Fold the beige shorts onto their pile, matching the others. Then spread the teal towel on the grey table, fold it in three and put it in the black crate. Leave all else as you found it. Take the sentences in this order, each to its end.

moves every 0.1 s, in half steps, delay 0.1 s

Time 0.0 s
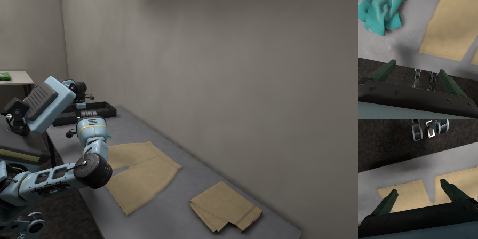C522 R404645454500600501434499575110e437608386 L357636533499600500566500425110e286604556

hold
R513498494500502498500
R537494486502506496500
R562490477505510493500
R583488470507512489500
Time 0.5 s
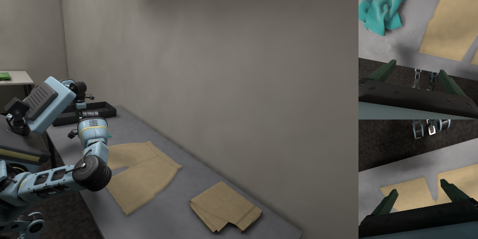C522 R409644452502600502436500577110e437609383 L356636533499600500566500425110e286604556

R593486467505512487500e498512446
R595484467505514487500
R597484467507514487500
R597486465507514487500
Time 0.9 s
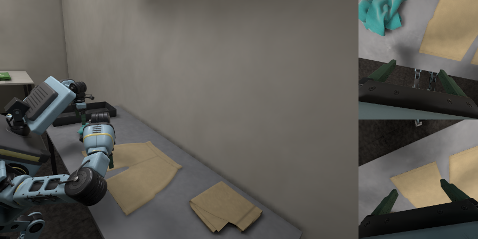C522 R430641445511599506444501583110e437613372 L356636533499600500566500425110e286604556

R597484465505514487500
R597484465504514485500e492506469
R595486465504514485500
R595484465507514487500
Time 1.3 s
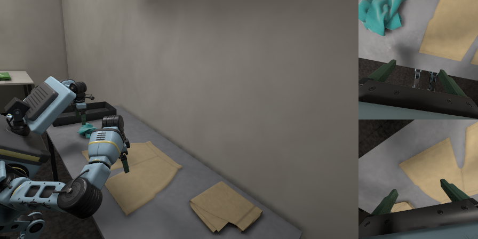C522 R451637437521597508453503588110e436616363 L357636533499600500566500425110e286604556

R597484467507514487500
R597484467507514487500
R595484467506514485500
R595482465506514485500
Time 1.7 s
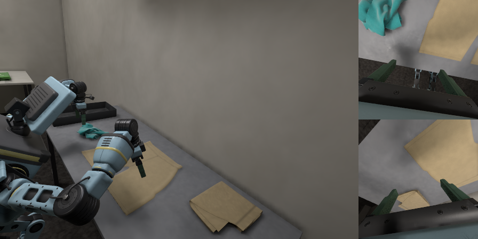C522 R473634429531595510463502593110e435619359 L357636533499600500566500425110e286604556

R595482465505514487500e498496498
R597484467505514487500e498492502
R583484472505512487500
R560490479505508489500
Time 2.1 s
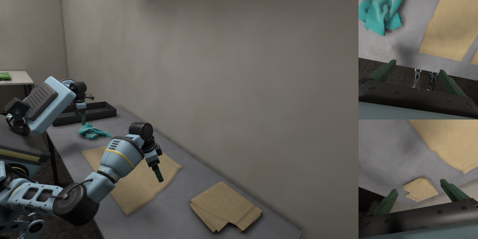C522 R493630421540591510474501597110e435618359 L357635533499600500566500425110e286604556

R535494490503504494500
hold
hold
R500498500500500498500
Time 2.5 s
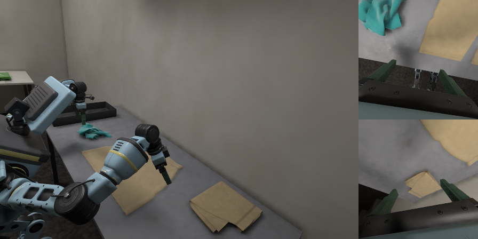C522 R500629419544589511476500597110e435618360 L357636533499600500566500425110e286604556

R500500500
B504498502
B513492508
B525484516
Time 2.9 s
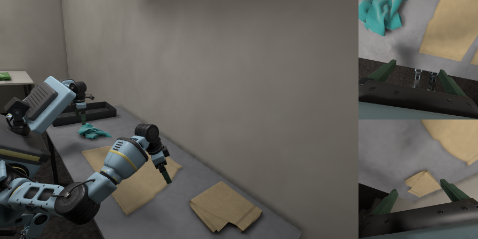C522 R500628421544589511476500597110e436618360 L357635533499600500567500425110e286604556

B536478522
R508506501 B544473527
B549471529
B549471530
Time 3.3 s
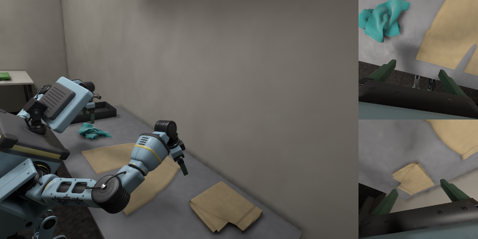C522 R520629439543589514469500595110e456618372 L368636541499600500572500430110e294604558

B545473528
B538477523
B528483517
B516490510
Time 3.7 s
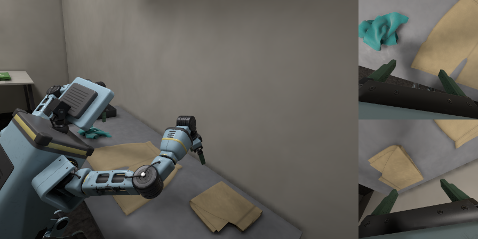C522 R540629461542589517462500592110e483618390 L381636550499600499577500436110e306604561

hold
hold
hold
hold
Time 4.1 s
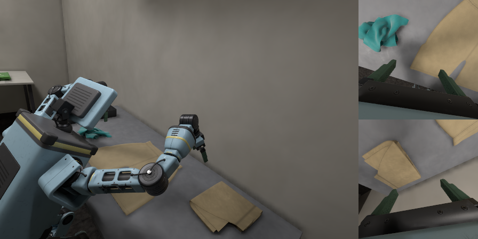C522 R541629463542589518460500592110e488618394 L381635551499600500578500437110e308604562

hold
hold
hold
R482500520500498500500 L498500496
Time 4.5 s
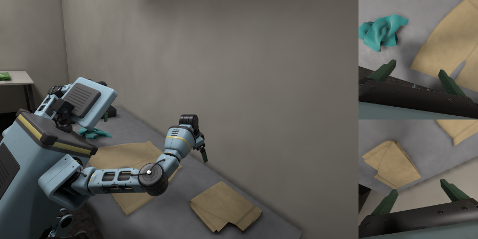C522 R542629463542589518460500592110e488618394 L381636551499600500578500437110e308604562

R465502544500496500494 L495502494498502502494
R449502566500494498500 L491504491496504502500
R440506577500494498496 L490506487496504502491
R435510582500494500500 L490506485498504502500
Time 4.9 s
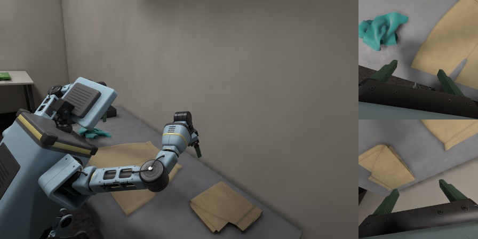C522 R533629474542589519457500590100e488617398 L380636550498600498577500436100e308604562

R437512582502494500495 L490508487498504502495
R439514582502492500500e498488549 L490512487496502504500
R439516582502492500496e496488551 L490514485496502504496
R441518581502494498500e494490555 L488516485496504502500
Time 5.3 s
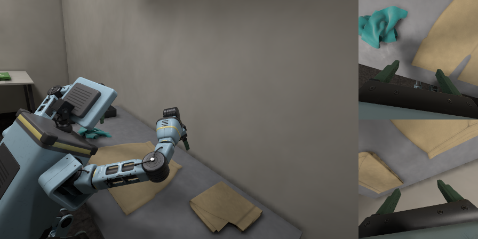C522 R517633495541588523452500588091e488614412 L378639546495600496575501434091e307605563

R445524579500494498496e493494557 L488518485496504502496
R446526577500492500500 L490520487496504502500
R446526575502492500496 L490522487496504502496
R448526574502492500500 L490524485496504502500
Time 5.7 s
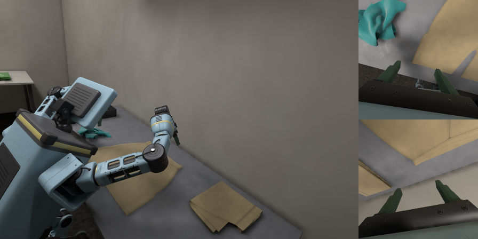C522 R506638510541588524449500586083e487614422 L376643544493600494573500432083e306607564

R448530574500492500496 L490524485496504504496
R452532574500494498500 L490526485
R452534572502494498496 L490528485496502502496
R454534572502492500500 L490530485496504502500e494508503
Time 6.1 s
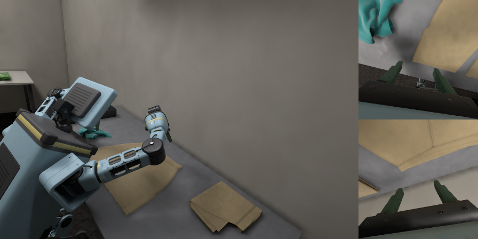C522 R495644526540588526444500583075e483615436 L373648540491599492571501430075e305609565

R454536570502492500496 L490530485496504502496
R456538570502494498500 L490532485496504502500
R458540569502494498496 L490534485496504504496
R457540567502492500500 L490534485
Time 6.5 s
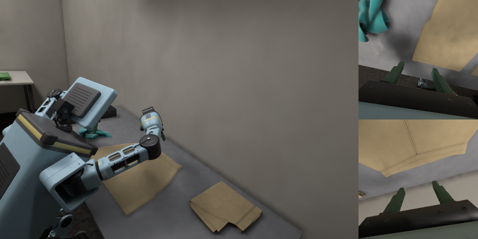C522 R485653542539587529440500580067e478618449 L371655537488599489569500428067e304612565

R459540565502492500496 L490534485496504502496
R459540565500492498500 L490536485496504502500
R459542565500494498493 L490538485496504502493e496508502
R463544565502496498500 L490540485e498510502
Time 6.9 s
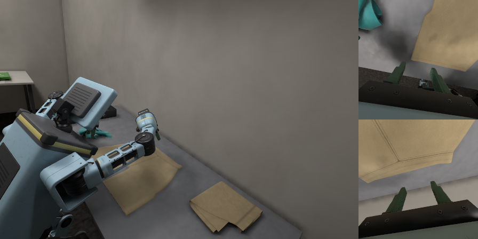C522 R476662557538587531436500577057e470622462 L369663533486598487567500426057e304616567

R465548562502496500490 L492544485498502502490e501518506
R467558560 L492556483e501524508
R470564558502498500496 L492562485500500500496
R479552545 L493552489
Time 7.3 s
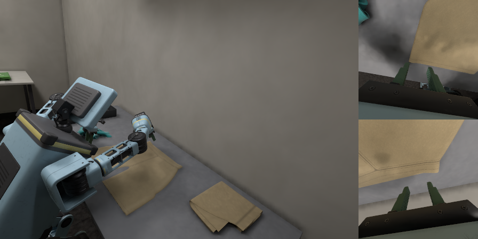C522 R468674571537587533434500575042e458629475 L367675530484598486566500425042e304619568

R487536530500500498500 L495536493
R493518513 L497518494
L500506498
R502498500
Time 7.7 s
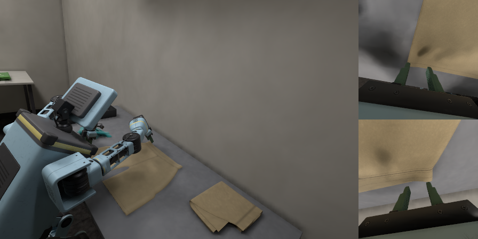C522 R465681576538587533434500575042e449634481 L366682528484598486566500425042e304623569

hold
hold
R500506502 L500506502
R500514504 L500512502
R499520506 L498520500
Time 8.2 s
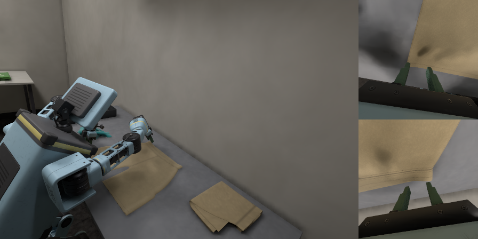C522 R465681577538587533434500575042e449635481 L366683528484598486566500425042e304624569

R497524508 L498524500
R497526508 L498526502
R499524506 L498524502e496506502
R499518506 L500518500
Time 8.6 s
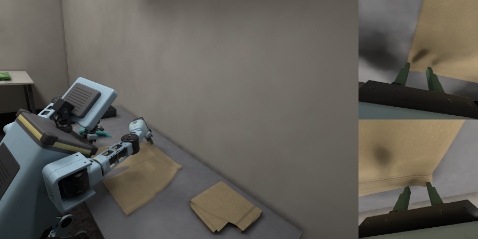C522 R465686578538587533434500575042e447638483 L366687529484598486566500425042e304626569

R496514504 L500512500
L500508500
hold
L500500500
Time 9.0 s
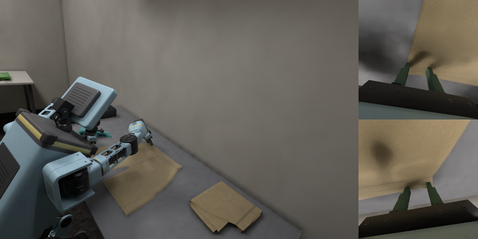C522 R465689579538587533434500575042e445639484 L366690529484598486566500425042e304627570

hold
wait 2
R500504500 L500504500
R500508500 L500508500
hold
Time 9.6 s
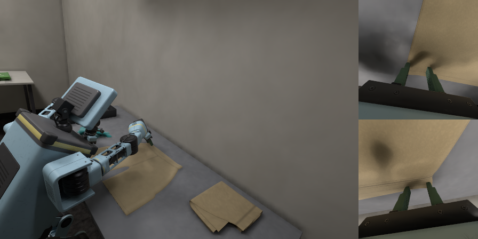C522 R465689579538587533434500575042e445639484 L366691529484598487566500425042e304627570

hold
hold
R500508500 L500502502
R500510500 L500504502
L500504500
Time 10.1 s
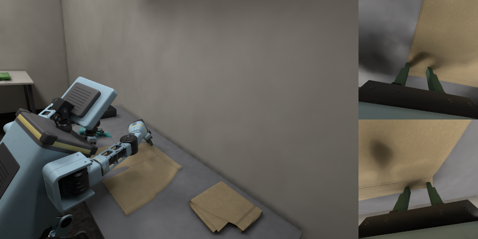C522 R465689579538586533434500575042e445639484 L365692529484598487566500425042e304628570

hold
R500510500
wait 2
L500504502
R500508500498500500493 L502506502500500500493
R502508500 L502504500
R504508498500500500490 L504504498500500500490
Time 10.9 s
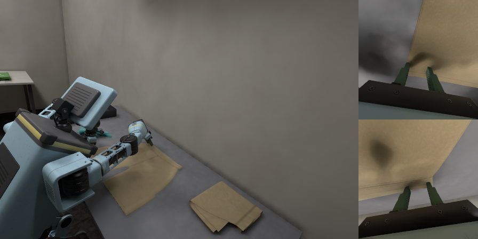C522 R465689579538586533434500575038e445639484 L366692529484598487566500425042e304628570

R506508495 L504504496500500500494
R507508493498500500496 L506504495500500500490
R507508493 L506504495498500500495
R507508495498500500494 L504504496498500500497
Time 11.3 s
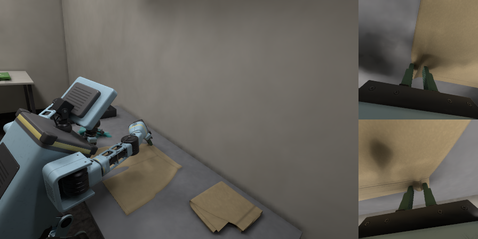C522 R465689578538586534434500575025e447639482 L367692528485598487566500425022e306628570

R507508493 L503504494
R507508493500500500494 L505504493500500502490
R507508495 L506504495
R507508495498500500493 L504504496500500500494
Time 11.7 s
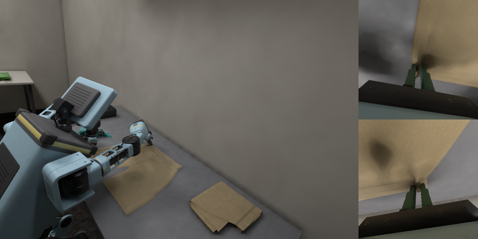C522 R466689577538586534434500575014e449639481 L367692527485598486566500425012e307628570

R509508493498502500493 L505504493500500500494
R509508493 L505504493
R509508495498500500500 L504504496
R506508497
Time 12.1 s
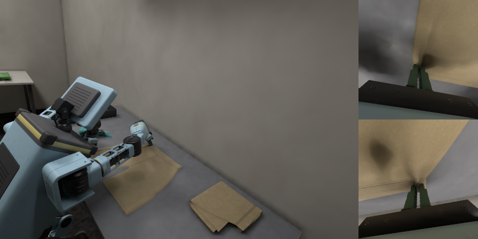C522 R467689576538586534434499575009e451639481 L368692526485598487566500425006e309628570

L502504498498500500490
hold
L500504500
hold
R504506498 L500502500
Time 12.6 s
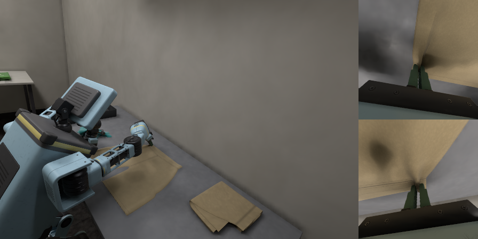C522 R467689576537586534434500575009e451639480 L369692526485598486566500425004e309628570

R504500498500502502500 L502492498
R504490498502502502500 L504478496502502502500
R506480497504502502500 L507460493e513470494
R507470495504504504500 L511450491502502502500e519464492
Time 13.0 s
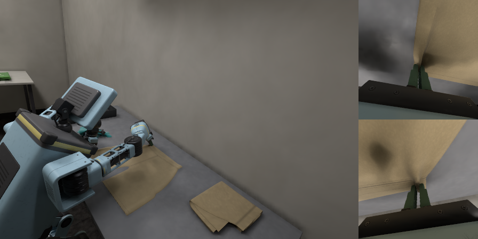C522 R468689576537587534434498575009e452638480 L369690525484598487566500424004e310627570

R507470493505504506500 L513448488502504504500e525464491
R507472495505504506500 L515450488502504504500
R509474495505504506500 L515450488502504502500
R507474493504504504500 L517452486502504502500
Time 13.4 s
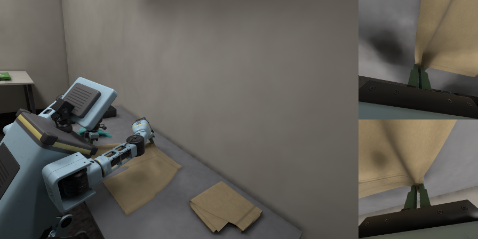C522 R469682574535587536437493577009e455635477 L372678523482598489564503423004e315619568

R509476491504504504500 L518454484500506502500
R511478491505506506500 L520456482500506504500
R513478490505506506500 L522456479502506504500
R513478490505504506500 L524456479502506502500e534466482
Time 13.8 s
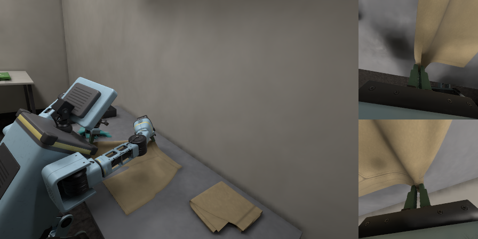C522 R471677572533587538440488579009e459633475 L376668519480598491561505421004e321613566

R513480488505504506500 L526456477502504502500
R515482488504506504500 L525458475502504502500
R517484488504506504500 L529460474500506502500
R517484488505504506500 L529462474500506502500
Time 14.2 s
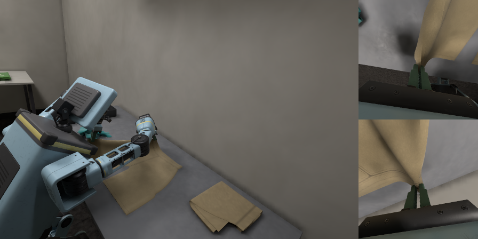C522 R474672570531586539444484581009e463631471 L382658514478597494558507419004e329606561

R513488490504504504500 L524470477
R509492493502502502500 L516480484502502500500
L507490493
hold
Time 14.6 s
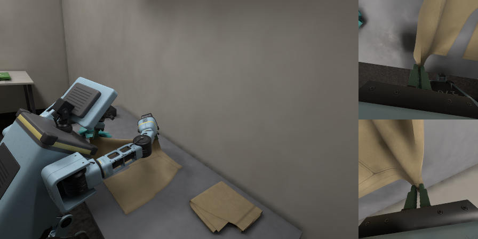C522 R477669568530586541446480582009e466630468 L387651509477597495555508417004e336603557

hold
hold
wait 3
B499498501
B498495502
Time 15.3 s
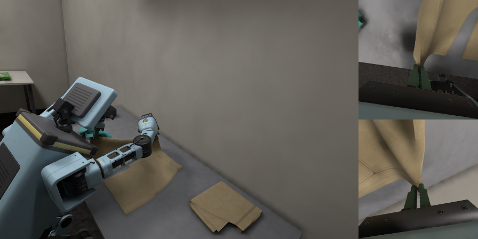C522 R477669568530586541446480582009e466630468 L387651509478597495555508417004e336602557

L500500498500502502500 B498491503
R502500498 B497488504
B496485506
B496482507
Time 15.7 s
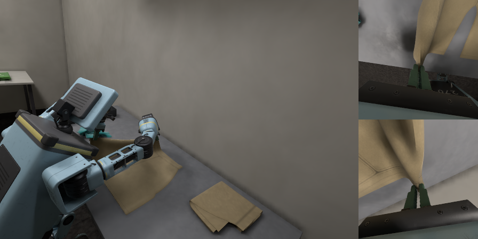C522 R478670565529586541445480581009e468630466 L389651506477597495555509417004e338603554

B495479508
B494477509
B494475510
B493472511
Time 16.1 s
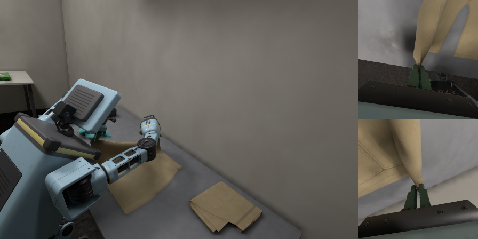C522 R481670561528586542443480580009e472630462 L393651499477597494557509419004e340603547

B493470511
B492468512
B492466513
B492465514
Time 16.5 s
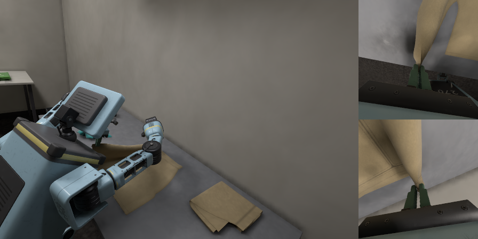C522 R485670555527586543440480578009e480630456 L399651490477597493560509421004e345603536

B492464514
B491463514
B491462514
B491461514
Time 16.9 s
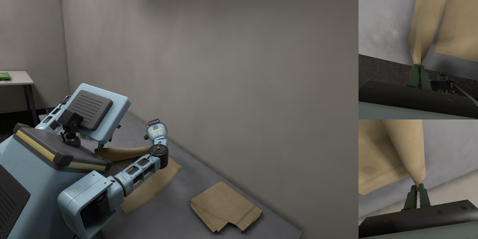C522 R489670548525586544437480575009e489630449 L407651479478597492564509423004e350603522

B491461515
B490462515
B491462515
B491463514
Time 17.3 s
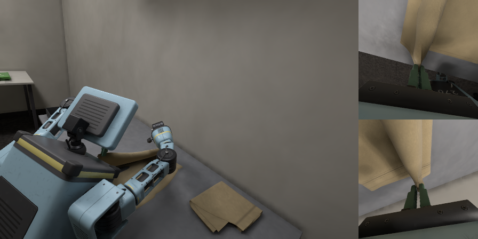C522 R495669539523586545433480572009e501630439 L417651466478597491567509427004e359603505

B491463514
B491464513
L500498500500498500500 B492466513
Le498494496 B493468512
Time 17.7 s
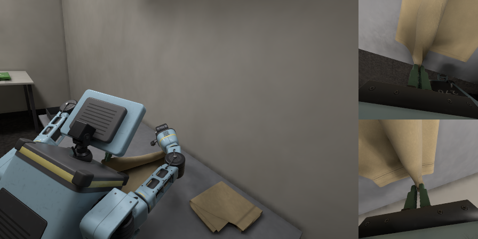C522 R501669533521586546431480569009e509630434 L424651457478597491570509429004e364603496

B493470512
B493472511
B493474510
B494476509
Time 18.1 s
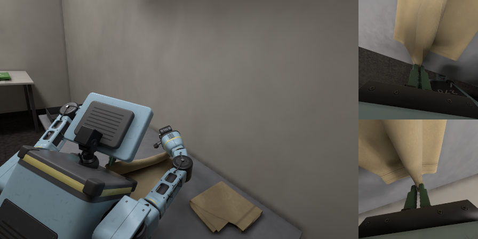C522 R505669528519586547428480567009e517630429 L432651449479597490573509432004e370602485

B495479508
B496481507
B496484506
B497488505
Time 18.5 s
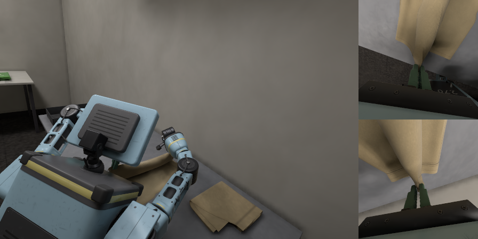C522 R509670524518586547427480565009e523630426 L437651444479597489575509434004e375602477

B498491504
B498494502
hold
hold
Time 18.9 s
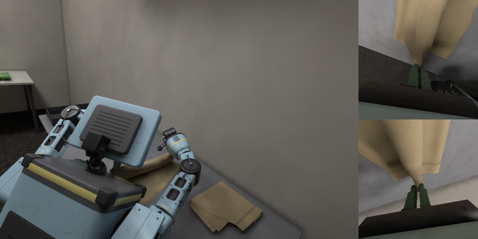C522 R510670523518586547426480564009e526630424 L439651442479597489575509435004e377602474

hold
hold
hold
hold
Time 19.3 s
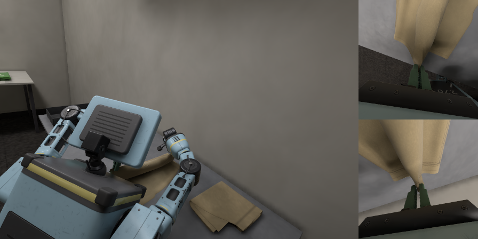C522 R510670523518586547426480564009e526630424 L439651442479597489575509435004e377602474

hold
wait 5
R502504498502502502500 L507508493
R506508497506502503500 L515516486502502502500
R509512495511504507500 L522526481504504504500
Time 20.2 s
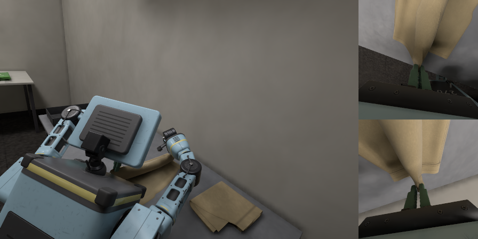C522 R510670522517585549427477564009e528631423 L441653440479597490575510434004e380602474

R509514495513506509500 L526532477504504504500
R509516495513506509500 L526534477504504502500
R510518497513506509500 L524536479504504502500
R510518497513506509500 L524538479504504504500e540504493
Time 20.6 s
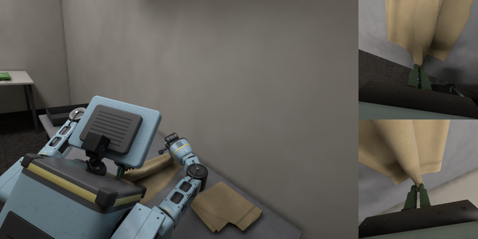C522 R512673521514582556431468565009e533633420 L445659436476597494573513432004e387603473

R508516497513506509500 L522538481504504504500e541502489
R508516497511506509500 L522538483504504502500
R506518497511504509500 L518540484504504504500
R504518498511502511500 L518542484504504504500
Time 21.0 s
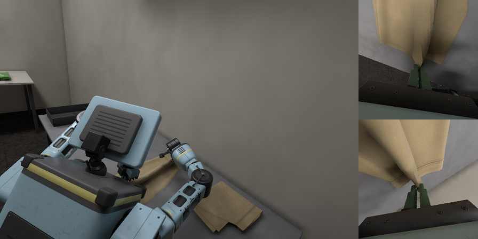C522 R514677521512577562437457565009e539637416 L450668432474596498570518431004e396605472

R506520497509502511500 L518542486502504504500
R506518499509504511500 L517542488502504504500
R506520499511504511500 L515544488504504504500
R504520500511502511500 L513546488504504504500e537514488
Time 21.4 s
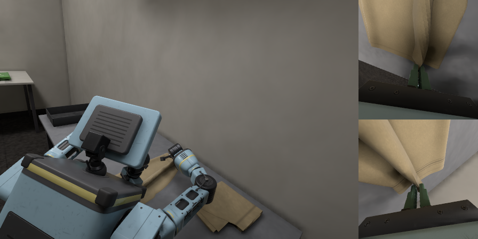C522 R515681520507573568442447562009e543641413 L454678429471596502567522429004e405609470

R504518500509502511500 L513546490502504504500e535516488
R502514500507502509500 L509538495502504504500
R502512500505502506500 L506526495
L502512498
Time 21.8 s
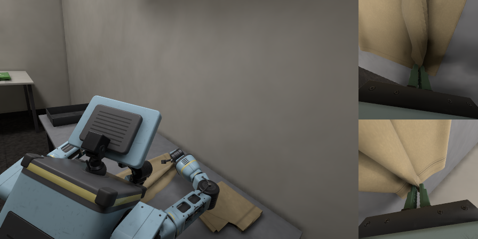C522 R516685520503569572448439560009e546646410 L456687427468595505564525428004e412613468

R500502502
hold
L500500500500502502500
hold
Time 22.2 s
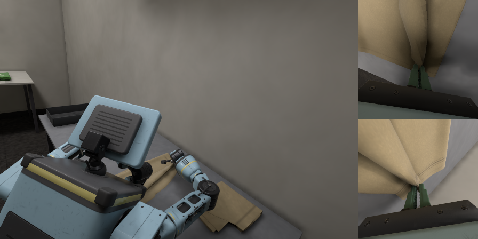C522 R516685520502568573448439559009e546646410 L456688427468595505564525427004e413614468

hold
R500498500500500500508 L500498500498498498511
R502496500500500500525 L500498500494498499526
R502494500 L500498502492500499500
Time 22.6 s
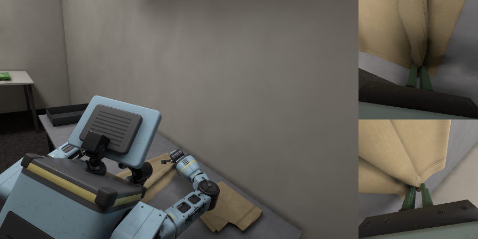C522 R516685520502568573448439559030e547646410 L456687427468595503564524427023e412614468

R502494500 L500496502492500499500
hold
R500498498
hold
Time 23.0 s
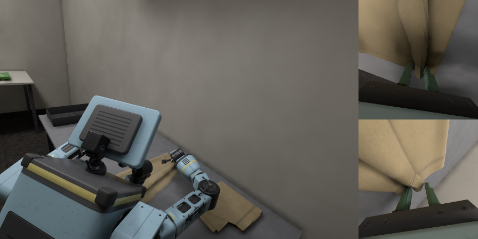C522 R516684520502568573448439559034e547646409 L456687427469595499564521426030e411615470

hold
R509500491 L509500489498498500500
R518500482 L520500478494498501500
R525500473 L528502467490500501500
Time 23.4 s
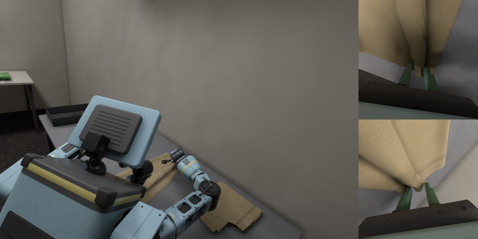C522 R517684518503568573448439559034e548645409 L458687425469595498565520427030e412616469

R528500467 L532502462490500499500
R528500467 L532500464490500499500
R529498469 L529500469488498499500e523510487
R527498471 L521500475488498499500
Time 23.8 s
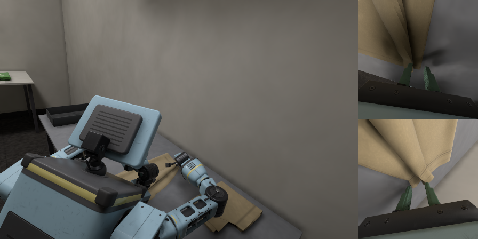C522 R523684511503568573448438559034e553646402 L465687418468594490565514425030e418619466

R525498471 L516500484488500499503
R521494473498500498500 L511496491492500499503
R519490474496500496503 L508492497
R517482472493500495500 L506484501
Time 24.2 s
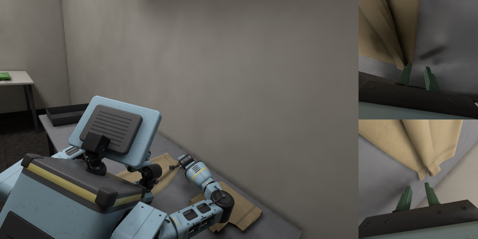C522 R529683505503569572447440560034e558645395 L468687414469594483566508425033e420621465

R517476472493500495500 L506478501500500500503
R511470473493500495500 L508470503
R511462473493500495500 L509466505
R507458475493500495500e507470487 L507462505
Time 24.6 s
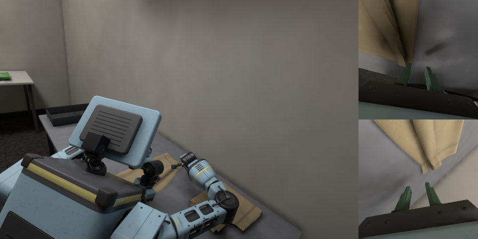C522 R532677499506572569445445563037e561642391 L470681415469594483566508425036e421619465

R507456477493500495503e503466492 L507460505500500500503
R504464481494500497500 L506466503
R503474488 L504476504
R501490494498500498500 L502488502
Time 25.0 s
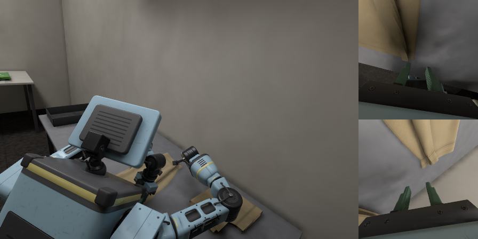C522 R533668494509575566443449565040e562635389 L471673416469594483566508425039e420616464

R500496498
L500500500
hold
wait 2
R491498493496506504503 L491496511504494500500
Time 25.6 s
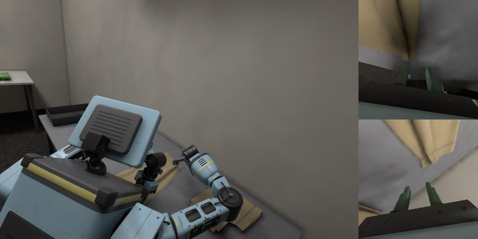C522 R533667493509575565443450565040e562634388 L471672416469594483566508425039e420615463

R482498486495512509507 L483492524508486499500
R474496481491516513500 L474486537512480499500
R467498478488520516506 L467482546514476498500e450468518
R463498476486522518500 L464482551514474498500e448466516
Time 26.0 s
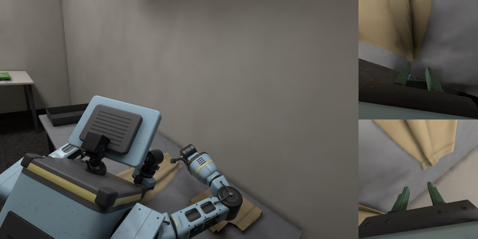C522 R530667491509578562451450571047e561634389 L468670421471595486572512432039e415612466

R463500476486524518505 L464484551514474498503e446472516
R463498480488524518500 L464484553514474498500e447476514
R464500482488522518505 L462484555514474500500e447478512
R462500484486522518500 L462486557514474500500e445478510
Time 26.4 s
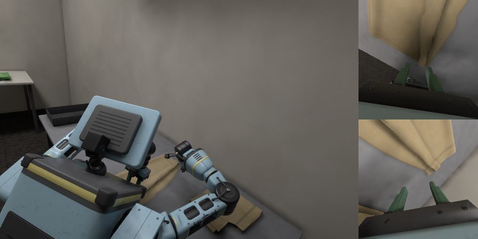C522 R521667485508586551475453584063e558631394 L459666434475596491586518452042e400605470

R462500486486524518506 L462488557514474498500
R460500488488524518500 L460488557514474498500
R460502488488522518505 L460490557514474498500
R461502490486522518500 L460492559516474498500
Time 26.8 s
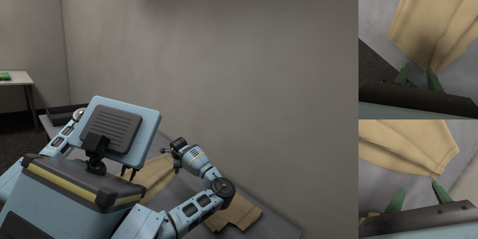C522 R513667482504591542494459591069e556631398 L451664445477597496593521470042e390602472

R463500492486522518505 L459494561516474500503
R463502492488522516500 L457496561514474498500e447508510
R463502494489520513503 L457498563514474498500e445516512
R460502501489518507500 L452500570516472498500e440510507
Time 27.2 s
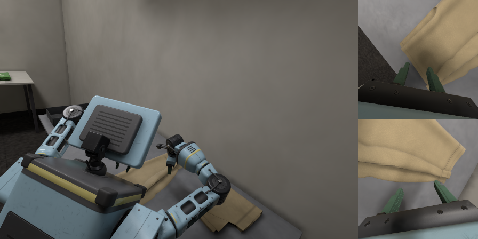C522 R505667480498595532515469594079e552630403 L442662459479598503597522492045e378602474

R456502505488516501503 L446500577516472496500e434504502
R451504510488516501500 L441500583516472496500
R447508512488516501504 L438500588516472496503
R448512516488516501500 L436500590516472496500
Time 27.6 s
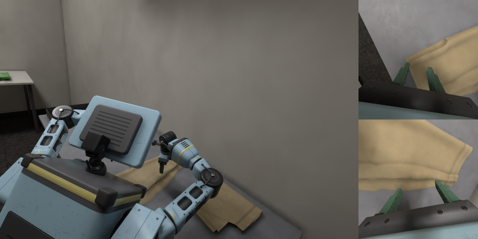C522 R495667481498597523528478593085e545629410 L430662476480597509597519515045e363604475

R446510518488514501503e446490540 L436500588516472496500e437510491
R448512518488514499500 L437500586514472496500e447508490
R450514520490516499503 L443498583514474496500
R454518517488516501500 L450500576516474496500
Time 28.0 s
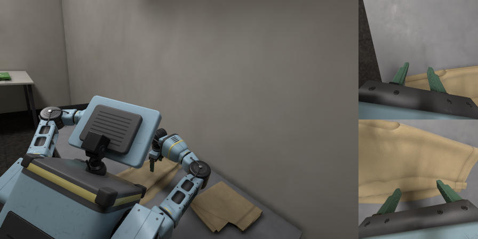C522 R483670485500599514539487591092e533627419 L416662496480597516592513538048e350607474

R461520515488516501503 L457500567516472496500
R471522511490516501500 L470500554516472496500
R479526506490514501500 L483500542516474496500
R488540503492510501500 L497500529512480499500
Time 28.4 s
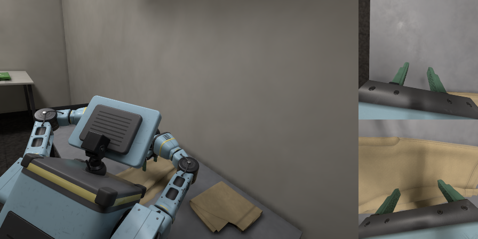C522 R474674488500600505551496586098e522629426 L406662511479595522582505557048e344610473

R496554500494506501500 L508498517506488499500
R500558500498504500500 L511500511
R500550500 L507500507502498500500
R500530500 L504500504
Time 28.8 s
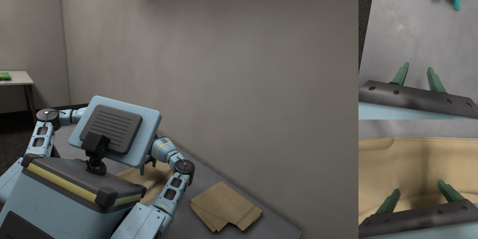C522 R473685489500600500556500583098e520635428 L406662515477594525575501566048e346610474

hold
R500500500
hold
R500500498
R506502495
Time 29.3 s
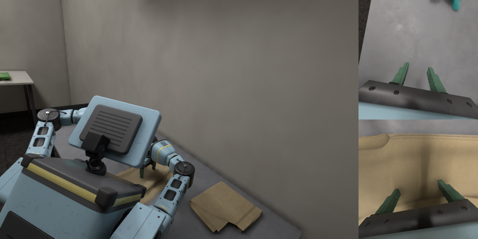C522 R473689489500600500556500583098e520637428 L407662516477594526575500566048e347610474

R513504492
R521506488
R526504483
R528502481
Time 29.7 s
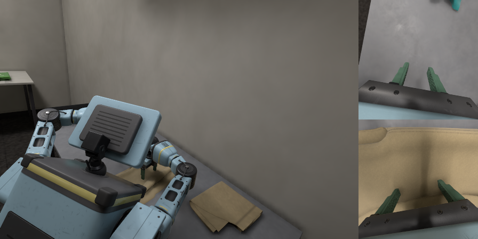C522 R476690486500600500556500583098e525638425 L407662516477594526575500566048e347610474

R528500481
R528500481
R528500481
R528500481
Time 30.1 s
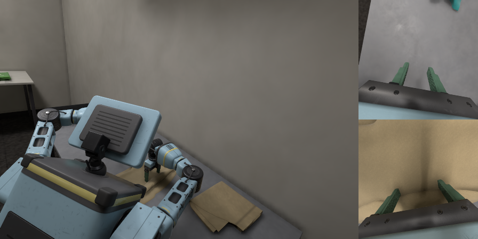C522 R481690483500600501556500583098e530638422 L407662516477594526575500566048e347610474

R528500483
R528502483
R528502481
R528500481
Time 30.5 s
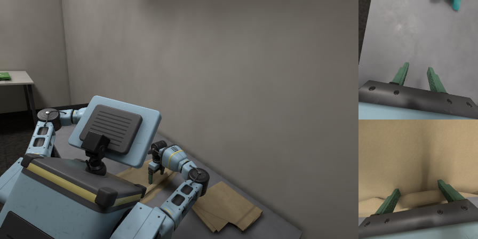C522 R488690478500600501556500583098e538638417 L407662516477594526575500566048e347610474

R528500481
R530500480
R530498480
R530498480
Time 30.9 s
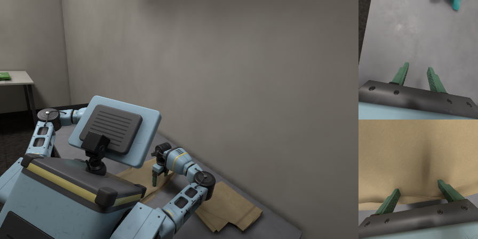C522 R494690474500600501556500583098e542638414 L407662516477594526575500566048e347610474

R528498481
R528496481
R526494483
R524494485
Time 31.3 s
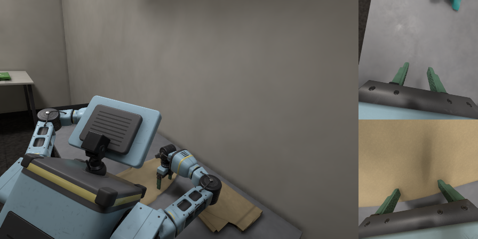C522 R500689470500600501556499583098e548638409 L407662516477594526575500566048e347610474

R522492485
R520486486
R517480488
R517474490e510478485
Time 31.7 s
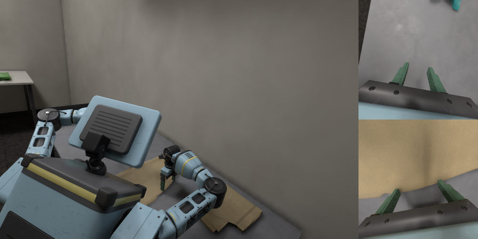C522 R505687467500600501556499583098e551637404 L407662516477594526575500566048e347610474

R515470490e509476487
R511472493e505490493 L500500500
R507482495e504494496 Le500492496
R504490498
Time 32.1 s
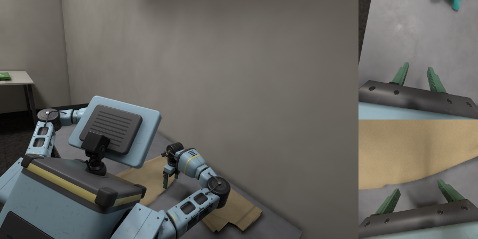C522 R509681465500600501556499583098e553634402 L407662516477594526575500566048e347610474

hold
hold
hold
R494500499500502504500 L523500491502500500503
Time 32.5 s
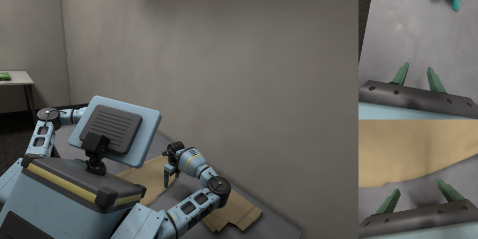C522 R509680464500600500556499583098e554633401 L407662516477594526575500566048e347609473

R489500495505504506493 L548502480502500502505
R487500491507508507500 L571506472505500506500
R481500490509510509494 L583512468507500507500
R475500491509510511500 L585518468507500505500
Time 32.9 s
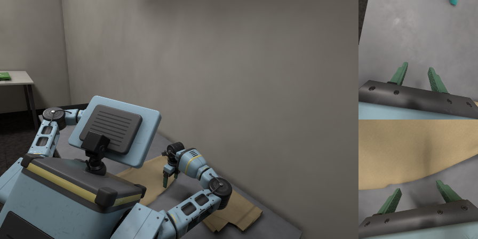C522 R507680463497600503559499581091e555634400 L416663512475593528575500566053e355607475

R473500491509510511494 L579522469507500505504
R471500489509510511500 L573528471507500505500e581498501
R469500490509510509495 L569532474507500505500
R467500490509510509500 L564536477507500505500
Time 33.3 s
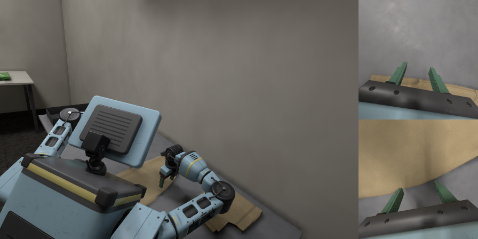C522 R501680461489599511565499576079e557635397 L434668505471590533575500566057e374607477

R465500492511510511491 L556538479507500505503
R463510492512512513500 L550548480504500504500
R459520493510512515496 L544554483502500502500
R465524496507510511500 L533550488
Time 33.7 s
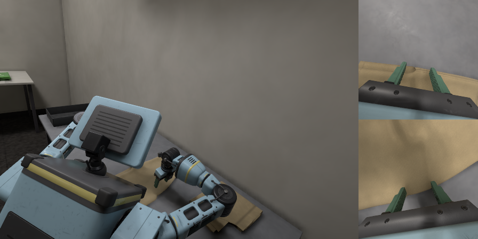C522 R493681459483596520571498570065e558638395 L447677500467587537575500566060e389611476

R476522499507506507500 L521540492
R486516500505504506500 L510522497
hold
R500500500500500500500
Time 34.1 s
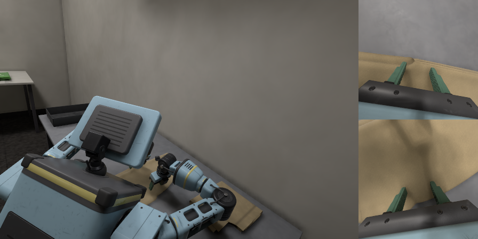C522 R487685458477594526575500566061e559642394 L453685498467587537575500566060e396616476

hold
hold
R500504500 L500504500
R500508500 L500510500
R502514500 L500516500
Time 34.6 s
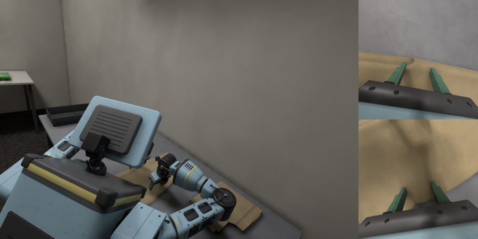C522 R487685458477594526575500566061e559642394 L453685498467587537575500566060e395616476

R502516500 L502518500
R502516500 L502518500
R502516502 L500518502
R502512500e498498500 L500516502
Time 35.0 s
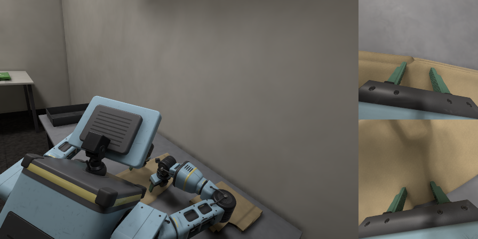C522 R488689458477594526575500566061e559644394 L453689498467587537575500566060e396618477

R502510500 L502510500
hold
L500506502
hold
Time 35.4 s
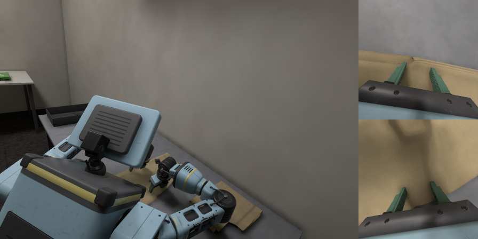C522 R488689459477594526575500566061e559643394 L453691498467587537575500566060e397619477

hold
R502510500498500498493 L500506500500500500494
hold
hold
hold
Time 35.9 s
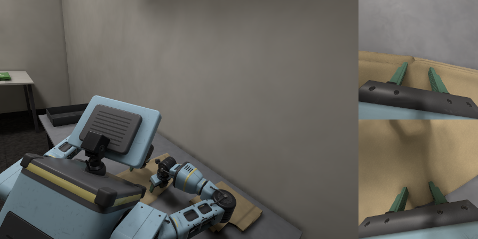C522 R488689458477594526575500566054e559643394 L453691498467587538575500566054e397619477

R500510500500500500495 L500506502500500500495
hold
hold
hold
R500510500498500498495 L500506502500500500495
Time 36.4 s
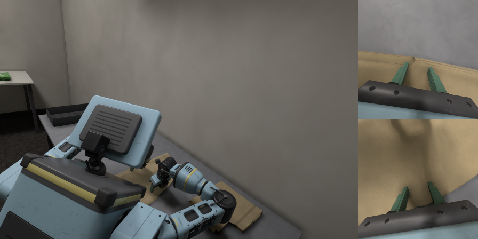C522 R488689458477594526575500566049e559643394 L453691498467586538575500566050e397619477

hold
hold
hold
R502510502500500500494 L500506500498500500494
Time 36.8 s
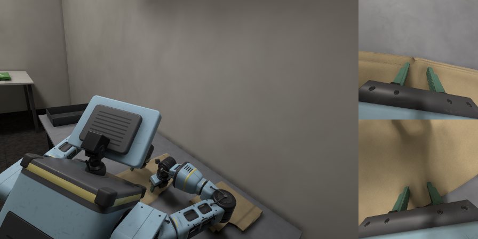C522 R488689458477594526575500566045e559643394 L453691498467586538575500566045e397619477

hold
hold
hold
R500510500498500498495 L500506502500500500495
hold
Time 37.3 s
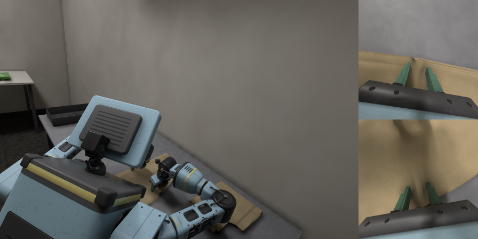C522 R488689459477594526575500566039e559643394 L453691498467587537575500566039e397619477

hold
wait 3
R502510500500500500495 L500506502500500500495
hold
hold
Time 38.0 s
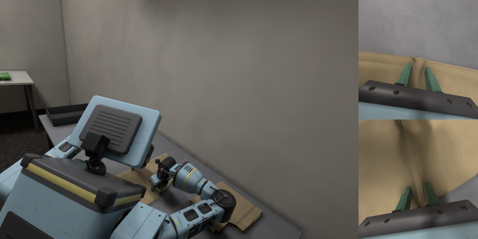C522 R488689459477594526575500566030e559643394 L453691498467586538575500566034e397619477

hold
hold
hold
hold
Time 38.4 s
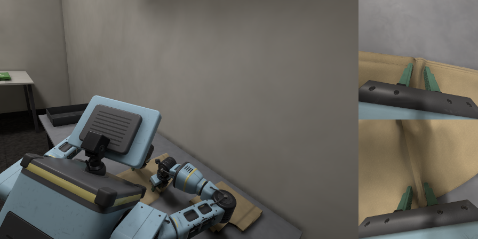C522 R488689459477594526575500566030e559643394 L453691498467586538575500566030e397619477

hold
R500510500498500500494 L500506500500500500494
hold
hold
hold
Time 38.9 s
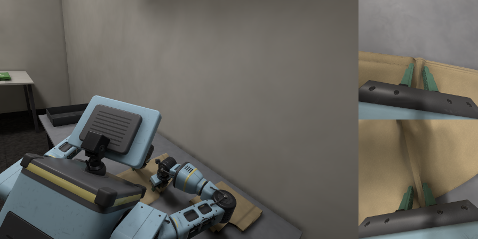C522 R488689458477594526575500566025e559643394 L453691498467586538575500566024e397619477

R502510500500500498494 L500506500498500500495
hold
hold
hold
R502510500498500500494 L500506502500500500494
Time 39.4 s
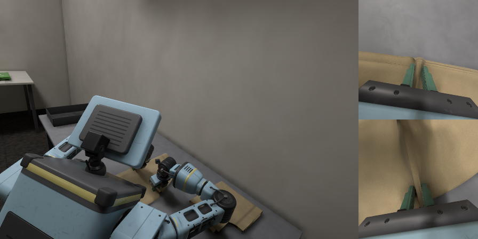C522 R488689458477594527575500566020e559643394 L453691498467586538575500566020e397619477

hold
hold
L498506500498500500500
R502510502498500498493 L498506500498500500493
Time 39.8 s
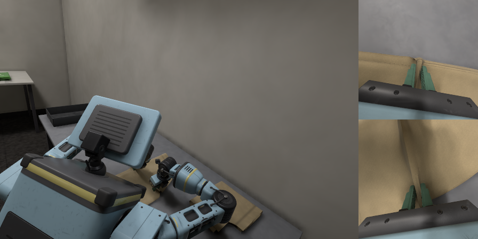C522 R488689458477594526575500566015e559643394 L453691499467586538575500566015e397619477

R502510502498500498493 L500508500498500500493
R502510500500500498494 L500508500500500500494
R502510500500500498494 L500506500500500500494
R502510500498500500494 L498508500498500500495
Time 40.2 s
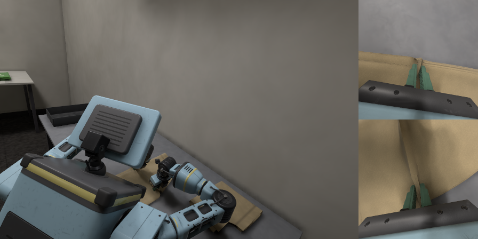C522 R488689458477594526575500566012e559643394 L453691498467586538575499566009e397619477

L498508500498500500495
hold
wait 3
R502498500 L500496502
R502486500 L500482500
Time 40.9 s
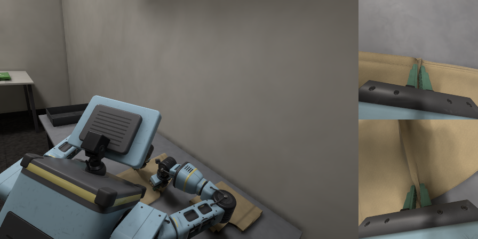C522 R488689458477594526575500566011e559643394 L453691498467587538575499566007e397619477

R500470500 L500466500
R500458500 L498456500
R500452500 L498452500
R500452500 L500450500e497470490
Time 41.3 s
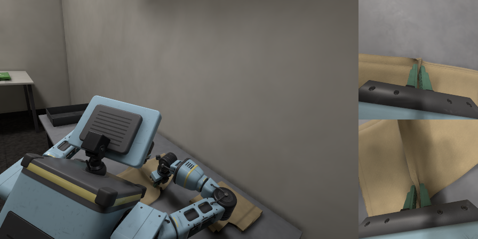C522 R488681458477594526575500566011e559639394 L453681498467587537575500566007e395614476

R500452500 L500450502e497468488
R500456500 L500454500
R500464500 L500464500
R500476500 L500474500
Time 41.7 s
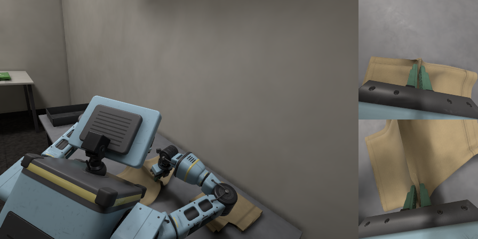C522 R488672459477594526575500566011e558636395 L453672498467587537575500566007e395609474

R500488500 L498488500
L498496500
L500500500
hold
R502498500 L500498500
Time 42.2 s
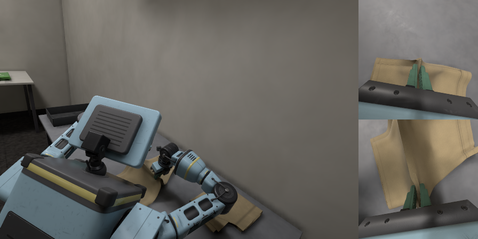C522 R488670459477594526575500566011e558634395 L453670498467587537575500566007e394608474

R502482500502502498500e500484498 L500482502504502498500
R502460502506502495500e498470498 L502460502507504495500
R502442502507504495500 L504442504511504491500
R504430504509504495500 L509430507513502488500
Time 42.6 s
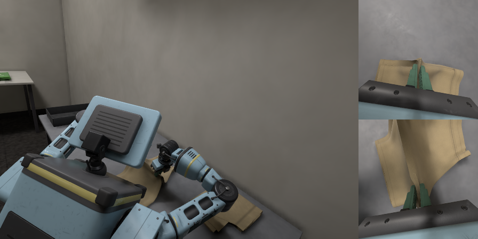C522 R488664459479594528576497565011e558631395 L453664499470586541576495565007e393605473

R507426505509504493500 L511428509515504488500
R507430505509504493500 L511430511515504488500
R507434507509504493500 L514434513515504488500
R507438507509504493500 L516438514515504488500
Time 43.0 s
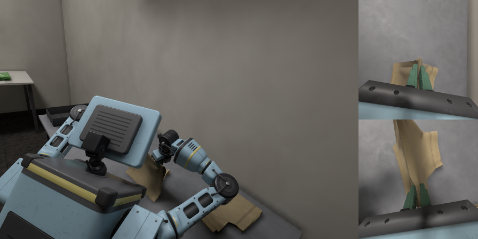C522 R490648460485592536577488562011e556623395 L456648501480584551576481562007e389598470

R507442507509504495500 L516444514515504488500
R507448507511504495500e491464493 L516448514517504488500
R509452507511508491500e491466495 L518452516515506486500e490498501
R511454509511510491500e488470499 L520456518514508484500e487506508
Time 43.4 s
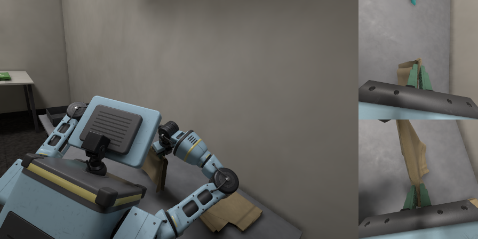C522 R491636462491590543579480558011e554616394 L460636504489579561576467556007e388594467

R508458513509510489500 L521460524516510482500e485510510
R508462515509512489500 L523462528516512480500e485516514
R508462517509514489500 L526462531514512480500e490520515
R508464519511512487500 L528462535514512480500e494524517
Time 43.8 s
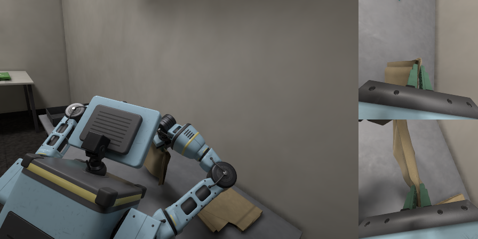C522 R493627465502587550582470549011e551609395 L465627509505572569575452546007e385596470

R508468521511512487500 L532466537516512480500
R509470523509512489500 L533470539516510482500
R509472525509512489500 L535472538516510482500
R509476525511514487500 L538476536514512480500
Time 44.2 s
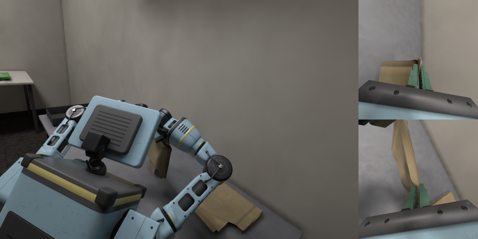C522 R495620470515582555583459539009e546604397 L472620518520563575570437534007e384600472

R509480525509516487500 L538482536512514481500
R509484525507516487500 L540484536510516481500
R513484527507518487500 L543484537510516481500
R513484529507518487500 L547486539508518479500
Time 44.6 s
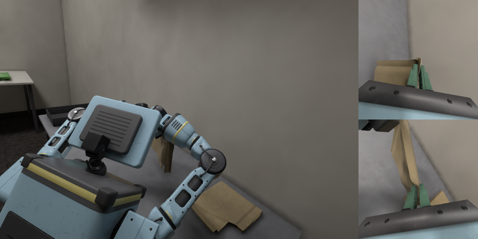C522 R497616475529577557582449526008e541600400 L481616526537553577563426521006e385603474

R514488531507518487500 L551486540508518479500
R514488533507520487500 L551488542508518481500
R514490535507520487500 L553490542508518481500
R514492535505518487500 L553490542508516481500
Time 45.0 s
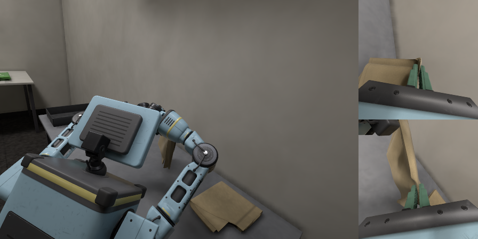C522 R500613483544571555580441512007e534597404 L492614535554542573554416509006e389609476

R511494529503514492500 L544494535506512485500
R508496519503510494500 L531496523505510489500
R503498508 L515496510
R500498502
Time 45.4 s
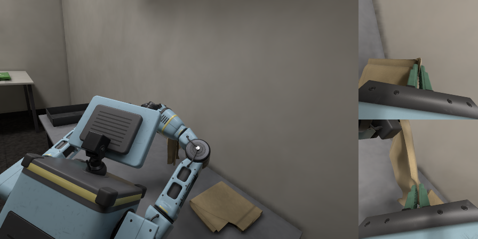C522 R503612488554567552577436503007e527596408 L501613541564535569546411502006e395614476

L500498500502500498500
hold
L500500500500500498500
L500498500
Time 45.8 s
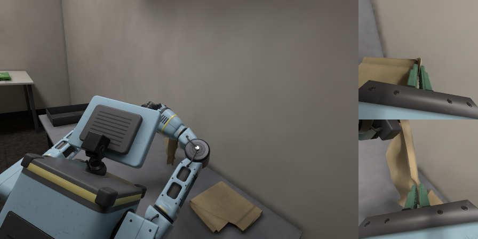C522 R503612489554567552577436503007e527595409 L501613542564534569546411501006e396614476

hold
hold
hold
hold
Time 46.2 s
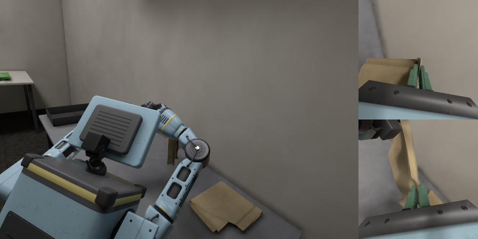C522 R503612489554567552577436503007e527596409 L501613542564534569545411502006e396615476

hold
hold
hold
hold
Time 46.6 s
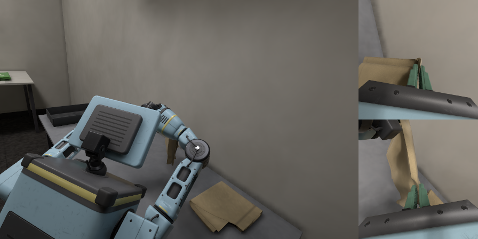C522 R503612489554567552577436503007e527596409 L501613542564534569545411502006e396614476

hold
hold
hold
hold
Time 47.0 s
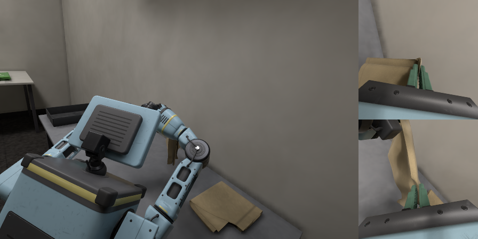C522 R503612489554567552577436503007e527596409 L501612541564534569545411502006e396614476

hold
hold
hold
hold
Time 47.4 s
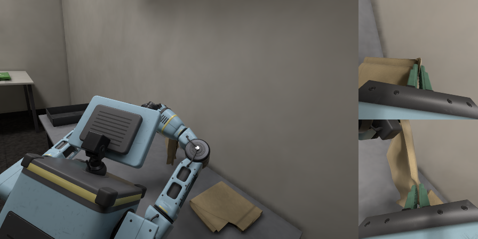C522 R503612489554567552577436503007e527596409 L501613541564534569545411502006e396614476

hold
hold
hold
hold
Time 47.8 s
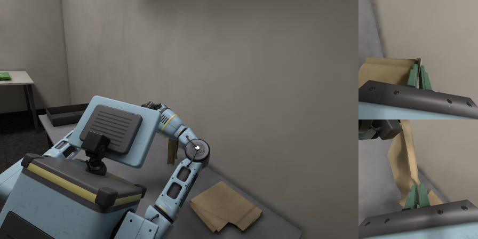C522 R503612489554567552577436503007e527596409 L501613542564534569545411502006e396614476

hold
hold
hold
hold
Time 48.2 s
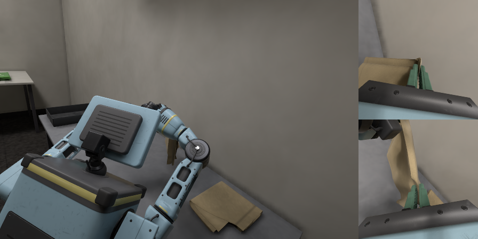C522 R503612489554567552577436503007e527596409 L501613542564534569545411502006e396614476

hold
hold
hold
hold
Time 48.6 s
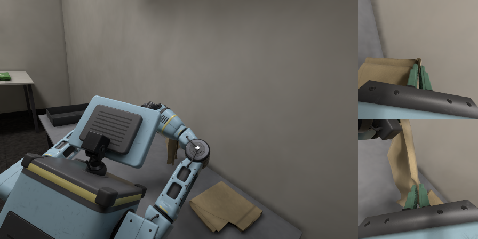C522 R503612489554567552577436503007e527596409 L501613542564534569545411502006e396614476

hold
B500500497
B500500490
B500501480
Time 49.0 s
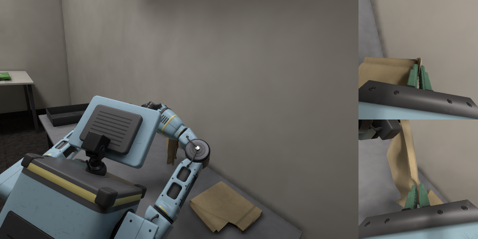C522 R503612488554567551577436502007e527596408 L502613541565534568545411501006e396614476

B500502468
B500502458
B499502449
B499502442
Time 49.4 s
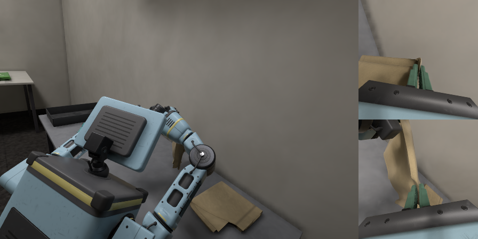C522 R519612477560567544576436492007e533596394 L525613529573534559545411495006e411615478

B500502435
B500502429
B499503426
B499503424
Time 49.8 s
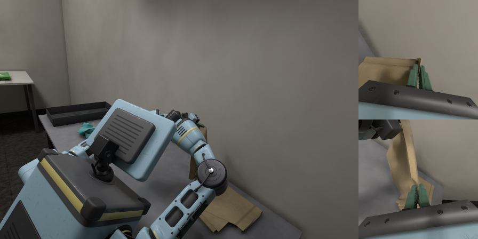C522 R539612457567567532574436478007e537596376 L554613507583534545543411487006e430614479

B500503423
B500503424
B499503427
B499503431
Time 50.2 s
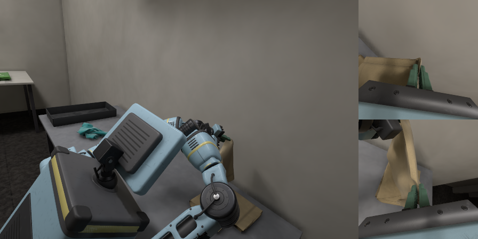C522 R558612426573567516567436462007e537596349 L585613472591534524539411477006e458614473

B500502436
B500502443
B500502452
B500502461
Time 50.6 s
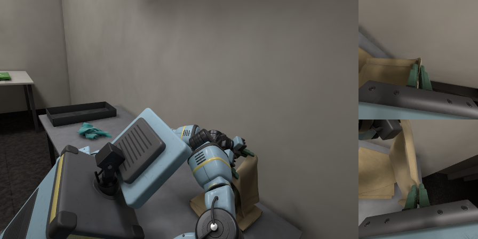C522 R568612399575567501558436450007e532596326 L603613439594534507534411470006e479614464

B500501471
B499500482
B499500492
hold
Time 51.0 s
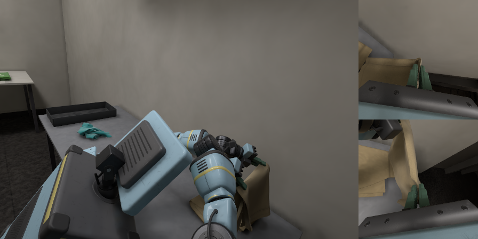C522 R570612388574567496554436445007e528596316 L608613425594534499532411468006e489614458

hold
R500500500
hold
hold
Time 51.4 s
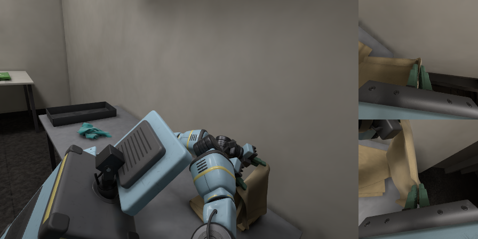C522 R570612388575567495554436445007e528596315 L608613425594534499532411468006e489615458

hold
hold
hold
hold
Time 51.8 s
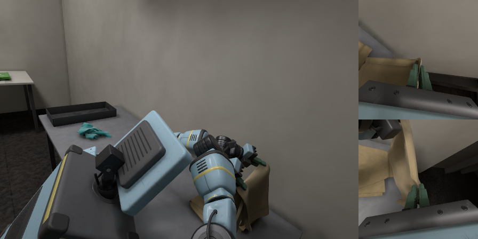C522 R570612388575567495554436445007e528596315 L608613425594534499532411468006e489615458

hold
hold
hold
hold
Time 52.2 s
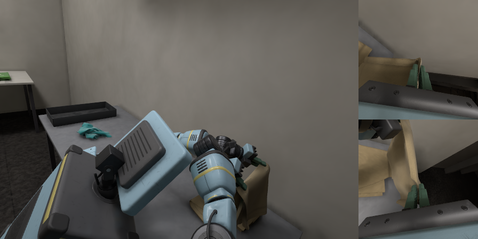C522 R570612388575567495554436445007e528596315 L608613425594534499532411468006e489615458

hold
hold
hold
hold
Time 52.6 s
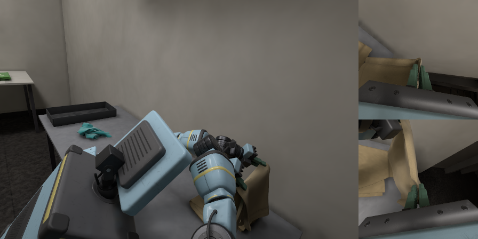C522 R570612388575567495554436445007e528596315 L608613425594534499532411468006e489615458

hold
hold
hold
hold
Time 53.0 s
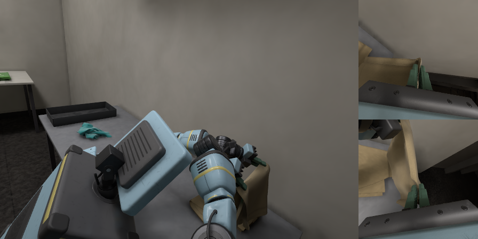C522 R570612388575567495554436445007e528596315 L608613425594534499532411468006e489615458

hold
hold
hold
hold
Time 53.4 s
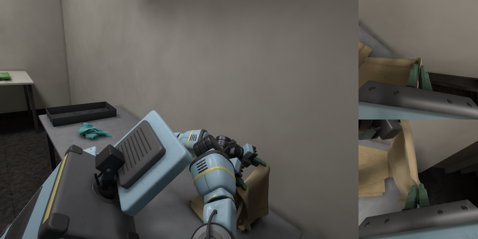C522 R570612388575567495554436445007e528596315 L608613425594534499532411468006e489615458

R508500501 L512498501498500496500
R521500504500502500500 L524498499493502493500
R531502505500504500500 L534502498491502489500
R535504504500504500500 L540504499488502487500
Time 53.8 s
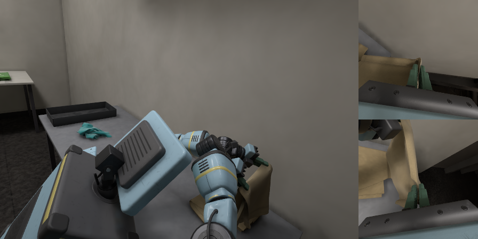C522 R573612388574567495554436445007e528596316 L612612425595530497528409471006e490616456

R534506502500504498500 L542506499486502487500
R532506502500504498500 L538508500486502485500
R529508503500504500500 L534510498486502485500
R526512501500504500500 L532510500488502487500
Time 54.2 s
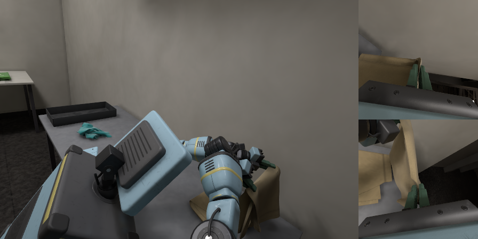C522 R582614389574567492552436443007e529598320 L621614424598519493518403481006e495622448

R526518499 L532518498493502491500
R526524497 L530526497
R520530498 L522530499
R512534499 L514532500
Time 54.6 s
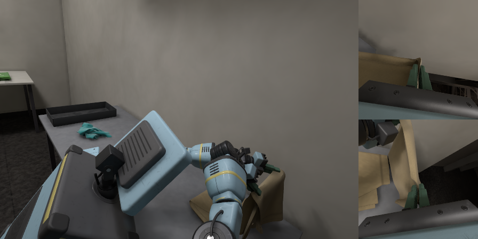C522 R587619389574567491551436443007e530601320 L627619424598515491514402484006e497625441

R502534504502502502500 L506534503502500502500
R496532504505502506500 L499532506507500505500
R491532509505500506500 L491532511509500507500
R487530514505500506500 L487532514507502507500
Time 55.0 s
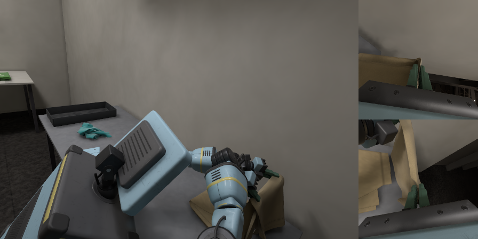C522 R588626390572569492552438441007e532604320 L627626425598519491517403481006e498628440

R482530518505502506500 L484530518507502507500
R478530523505502506500 L480528522509500507500
R475530527505502506500 L475526527509500505500
R473528529505500506500 L471528529507502505500
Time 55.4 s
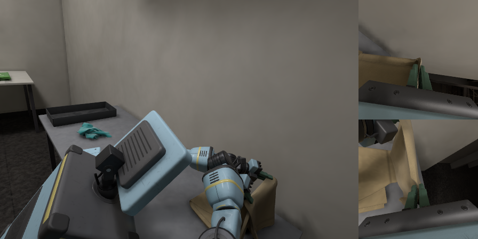C522 R584633394569572494554443438007e533607322 L624633429597525492522406475006e496630449

R477522525504500504500 L475522527505502506500
R482514518502500504500 L482514520505502506500
R491506509 L491506509
R496502502 L498502502500500500500
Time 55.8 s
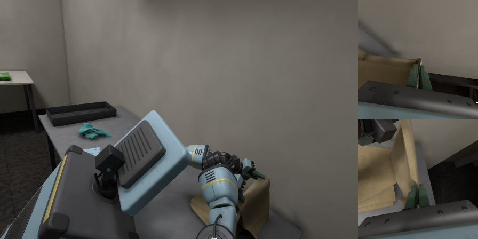C522 R579638399567574496556446437007e533609325 L619637434595529492525408471006e492631459

hold
hold
hold
hold
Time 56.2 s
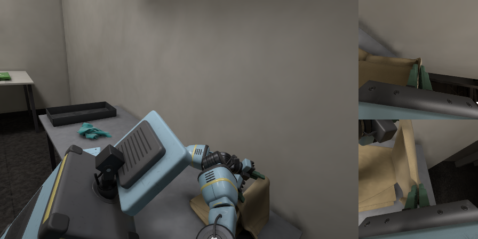C522 R579638399567574496556446437007e533610325 L619638434596528492525408471006e492631460

hold
hold
hold
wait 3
R495506507502502502500 L495506507502500502500
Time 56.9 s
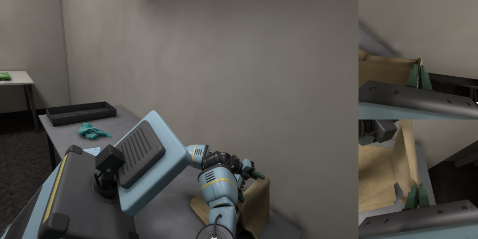C522 R579638399567574496556446437007e533610325 L619638434596528492525408471006e492631460

R487514514 L487514514504500504500
R480522520502500504500 L480522522507502505500
R477526525505500506500 L477526527507502507500
R477528527505502506500 L477528527507502507500
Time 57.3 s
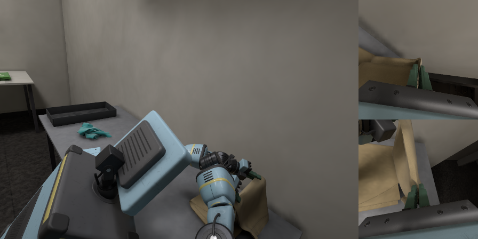C522 R576641402565576497557449436007e533611327 L616641438594532492528410468006e490632463

R477528527505502506500 L477528525507500507500
R475528529505500506500 L477528527509500507500
R475528527505500506500 L477528527509502507500
R475530527505500507500 L475530527507502509500
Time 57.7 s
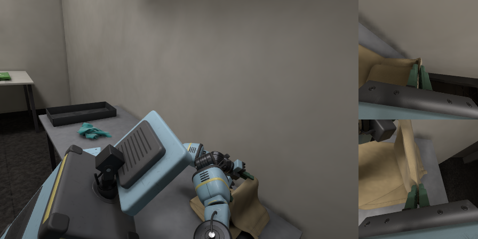C522 R571648409562579500559454433007e533614332 L611648444592538494533413462006e486633470

R477528527505500507500 L475528527507502509500
R477528527505502506500 L477528527507502507500
R475528529505502506500 L477528527509502507500
R475528529505500506500 L477528529509500507500
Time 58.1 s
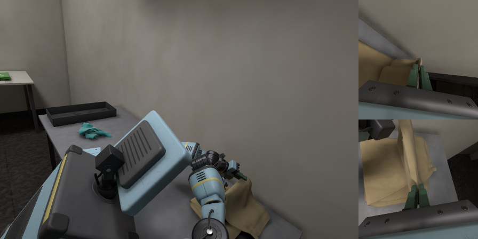C522 R565654415558582502560459431007e533617336 L605654450590544495537418457006e482634476

R475528527507500505500 L475528529507500507500
R475528527507500505500 L475528527507502509500
R475526527505500507500 L477528527507502509500
R475526529505500507500 L477528527509500509500
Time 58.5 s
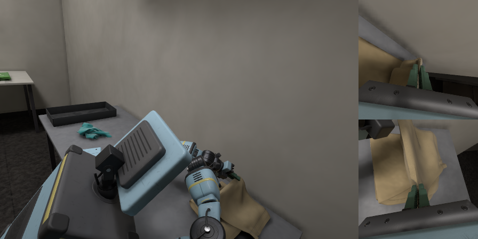C522 R560661421554584505562465430007e532621340 L600660456587549496542423452006e478635481

R475528529505500507500 L475528527509500509500
R475528527505500506500 L475526529509502509500
R475526527507500505500 L475528529507502509500
R473526529507500507500 L475528527507502509500
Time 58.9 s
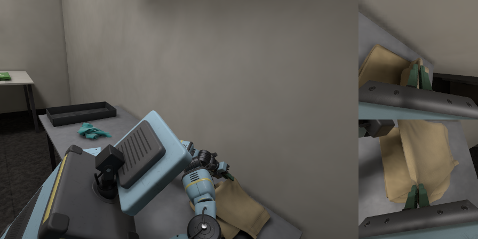C522 R554667427550586508563470428006e530625345 L594667462583555499546429447006e474635485

R475526529505502507500 L475526527509500509500e483494514
R475528529505502507500e488508521 L475526529509500509500
R473528529505500507500e490512517 L475526529509502509500
R473524527505500506500 L475526529509502509500
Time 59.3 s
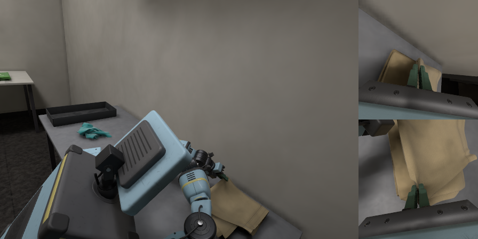C522 R549673434545589512564477427006e528628350 L589673468580561502550436442006e470635488

R475526527505500506500 L475526527507500509500
R480518522505500506500 L480518522505500507500
R488514516504500504500 L488514516505500506500
R493506507 L493506509
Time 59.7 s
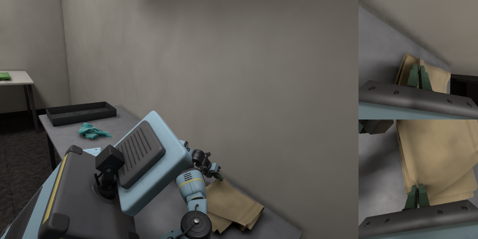C522 R544678439541590514565482426006e526632354 L584678474576565505554442439006e467636491

R496502502 L498502502
hold
L500500500
R500500500500500502500
hold
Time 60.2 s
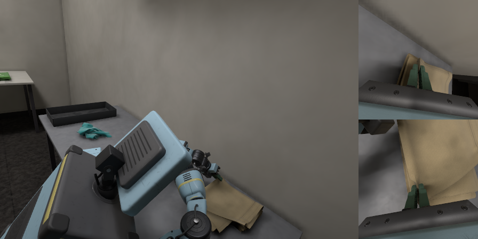C522 R543678439541590515565482426006e526632354 L583678474575565505554443439006e467636491

R500502500500500500507 L500498502500500500510
R498500500 L498496502500500500508
R498496502500500500515 L496492502500500500516
R500494500 L496490502
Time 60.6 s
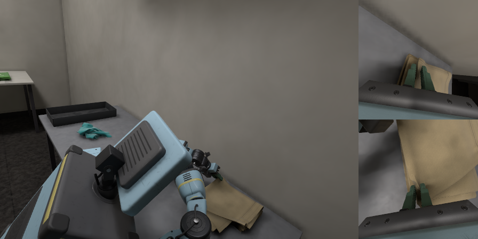C522 R543678440541590515565482426020e526632354 L583678475575565505554442439014e466636492

R502496500 L498490502
hold
R500498500
hold
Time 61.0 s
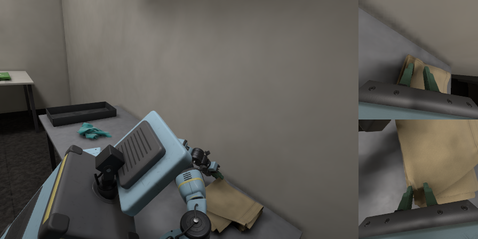C522 R543677440541590515565482426028e526632354 L583676475575565505554442439027e466635492

hold
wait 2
R498484498504500504503 L490486501500500500503
R494468497509500507505 L478470503500500500506
R491456495513500511500 L468458504
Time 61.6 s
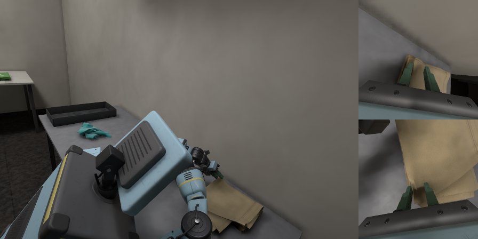C522 R543675439539590517565485426033e526631354 L581674475575565505554442439033e465635492

R493452495514498515504 L462456502
R495460494505486511500 L458462503503504506500
R499470492495474507503 L456472503508504513504
R503476490488468503500 L454476505508504515500e479472506
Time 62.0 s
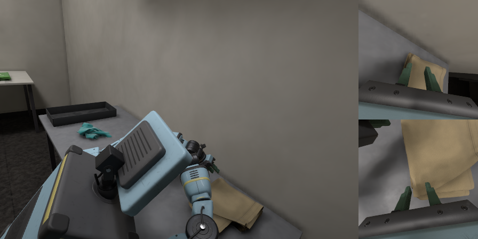C522 R542665438530592525572495430040e529628349 L573665476574568505555445437037e458631496

R508478485488466503503 L452478506508504515500e479470506
R510480481488464503500 L453480507508504515500
R512482479488464503503 L452480506508506515504
R514482478488466503500 L451482508506506517500
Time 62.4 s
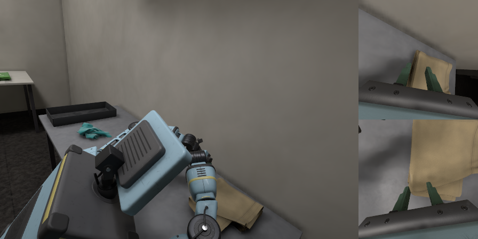C522 R543661434522595523588492452046e530626346 L562660478566575508559456432041e453625498

R515482476488466503504 L451480508506504517503
R515486474488466503500 L452482506508504515500
R517486474488466503503 L452484506508504515500
R519486474490466503500 L453486507508504515500
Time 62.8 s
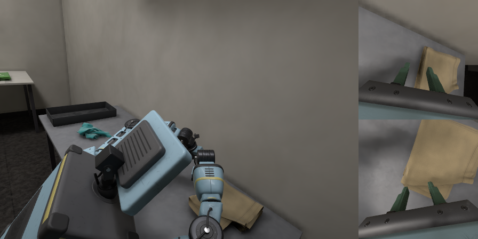C522 R547657429514597520597491478053e531624344 L551656479557582510561467428044e448622500

R519486472488466503503 L452488506508504515504
R519488472488466503500 L454488503508504517500
R517490474488466503503 L456488503508504517500
R517490474488466503500 L460488501508504515500
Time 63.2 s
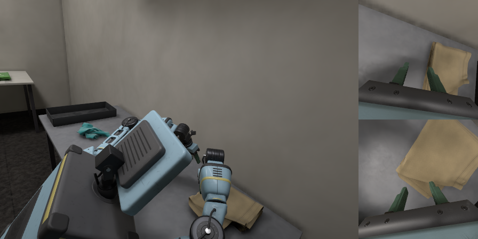C522 R551654423507599514600492505059e531623343 L541653480547588513562478424048e444619501

R515490474488466503503 L462490498506504515504
R515490476488466503500 L464490498508504515500
R514488478488466503504 L465492496508504517500
R512488481488466503500 L467494494508504517500e506498497
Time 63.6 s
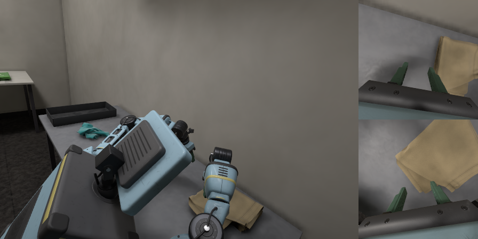C522 R554652417502600507595496532066e530621343 L532651480537591517561490421052e442617501

R510490483490466501503 L471492489508504515504
R507490487492464499500 L476494487503504512500
R507488487494464499503e492478499 L480494484501506508500
R507488489498464498500 L480494484
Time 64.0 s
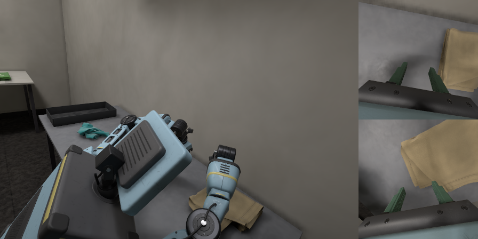C522 R556649414501600500583499556072e528619346 L526649477528594519559499419056e443616500

R507488491500466496503 L480492484498504504500
R505490491500466496500 L482494484498504504500
R505490491498464498504 L482496484498504504503
R505490491498464498500 L482494484498504502500
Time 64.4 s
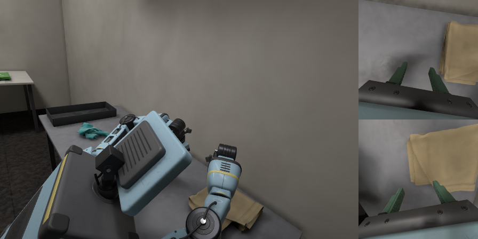C522 R558647412503600500564498577079e528616344 L522648474526595518556500417056e442616500

R505490493500464496503 L482494484498504502500
R505490493500464496500 L482496484498504504500
R505490493500464496503 L482496484498504504500
R505490493498464496500 L482494484498506502500
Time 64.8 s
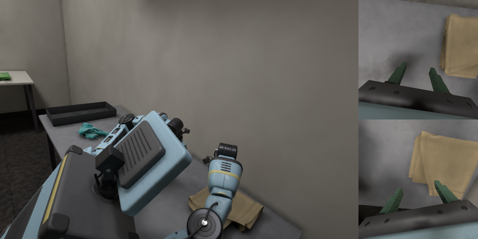C522 R559645410506600500540497592085e529615342 L518646470524596516553501415059e441615500

R503490494498464496503 L482494486496506502503
R503492494500464498500 L482496486496504504500e490492501
R503492494500464498504 L484498486498504504500
R503494494498466496500 L486498483498504504500
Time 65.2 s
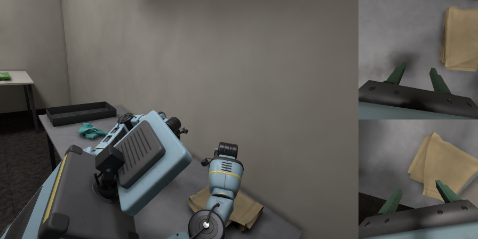C522 R560642409509600501513497599092e530614340 L514645467523597513550500413062e439614501

R502494496498466496503 L484498486498504502500
R502492498500464496500 L482498488498504502500
R502492498500464498503 L484498488498504504504
R502494496498464498500 L486498485498504504500
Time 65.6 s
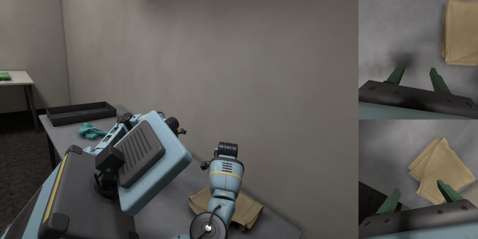C522 R560641408512599503485498599098e531613337 L510645464521597511547500412062e438614501

R502494498498466496500 L486500485498504502500
R500494500500474496500 L489500489498504502500
R498496500500482498500 L491500493
R500500498500490500500
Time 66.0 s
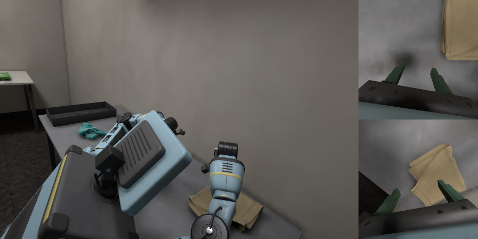C522 R560640407513599505463500593098e531612336 L508645461519598510545500411066e438614501

hold
R500500500
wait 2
B500501500
B499503501
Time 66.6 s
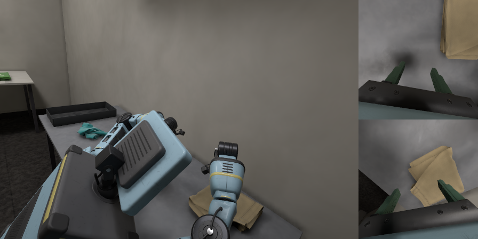C522 R560640407513599505461500592098e531613335 L507645461519598509545500411066e438614501

B498504502
B497506502
B497508502
B497510502
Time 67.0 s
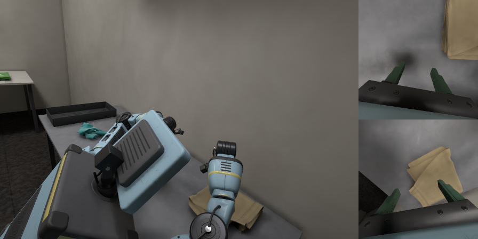C522 R558640410513599505460500592098e529613338 L505645463519598510545500411066e435614503

B496512503
B495514504
B494515505
B493516505
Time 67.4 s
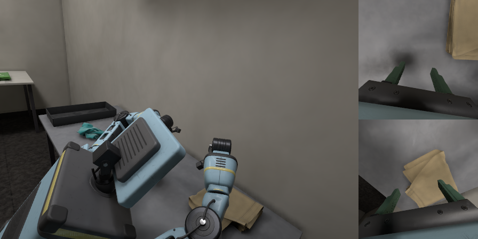C522 R555640415513599506459500591098e527613343 L502645468519598510546500411066e431614507

B493518505
B493520506
B492522506
B491523506
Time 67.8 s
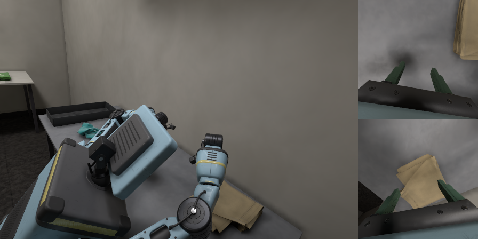C522 R548640423513599506458500591098e521613351 L494645475519598510547500412066e423614514

B490525507
B490526508
B490527508
B489528508
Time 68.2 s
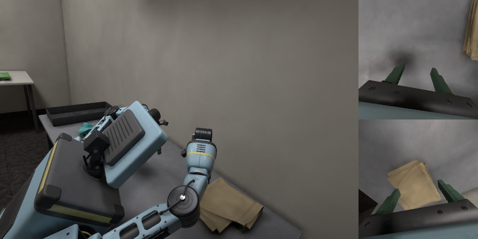C522 R539640435512599506456500590098e514613362 L484645486518598510549500413066e412614523

B488530508
B488531509
B488532509
B487533510
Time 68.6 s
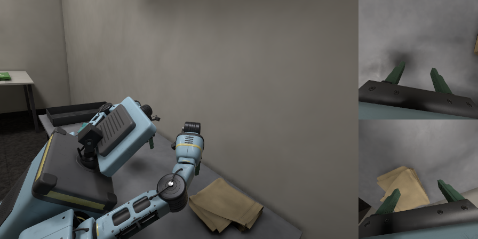C522 R528639449512599506454500589098e505613375 L471645498518598511551500414066e398614533

B487534510
B487535510
B486536510
B486537510
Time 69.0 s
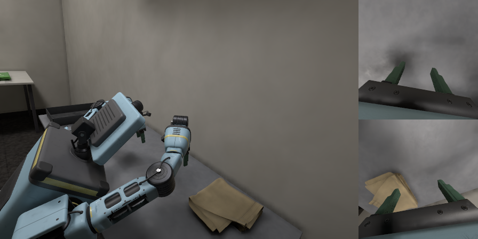C522 R514639465512599507451500587098e493612390 L456645512518598511554500416066e383614545

B486538511
B485538511
B485538511
B485539511
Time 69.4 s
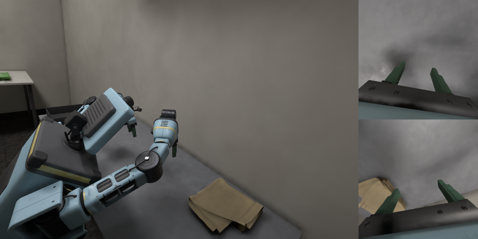C522 R499640482512599507448500585098e481613406 L439645527517598512557500418066e365614557

B485539511
B485539511
B485540512
B484540512
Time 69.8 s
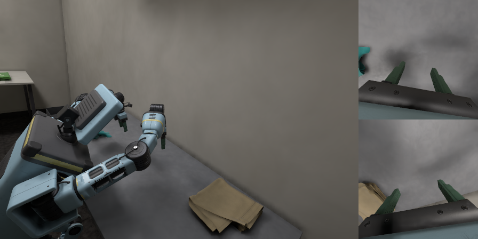C522 R483640499512599507445500584098e467613423 L421645542517598513560500420066e346614569

B484540511
B485539511
B485539511
B485539512
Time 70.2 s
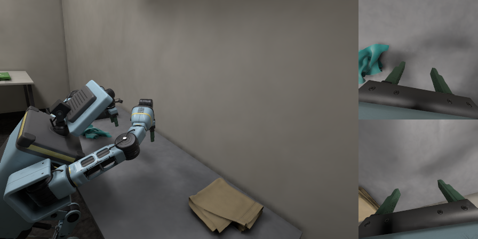C522 R465639515511599508442500582098e452612439 L402645556517598513562500422066e326614581

B485539511
B485539511
B485539511
B485538511
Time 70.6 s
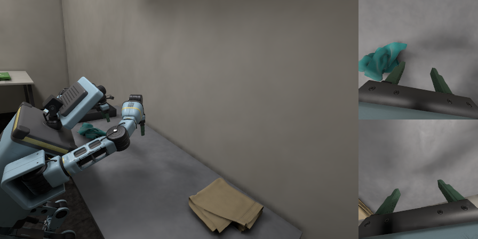C522 R447640531511599508439500579098e437613454 L383645570516598514565500424066e306614592

B486537511
B486536510
B486535510
B487534510
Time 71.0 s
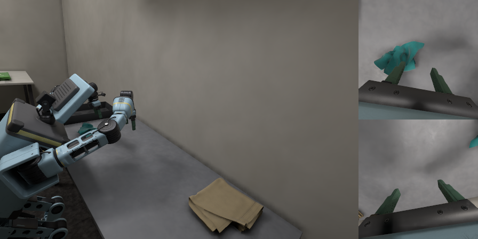C522 R430640545511599509437500577098e422612468 L364645582516598514568500426066e286614601

B487534510
B487533509
B488532509
B489530509
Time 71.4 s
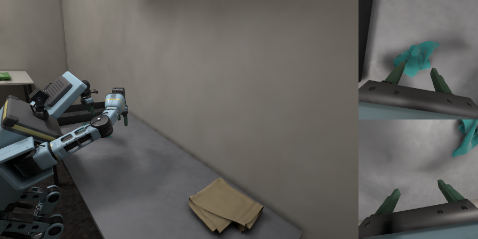C522 R414640558511599509434500575098e408613480 L347645593515598515570500428066e268614610

B489529508
B489528508
B490527508
B490525507
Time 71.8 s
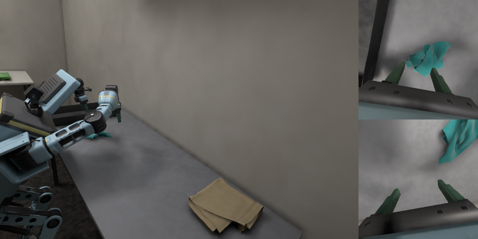C522 R399640568510599509432500574098e396613491 L332645601515598515572500430066e253614616

B491524507
B491523507
B492521506
B493519505
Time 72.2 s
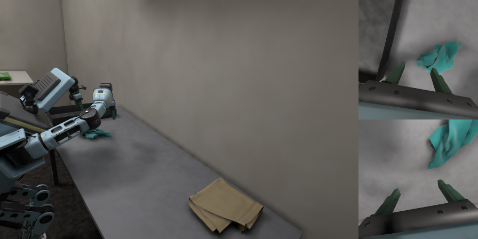C522 R387640577510599509431500572098e385612499 L319645608514598515573500432066e239614621

B493517505
B494516505
B495514504
B495513503
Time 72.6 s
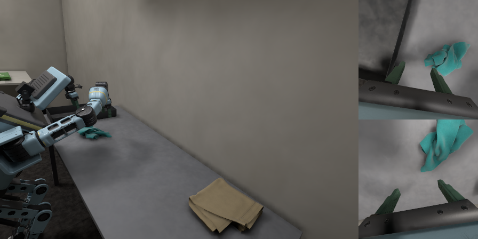C522 R378640583510599510430500571098e377613505 L309645613514598516574500433066e230614625

B496511503
B497509503
B497507502
B498505501
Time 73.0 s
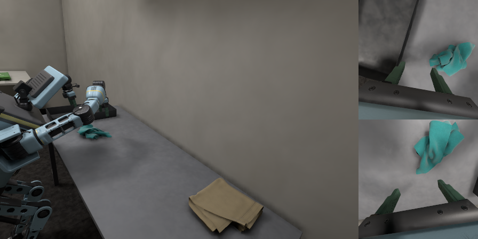C522 R372639586510599510429500570098e373612509 L303645616514598516575500434066e224614627

B499504501
hold
hold
hold
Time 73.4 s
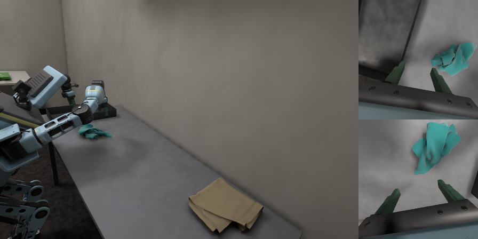C522 R370640588510599510429500570098e371612510 L301645617514598516575500434066e222614628

hold
hold
R500500498500500500497 L500500500
R498500480502502504500 L506500495498492500500
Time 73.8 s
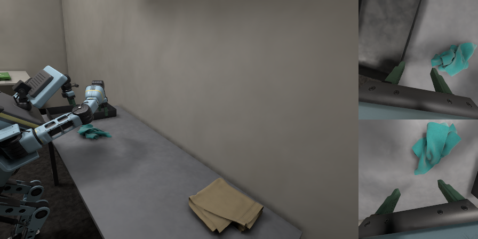C522 R371640588510599510429500570098e371613510 L302645617514598516575500434066e222614628

R497502458507506507494e545502451 L511502489496484500495
R497506438509508511500e560510427 L516506484494478503500
R492510426512508515494e563516418 L520508482494472503494
R488514429512510517500e559528415 L520512480492470501500
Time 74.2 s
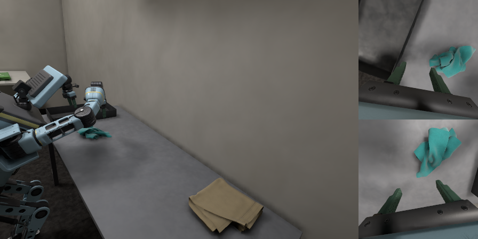C522 R370640577504599515432492573083e383615496 L304646615511598514583499445059e227612628

R488516435512510517493 L518514480492470501497
R487522443512510515500 L518518482492470501500
R486526451512510515494 L520522480492470503497
R487528457512510517500 L518524480492470503500
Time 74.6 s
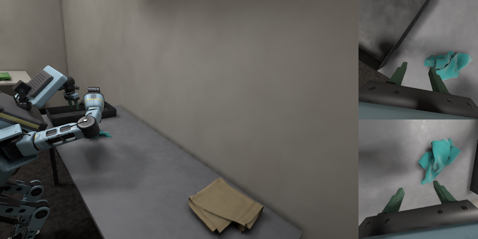C522 R367644565496597524439479576076e391620483 L308649611507599512593497463056e231611628

R490530463512510517493 L518526482492470501497
R488532469514510515500 L516528482492470501500
R489536475514510515494 L516530482492470503497e522498497
R492538483512510515500 L516530484492470503500
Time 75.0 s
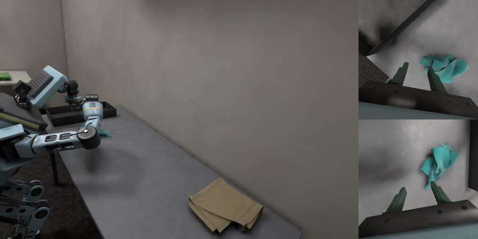C522 R365651556487593534448464578063e396628470 L312654606503600507599498486050e237612628

R492540487512510515493 L518530482492470501497
R493542493512510517500 L516532482492470501500
R494544499514510515493 L516534482494470501496
R495550507518508512500 L514538484496470500500
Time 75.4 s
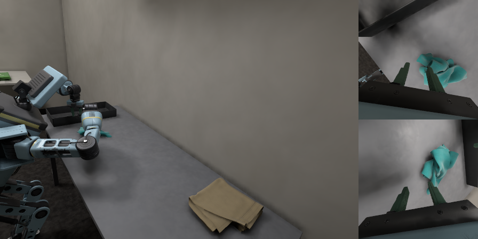C522 R363659553479587544460451577050e398637460 L316661603501600502599499510044e242613628

R493558513521508512494e498542466 L515542486498472500495
R489570523521510510500 L515548486498472500500
R488576532521510510496 L515550488500474500500
R489564529517506508500 L511542491500478498500
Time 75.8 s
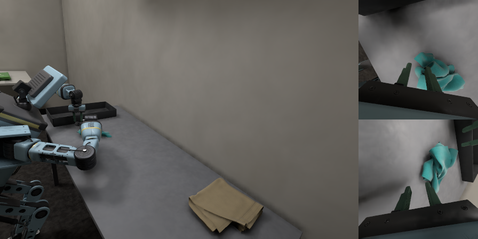C522 R361672556476578558470437572037e398647453 L319671599500600500595500532035e246616628

R492546521513504505500 L507530493500486498500e510504499
R495522511 L502514496500494500500
R498506502 L500504498500498500497
hold
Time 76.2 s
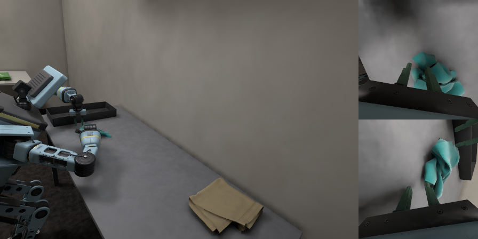C522 R360683561475571566475429566033e397655452 L320678598500600500590500543035e249617628

L500500502
hold
hold
hold
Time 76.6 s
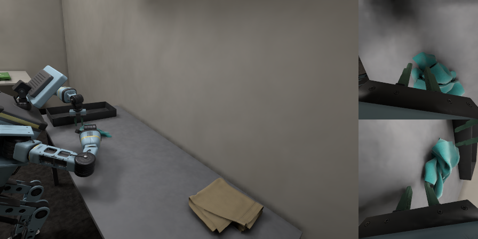C522 R360683561475571566475430566033e397655452 L320678598500600500590500543032e249617628

R503496492502500500500 L498504502500496500500
R508492483504500502503 L496510504500490500500
R511488473504500502500 L495514507500486500500
R512484466506500501500 L493518507500482500500
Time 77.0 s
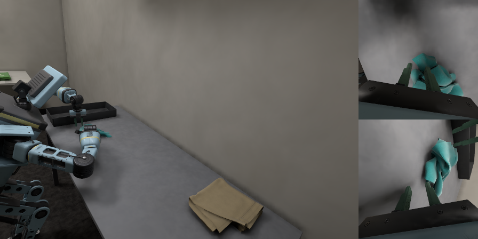C522 R361682559474569567476428565036e397655449 L320679598500600500588500548032e248618628

R512482462506500503500 L495518507500480500500
R512482462504500504503 L497518506500482500500
R512482464504500502500 L498518504500482500500
R512484464506500501500 L498520502498482500500
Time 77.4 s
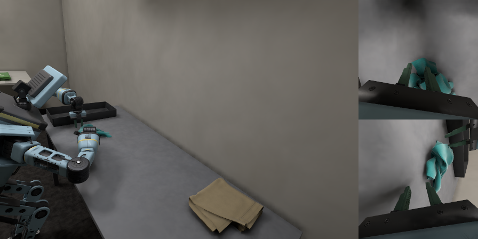C522 R363678550474566570477425562039e395654439 L319683600500600500580500560032e247619629

R512482462508500503500 L500520502
R510480463508500503504 L502520502500496500500
R508480463508500503500 L504520500
R508480463509500505503 L506520499
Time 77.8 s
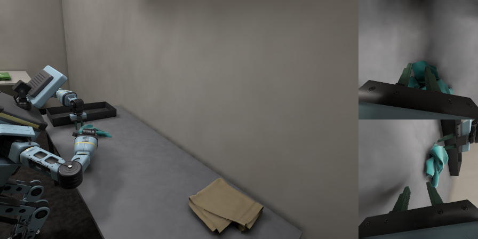C522 R366673542473561574478421557043e392652427 L319688600500600500576500565032e247622629

R510480465509500505500 L504518500
R510482465508500503503 L502514500
R508480463510498503500 L500512500500500500497e500498500
R508480465511498505500 L500510500500500500509
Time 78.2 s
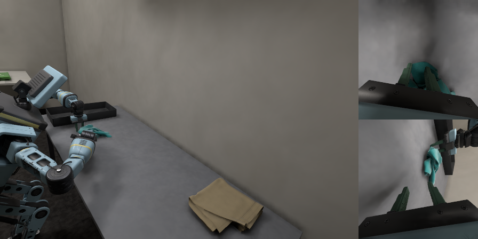C522 R368669534471555578480417552049e388649416 L320692600500600500576500565030e248624629

R507484473508500503500 L500508498
R504490481504500502500
R503496492502500502500 L500508500
hold
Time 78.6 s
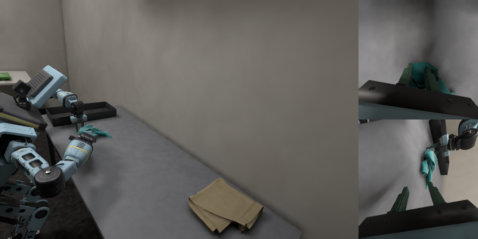C522 R369666528470550581482414547049e383646407 L320692600500600500576499565031e249623629

hold
hold
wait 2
L500506500498500500493
hold
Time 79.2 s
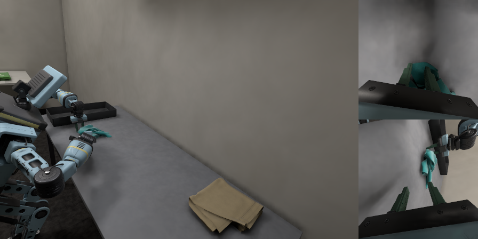C522 R369666528470550581482413547049e382646407 L320692600501600501576499565030e249623629

L502508502498500502494
L504506504
L504506504500500502495
L504508504
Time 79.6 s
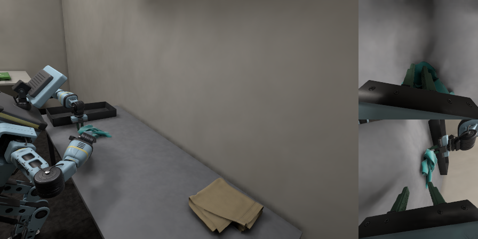C522 R369666528470550581482413547049e383646407 L321692601500600500576499566013e249623629

L504506504498502500493
L505506506498502500493
L507506507500500502495
hold
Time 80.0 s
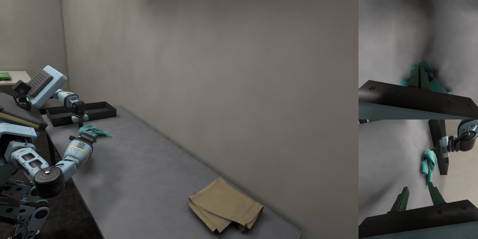C522 R369666528470550581482413547049e383646407 L322692602501600500576499565000e249623629

hold
hold
L498500502
L498494502
L498488502
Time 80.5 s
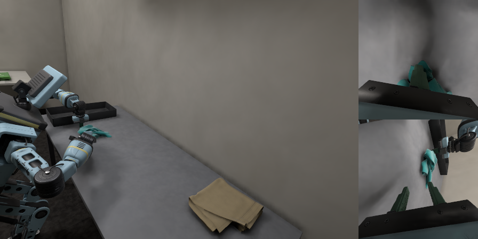C522 R369666528470550581482413547049e383646407 L322692602500600500576500565000e250623629

L496484502500500500520
L494486499
L491490495500500500540
L487494491
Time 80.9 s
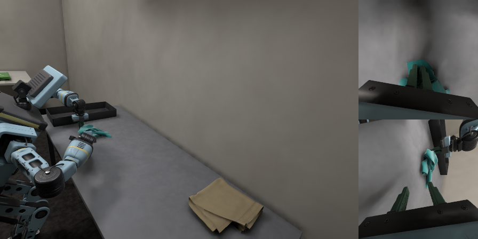C522 R369666528470550581482413547049e383646407 L321689602500600500576500565015e249622629

L482494488500500500521
L484496488
L489498491
hold
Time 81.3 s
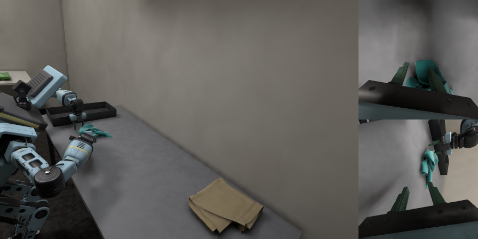C522 R369666528470550581482413547049e383646407 L318688600500600500576500565050e247622629

hold
L500500500
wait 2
L507500507500498500500
L512502515500496498496
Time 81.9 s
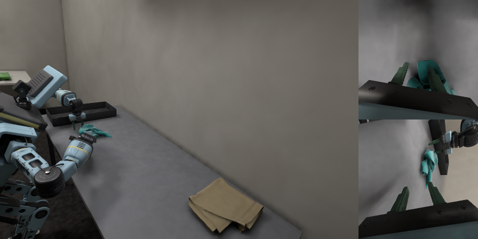C522 R369666528470550581482413547049e383646407 L317688600500600500576500565050e246622630

L516502518502494498500
L518502520504494496495e508496497
L516506516504494496500
L511508511502494496500
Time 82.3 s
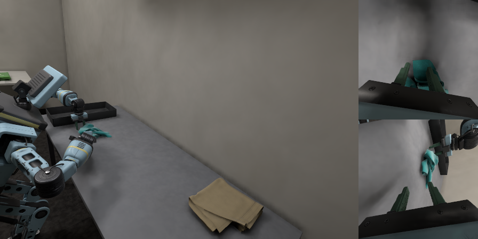C522 R369666528470550581482413547049e383646407 L321688603502600502573498568043e247622629

L505512506502496498500
L500518502
L500518500500500500500
L500516500
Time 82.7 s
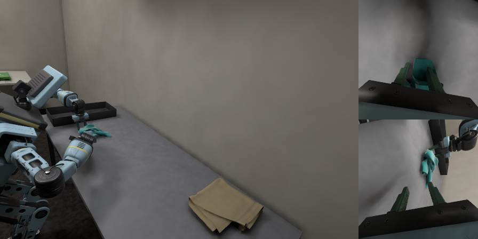C522 R369666528470550581482413547049e383646407 L322691605503600503571495570043e248623629

hold
L500506500
hold
hold
hold
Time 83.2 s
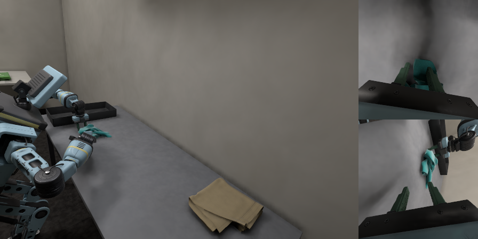C522 R369666528470550581482413547049e383646407 L322692605504600503571495570043e248623630

L500508500498500502495
L500508502
L502506504500500502490
L502508504
L502508504498500500494
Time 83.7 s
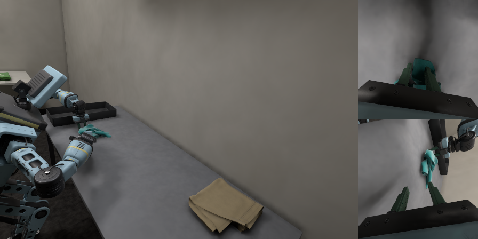C522 R369666528470550581482413547049e383646407 L323692605504600504571495570032e249624629

L502508504
L502508504498500502496
L505508506
L502508504500500502495
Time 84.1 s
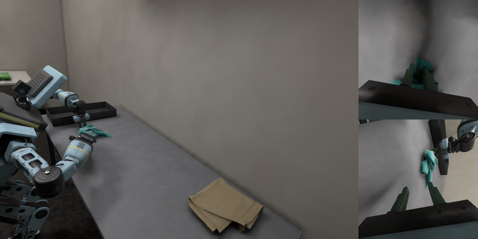C522 R369666528470550581482413547049e383646407 L324692606504600503571495570023e249624630

L502508504
L502508504498500502494
L505508506
L504508504500500502494
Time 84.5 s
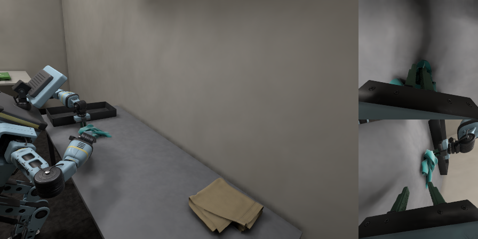C522 R369666528470550581482413547049e383646407 L325692607504600503571495570012e249624629

L505508506500500502494
L503508506
L502508504
hold
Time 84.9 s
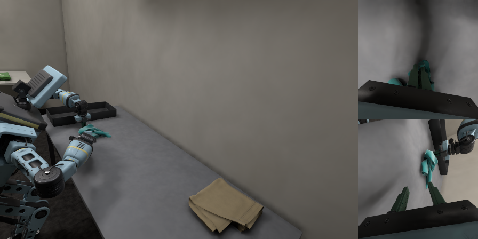C522 R369666528470550581482413547049e383646407 L325692608503600503571495570005e250624629

hold
L496494504496502498500
L491478509491506495500
L487458514487508493500
L487442512483508492500e460484503
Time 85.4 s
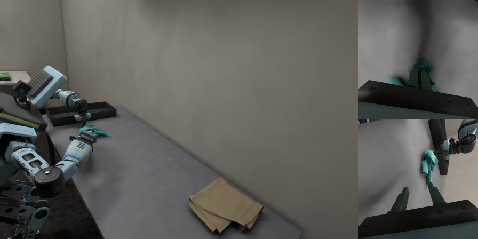C522 R369666528470550581482413547049e383646407 L325690609505600500572496569005e247624630

Re500496500 L491436505483508490500e460488503
L494436501483506490500e468492502
L496434498482502488500
L498434496482500486500
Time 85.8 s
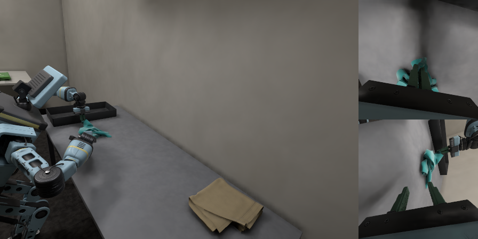C522 R369666528470550581482413547049e383645407 L323676610512598486576500565004e239622631

L497432494482500486500
L497434492482502486500
L499434492482502484500
L501434492482500484500
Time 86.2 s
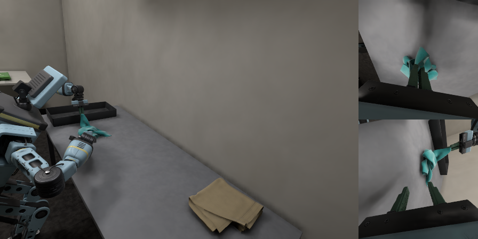C522 R369666528470550581482413547049e383646407 L322661609523594473576500565004e233621631

L503434492482500486500e484490498
L505434487482500486500
L510434483482500484500
L514436478482500484500
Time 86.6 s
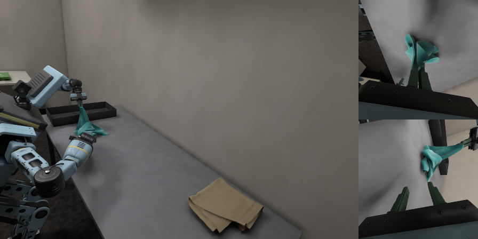C522 R369666528470550581482413547049e382645407 L323646607533586461576500565004e229619630

L515434476482500484500
L515436476482500484500
L514450480484502488500
L511466487489502491500
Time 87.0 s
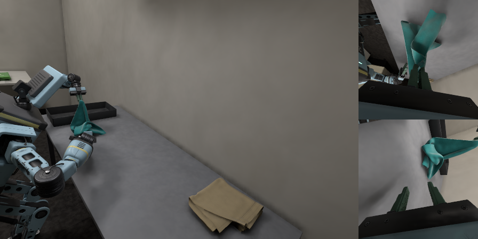C522 R369666528470550581482413547049e383645407 L326632602544575450576500566004e229619630

L507484493e500494498
L502496498
hold
hold
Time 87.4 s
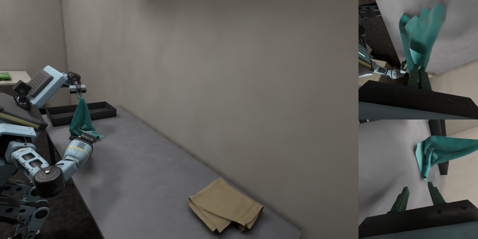C522 R369666528470550581482413547049e383645407 L328627600546571447576500565004e230618630

hold
hold
hold
hold
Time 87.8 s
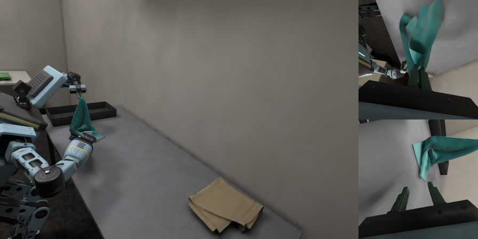C522 R369666528470550581482413547049e383645407 L328627600546571447576500565004e230618630

hold
hold
hold
hold
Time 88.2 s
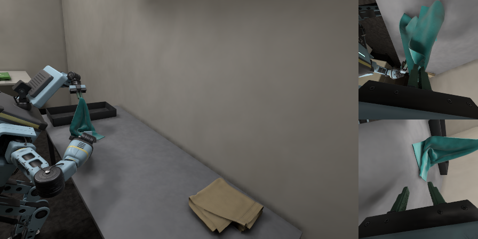C522 R369666528470550581482413547049e383645407 L328627600546571447576500565004e230618630

hold
hold
hold
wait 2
R501500506494504499500 L501508506500500502500
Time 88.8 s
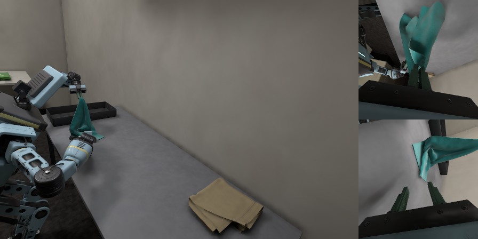C522 R369666528470550581482413547049e383645407 L328627600546571447576500565004e230618630

R504500514488510497500 L500518514502500502500
R503500522480516498500 L503530524504500504500
R503500528475518497500 L503536530505500506500
R506500534473520495500 L506538534507500505500
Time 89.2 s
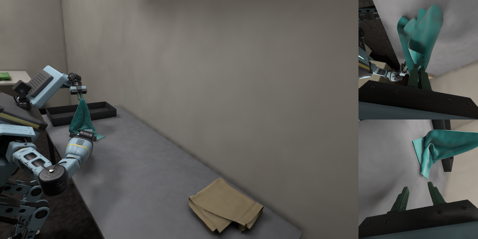C522 R369666531476558578485418556049e386646412 L328631603545573448576500565004e230619630

R506502538473522497500 L506540534507500505500
R505502540473522497500 L506540534507500505500
R503502540473520495500 L508542533507500505500
R503502542473520495500 L510544533507500505500
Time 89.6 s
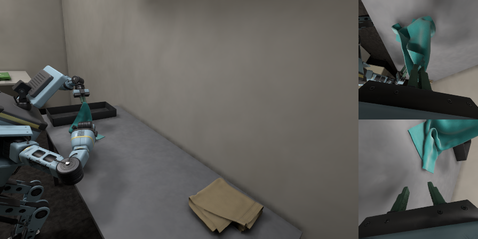C522 R371666539489573567493432573049e394646429 L329640611541577451576500565004e232622631

R503502544473522495497 L510542535507500505500e514502500
R501504546473520497500 L512542535507500505500
R499504546473520497500 L512542535507500505500
R498506549474520499500 L512546535507498505500
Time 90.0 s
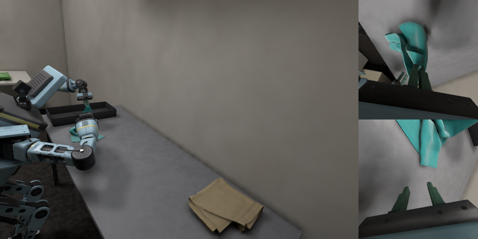C522 R371667550501587549505451587046e398641457 L332651619538581456576500565004e236624631

R496510553474518503500 L514546537507498505500
R495516557475518507500e483476597 L517546538509500507500
R495520561475520507496e477478595 L518548538509500507500
R493524565474520505500e469488598 L518548538507500507500
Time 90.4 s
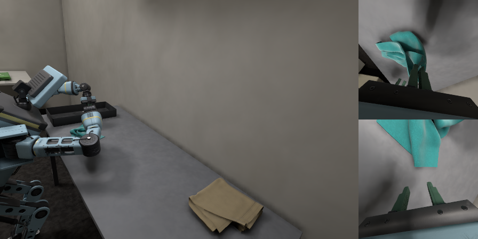C522 R370670561504595532518468593046e396637474 L334660626534585460576500565004e240626631

R492528567472518505496e460498603 L518550538507500505500
R492532571473518507500e451498600 L521550540509500505500
R492532571477518507500e443500601 L523550540509500505500
R493524557482514504500 L520538530507500505500
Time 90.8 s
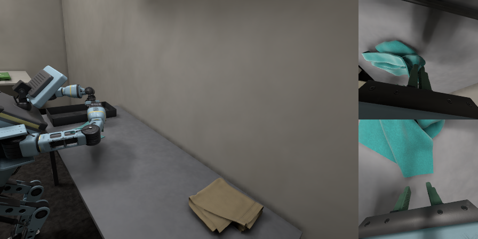C522 R369676576502599511533489594041e387636496 L338671635530589465576500565004e248629631

R494518539488510501500 L512526521
R496508521494506501500 L505510511
L500504502502500500500
hold
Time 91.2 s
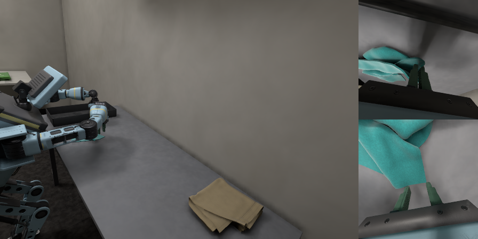C522 R367680585500600500541500591041e378636510 L341677640528590467576500565004e254631629

hold
hold
hold
R498510498 L500500502500500500515
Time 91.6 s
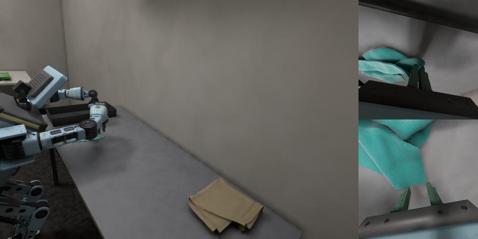C522 R367680585500600500541500591041e378636509 L341677640528591468576500565004e253631630

R494518497500502500500 L500502502500500500535
R494522497500504500500
R494520497500504500500 L498502500
R496512496500504500500
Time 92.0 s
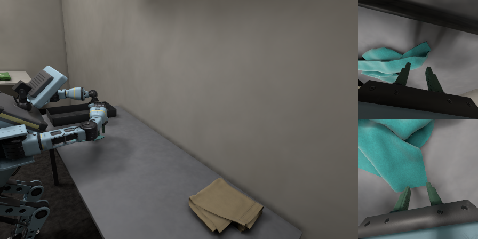C522 R366684585500600500543500590041e379638509 L341678640528591468576500565039e253631630

hold
hold
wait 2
R500504500 L493482509500500502500
R500510500 L484464516502500504500
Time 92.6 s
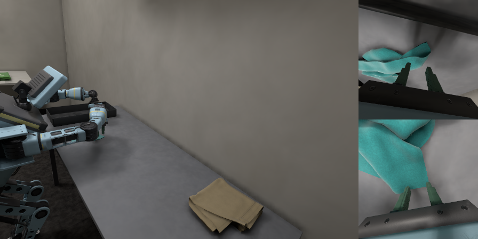C522 R366685584500600500544500590041e379639509 L341678640528591468576500565039e253632630

R500514500 L476448519504500504500
R500516500 L470442520504500504500
R498516500 L473446513504500504500e483466496
R498514500 L478458503504500504500
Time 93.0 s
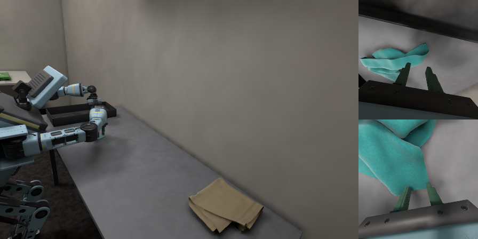C522 R366687584500600500544500590041e379640509 L336667644526592470576500565039e251627629

R500512500 L479468490507502505500
R500510500 L476476481509504507500
R500508500 L472480467511506507500
R500508500500500500497 L467482460511506507500
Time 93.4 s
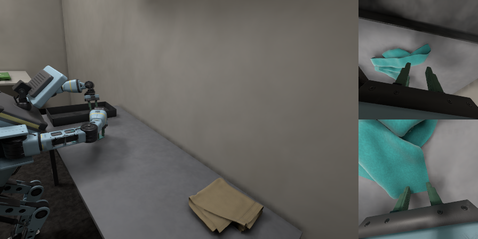C522 R366690584500600500544500590041e379641509 L331660643522594475577499564039e247621629

R500508500 L462484450509504507500
R500510500 L459486440509504507500
L459490428509504507500
R500510500 L461494422509504507500e465480496
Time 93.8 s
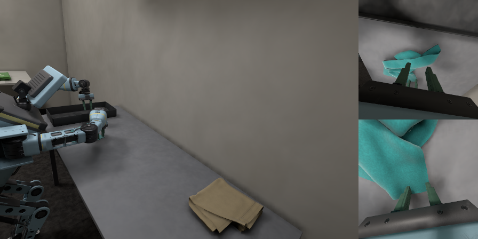C522 R366690584500600500544500590038e379642508 L323656631516597482579498561039e238618630

R502512500 L468498433507504505500
R500512500500500500503 L478498452504504504500
L491500475
hold
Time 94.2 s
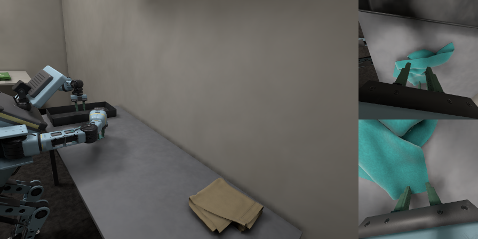C522 R365691584500600501544500590039e379642508 L316655617512598487581498559039e232615629

hold
hold
hold
hold
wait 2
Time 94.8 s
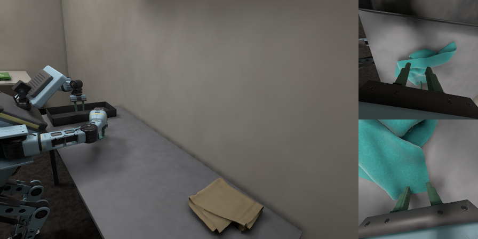C522 R365691585500600501544499590041e379642508 L316655616512598487581498558039e232615629

L502500502
L504500502
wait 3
R502510500
R502510500498500500494
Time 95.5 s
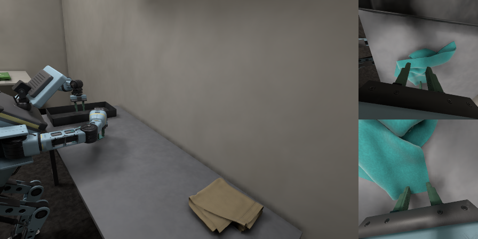C522 R365691585500600501544499590041e379642508 L316655616512598487581498558039e233615629

R500510498
R500510496500500500490
R499510494
R499510494498500500497
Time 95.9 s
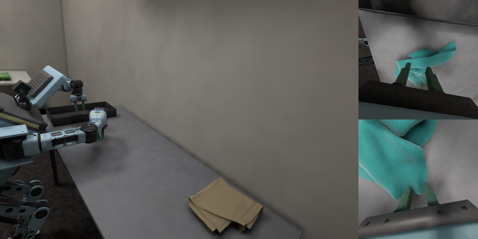C522 R365690584500600501544499590031e379642508 L316655616512598487581498558039e233615629

R497510494
R497510494498500500494
R497510492
R499510492500500500496
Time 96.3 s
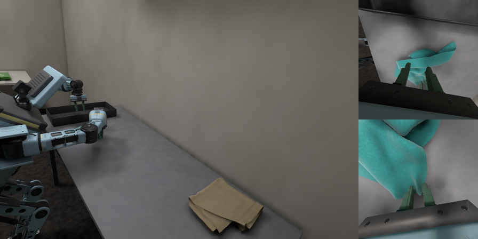C522 R365690583500600500544500590022e380642508 L316655616512598487581498558039e233615629

R499510492
R499510494498500500494
R497510492
R497510492498500500494
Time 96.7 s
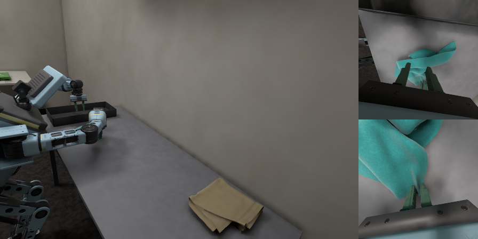C522 R364690582500600500544499590012e381642506 L316655616512598487581498558039e233615629

R497510492498500500494
R497510490
hold
hold
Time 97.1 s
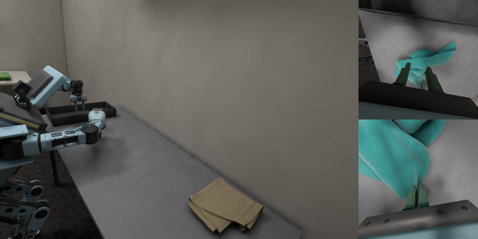C522 R364690581500600500544500590005e381642506 L316655616512598487581498558039e233615629

R500510498498500500490
hold
hold
R502504496500504500500 L502506482500502502500
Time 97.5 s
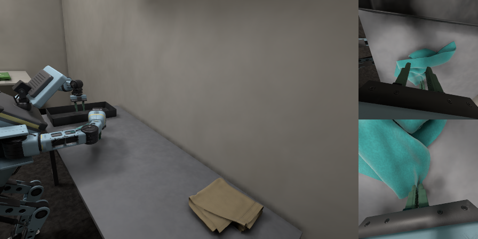C522 R364690581500600500544500590004e381642506 L316655616512598487581498558039e233615629

R504498496500510500500 L504512461502502504500
R509488495500514500500 L507516443504504504500
R511480495500518500500 L508520431504506504500
R511478495500518500500 L510524428504506504500e530490495
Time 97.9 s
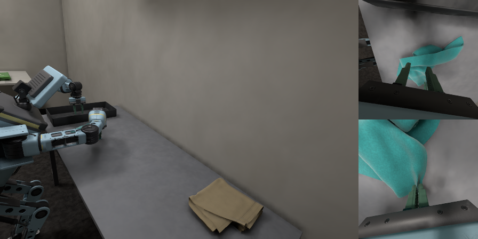C522 R365689580500600500551500586004e382641505 L317658607509599489583499556039e235614629

R513480494500518500500 L512526430504506502500e533486492
R515480492500520500500 L513526434504506504500
R515482492500520500500 L513526436504506504500
R517486492500520500500 L515528438504506504500
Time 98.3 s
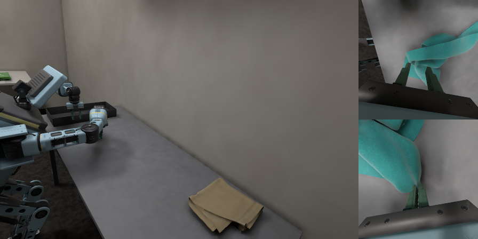C522 R368684578500600500562500578004e383639503 L320663591506600492585499552039e243611627

R517488492500520500500 L517528442504506504500
R517490492500522500500 L520530445504506504500
R519492492500526500500 L522530447504504502500e552492480
R523492489500526500500 L520532449502504502500
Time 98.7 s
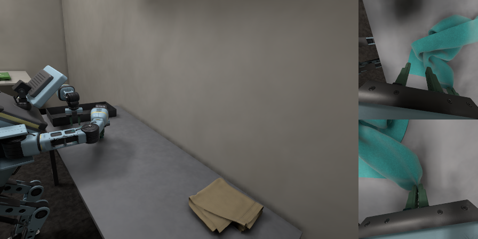C522 R372682577500600500574500567004e384638501 L324670578503600496588499548039e255611624

R525492487500526500500 L521534451502504504500
R525494489500526500500 L523536453504504504500
R525496489500526498500 L523536455504504504500
R521496490500520498500 L518528468502504502500
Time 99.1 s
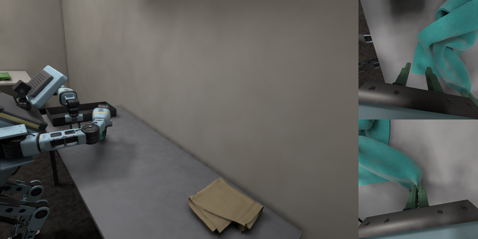C522 R377680574500600500586500551004e386637499 L328678567501600499589500546039e267611619

R513498492500514500500 L512520479
R506500497 L505510491500502500500
L502502498
hold
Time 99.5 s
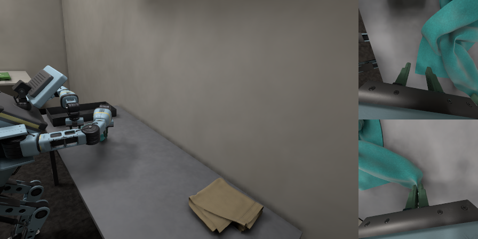C522 R380680573500600500590500544004e387637497 L331681563500600500590500544039e274613615

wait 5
R500500500498502504500 L508502497500498500500
R500500500497504508500 L517506492
R500500500494504515500 L525510489500496500500
R500498500492504517500 L529514489500496500500e526500481
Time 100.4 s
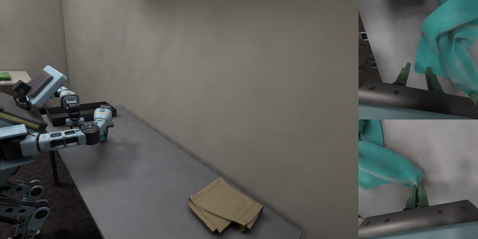C522 R380680573497600499590504542004e387637497 L332682563500600500589500545039e276613615

R500498500492504517500 L527518491500496500500e524504483
R500498500492504519500 L521518492500496500500
R500498500490504519500 L515522494500496500500
R500498500490504519500e486494520 L510522497500496500500
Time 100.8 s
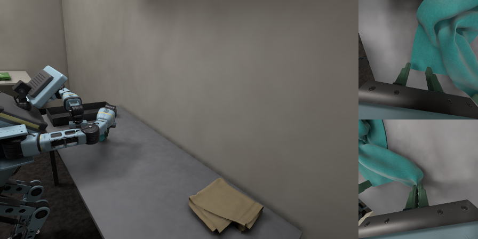C522 R380679573483598493590518539004e385638501 L338685560500600500588500548039e281614611

R500498500492506519500 L504524500
R500496500494506517500 L502526500
R500498498495504513500 L500524500
R498498500497504510500 L500518500
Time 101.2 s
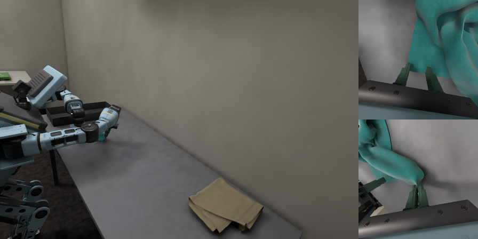C522 R380679573469594488588533534004e382638504 L339691560500600500587500549039e283617611

R498500500497502506500
L500506500
hold
R502500500
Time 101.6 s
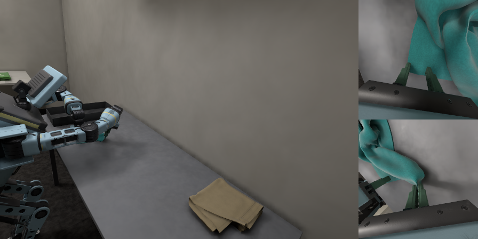C522 R379679573465593487587538533004e381638506 L339692560500600500587500549039e283618611

hold
hold
hold
R502500500
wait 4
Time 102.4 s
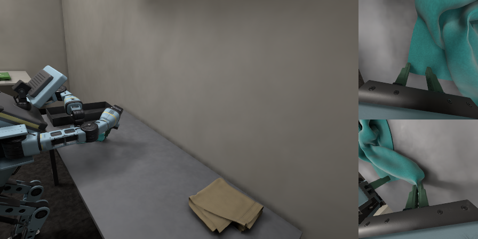C522 R380678573465593487587538533004e381638506 L339692560500600500587500549039e283618611

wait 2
L500506500500500500496
L502506500
L502506502500500500495
L504506502
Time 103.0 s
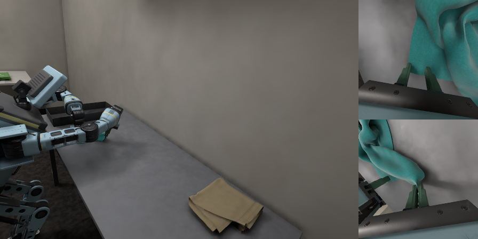C522 R380678573465593487587538533004e381638506 L340692560500600501587499549031e283618611

L504506504498500500497
L504506504
L504506504500500500494
L504506504
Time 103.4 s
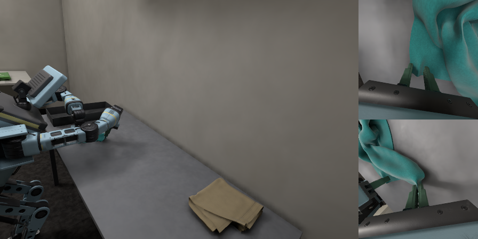C522 R380678573465593487587538533004e381638506 L341692561501600500587500549022e283618611

L504506504500500502495
L506506503
L506506503500500500495
L504506504
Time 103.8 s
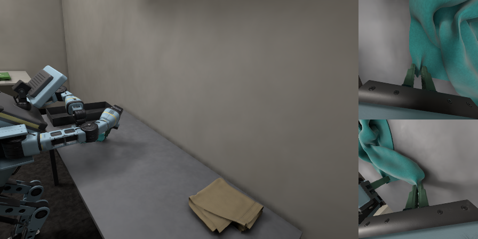C522 R380678573465593487587538533004e381638506 L342692561500600500587500549012e284619610

L505506506500500500494
L507506507500500500494
L507506505
L504506504
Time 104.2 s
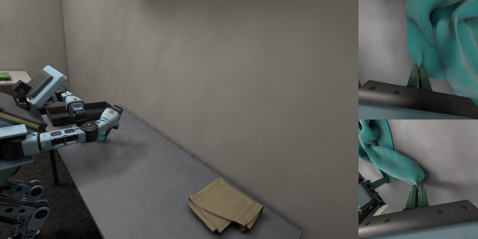C522 R380678573465593487587538533004e381638506 L343692562500600500587500549005e284619610

hold
L502506502
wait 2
R504492496500508500500 L499488510498502496500
R507482491500518500500e516486478 L498466520493506493500
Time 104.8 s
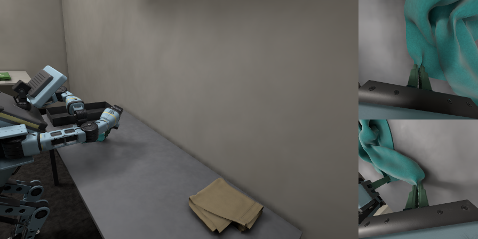C522 R380678573465593487587537532004e381638506 L343692562500600500587500549005e284619610

R509470487500528498500 L499442528489510489500
R508464483500532498500 L497428530486512485500
R508462481500534498500 L496426533486512485500e441486533
R508462483500536498500 L498430532486512485500e447486526
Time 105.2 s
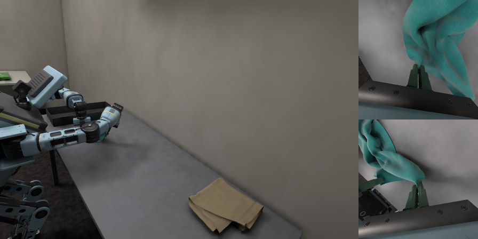C522 R382672569464593495592536513004e386635499 L343679568509599490590496543005e275617617

R506462485502536500500 L499434528486510485500
R502460486502534502500 L499438526486506485500
R498460484503534508500 L501444526486502485500
R494460485507532511500 L503448526486498487500
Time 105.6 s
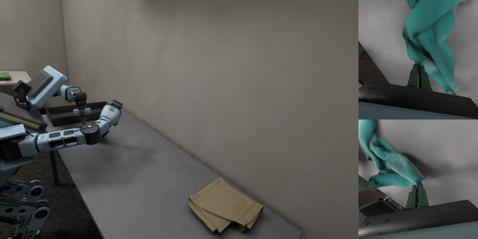C522 R383663566464593506592537489004e390632490 L343665575519596479592490538005e264615622

R492460485508532513500 L503452526488494487500
R490460483508532513500 L501454524488494487500
R488460483508532513500 L501456524488494487500
R488460481508532513500 L503458526488494487500e473496507
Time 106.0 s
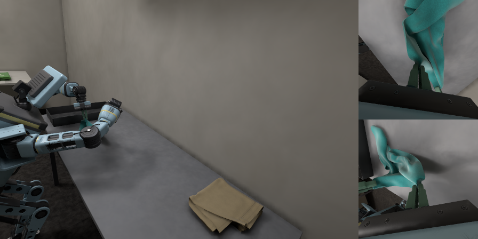C522 R381654562458589521583546470004e394631480 L343654580529591471589485542005e256616625

R488460481508532513500 L505458524488496487500
R486458483508532513500 L503458522486494487500
R486458483508532513500 L502458520486494487500
R488456485510532515500 L504458520488494487500
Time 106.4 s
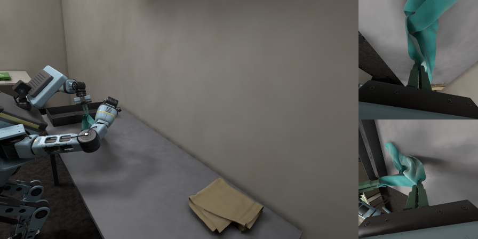C522 R378645558457583536569556454004e396630469 L344644586539584464586481548005e250616627

R490454487510532515500 L504458516488494487500
R492454487508532513500 L503456512488494487500
R495452491508532513500 L503454510488494487500
R497452494508532513500 L503452508486494487500
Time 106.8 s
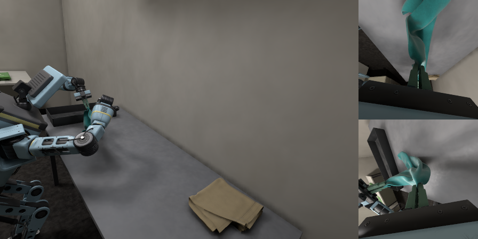C522 R376634555460575552550566443004e397629459 L345635589549577459581477554005e246617628

R500450496508530517500e497482472 L502450504486494487500
R502448498508526521500 L502448502488492487500e486492500
R502446498507524523500 L504444500488488487500e484484498
R502444500507522525500 L504442500488486487500e484484498
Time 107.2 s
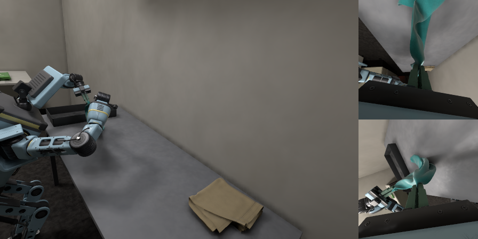C522 R375623554462567564527574439004e397626453 L345623590559567455576475561005e243617629

R502444500509522527500 L502446500488486487500
R502442500509522527500 L504442500490488485500
R502442500509522527500 L504440500490488485500
R504440500509522527500 L502440502488486487500
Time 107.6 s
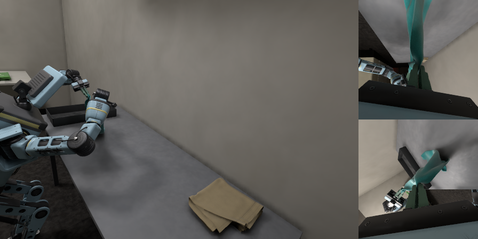C522 R376610554461555574501581441004e396624449 L346610590569557456566473570005e240614628

R504436500509522527500 L502438500488486487500
R502436502509522527500 L504436500488488485500
R504436502507522527500 L504438500488488487500e491480493
R504436500507522527500 L502436500488486487500e491476491
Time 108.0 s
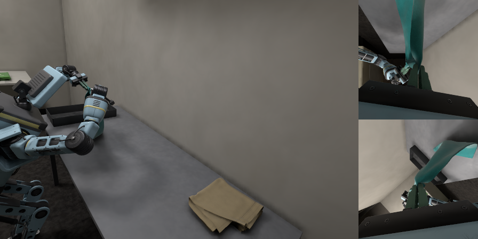C522 R376596554464542583475582448004e395621447 L347596590579546459556474578005e238612628

R504434500509522527500 L502434500488486485500e495486494
R504432500509522527500 L502434500488488485500e504490496
R504432502509522527500 L502432500488488487500e507490495
R504432502509522527500 L502430500488486487500e516494496
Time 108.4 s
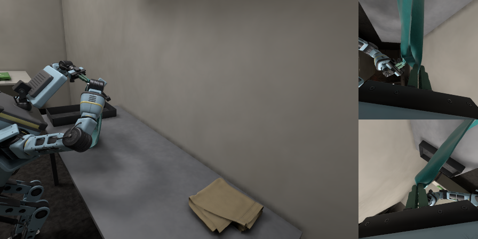C522 R377582554471530591451577459004e394617446 L348582590587534463546476586005e238608626

R506430499509522525500 L502430500488486485500
R506428499509522525500 L504430500488488485500e513482490
R504428502507524527500e489470509 L502428500488488487500e517484490
R504430502507522527500e489472513 L502432498488486487500e521486490
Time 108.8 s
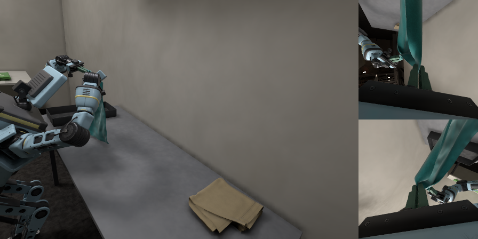C522 R378566554481520596431567473004e392610445 L348566590593522470535479592005e240605625

R504444502506518521500e491476511 L502446500493488489500e519492492
R504462500506512513500e495486509 L502462500495494493500
R502480500503506508500e499494506 L500480502496496496500
hold
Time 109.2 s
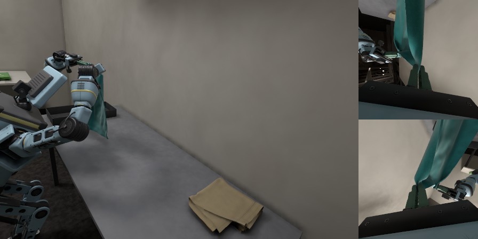C522 R379555554490514598420557484004e390605448 L349555589596514475527483595005e244603623

L500500500
hold
R502500500
hold
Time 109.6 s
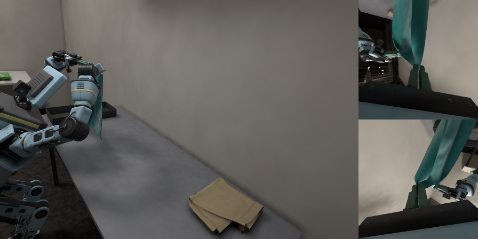C522 R379555554490514599419557484004e390605449 L349555589596514476526483595005e244602623

hold
hold
hold
hold
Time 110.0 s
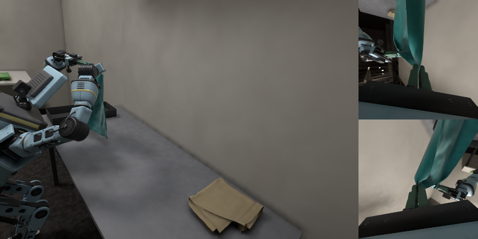C522 R379555554490514598419557484004e390605449 L349555589596514476527483595005e244602623

hold
hold
hold
hold
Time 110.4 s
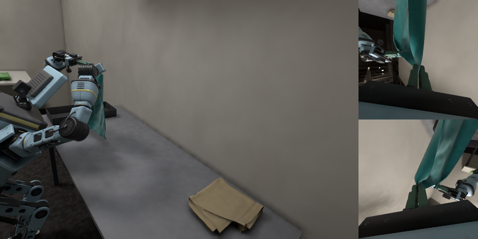C522 R379555554490514598419557484004e390605449 L349555589596514476527483595005e244602623

hold
hold
hold
hold
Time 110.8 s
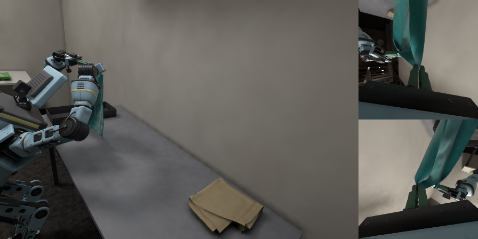C522 R379555554490514598419557484004e390605449 L349555589596514476527483595005e244602623

hold
hold
hold
hold
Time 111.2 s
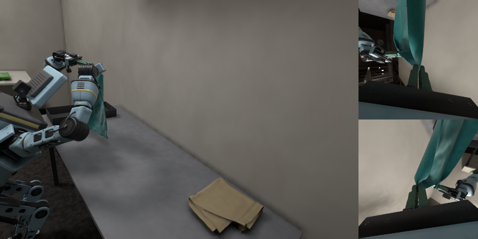C522 R379555554490514598419557484004e390605449 L349555589596514476527483595005e244602623

hold
hold
hold
hold
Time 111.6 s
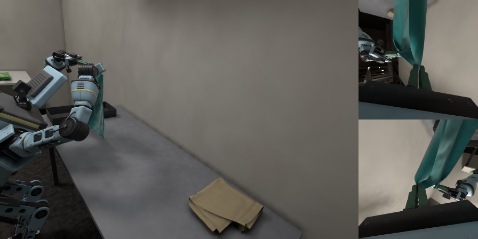C522 R379555554490514598419557484004e390605449 L349555589596514476527483595005e244602623

hold
hold
hold
hold
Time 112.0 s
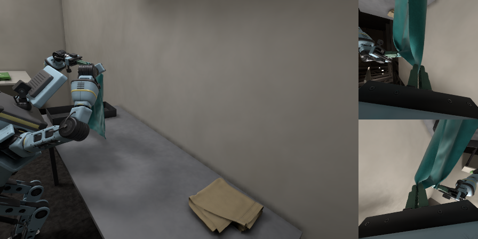C522 R379555554490514598419557484004e390605449 L349555589596514476527483595005e244602623

hold
hold
hold
hold
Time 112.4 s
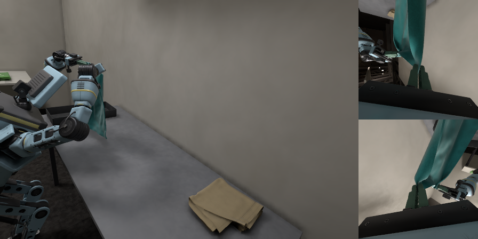C522 R379555554490514598419557484004e390605449 L349555589596514476527483595005e244602623

hold
hold
hold
hold
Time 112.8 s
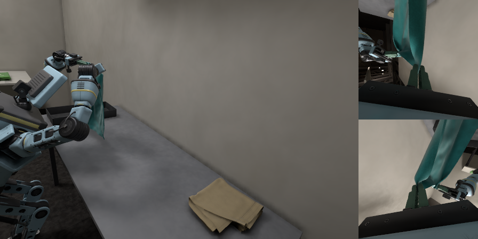C522 R379555554490514598419557484004e390605449 L349555589596514476527483595005e244602623

hold
hold
hold
B501498500
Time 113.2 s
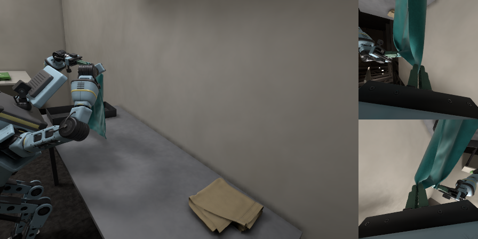C522 R379555554490514598419557484004e390605449 L349555589596514476527483595005e244602623

B502494500
B504489500
B506484499
B508479499
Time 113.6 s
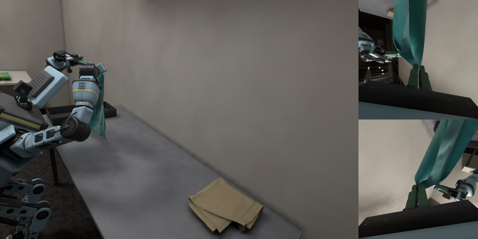C522 R382555552490514598419557484004e392605447 L352555588596514476527483595005e246602621

B510475499
B511471499
B512468499
B513466499
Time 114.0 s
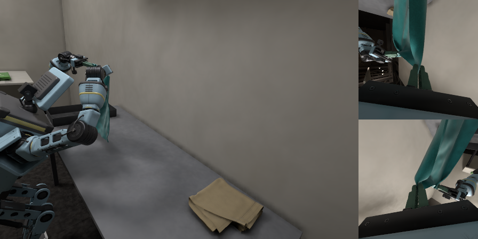C522 R393555546490514599419557484004e402605442 L363555582596514475527483595005e257602616

B514465499
B514465498
B514465498
B513465499
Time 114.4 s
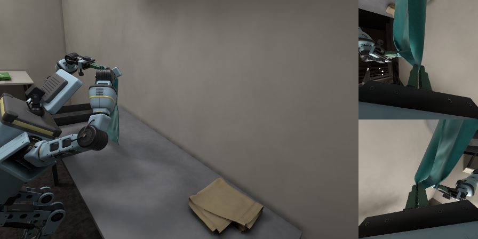C522 R409555538491514599419557484004e417605433 L379555574596514475527483595005e273602608

B512467499
B512469499
B511473499
B509476499
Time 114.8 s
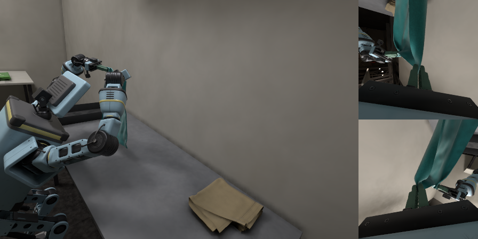C522 R423555530491514599419557485004e431605425 L393555566596514475528483595005e287602601

B507480499
B506485500
B504491500
B502496500
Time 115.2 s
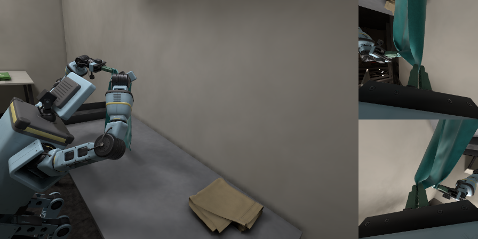C522 R431555525491514599419557485004e439605421 L401555561596514474528483595005e296602596

hold
hold
hold
hold
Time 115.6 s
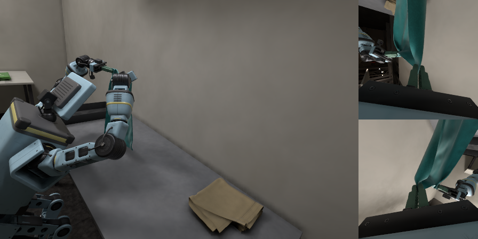C522 R431555526491514599419557485004e440605420 L401555562596514474528483595005e297602596

hold
hold
hold
hold
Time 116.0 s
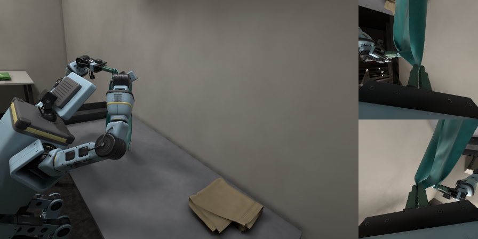C522 R431555526491514599419557485004e440605420 L401555562596514474528483595005e297602596

hold
hold
hold
hold
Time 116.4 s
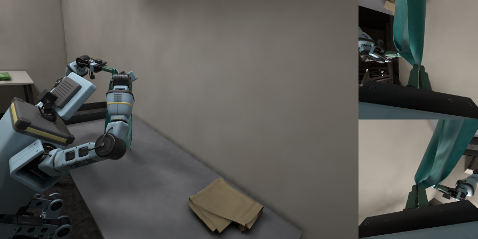C522 R431555526491514599419557485004e440605420 L401555562596514474528483595005e297602596

hold
hold
hold
hold
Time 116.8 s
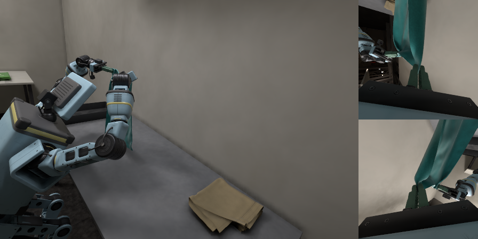C522 R431555526491514599419557485004e440605420 L401555561596514474528483595005e297602596

hold
hold
hold
hold
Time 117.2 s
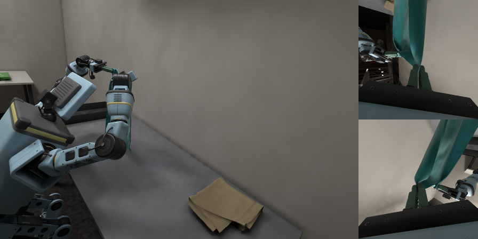C522 R431555526491514599419557485004e440605420 L401555561596514474528483595005e297602596

hold
hold
hold
hold
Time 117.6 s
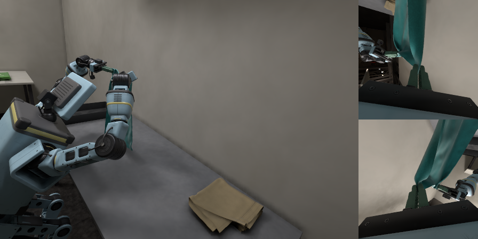C522 R431555526491514599419557485004e440605420 L401555561596514474528483595005e297602596

hold
hold
hold
hold
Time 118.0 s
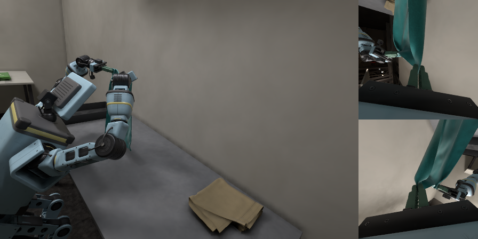C522 R431555526491514599419557485004e440605420 L401555561596514474528483595005e297602596

hold
hold
hold
hold
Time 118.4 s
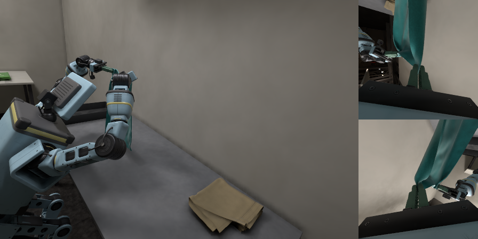C522 R431555526491514599419557485004e440605420 L401555561596514474528483595005e297602596

R512500515 L510500517500498500500
R526500533500504500500 L524500533
R540504550 L536502550500496500500
R547504559500506502500 L543502561502494500500
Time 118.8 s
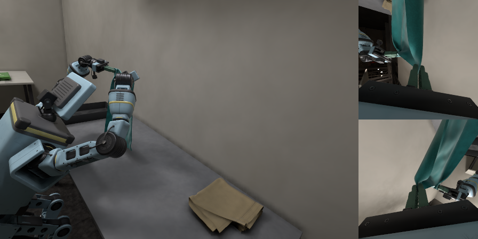C522 R436555532492514599419557485004e440604426 L406555568596514476526483595005e300603596

R549504559502508502500 L548500563502494498500
R549502557502508500500 L547502561500494498500
R551504555500506500500 L545504559502494500500
R551506555500506500500 L545504557502494500500
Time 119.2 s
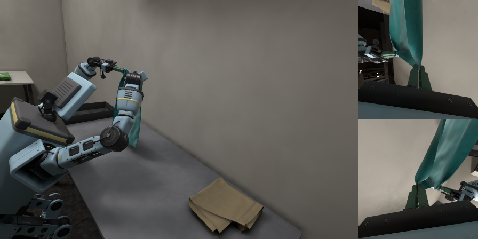C522 R445556544496514599418557489004e440604434 L415556580597514479523482596005e306604594

R550506553502506500500 L547506557500494500500
R550508551502506500500 L549506555502492498500
R552510546500508500500 L548506553502492498500
R551510544500508500500 L548508551502494500500
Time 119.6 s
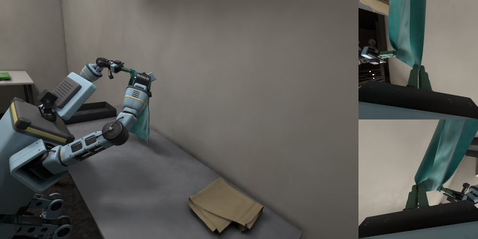C522 R457557555500514599418557491004e437603447 L425557592598514484519480596005e315604591

R551512542500508498500 L548512549504492500500
R551518542499510494500 L550518547508490501500
R551528540497512492500 L548530547510488503500
R551536536495512491500 L545536545510488503500
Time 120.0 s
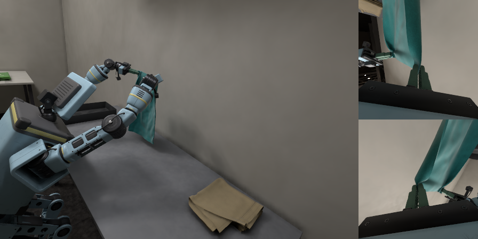C522 R469562566507516599420560496004e430601463 L437562604598516491513475596005e329601581

R541534527497512492500 L537534538510490501500
R530524517497510494500 L525524525508492501500
R517512506 L512510513
L500500504
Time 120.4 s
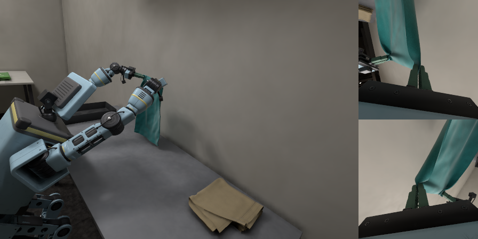C522 R476568571513518598422563499004e427602469 L443568609598518497509470595005e335600574

hold
hold
hold
R495510491498496496500 L489508495504504502500
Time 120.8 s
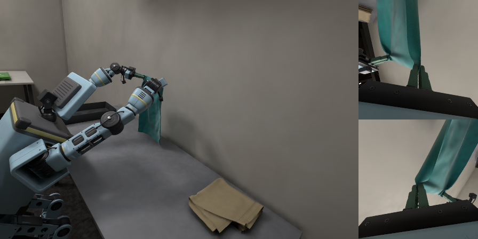C522 R476568571513518598422563499004e427602469 L443568609598517497508470595005e335600574

R484522482493490493500 L478522486511510505500
R475538475489486491500 L467538480515514508500
R466548468487482489500 L458548471518520512500
R463552462487480489500 L456552467519522512500
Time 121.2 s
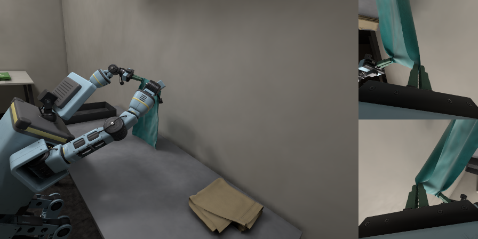C522 R471574567506523597426567488004e433605462 L439574605597522490518463591005e329606583

R463552460484478488500 L456552467519522512500
R461554462482478488500 L456552469520522514500
R462554464482478488500 L456552469520522514500
R461552462484478488500 L456552469519524512500
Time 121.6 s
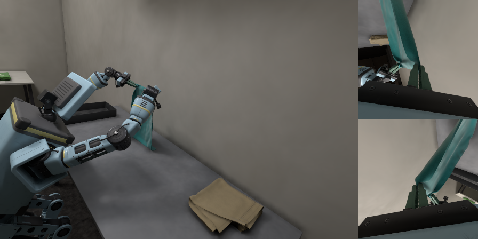C522 R463586560493534594436571470004e440612452 L430586598592533478536453580005e320613592

R461552462484478488500 L456552469519524512500
R461552462484478488500 L456552467519522512500
R459552462482478488500 L456552467519522512500
R459552462484478488500 L458552469519524512500e469512514
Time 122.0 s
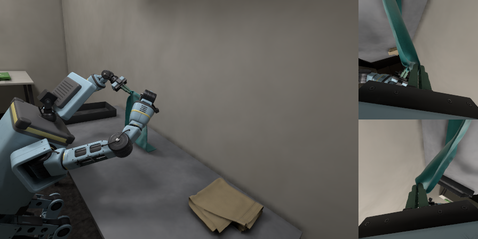C522 R454597553482544588449572453004e443617445 L422597591584544469553446565005e314619597

R460552464486478485500e509516473 L458552469521524510500e476512515
R462552464486478485500e508508469 L458552467521524510500e475518511
R461550462486478485500e507512475 L458552467519524510500
R461552462486478485500e508518481 L458554467519524510500
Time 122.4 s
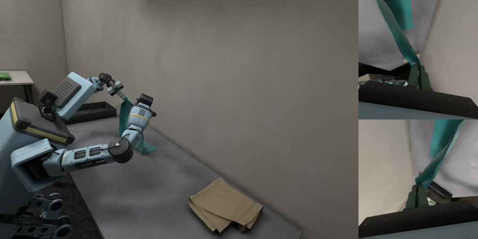C522 R446608545474555580465572439004e445620439 L413608584574555462567441546005e309622600

R462552464488478485500e505512477 L458552469519526508500
R460552464488476485500e504508479 L458552467519526508500
R462552464486478485500e504512485 L460554466519524510500
R460548464486478485500 L460548466521524508500
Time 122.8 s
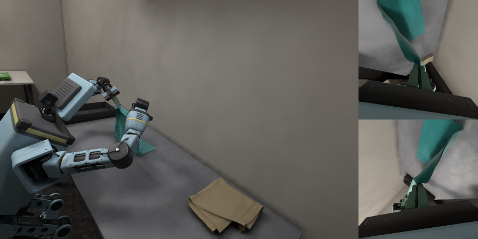C522 R436621537468566568486568428004e447625434 L404621576562565457577440521005e304627603

R460552464488478485500 L458552469521524508500
R460552464488476485500 L460552468519524510500
R462548464486478485500 L460550466519524510500
R462550464484480488500 L460550466517524510500
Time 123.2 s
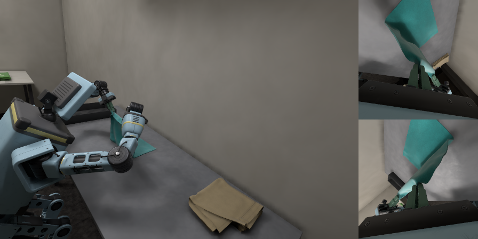C522 R429631531466574558504563423004e448627431 L396631569552574457582443500005e301629604

R460550464484482488500 L458550469515522510500
R460550464486482487500 L458550467515520510500
R460548464485484490500 L460550466515520510500
R460548464485484490500 L460550466514518513500e496500500
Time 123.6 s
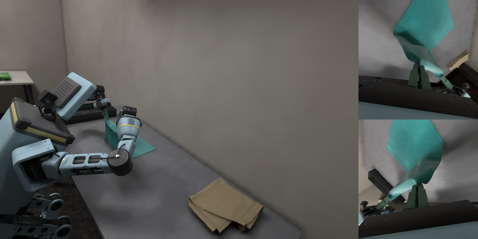C522 R420642523466582546520554418004e448629428 L387642562539582459584450480005e299632605

R460550464485484490500 L458550467514518513500
R458550465485484490500 L458550465515520510500
R458548465484484488500 L460550464516520512500
R458548465484484488500 L460550464514520513500
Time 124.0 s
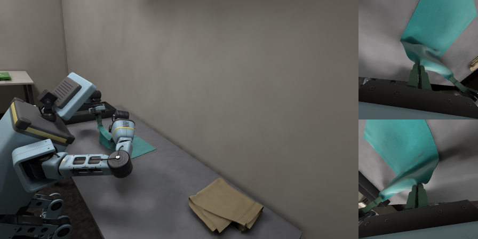C522 R410653515469589532534542416004e448631428 L377653554526589464584460462005e298633605

R458548465485484490500e499496508 L460548464513520511500
R458548465485484490500 L458548465515520510500
R458544465487484489500 L458546465513518511500
R467536472489486491500 L469538471511514509500
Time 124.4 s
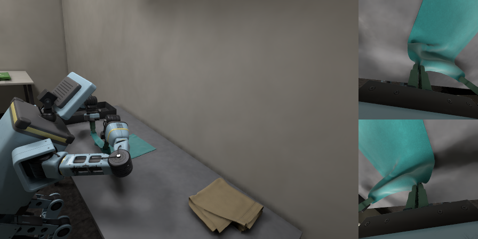C522 R401664507474595518547529416004e448631429 L368664546514595471580472446005e299635605

R478524480491490495500 L478526480507510507500
R489514489 L489512491504506504500
R498504498498498498500
R500500500 L500500500
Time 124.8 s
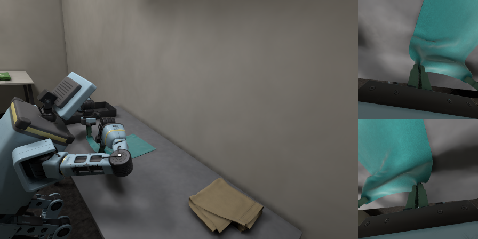C522 R397669503476596512552523418004e448631431 L364669542508596475577478440005e302636604

hold
hold
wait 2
R498500502
hold
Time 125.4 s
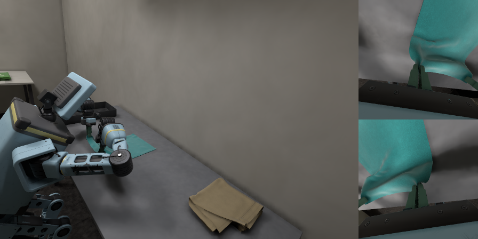C522 R397669503476596512552523418004e448631431 L364669542508596475577478440005e302636604

hold
hold
R495508493496498498500 L495508494500502504500
R488518485494496499500 L488516487503504506500
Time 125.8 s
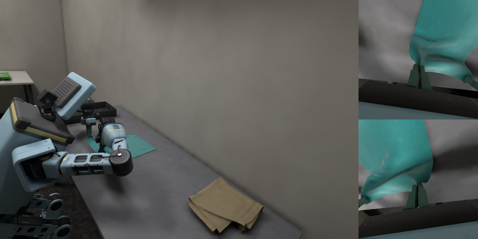C522 R397669504476596512553523418004e448631432 L364669542508596475577478440005e302636604

R484526480492496499500 L484524482503506506500
R481530476492496497500 L479528476503508508500e514502496
R477532476490494497500 L477530474503508510500
R477532474490494499500 L477530476503508510500
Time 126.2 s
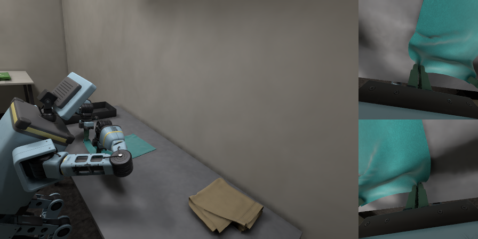C522 R393675499478597505555517419004e448633433 L360674538501597477575484436005e304637604

R477530474490494499500 L477530476503508508500
R475528475490494497500 L475530475503508508500
R475526475490494497500e498502518 L475528477503508510500
R475524475490494497500e498502518 L475526477503508510500
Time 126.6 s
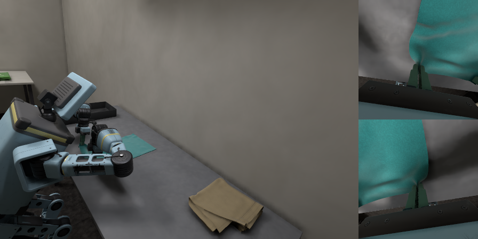C522 R387681493479598497559510420004e448636435 L354681532494598479572490431005e308639603

R475522477490494499500e498504518 L473526475503508510500
R473520475490494499500 L473526477501508510500
R471520475490494499500 L473528477501508510500
R471518477490494499500 L473526477501508508500
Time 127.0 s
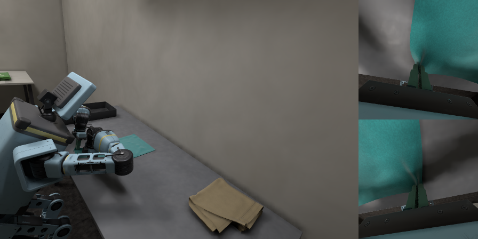C522 R381686488480597489562504422004e448636439 L348687527485597482568496427005e312642601

R478512482492496501500 L478518480501506506500
R486508487494496501500 L484512488500504504500
R493504493 L493506495
L498502498
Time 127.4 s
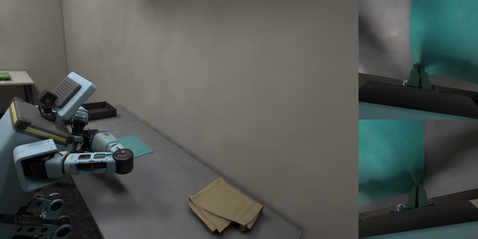C522 R377689484480597483565500424004e447638443 L344691523481597483565500424005e316644600

hold
hold
R500504500 L500506500
R500508500500500500510 L500510500500500502509
R502506496 L498508502
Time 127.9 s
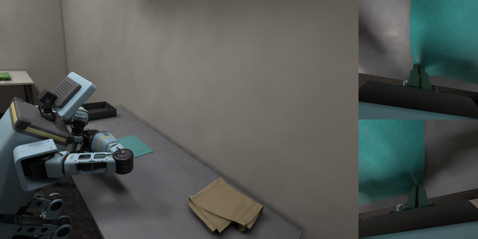C522 R377690484480597484565500424006e447639444 L344691523480597483565500424009e316645600

R505504493500500500516 L495506507500500500513
R507502493 L493504509
R507502493500500500508 L493504507500500500508e489496505
R505500493 L493504507
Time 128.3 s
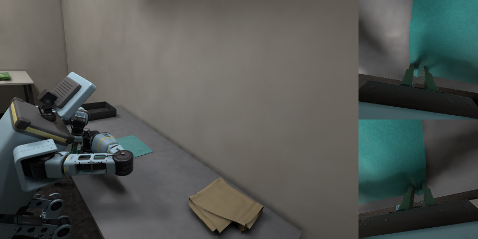C522 R378690483480597484565501424030e448639441 L343692525481597483565500424030e314645601

R505500493498500500508 L493504509500500500508
R505502493 L493504509
R505502493500500500506 L493504507500500500507
R505500493 L493504507
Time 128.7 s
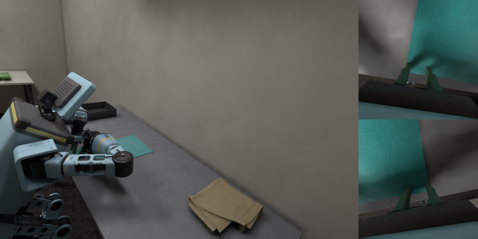C522 R379690481480596483565500424044e448639439 L342692526481597483565500424043e312645601

R506500495 L495504507
hold
hold
hold
R504480504500500498500 L502482504
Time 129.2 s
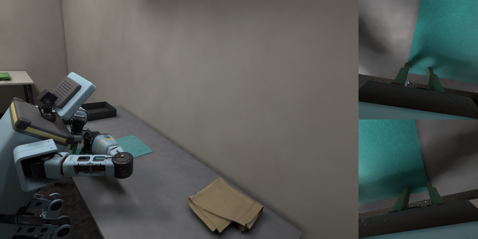C522 R380690481480597483565500424044e448639438 L341692527481597483565499424044e310645602

R509458507502500498497 L507460509502500500500
R516444514504500496500 L516442516506500495500
R527438521505500493500e496452496 L525432521507500493497
R536438530509500491500 L536432530509500491497
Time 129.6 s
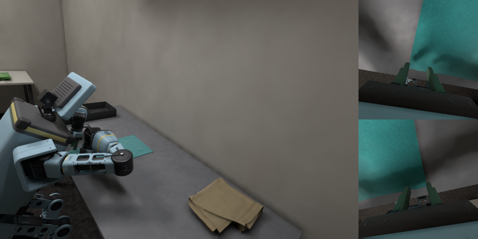C522 R382682482482597485565500424041e448634437 L343684529482597485565500424044e310640602

R544440535509500489500 L543438537509500489500e499454494
R553446540509500487500 L549444543511500489500e498458496
R560450547511500487500 L554446550511500489500e500468496
R568456552511500487500 L563452557511500487500e498472496
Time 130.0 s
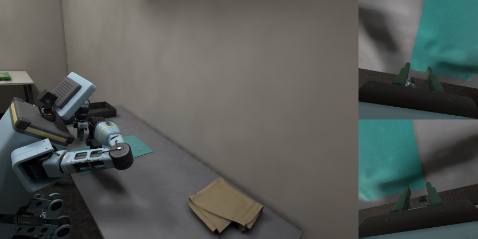C522 R394667491491599492565500424041e447624436 L354668538491599493565500424041e310628601

R573464554509500489500 L565460561511500487500e493456493
R562474545509500491500 L556472552509500491500e495464494
R546486531507500493500 L541484538505500493500e502486496
R524494517504500496500 L520492520
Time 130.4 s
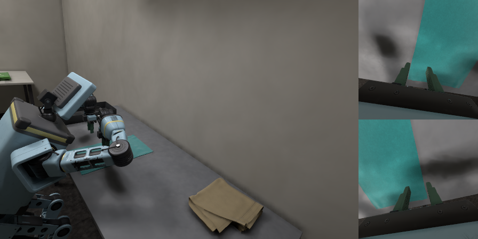C522 R407660502498600499565501424041e446622437 L367660550499600499565500424041e309622600

R507498505 L507498505
R500500500
hold
hold
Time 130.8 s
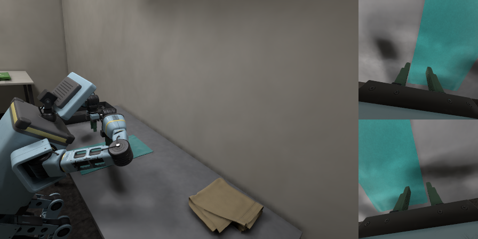C522 R409660503500600500565500424041e446622437 L368660552500600500565500424041e310622600

hold
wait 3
R516500516500500498500 L518502514502500498500
R536502536502500496500 L540502532504500498500
R553506554504500496500 L560504547504500496500
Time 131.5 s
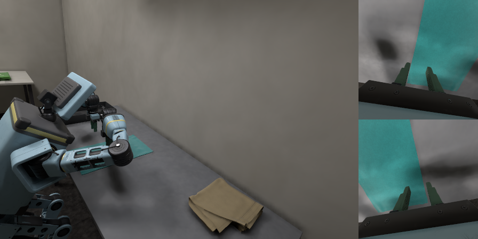C522 R411660504500600500565500424041e446622438 L370660553501600500565500424041e310622600

R564508563505500493500 L573506556505500493500
R568510567507500493500 L575510558505500493500e525506491
R568514567507500493500 L575514558505500493500e523504491
R566516565507500491500 L575518558507500491500e527504489
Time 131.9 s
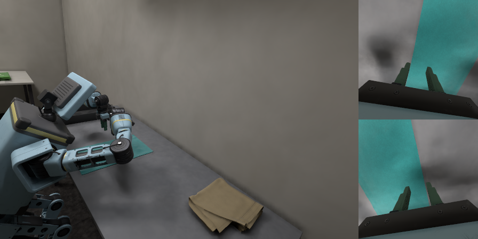C522 R424661518504600504565500424041e445624444 L385662564504600503565500424041e315624598

R566518563507500491500 L573522560507500491500
R566524563505500493500 L571524558507500493500
R565522561505500491500 L571524556507500493500
R563524559507500491500 L569526554505500491500
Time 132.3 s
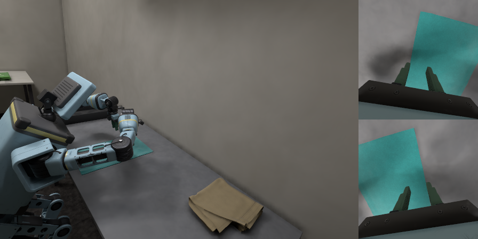C522 R439665532509599508565500424041e444626453 L401666577509599508565500424041e322626595

R563526557507500493500 L567528555505500491500
R565528557507500493500 L567530555507500491500
R563532555507498491500 L567534555507500493500
R560540551507498491500 L563542553505500493500
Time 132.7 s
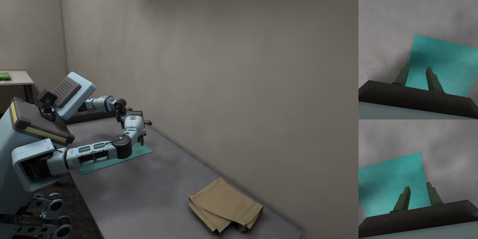C522 R455672546515598513565500424041e440630465 L417673591515598513565500424041e333630589

R558546548505500493500 L558548550505500493500
R545542539505500493500 L547542539505500493500
R529530527 L531530525
R516516512 L516514512504500496500
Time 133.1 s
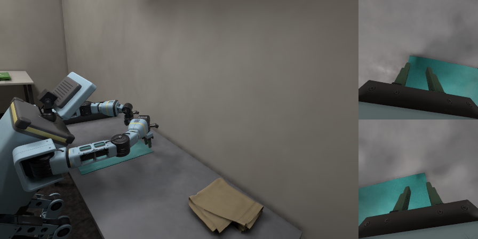C522 R466681556519597516565500424041e435635473 L428683600518597516565500424041e342635582

hold
R500500502
L500500500500500500500
hold
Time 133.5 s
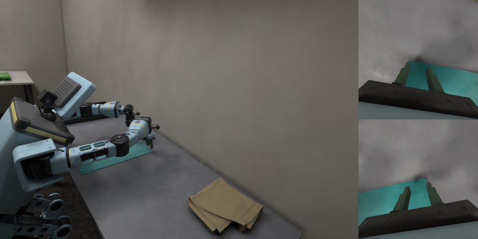C522 R467682557520597516565500424041e435635474 L429684601520597517565500424041e341635582

L500502500
R500506504 L500506502
R503512508 L501512506
R505520509 L501520508
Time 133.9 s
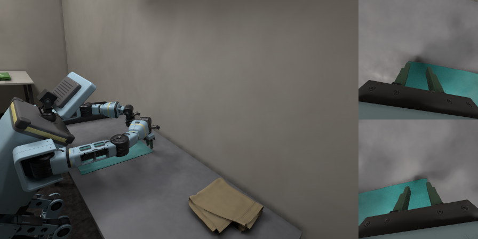C522 R467683557520597517565500424041e435636474 L429685602520597517565500424041e342636582

R507526509 L501526508
R505530506 L500528504
R500528504 L500528502
R502520502 L498522500
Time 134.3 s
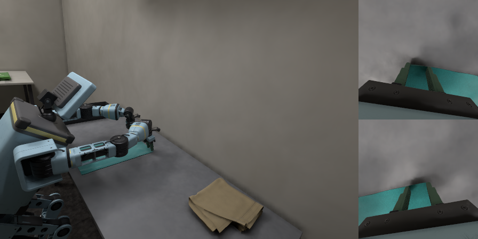C522 R468688559519597517565500424041e433638477 L430690603520597517565500424041e342638582

R500514500 L498514500
R500510498500500500497 L500510500500500500497
L500510502500500502496
R502510500
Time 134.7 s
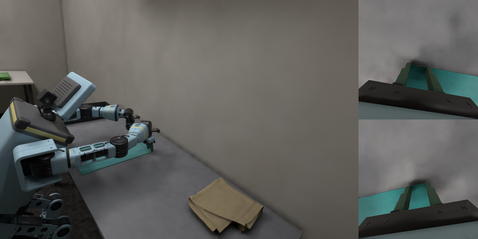C522 R468690559520597517565500424038e433640477 L430692603521596517565500424038e341640583

L498508502500500502503
hold
hold
R502510500498500500503
hold
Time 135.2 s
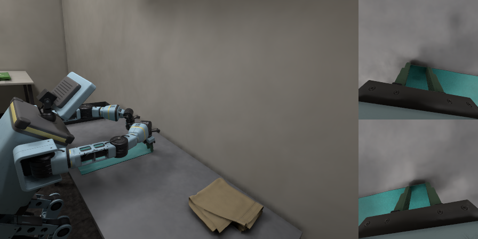C522 R468690559519597517565501424038e433640477 L429692603520596517565500424041e342640583

hold
L500508500
R502510500500500500496 L502508500498500500493
R500510500 L504508498
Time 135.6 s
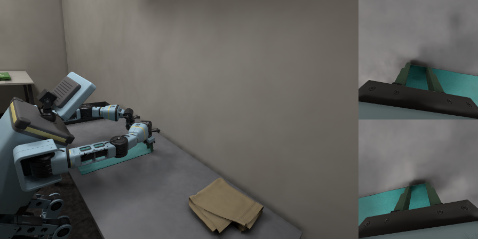C522 R468690559519597517565500424041e433640477 L429692603520596517565500424041e342640583

R500510502498500498495 L504508498500500502495
R498510502 L504508498
R500510502498502500496 L504508498500500502496
R498510502 L504508498
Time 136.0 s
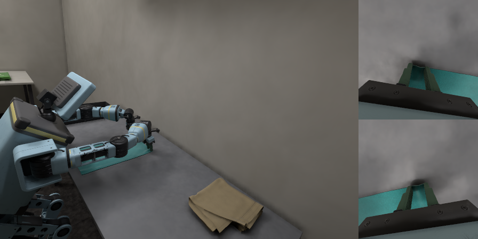C522 R467690560520596517565500424027e433640477 L430692602520597517565500424027e342640582

R498510502500500500495 L502508498500500500494
R498510504 L504508498
R500510504498500500496 L502508500500500502497
R498510504 L504508498
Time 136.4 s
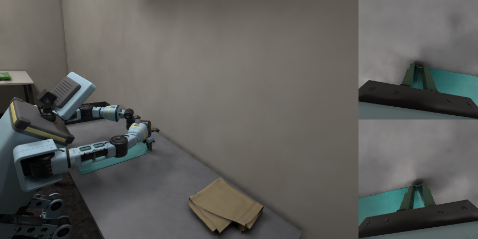C522 R467690561520596517565501424018e432640477 L431692601520596517565499424018e343640581

R498510504500500500494 L504508498500500500494
R498510504 L504508498
R498510504498500500494 L502508500500500502494
R497510506498500500494 L506508495500500502494
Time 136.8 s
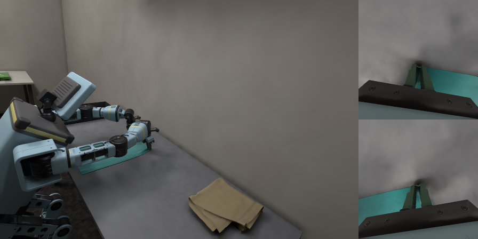C522 R466690561520596518565501424006e432640478 L432692600521596517564499424007e343640581

R496510504 L506508497
R498510504 L504508498
hold
hold
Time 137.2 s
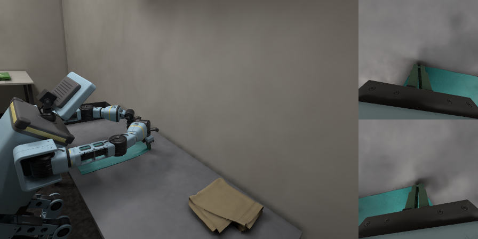C522 R465690562520597517565500424005e431640480 L432692600520596517565500424005e345640580

R496498498504500498500 L498496496502500498500
R491484495507500493500 L493482493505500493500
R489466489509500489500 L487464489511498489500
R482454486512500484500 L482452486512500484500
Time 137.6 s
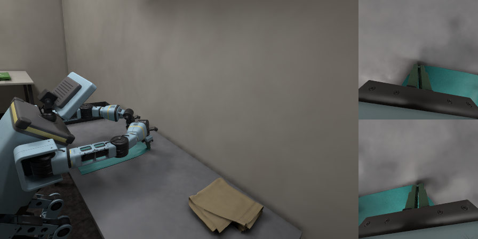C522 R464688561523595520565500424005e433639476 L431689599523595520565500424005e342639582

R480452482514500484500e530470446 L480452482512500484500
R480456480512500484500 L478456480512500484500
R478460480512500484500 L475460479512500484500
R473460479513500486500 L473460479512500484500
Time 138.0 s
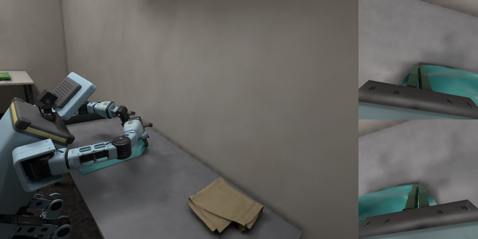C522 R460677557535589529565500424005e440633465 L427679595535589529565500424005e332634591

R471462475513500486500 L471462475514500484500
R471462473512500484500 L469462473515500486500
R469464473512500484500 L467466474513500486500
R467468474512500484500 L467468472512500484500e467478514
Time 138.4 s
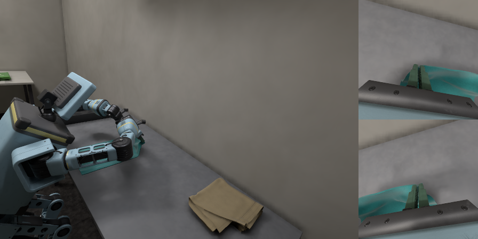C522 R452668551546580539565500424005e444628454 L419670588546580539565500424005e322629596

R465476472512500484500 L466476470512500484500
R464482470513500486500 L466482470512500484500
R464490470513500486500e507494473 L464492470513498486500
R464498470511500487500e506496479 L462498468511500487500
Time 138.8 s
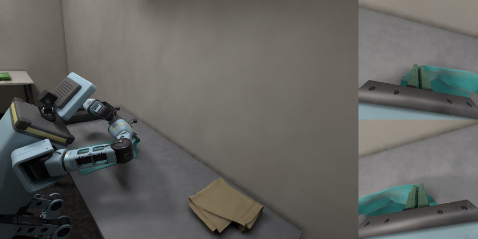C522 R445663545554571546565500424005e445627449 L413666582554571546565500424005e317627598

R464504468511500487500e506502483 L462504468511500489500
R462510466511500487500e505504487 L462510466511500489500
R462514466511500489500 L462514466511500489500
R462512468509500489500 L462514468509500489500
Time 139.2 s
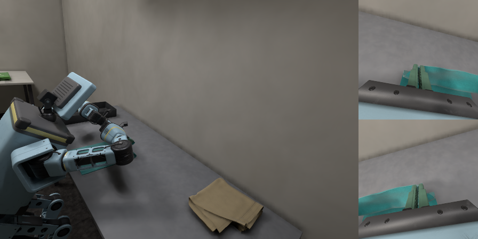C522 R437665537561561552565500424005e446627445 L404667575561561551564500424005e314627600

R462514468509500489500 L464514468509500489500
R464516470507500491500 L466518470507498491500
R467522472503500494500e499512510 L468522469505498493500
R467528474502500498500e499508510 L469528471
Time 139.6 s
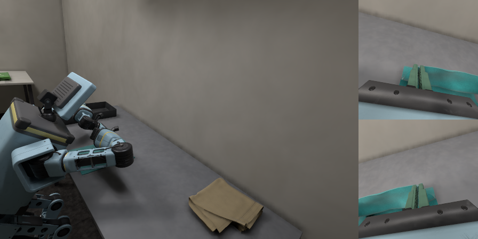C522 R429668530565553555565500424005e446630445 L396670568565553555565500424005e314630600

R469532473502500498500 L469532473502500500500
R469536473502500498500 L471536473e517504492
R471542475e498520518 L473542473502500498500e525488487
R473540477502500498500e495500525 L475542477e528480485
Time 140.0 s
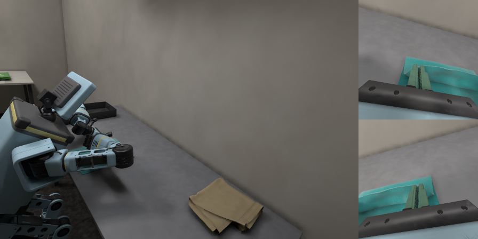C522 R422676524565551556565500424005e446633447 L389678562565551556565500424005e317633599

R480534482e493492523 L480534480e527486487
R487522489e494494517 L486522487e517492492
R493512495e497498508 L493512495e509498495
Le502498500
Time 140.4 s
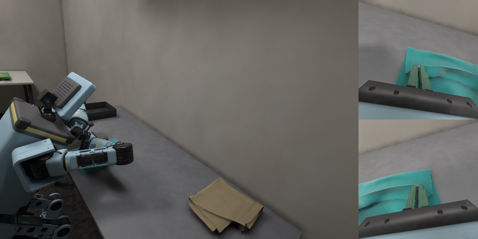C522 R418682521566550556565500424005e445633452 L385684558566550556565500424005e323630596

hold
hold
L500500500
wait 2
R498488498496500504500e498472496 L498488498496502504500e498474498
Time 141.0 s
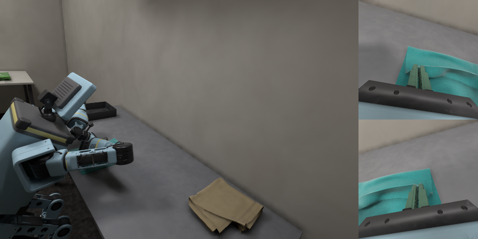C522 R418682521566550556565500424005e445633452 L385684558566550556565500424005e323630596

R498476496493500509500e495450494 L498476496493502509500e489450495
R498480498e495462494 L498480496e492462497
R500494498498500502525 L498494500498500502525e496486498
R507500489495500507500 L491500509495500507500
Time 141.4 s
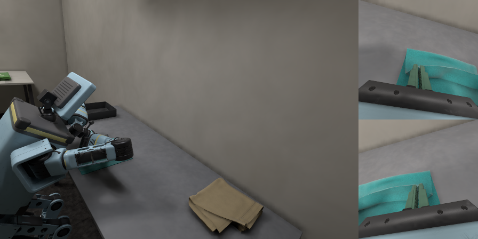C522 R417679520564554554565500424005e444626451 L384681558564554554565500424006e322623595

R512498482491500511500 L483498514491500511500
R509498487 L487498510493500507500
R502500496498500502500
hold
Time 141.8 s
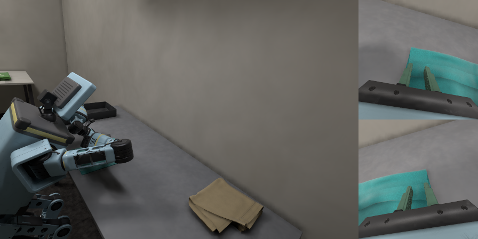C522 R419679518561560552565500424030e445625445 L382681560561560552565500424030e316621597

hold
hold
R498500496494500505500 L496500496497500506500
R495502493489500511500 L491502495491500511500
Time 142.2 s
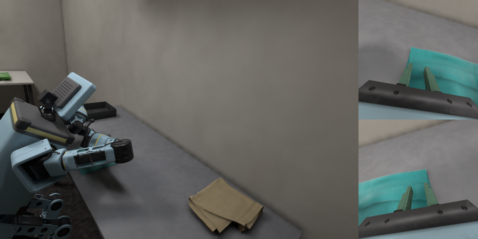C522 R419679518560561552565500424030e445625445 L382681560561561551565500424030e316621597

R490502487486500518500 L487502491486500516500
R484502484482500522503e500484482 L482502488482500522503
R482500482480500522500 L480502484481500524500
R482498482480500522500 L478500484480500522500
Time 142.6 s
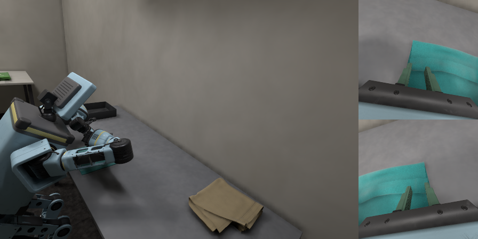C522 R416679515551574543565500424033e446623442 L379681557551574544565500424033e313620598

R480498482480500522500 L478498484480500522500
R478498480480500522500 L478496482480500522500
R478496480481500524500 L476496481480500522500
R477494478481500524503 L476496481480500522503
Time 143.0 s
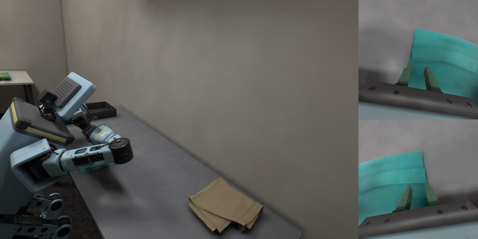C522 R411679510537587531565500424033e446621440 L374680553537587531565500424033e310618599

R475492477480502522500e497488494 L476492481481500524500
R473490477480500522500e498490496 L473490479481502524500
R473486477480500522500e500494496 L471486477480502522500
R473484477481500524503e498496498 L471486475480500522503
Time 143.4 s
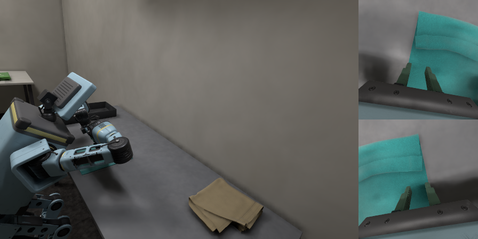C522 R405676505519597516565500424036e445619438 L367678548519597515564500424036e307617600

R471484475481500524500e498496498 L471484475482500522500
R471484475480500522500 L471484477482500522500
R478484480486500518500 L476486481486500518500
R482490488489500511500 L482490488489500513500
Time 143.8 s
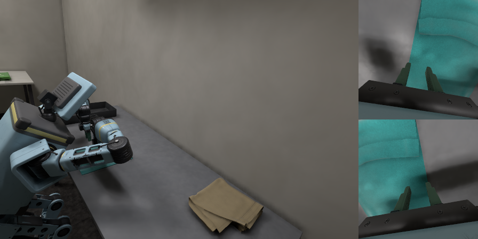C522 R399673500504600503565500424039e445618437 L362675543505600503565500424039e307617600

R491496493 L491494493
R498500498498500502500
R500500498
hold
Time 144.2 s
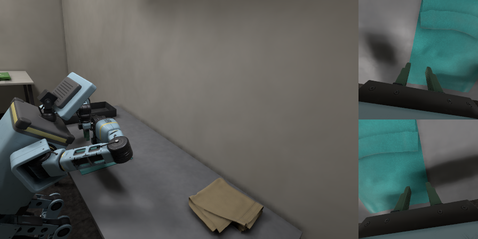C522 R398672499500600500565500424039e445618438 L360673542500600500565500424039e307617600

hold
hold
R516500516500500500504 L519502512500500500504e506498497
R530502537500500500508 L541502523500500500508e512500497
R542504552 L560502535e520506496
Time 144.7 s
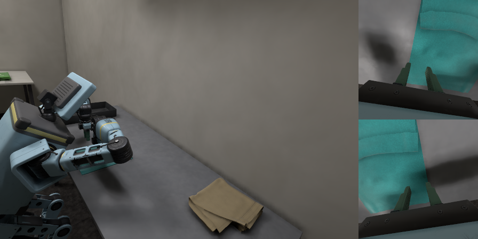C522 R399672500500600500565500424043e445619438 L361674543500600500565500424043e307617599

R549504561500500500505 L571502540500500500505e527508493
R551504561 L571504540
R549508557500500498504 L567506539500500500504
R545508555 L561508537
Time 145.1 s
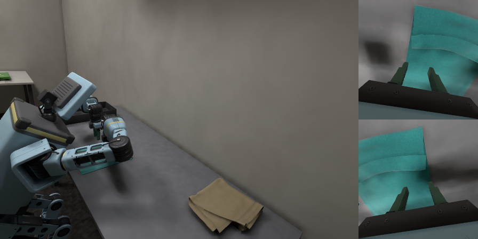C522 R409672512499600500565500424052e445621444 L376674551500600500565500424052e313619598

R542510552500500500504 L556510536500500500504
R540512546 L554510532
R537516542 L552516528
R533532539 L545532525e527512489
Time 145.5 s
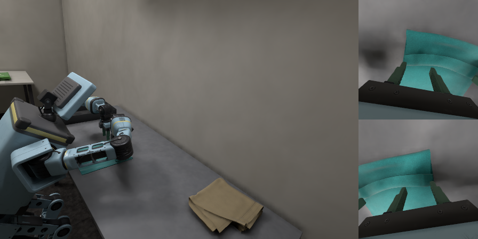C522 R419675524499600499565500424060e444623451 L389677559499600500565500424060e320622596

R528548535 L539548524
R521548526 L530546519
R514538517 L519536510
R507520507 L509520505
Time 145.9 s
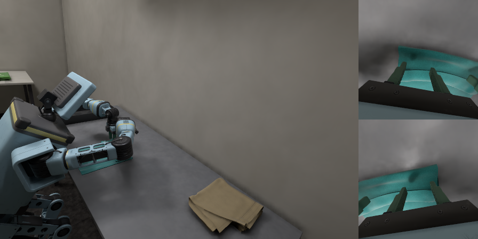C522 R425683532499600499565500424060e443628457 L397685564499600500565500424060e325626594

hold
hold
hold
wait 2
R498502500 L500502500
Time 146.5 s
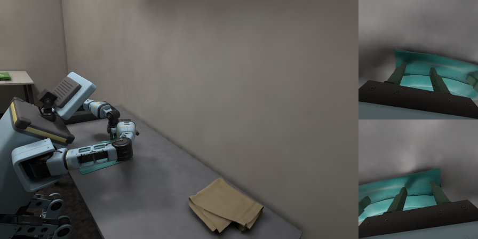C522 R426686533500600500565500424060e443630457 L398688565500600500565500424060e326628594

R500506500 L500506500
R500510500 L500510500
R500514500 L500512500
R500514498 L500514500
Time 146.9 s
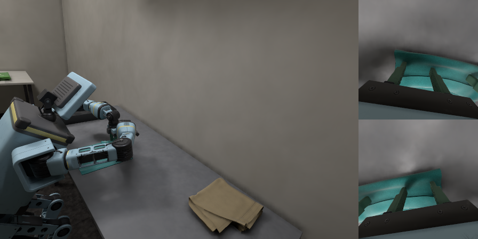C522 R426688533500600500565500424060e443631457 L398690565500600500565500424060e326629594

R500512498 L500514500
R500510500 L500510500
R500508500 L500508500
R500506500
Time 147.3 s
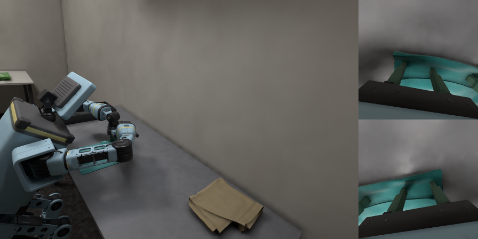C522 R426690532500600500565500424060e443632457 L398692565500600500565500424060e326630594

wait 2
R498500498 L498502498
R496496496 L496498496
R491498491e501490494 L489498491
R484498486 L482500484
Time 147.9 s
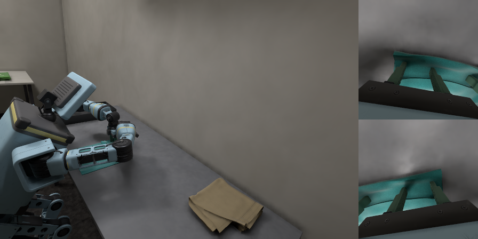C522 R425689532500600500565500424060e443631457 L398691565500600500565500424060e326629594

R480498484 L480500482
R480500484 L480500482
R480502484 L480502484
R482500484 L482500484
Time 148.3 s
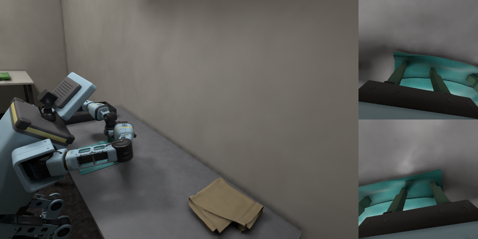C522 R421689529500600500565500424060e444630455 L394691561500600500565500424060e324629595

R484500488500500500500 L486500487
R489500491 L489502491e496490500
Le496490500
hold
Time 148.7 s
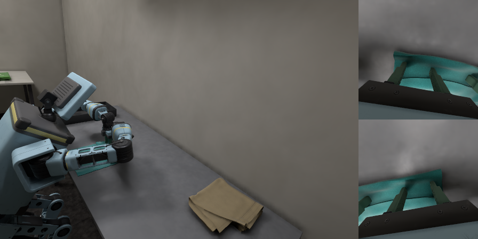C522 R418689526500600500565500424060e444630453 L391691558500600500565500424060e323628596

hold
hold
R504500504 L504500504
R511502509 L511502509
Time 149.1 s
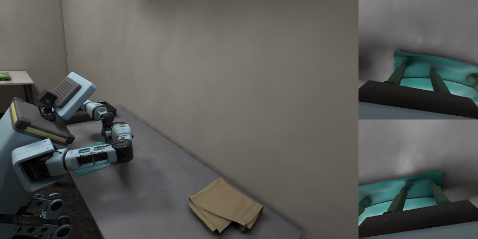C522 R418689526500600500565500424060e444630453 L391691558500600500565500424060e323628596

R516502512 L518502514
R520502516 L520502516
R520502518 L520502518
R520502518 L520502518
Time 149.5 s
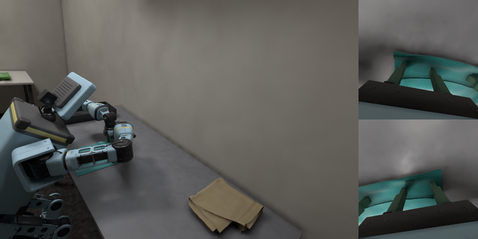C522 R422689529500600500565500424060e444630455 L394691561500600500565500424060e324628595

R520500518 L520500518
R522500518 L522500518
R522502518 L522502518
R520502518 L520502518
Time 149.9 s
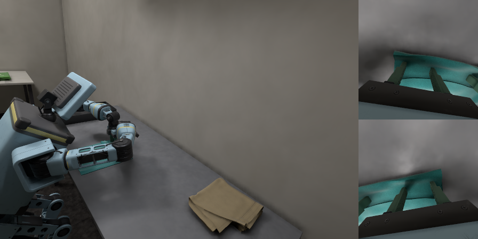C522 R427689533500600500565500424060e443631458 L399691565500600500565500424060e327629593

R520500518 L520500518
R520500518 L522502518
R520502518 L522502518
R520502518 L520500518
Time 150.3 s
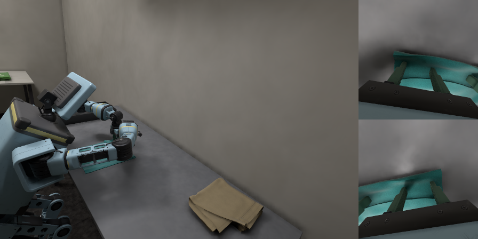C522 R431689537500600500565500424060e442631460 L403691569500600500565500424060e329630592

R516498512 L514498513
R507494505 L507496507
R502496502 L502496502
hold
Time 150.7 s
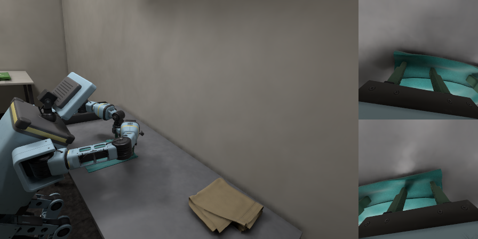C522 R433688539500600500565500424060e441632462 L406691571500600500565500424060e331630591

R500500500
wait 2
R498498496 L498498498
R493498493 L493498495
R487500491 L487498489
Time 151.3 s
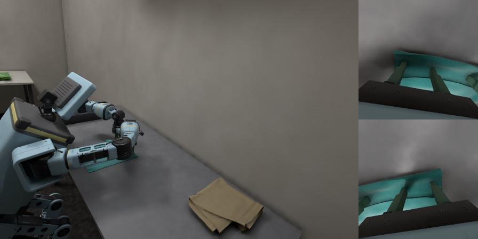C522 R433688538500600500565500424060e441631462 L406690571500600500565500424060e331630591

R484500488 L484500486
R484500486 L484500486
R484500488 L484500488
R487500491 L489500489
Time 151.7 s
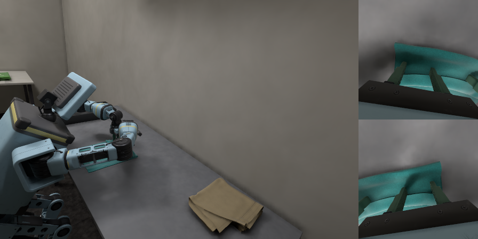C522 R430688536500600500565500424060e442631460 L402690568500600500565500424060e329630592

R493500493 L491500493
R498500496
hold
hold
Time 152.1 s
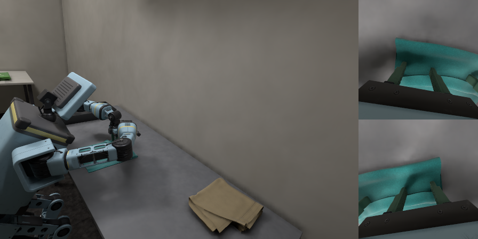C522 R428688535500600500565500424060e442631458 L401690567500600500565500424060e327630593

hold
R493500493 L493500493
R484500488 L486500487
R478500482 L480500482
R473500479e504492485 L473500479
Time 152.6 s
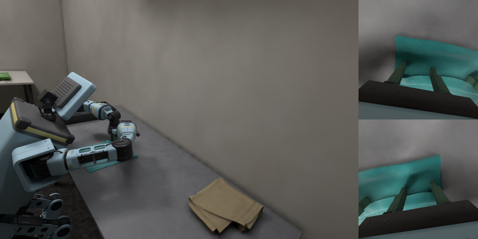C522 R427688533500600500565500424060e443631457 L399690565500600500565500424060e327629594

R473500477e504490485 L471500477e483492508
R471500475 L471500475e489492505
R471500475 L471500475e489492505
R473500477 L473500477
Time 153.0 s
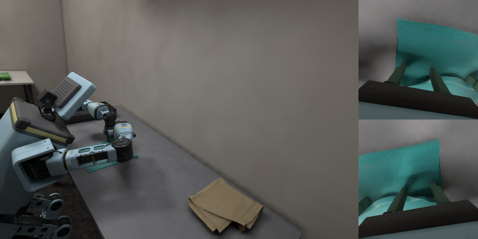C522 R420688528500600500565500424060e444629454 L393690560500600500565500424060e324628595

R473498477 L473500477
R471498477 L473498477
R471500477 L471498475
R471498477 L471498475
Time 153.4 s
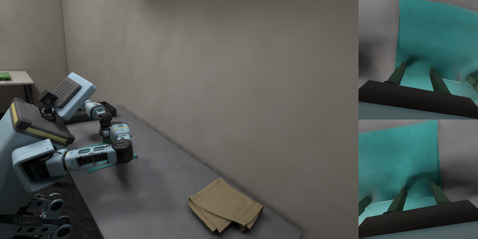C522 R414688523500600500565500424060e445629452 L387690555500600500565500424060e321627596

R473496477 L473496477
R475492479 L475494479
R478486480 L478488482
R482480482e499480492 L480480486
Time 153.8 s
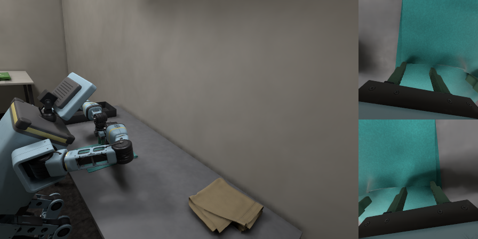C522 R408687518500600500565500424060e445629450 L381689550500600500565500424060e319626597

R484472486 L481472488
R486466487 L483466490
R491472489500500500500 L487472493
R497478492 L494478497
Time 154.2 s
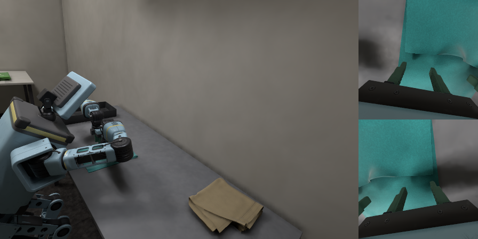C522 R405681514500600500565500424060e445624448 L377683547500600500565500424060e317623597

R500488496 L498490498500500500500
L500496500
hold
hold
R509500509 L509500507
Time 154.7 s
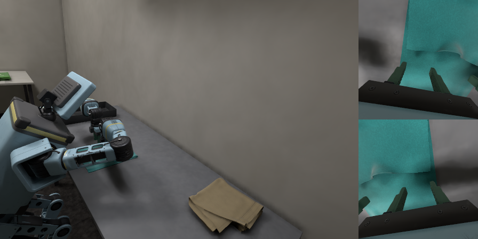C522 R404678513500600500565500424060e445623447 L376680546500600500565500424060e317621597

R518502520 L520502516
R527508525 L529508525
R531514529 L533514528
R531518529 L531518527
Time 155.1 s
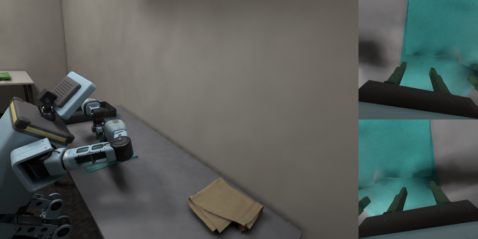C522 R408679517500600500565500424060e444624449 L380681550500600500565500424060e318622597

R529522525 L529522525
R524530519 L525530521
R518536514 L518536514e508514499
R509534507e501512506 L509532507e502510500
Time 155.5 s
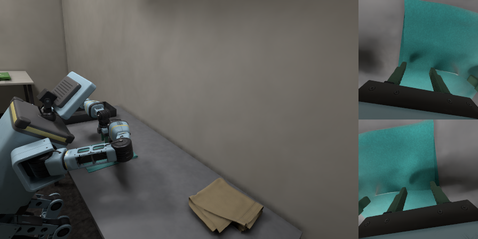C522 R414684522500600500565500424060e444627451 L386686555500600500565500424060e320626597

R502524502 L502522502
L500510500
R500504498
R502502496 L498502502
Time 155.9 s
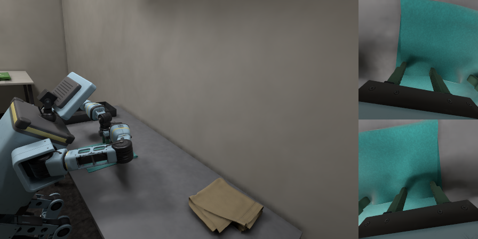C522 R415689523500600500565500424060e444629452 L387691556500600500565500424060e321628597

R505502493 L495502507
R507500491 L493502507
R509500491 L495502507
R509502491 L495502507
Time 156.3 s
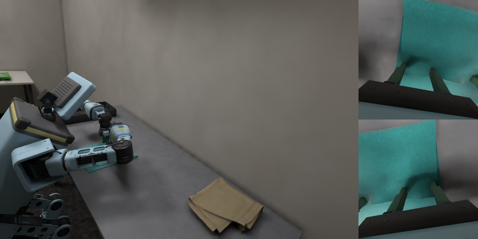C522 R416689522500600500565500424060e445630450 L386691557500600500565500424060e320628597

R507502491 L495500507
R504500496 L494500505
R504496498 L498496502
R502486498 L498486502
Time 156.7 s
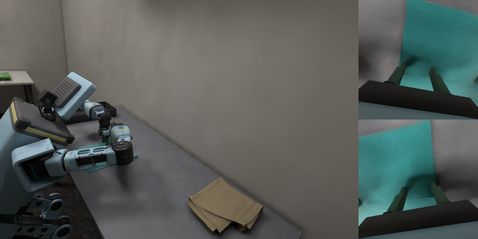C522 R417689520500600500565500424060e445630448 L385691558500600500565500424060e318628598

R502476498 L498476502
R495464493 L492466497
R490458487 L485460494
R486460483 L481460490
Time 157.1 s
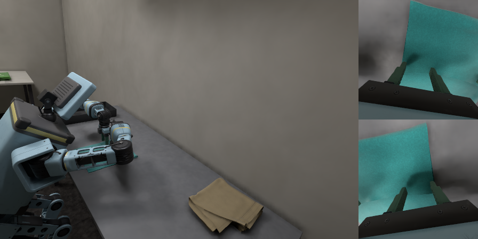C522 R417684520500600500565500424060e445627447 L384686558500600500565500424060e317626598

R484468484 L479468490
R491482489 L485482494
hold
hold
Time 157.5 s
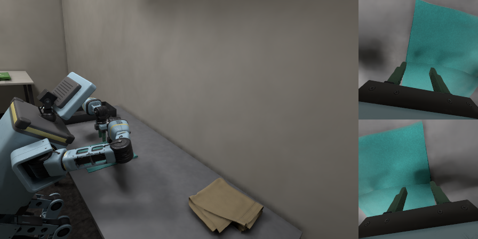C522 R415677516500600500565500424060e445624445 L380679556500600500565500424060e315623598

R500502500
R498500498500498500500 L498500498500498500500
R495498494500492500500 L492498497500492500500
R492494487500482500496 L485496496500482500496e488486501
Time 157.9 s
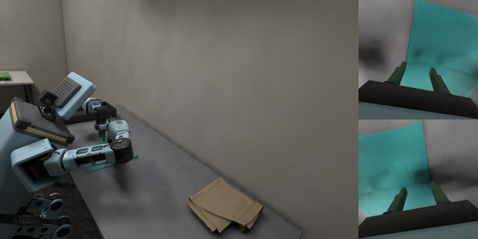C522 R414677516500600500565500424060e445624445 L380679556500600500565500424060e315623598

R488492479500472500500 L477494493500472500500
R483492474500466500500 L470492487500466500500
R481492474500464500500e500492486 L468492488500464500500
R481494474498464502495 L468494488498464500495
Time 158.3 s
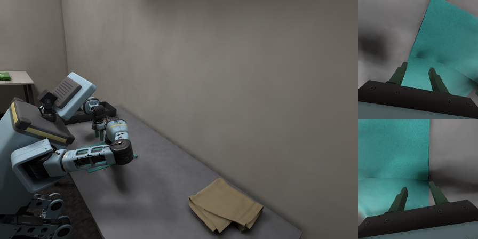C522 R412676512501600500579500438056e446624442 L376678555500600500579500438056e311620599

R479496474498464502500 L470496487498464500500
R479498476500464500500 L472498485500464500500
R479498478500464500500 L474498483500464500500
R477500478500462500496 L474500483500462500496
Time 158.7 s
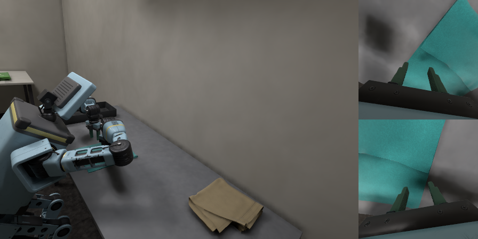C522 R407675506500600500593500463051e446624439 L369677552501600500593500463051e307618600

R477502478500462500500 L474502483498462500500
R478502480500464500500 L476502481498464500497e494488497
R476502481498464502500 L478504480500464502500e496482496
R476504481498464502495 L476506481500464502500
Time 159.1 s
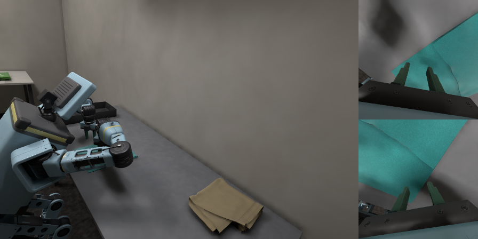C522 R402675501501600501600499491047e447625438 L363677548501600500600499491044e305616600

R476506481500464500500e500502500 L476506481500464500500
R476508481500464500500e502502498 L476508481500464500496
R478510480500464500500e500502500 L476510481498464500500
R478512480500464500496 L478512480498464500500
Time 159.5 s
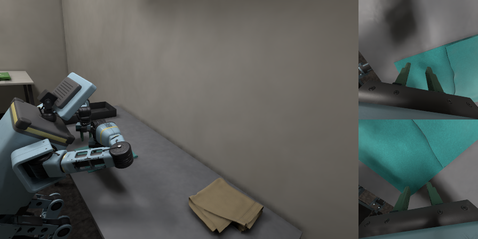C522 R397676497500600500598500519042e447625438 L358679543500600501598500519040e305614599

R478514480498464500500 L478514480500462500500
R478514480500464502497 L478514480500462500495
R476514481500462502500 L476514481500464500500
R476514481500464500500 L478514480500466500500
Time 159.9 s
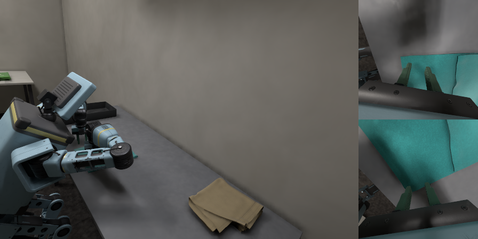C522 R391680492500600500587500549035e447628439 L352682538500600500587500549035e305613599

R482512486500472500500 L482512484498472500500e504494496
R489510491500482500500 L489510489498480500500e500492498
R493506495500490500500 L493506495500490500500e502496498
hold
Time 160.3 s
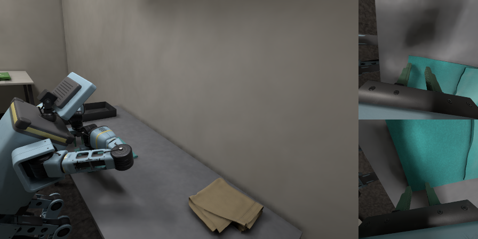C522 R388682489500600500576500565035e447630440 L349684535500600500576500565035e306612598

hold
hold
R502504498 L500504500
R502510496 L498510498
R499516494 L496516498
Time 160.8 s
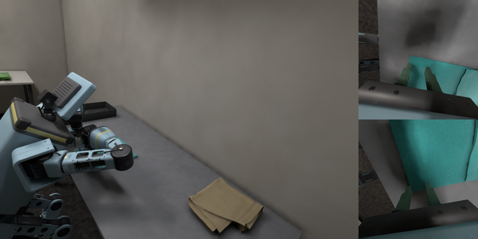C522 R388683489500600500576500565035e447630439 L348685535500600500576500565035e306612598

R499518492 L494518499
R501520494e501506494 L494520499
R502520496 L498520498
R502520500 L500520498
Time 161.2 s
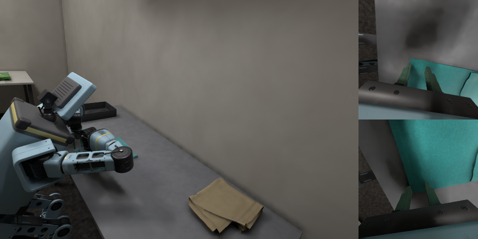C522 R388687487500600500576500565035e448632438 L347689535500600500576500565035e307614599

R500520502 L500520498
R500516502 L500516500
R500510500 L500510500500500500497
R500506500498500500497 L500510500
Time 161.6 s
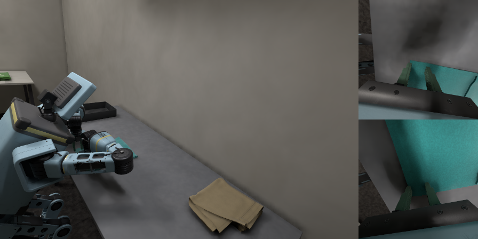C522 R388691488500600500576500565035e448635439 L347692535500600500576499565035e309616599

R500504500498500500509
hold
hold
hold
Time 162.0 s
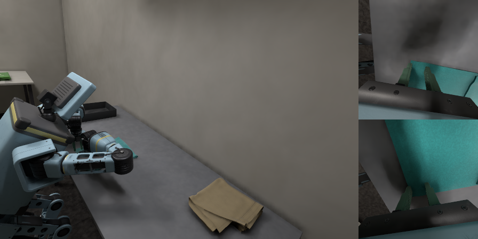C522 R388691488500600500576500565034e448635439 L347692535500600501576499565032e309616599

hold
L500508502
R502506500500500500496 L500506502498500500497
hold
R502504500500500500495 L502506504500500500494
R504504502 L504506504
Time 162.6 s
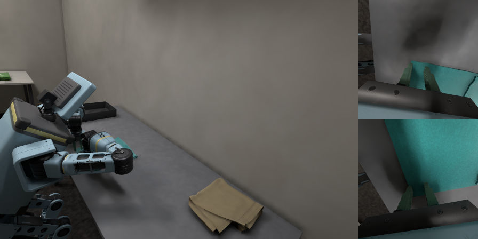C522 R388691488500600500576500565026e448635439 L347692535501600500576500565026e308617599

R504506502500500500496 L504506504500500502496
R504506504 L505506506
R504504504498500500495 L505506506500500500495
R506504503
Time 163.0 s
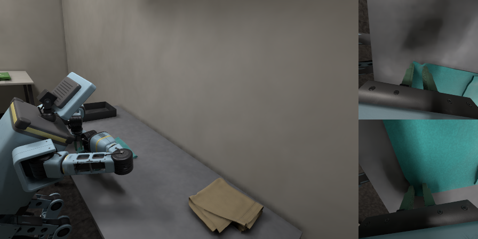C522 R389691488500600500576500565017e448635439 L348692536500600500576500565017e308617599

R506506503500500500495 L502506504500500500495
R506506503 L505506506
R506504503500500500494 L505506506500500502494
R509506505500500500494 L507506507500500502494
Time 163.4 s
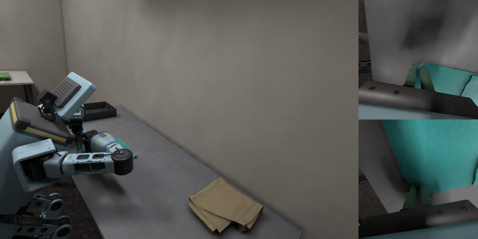C522 R390691489500600500576500565007e448635438 L349692536501600500576500565007e308617599

R507506505 L507506507
hold
R504506502
L500506504500498500490
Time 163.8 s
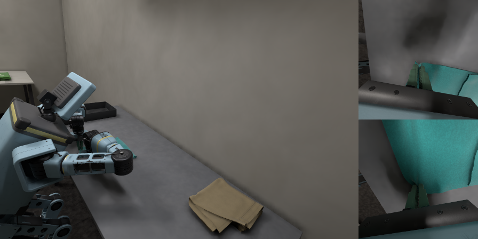C522 R390691490500600500576500565005e448635438 L350692537500600500577500564006e308617599

hold
hold
R504492500 L500496504
R504478502 L500482504
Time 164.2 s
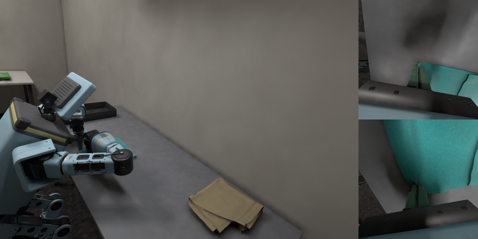C522 R390691490500600500576500565005e448635438 L350692537501600499576500565003e308617600

R507462505 L503466506e489474493
R509452507 L507454509
R515450510 L514450515
R522450516e495470494 L518452518e492490497
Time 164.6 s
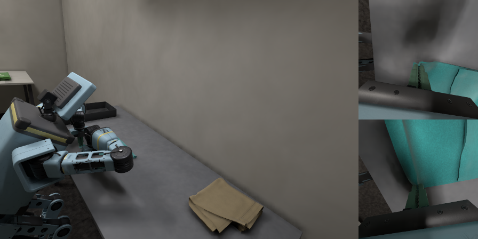C522 R392682491500600501576499565004e448631437 L351684538501600499576500565003e305613599

R524456519e495472494 L523458522e491484495
R527464523498500502500 L527464525500500502500
R531470525 L529468527
R535474526496500502500 L531472529498500504500
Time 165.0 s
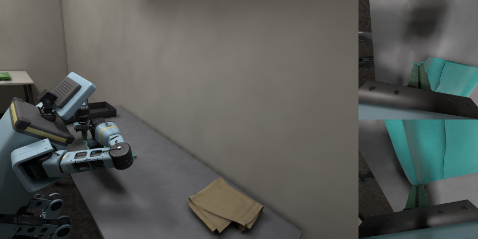C522 R398672496499600500576501565004e447626436 L357675543500600499576501565003e302610598

R538478530496500502500 L534478532
R540480532496500502500 L538480534496500504500
R540484534496500502500 L540484534496500504500
R542488533496500502500 L540488536498500504500e517500494
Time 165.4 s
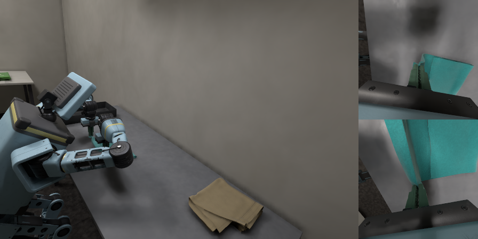C522 R406667503497600497576504565004e447625438 L365669550497600497576504565003e303610598

R542496533496500504500e498498514 L540494534498500504500e519500494
R540502532496502504500 L538500534496500504500e522506495
R540510532496502502500 L536510534497500506500
R538518532496500502500 L536518534496500504500
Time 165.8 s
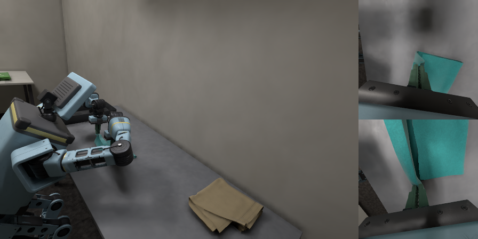C522 R415666510493600495576509564004e446625441 L374668557494600494576509565003e307611597

R538526530496500502500 L538526532496500504500
R538530530496500502500 L538528532498500504500
R537532528496500502500 L536530532498500504500
R535532526496500504500 L533532528496500504500
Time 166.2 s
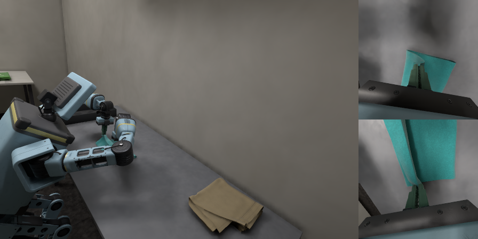C522 R423672517490599492576513564004e446628446 L382673564491599491576513564003e313615597

R533534526496500502500 L531536529496500504500
R531538523496500502500 L529538527498500504500
R522532518 L520530520
R515524510498500500500 L514522513500500502500
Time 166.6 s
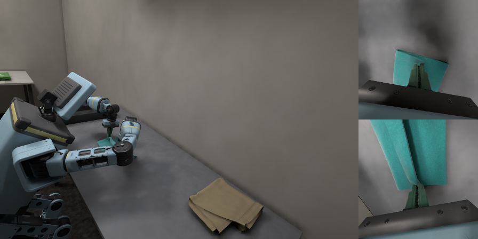C522 R429679523487599490575517564004e445632451 L389681570488599489575517564003e319621596

R509512505 L507512507
L502506504
hold
hold
hold
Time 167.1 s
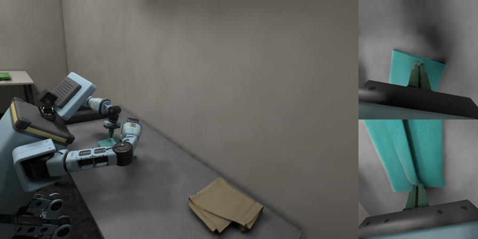C522 R431681524487598489575517564004e445634453 L390683571487599489575517564003e321623595

R506506503 L502506504
R511512507 L507512509
R513516511 L511514511
R516516512 L513514511
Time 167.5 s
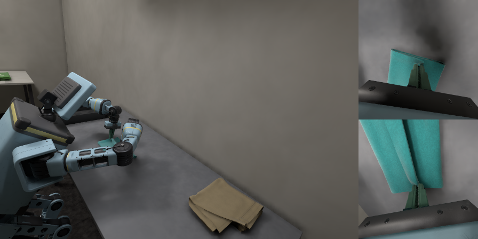C522 R432682525487599489575517564004e444634454 L391684572487599489575517564003e322623595

R515512510 L511514511
R513510507 L509512509
R509508505500500498500 L505508506
R504504502502500496514 L502504504504500498515e502492498
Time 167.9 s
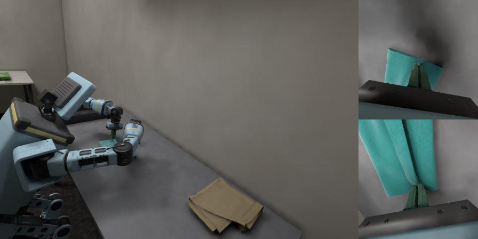C522 R435684527487598489575517564004e444636456 L394686574487599488575517563003e324625594

R502500500505500491500 L502502504507500493500
R502498502509500489522 L502498502509498491528
R500496502511500489500 L500496500511500489500
R500494500511500487516 L500494500513500486516
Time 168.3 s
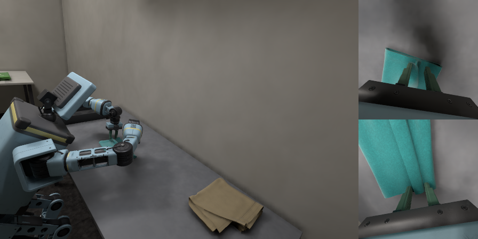C522 R435684528493600494576510564035e444635454 L394686575493600494576510565034e323623595

R498492498512500484500 L498490496512500484500
R494490497514500484512 L495488494512500482512
R489488495516500482500 L495488493516500482500
R488490497518500480500 L497490488518500480500
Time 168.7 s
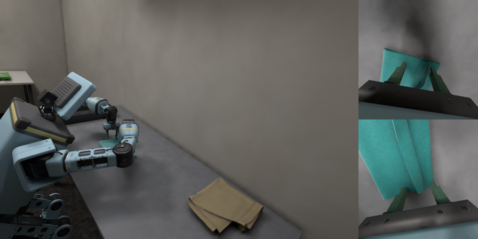C522 R435682527505600504576494564060e446633450 L393684574505600504576494565060e318620596

R484494498516500480500e504486479 L496496484516500480500
R482500498514500482500 L496500482512500482500e488484499
R484504498509500489500 L494504487509500489500
R487506495506500495500 L495504489506500495500
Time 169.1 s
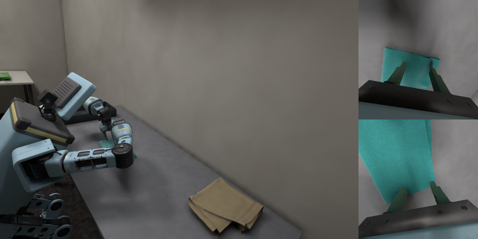C522 R431681526519597516574476563060e446631445 L393683571519597515574476563060e314617597

hold
L500502498
hold
hold
R502498502496500502500 L502496504498500502500
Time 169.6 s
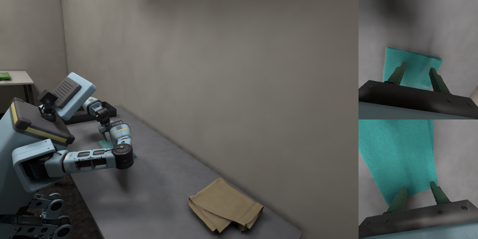C522 R430682526520597517574474562060e447631444 L392684570520597517574474562060e314616597

R506494503495500507496 L507494507495500507497
R511494507493502509500 L512494513491502509500
R513496507489504511495 L514496515491504511497
R511498507489502513500 L514498517491502513500
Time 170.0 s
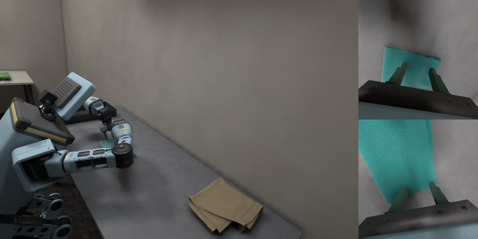C522 R431681527516598513575479563056e446631446 L394683571516598513575480563057e315617597

R511498509489502513500 L516498516489502513500
R513504509491502511500 L516502516489504511500
R513508509491502511496 L516510516491504511496
R511514507491502511500 L512514513491502511500
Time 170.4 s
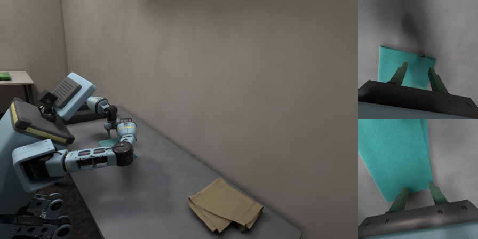C522 R434681528506600505578492562054e445632450 L397683575506600505578492562054e319619595

R507516505493502509500 L507516507493500509500
R502516502 L504516504
R500512500 L500514502
R502506500 L500508500500500500500
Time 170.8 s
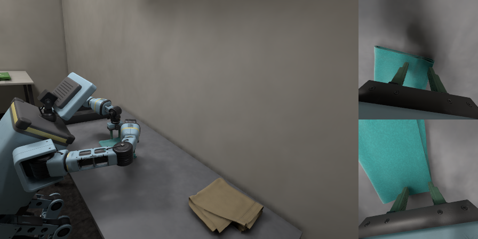C522 R435684530500600500579500562050e445634453 L399686577500600500579500562050e323622594

L500502500
hold
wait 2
R498504500 L500502500
R496508498 L498506498
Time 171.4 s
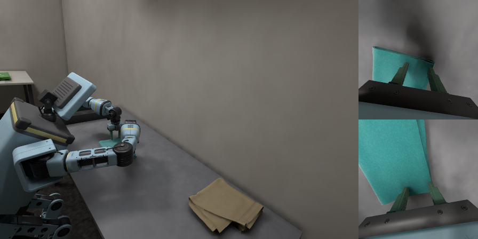C522 R435685530500600500579500562050e445634453 L399687577500600500579500562050e323623594

R496510498 L498510496
R498512498 L498512496
R498514500 L500514498
R498514500 L500514500
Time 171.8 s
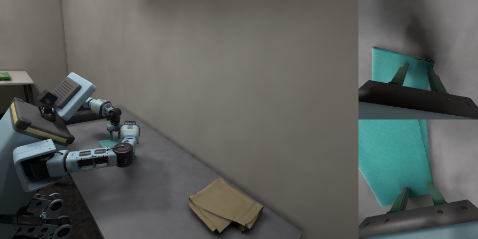C522 R435687529500600500579500562050e445636453 L398689576500600500579500562050e323624595

R500512500 L500514500
R500510500 L498512500
L500508500
hold
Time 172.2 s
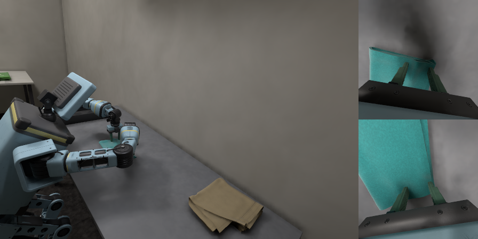C522 R435689529500600500579500562050e445637453 L398691576501600500579499562050e323624595

hold
hold
R500506500
R500506500498500500495 L500506500500500500495
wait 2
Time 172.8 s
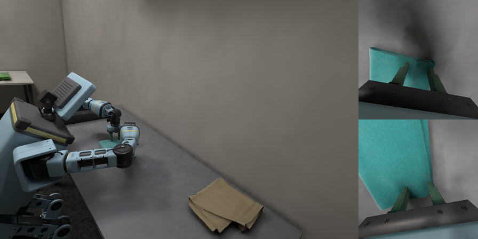C522 R435689529500600500579500562045e445637453 L398691576500600500579500562045e323625595

hold
R502506500500500500495 L500506500500500502495
hold
hold
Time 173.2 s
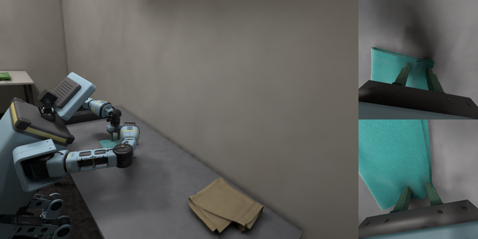C522 R435689529500600500579500562041e445637453 L398691576500600500579500562041e323625595

R500506500500500500494 L500506502500500500494
hold
hold
R502506500500500500495 L500506500500500500495
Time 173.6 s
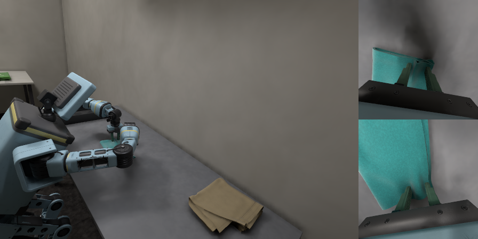C522 R434689529500600500579499562035e445637453 L398691576500600500579500562035e323625594

hold
hold
R502506500498500500494 L500506502498500500494
hold
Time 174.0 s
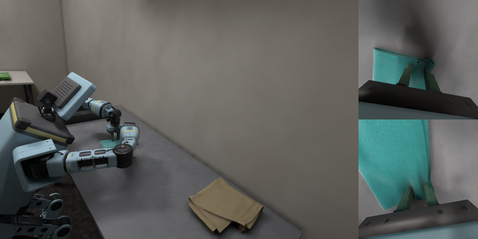C522 R434689529500600501579499562025e445637453 L398691576500600500579500562025e323624595

hold
hold
R502506500500500500495 L500506502502500500495
hold
hold
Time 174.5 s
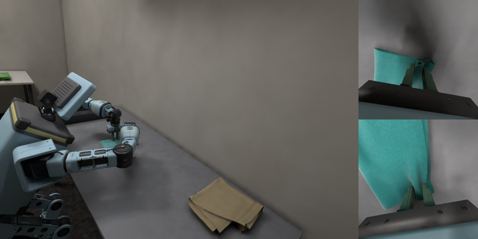C522 R435689529500600500579500562021e445637453 L398691576500600500579499562021e323624595

hold
R500506500500500500490 L500506502500500500490
R500506500500500500490 L500506502500500500490
R500506500498500500493 L500506502500500500493
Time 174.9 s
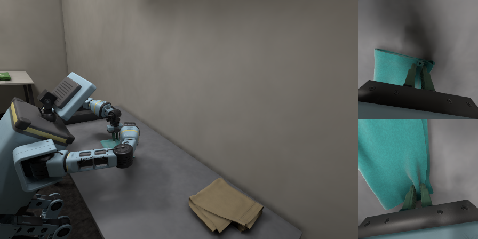C522 R435689529500600501579499561014e445637453 L398691576501600500579499562014e323624595

R502506500498500500493 L500506502500500500493
R500506500500500500494 L500508502500500500495
R500506500500500500495 L500508500500500500495
R500506500500500500495 L500506502500502502495
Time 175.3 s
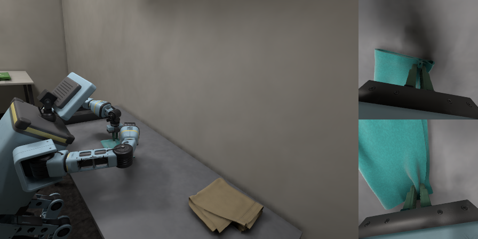C522 R435689529500600501579499561011e445637453 L398691576501600500579499562010e323625595

R500506500498500500495
L502508502500500500500
hold
L500506500
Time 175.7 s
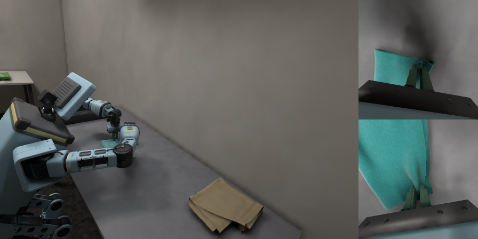C522 R435689530501600500579500561010e445637453 L398691576500600500579500562010e323625595

hold
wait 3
R500504498500500502510 L500506502498500500510
hold
R502504500 L500506500500500500500
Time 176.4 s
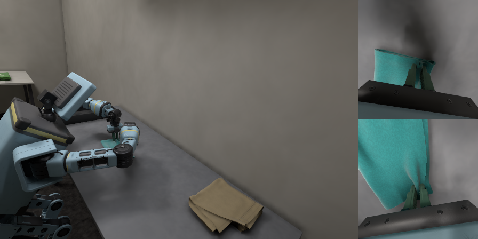C522 R435689529500600500579500562017e445637453 L398691576500600500579500562020e323625595

hold
R500504500500500500509 L500506500500500500509
hold
hold
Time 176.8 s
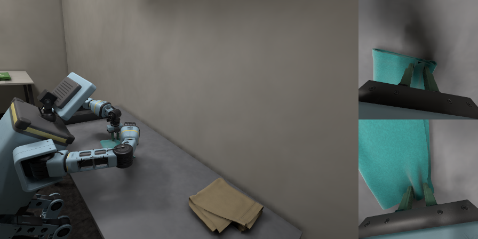C522 R435689529500600500579500562028e445637453 L398691576501600500579500562028e323625595

hold
R502504500498500500508 L500506500500500502508
hold
hold
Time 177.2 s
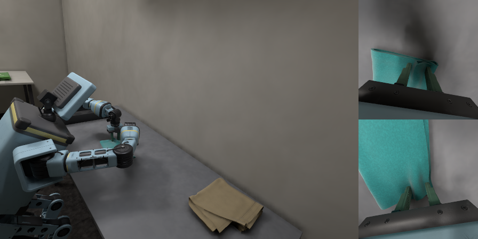C522 R435689529500600500579500561036e445637453 L398691576500600500579500562036e323625595

hold
R500504500500500500508 L500504500500500500508
hold
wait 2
R500504500500500500508 L500506500498500500508
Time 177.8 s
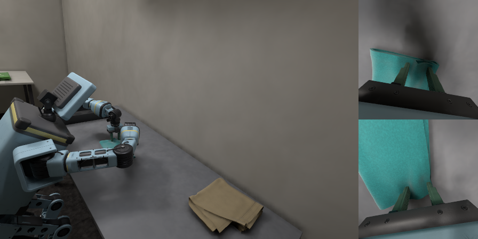C522 R435689529500600500579500561044e445637453 L398691576500600501579500562043e323625595

hold
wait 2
L498504500
R500502500 L498502500
R500492500 L500494500
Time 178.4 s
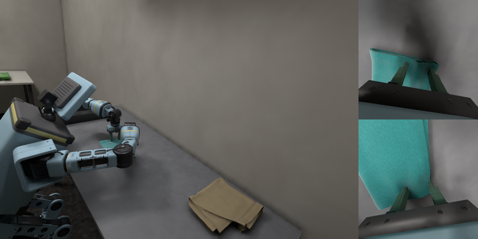C522 R435689529500600500579500561051e445637453 L398691576500600500579500562051e323625595

R502480500 L500482500
R506472503498500500500 L504474504500500502500
R511468511496500504500 L513468511496500504500
R520474516495500509500 L520474516493500507500
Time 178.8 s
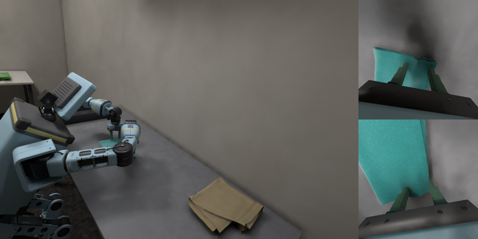C522 R436684530499600499579501561052e445635453 L399686577499600499579501562051e323623594

R526488519493500509500 L526488519493500509500
R524500517493500509500 L524502517493500511500
R516510512493500509500 L518510512493500509500
R509510507 L509510507496500504500
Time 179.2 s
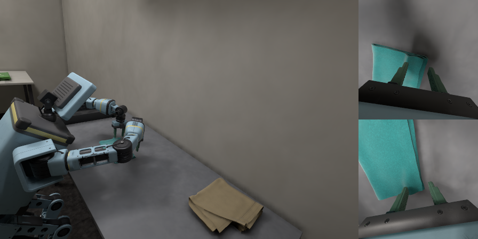C522 R441682534492599494578510561052e442634459 L404684581492599493578510561051e330624590

R502506504498500502500
L500502502500500502500
hold
L500500500
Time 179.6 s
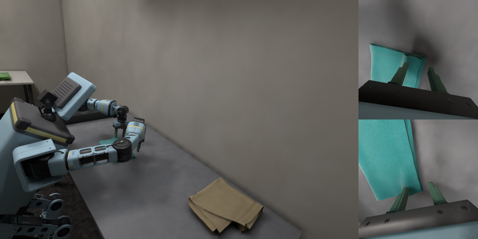C522 R441683535490599493578512561052e441635462 L405685581490599492578512561051e332626589

R500502500 L500502500
R500506500 L502508502500502498500
R502514500500502498500 L504514502e502498500
R502520500e500500500 L502518504500502500500e504502500
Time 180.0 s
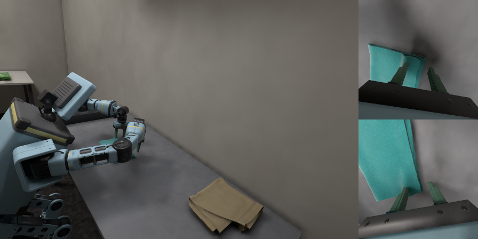C522 R441684535490599493578512561052e441635462 L405686581491599492579512561051e332626589

R500520500500502500500 L502518502
R500520500 L502522500
R500522500 L500520500
R500514500 L500514500
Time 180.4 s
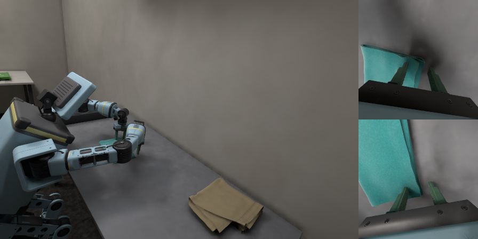C522 R441689534490599493579512560052e442636461 L406691582490599492579512560051e333628589

R500508500 L500510500
hold
hold
R498504498 L498504498
R494504497500500500492 L496504496500500500492
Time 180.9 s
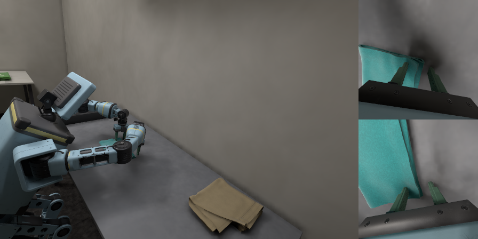C522 R441690535490599493579512560052e442637461 L405692582490599492579512560051e333629589

R493504495 L494504497
R493502495500500500490 L493504495500500500486
R493504495 L494504497
R496504496500500500494 L496504496500500500492
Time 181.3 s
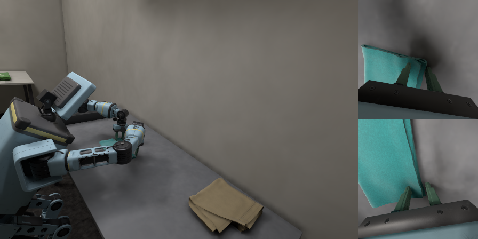C522 R440690534490599493579512560036e442637460 L404692581490599492579513560036e332628589

R496504496 L494504497
R496504496500500500494 L496504496502500500496
R493504495 L496504496
R496504496500500500494 L496504496500500500494
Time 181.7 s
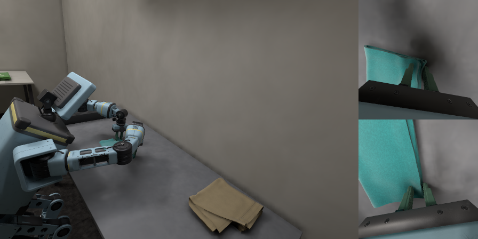C522 R439689533490599493579512560025e443637459 L403691580490599493579512560025e331628590

R496504496 L494504497
R496504496500500500494 L494506497500500500494
R495504494 L496504496
R497504494 L496504496
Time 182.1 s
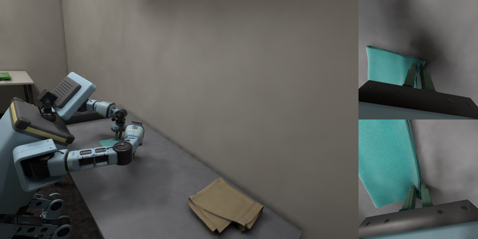C522 R438689532490599493579512560014e443637459 L402691579490599493579512560015e330627591

hold
R500504498
R500504498498500500493 L498506500500500500493
R498504498498500498493 L496506500500500500493
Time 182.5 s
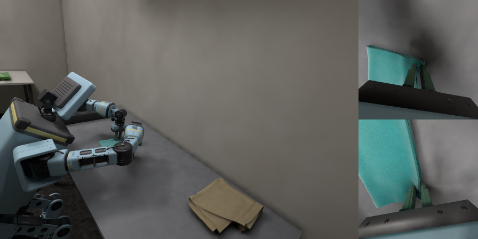C522 R437689532490599493579512560014e443637458 L402691579490599493579512560015e330627591

L496506500498500500495
L498506500498500500495
L498508500500500502500
hold
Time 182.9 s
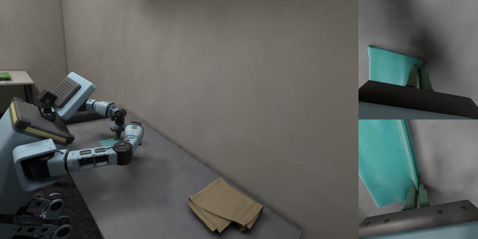C522 R437689532491599493579512560007e443637458 L402691579491599492579512560008e329627591

hold
hold
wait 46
R498490496 L496494498
R495474494 L494478497
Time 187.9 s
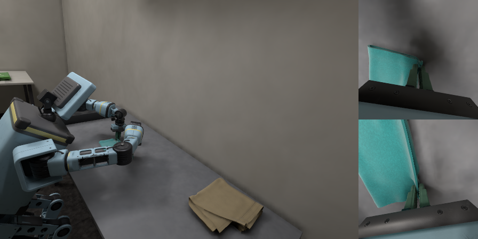C522 R437688531491599493579512560007e443636458 L401690578490599493579512560007e329627591

R491458491 L489462493
R487448489502500500500 L484450488502500498500
R480444482504500498500 L478444482504500496500
R475446479504500496500 L476446481e470462505
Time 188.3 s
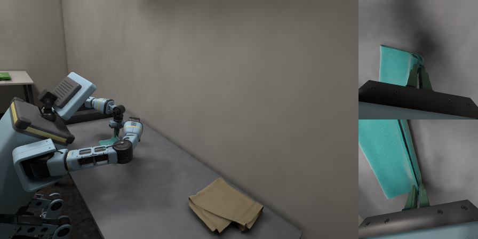C522 R434679529491599494579511560007e443633456 L399681576492599494579510560007e327623592

R473448477502502496500 L473448477502500498500
R473448479502500498500 L473450477504500498500
R478448480502498498500 L473448477504500496500
R482446480502498496500 L475446479502498496500
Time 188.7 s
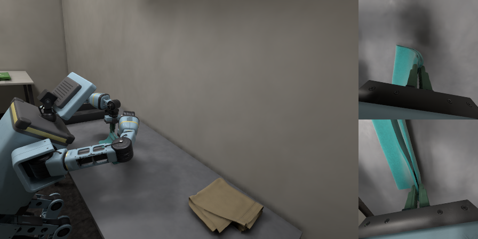C522 R429667524494600496579507560007e444627452 L393670571494600496579507560007e321615593

R484446482504496496500e496462484 L479446478502496498500
R488446481504494498500e492446481 L481446478504494498500
R492446483502494498500e492452481 L483446478504494498500
R496446486502494498500e493466489 L483446476504494498500
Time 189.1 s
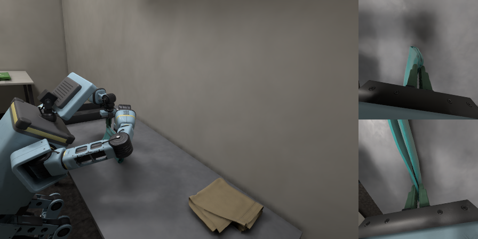C522 R425655520497600498578503563007e443619448 L389657566497600498577503563007e316609593

R507448489502490498500 L487448473502488498500
R515448492502484498500 L490450469502482498500
R526448495502478498500 L494450464502480498500
R532452494500476500500 L497452460502478500500
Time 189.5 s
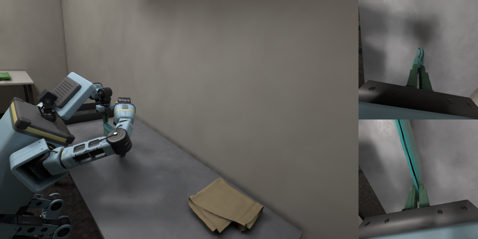C522 R427644518499600500571501571007e442612446 L386646560500600499571501571007e314602590

R536456494500476500500 L501456458500476500500e516478478
R538460496500476498500 L505460457500476500500e518486480
R538464498500476498500e490478499 L507464457500474500500
R536468500500474500500e488472497 L509468455500472500500
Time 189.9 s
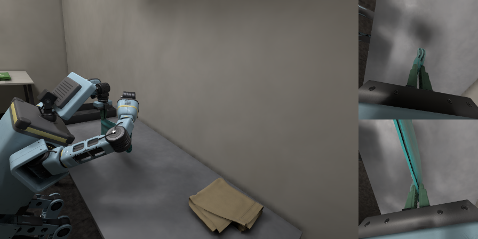C522 R435634517500600500556500583007e441610446 L387636550500600500557500582007e317597585

R538470500500474500500e490480503 L510470450500472500500e523478469
R540474499500474500500 L512474450500474500500e531492472
R540478499500474500500 L515478452500474500500e531492470
R538482498500474498500 L518482450500472500500
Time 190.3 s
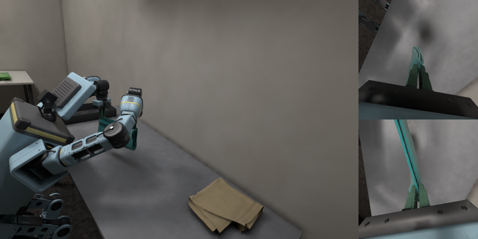C522 R444628517499600500539500592007e439605447 L389630539500600500539500592007e322592579

R536484498500474498500 L518482446500472500500
R536486496500474500500 L520486445500474500500
R534488496500474500500e494490505 L524488445500474500500e536498462
R532490496500474498500e492488503 L524490447500474500500e540504463
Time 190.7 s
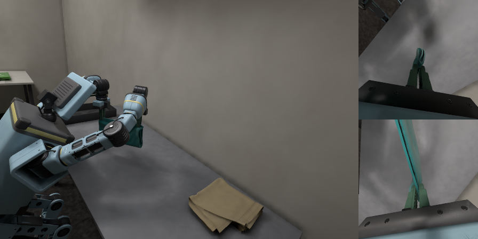C522 R452624516500600500520500598007e438605449 L394626528501600500519499598007e328589570

R526492497500480498500e494492505 L519494458498480500500e528498467
R518496498500486500500e496496502 L515496470498486500500
L506498485500492500500
L502500496
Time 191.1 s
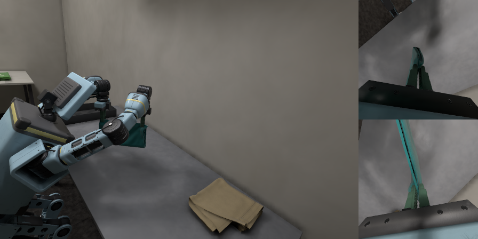C522 R457623516500600500506500600007e436603450 L398625519500600500506500600007e335589563

hold
R502500500
hold
hold
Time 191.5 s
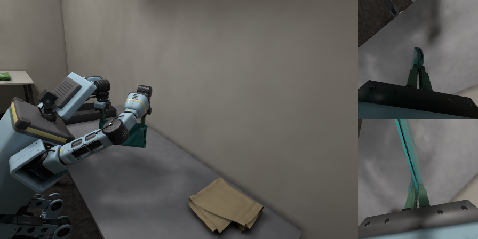C522 R457623516500600500506500600007e436603450 L398625519501600500506500600007e335588562

hold
hold
R500500500
hold
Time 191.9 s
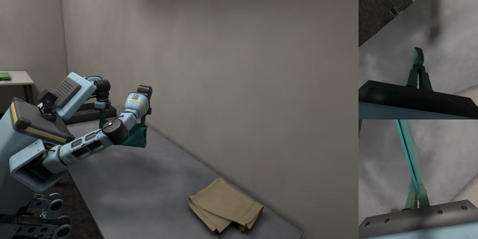C522 R457623516500600500506500600007e436603450 L398625519501600500506500600007e335588562

hold
hold
hold
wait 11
Le511516507
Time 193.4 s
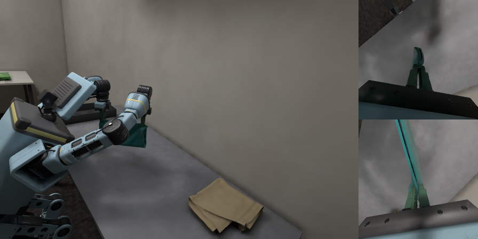C522 R457623516500600500506500600007e436603450 L398625519501600500506500600007e335588562

Le519530512
L500500502e521534512
Le519528508
hold
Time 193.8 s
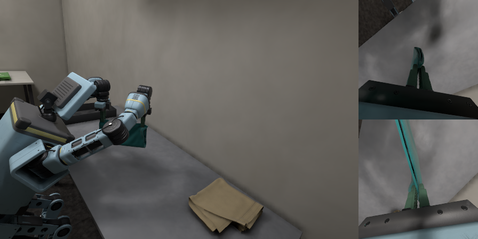C522 R457623516500600500506500600007e436603450 L398625519500600500506500600007e339595565

hold
hold
B500501501
B501503504
B502507508
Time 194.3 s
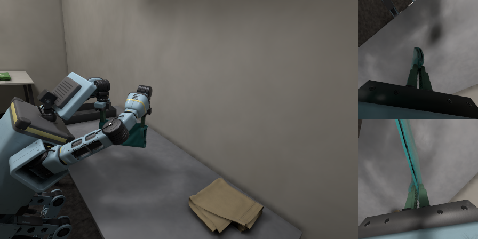C522 R457623516500600500506500600007e436603450 L398625519500600500506500600007e339595565

B504510512
B505514515
B506517519
B507520523
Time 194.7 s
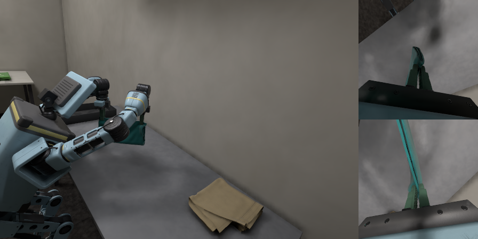C522 R452623527500600500502500600007e434603463 L393625528500600500502500600007e332595572

B508523527
B508525530
B509528533
B510530535
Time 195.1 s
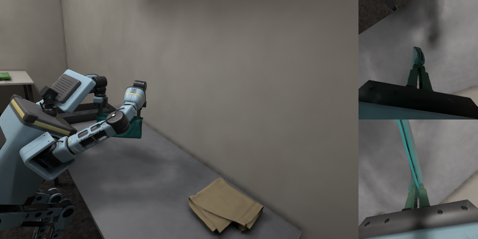C522 R443623546500600500494500600007e431603479 L384625543500600500494500600007e321595581

B511532538
B511534540
B512536542
B512537543
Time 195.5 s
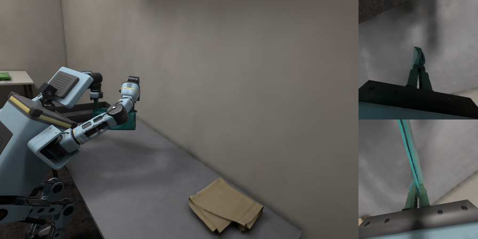C522 R424623579500600500481500598007e419603514 L366625568500600500481500598007e295595600

B512538544
B512538544
B513538545
B513539545
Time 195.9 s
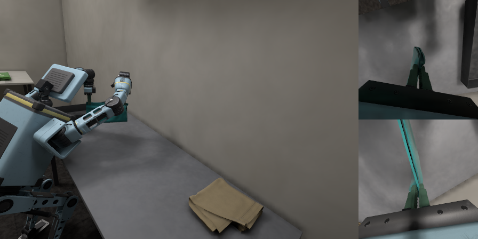C522 R403623607500600500470500595007e407603538 L346625588500600500469500595007e276595610

B512538545
B512537544
B512536542
B512535540
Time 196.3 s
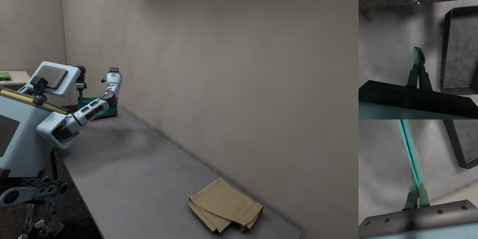C522 R370623638500600500455500589007e383603574 L318625611500600500455500589007e241595622

B511534539
B510532537
B510530535
B509527532
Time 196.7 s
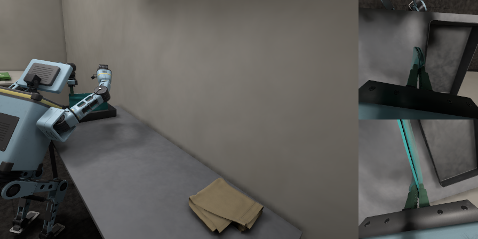C522 R346623656500600500446500584007e368603591 L296625624500600500446500584007e222595626

B508524529
B507521525
B507519522
B506516518
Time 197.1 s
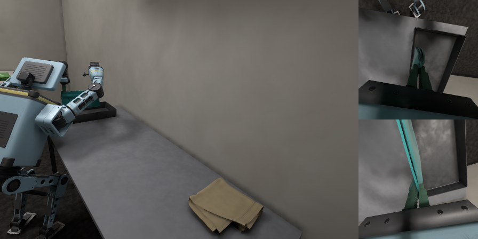C522 R323623669501600500439500579007e352603606 L277625633500600500438500579007e203595629

B504512514
B503509510
B502505507
hold
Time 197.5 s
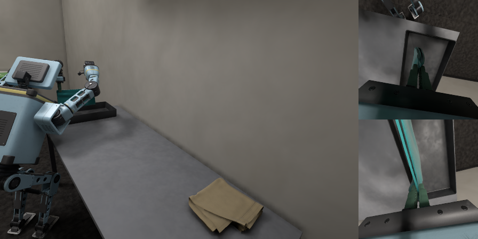C522 R311623675500600500435500576006e343603614 L267625637500600500435500576007e193595629

hold
hold
hold
hold
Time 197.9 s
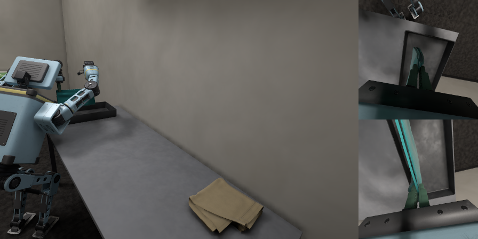C522 R311623676500600500435500576006e342603615 L266625637500600500434500576007e193595629

hold
hold
L500500500500500500500
hold
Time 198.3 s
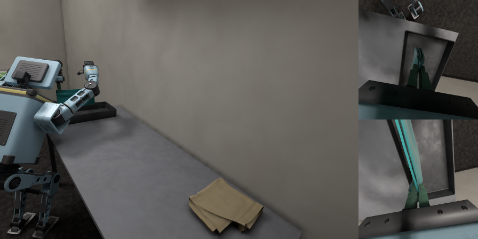C522 R311623676500600500435500576006e342603615 L266625637500600500434500576007e193595629

hold
hold
hold
hold
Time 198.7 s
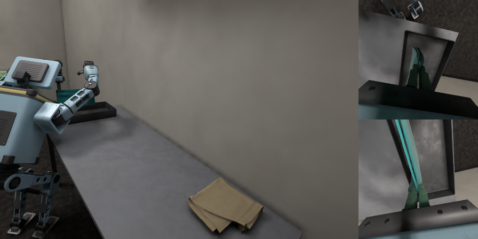C522 R311623676500600500435500576006e342603615 L266625637500600500435500576007e192595629

hold
hold
hold
hold
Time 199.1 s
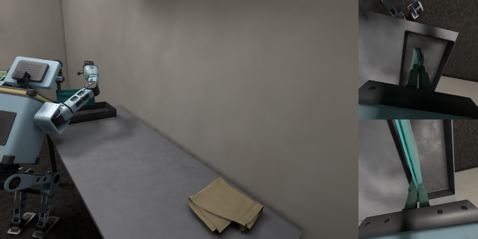C522 R311623676500600500435500576006e342603615 L266625637500600500435500576007e192595629

hold
hold
hold
hold
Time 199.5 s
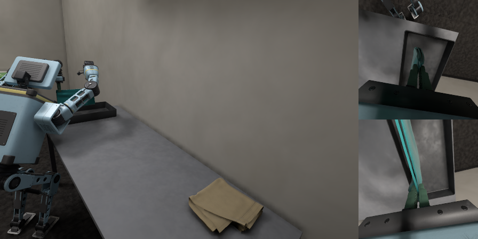C522 R311623676500600500435500576006e342603615 L266625637500600500435500576007e192595629

hold
hold
hold
R500510500 L500510498
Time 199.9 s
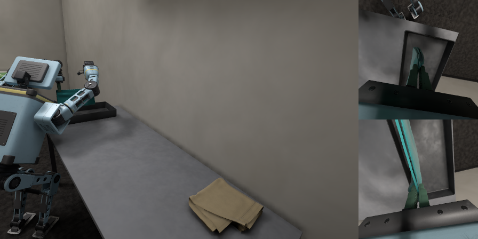C522 R311623676500600500435500576006e342603615 L266625637500600500435500576007e192595629

R502522498 L502522498
R504534498 L504532498
R504542498500498500500 L504538496500498500500
R504546498 L503542494
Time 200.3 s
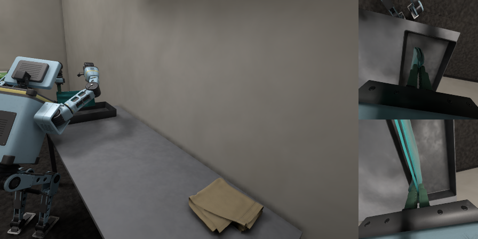C522 R311627676500600500435500576006e345605614 L266629637500600500435500576007e192597630

R506544495 L504544496
R506544495500498500500 L506544495498498500500
R506544495 L505544493
R507544495 L507544493
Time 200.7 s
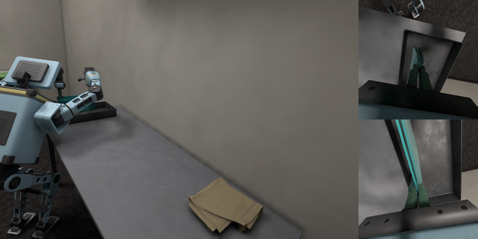C522 R312637675500600500434500575006e350610614 L267639635500600500434500575007e191602633

R509544493 L507544493
R509544493 L507544493
R507542495 L507542495
R502542500 L502542498
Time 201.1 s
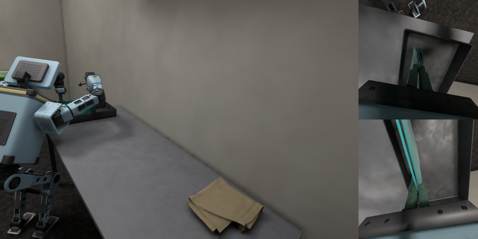C522 R314647673500600500434500575006e355616612 L269649634500600500434500575007e192606635

R498540502e506510499 L498540502
R491538511498500498500 L491538511
R486536518 L484538518498498498500
R482538522 L480536522
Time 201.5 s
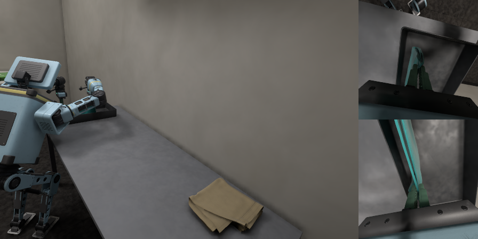C522 R313656674501600499434501575006e356619613 L269658635500600500434500575007e191610637

R480536522 L480534522
R480534522500500498500 L480534520
R480532522498500498500 L480532522498500498500e479516506
R479530525 L479530525
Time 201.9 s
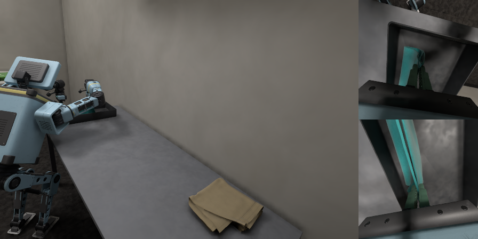C522 R309664679502600499434502575006e351622617 L264666640501600499434501575007e186616640

R479530527 L479530525
R481530524 L479530525
R481530524500500498500 L479530525
R479530525 L479530525498498498500
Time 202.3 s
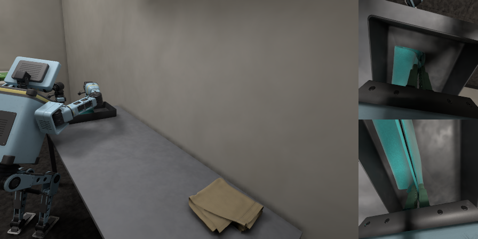C522 R304671685502600497434503575006e345625622 L260673645502600498434503575007e181620641

R479532525 L479530525
R481530524500500498500 L479530525
R481530524 L481530524498500498500
R479530525 L480532522
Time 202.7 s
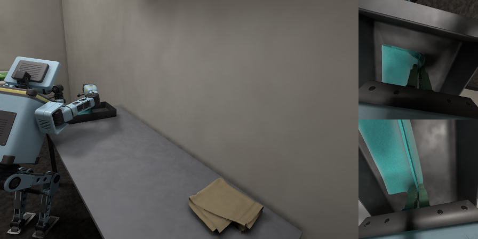C522 R300678690503600497434504575007e338629626 L255680651503600497434504575007e176624642

R478530523 L478530523
R484524518500498498500 L484522518
R491514513 L489514513
R497506506500500500500 L495508507
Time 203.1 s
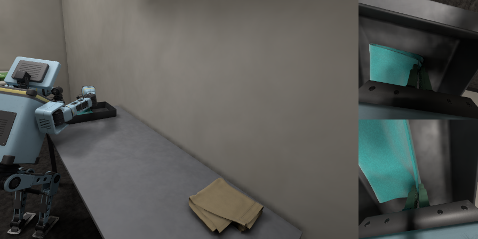C522 R295684695504600496434505575006e330632629 L251686655503600496434505575007e172628642

R498502502
hold
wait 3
R502502502
hold
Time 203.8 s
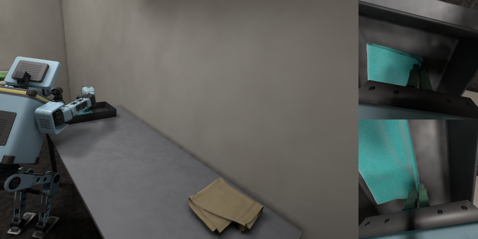C522 R295685696504600496434505575007e328633629 L250687656503600496434505575007e172629642

hold
hold
R498504502 L496504502
R497506506500500500510 L493506507500498500510
R493506509 L491504509
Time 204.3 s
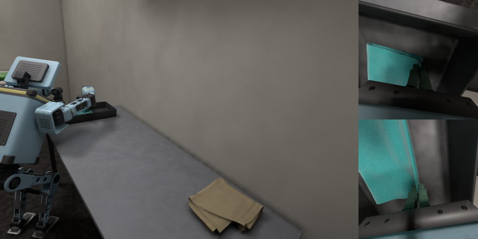C522 R295685696503600496434505575007e328633629 L250687657503600496434505575007e172629642

R491502511500500500520 L491502511500500500515
R489500511 L489500511
R489498511500500500512 L489498511500500500512
R489498509 L491498509
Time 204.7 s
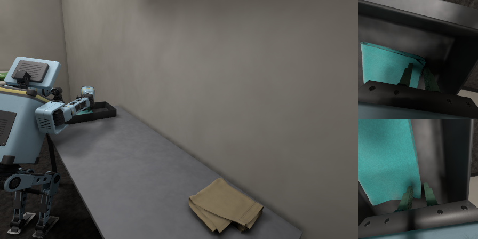C522 R293686698503600496434505575028e324634631 L248688659503600496434505575028e170630642

R493498507500500500504 L495498507500500500504
R496496504 L496498504
R498494504 L498494502
R498488502 L498488500
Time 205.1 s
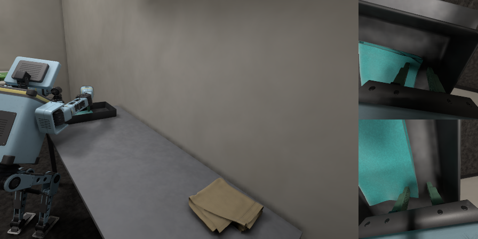C522 R291686700503600496434505575044e320634631 L246687660503600496434505575045e169630642

R500478500 L500478500
R504464496502500502500 L504464498500500502500
R505452493e514488498 L505450493502500502500e509464495
R509436491502500502500e521464492 L509436489504500504500e504474498
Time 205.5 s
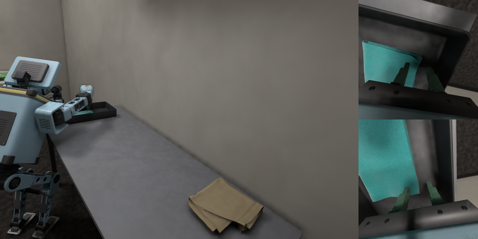C522 R291681700503600497434504575044e320631631 L246682660503600496434505575045e170627642

R511426487504500504506 L511426487504500504506e515458492
R514420484504500504500 L512422484502500504500e519444488
R516422480502500504516 L518420480502500504511
R520428478 L519430476
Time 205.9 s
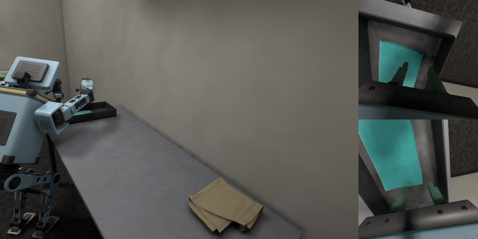C522 R294665697501600500433501575050e326622628 L249666658501600499434501575051e173617640

R520432478500500500510 L519434476500500500510
R518450478 L518450478
R514468482 L514466482
R509484491 L507484491
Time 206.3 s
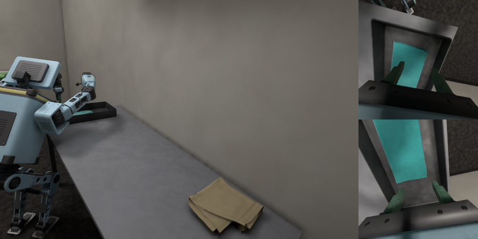C522 R298650692500600500433500575070e332615624 L253651652500600500434500575070e178609637

hold
R500500500
hold
R500500498500500500504 L500500500500500500505
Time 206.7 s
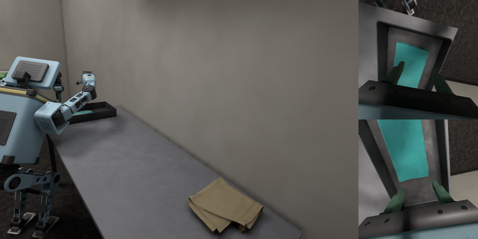C522 R299648691500600500433500575070e332614624 L254650651500600500433500575070e178608637

R497494490500502500500 L492494497500502500500
R494486481500504500508 L481486492500506500512
R490478467500504500500 L470478485502508500500
R489472457500504502508 L462474484502508500508
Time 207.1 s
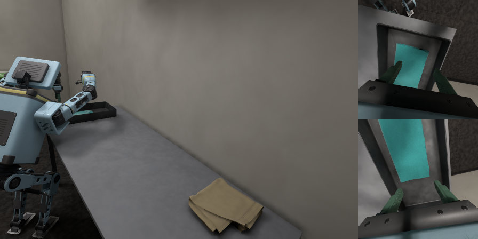C522 R298647689500600500435500576082e334614623 L252649650500600500435500576083e176608637

R489470455500506502500 L460474483500510502500
R487470457500506500508 L462474482498510502508
R487470457500506500500 L460474483500510500500
R487472457498506500508 L460472483500510500508
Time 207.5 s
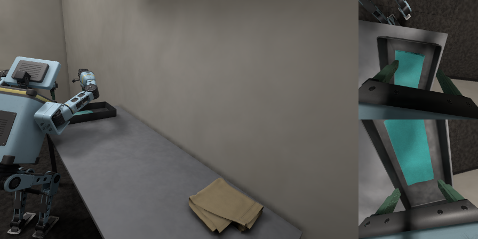C522 R295640678500600501438499578098e340610619 L243642646500600500441500581099e166606634

R487472455498506500500 L460472483500510500500
R489472457500506500504 L462474484500510500503e466488486
R490478467 L470478487500508500500
R493484477498502500500 L481486490500506502500
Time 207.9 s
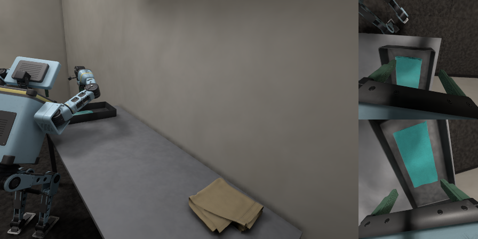C522 R293635669500600500441500581110e343607616 L235637643501600500447500585110e160604632

R497494488 L489494495
L496498500498500500500
R500500502500500500500 L500500500
hold
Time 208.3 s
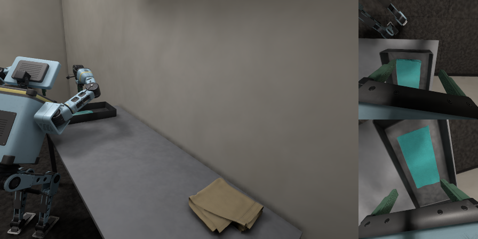C522 R292632666500600500442500582110e343606616 L232635642500600500450500586110e158603631

R500500500
hold
hold
R498500498
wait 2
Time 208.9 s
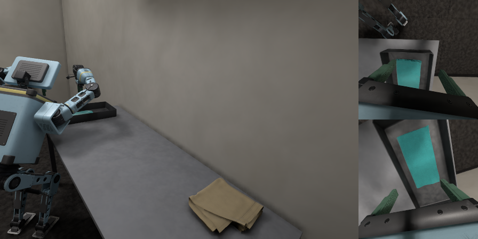C522 R292632666500600500442500582110e343606616 L232635642500600500449500586110e158603631

hold
hold
hold
hold
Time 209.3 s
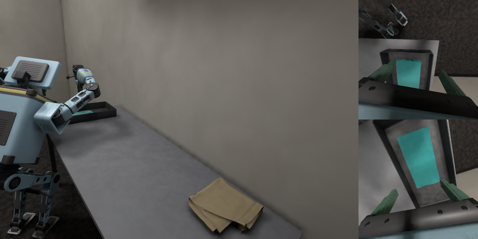C522 R292632666500600500442500582110e343606616 L232635642500600500449500586110e158603631

hold
hold
hold
hold
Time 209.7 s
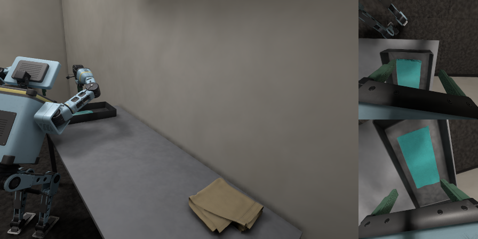C522 R292632666500600500442500582110e343606616 L232635642500600500449500586110e158603631

done
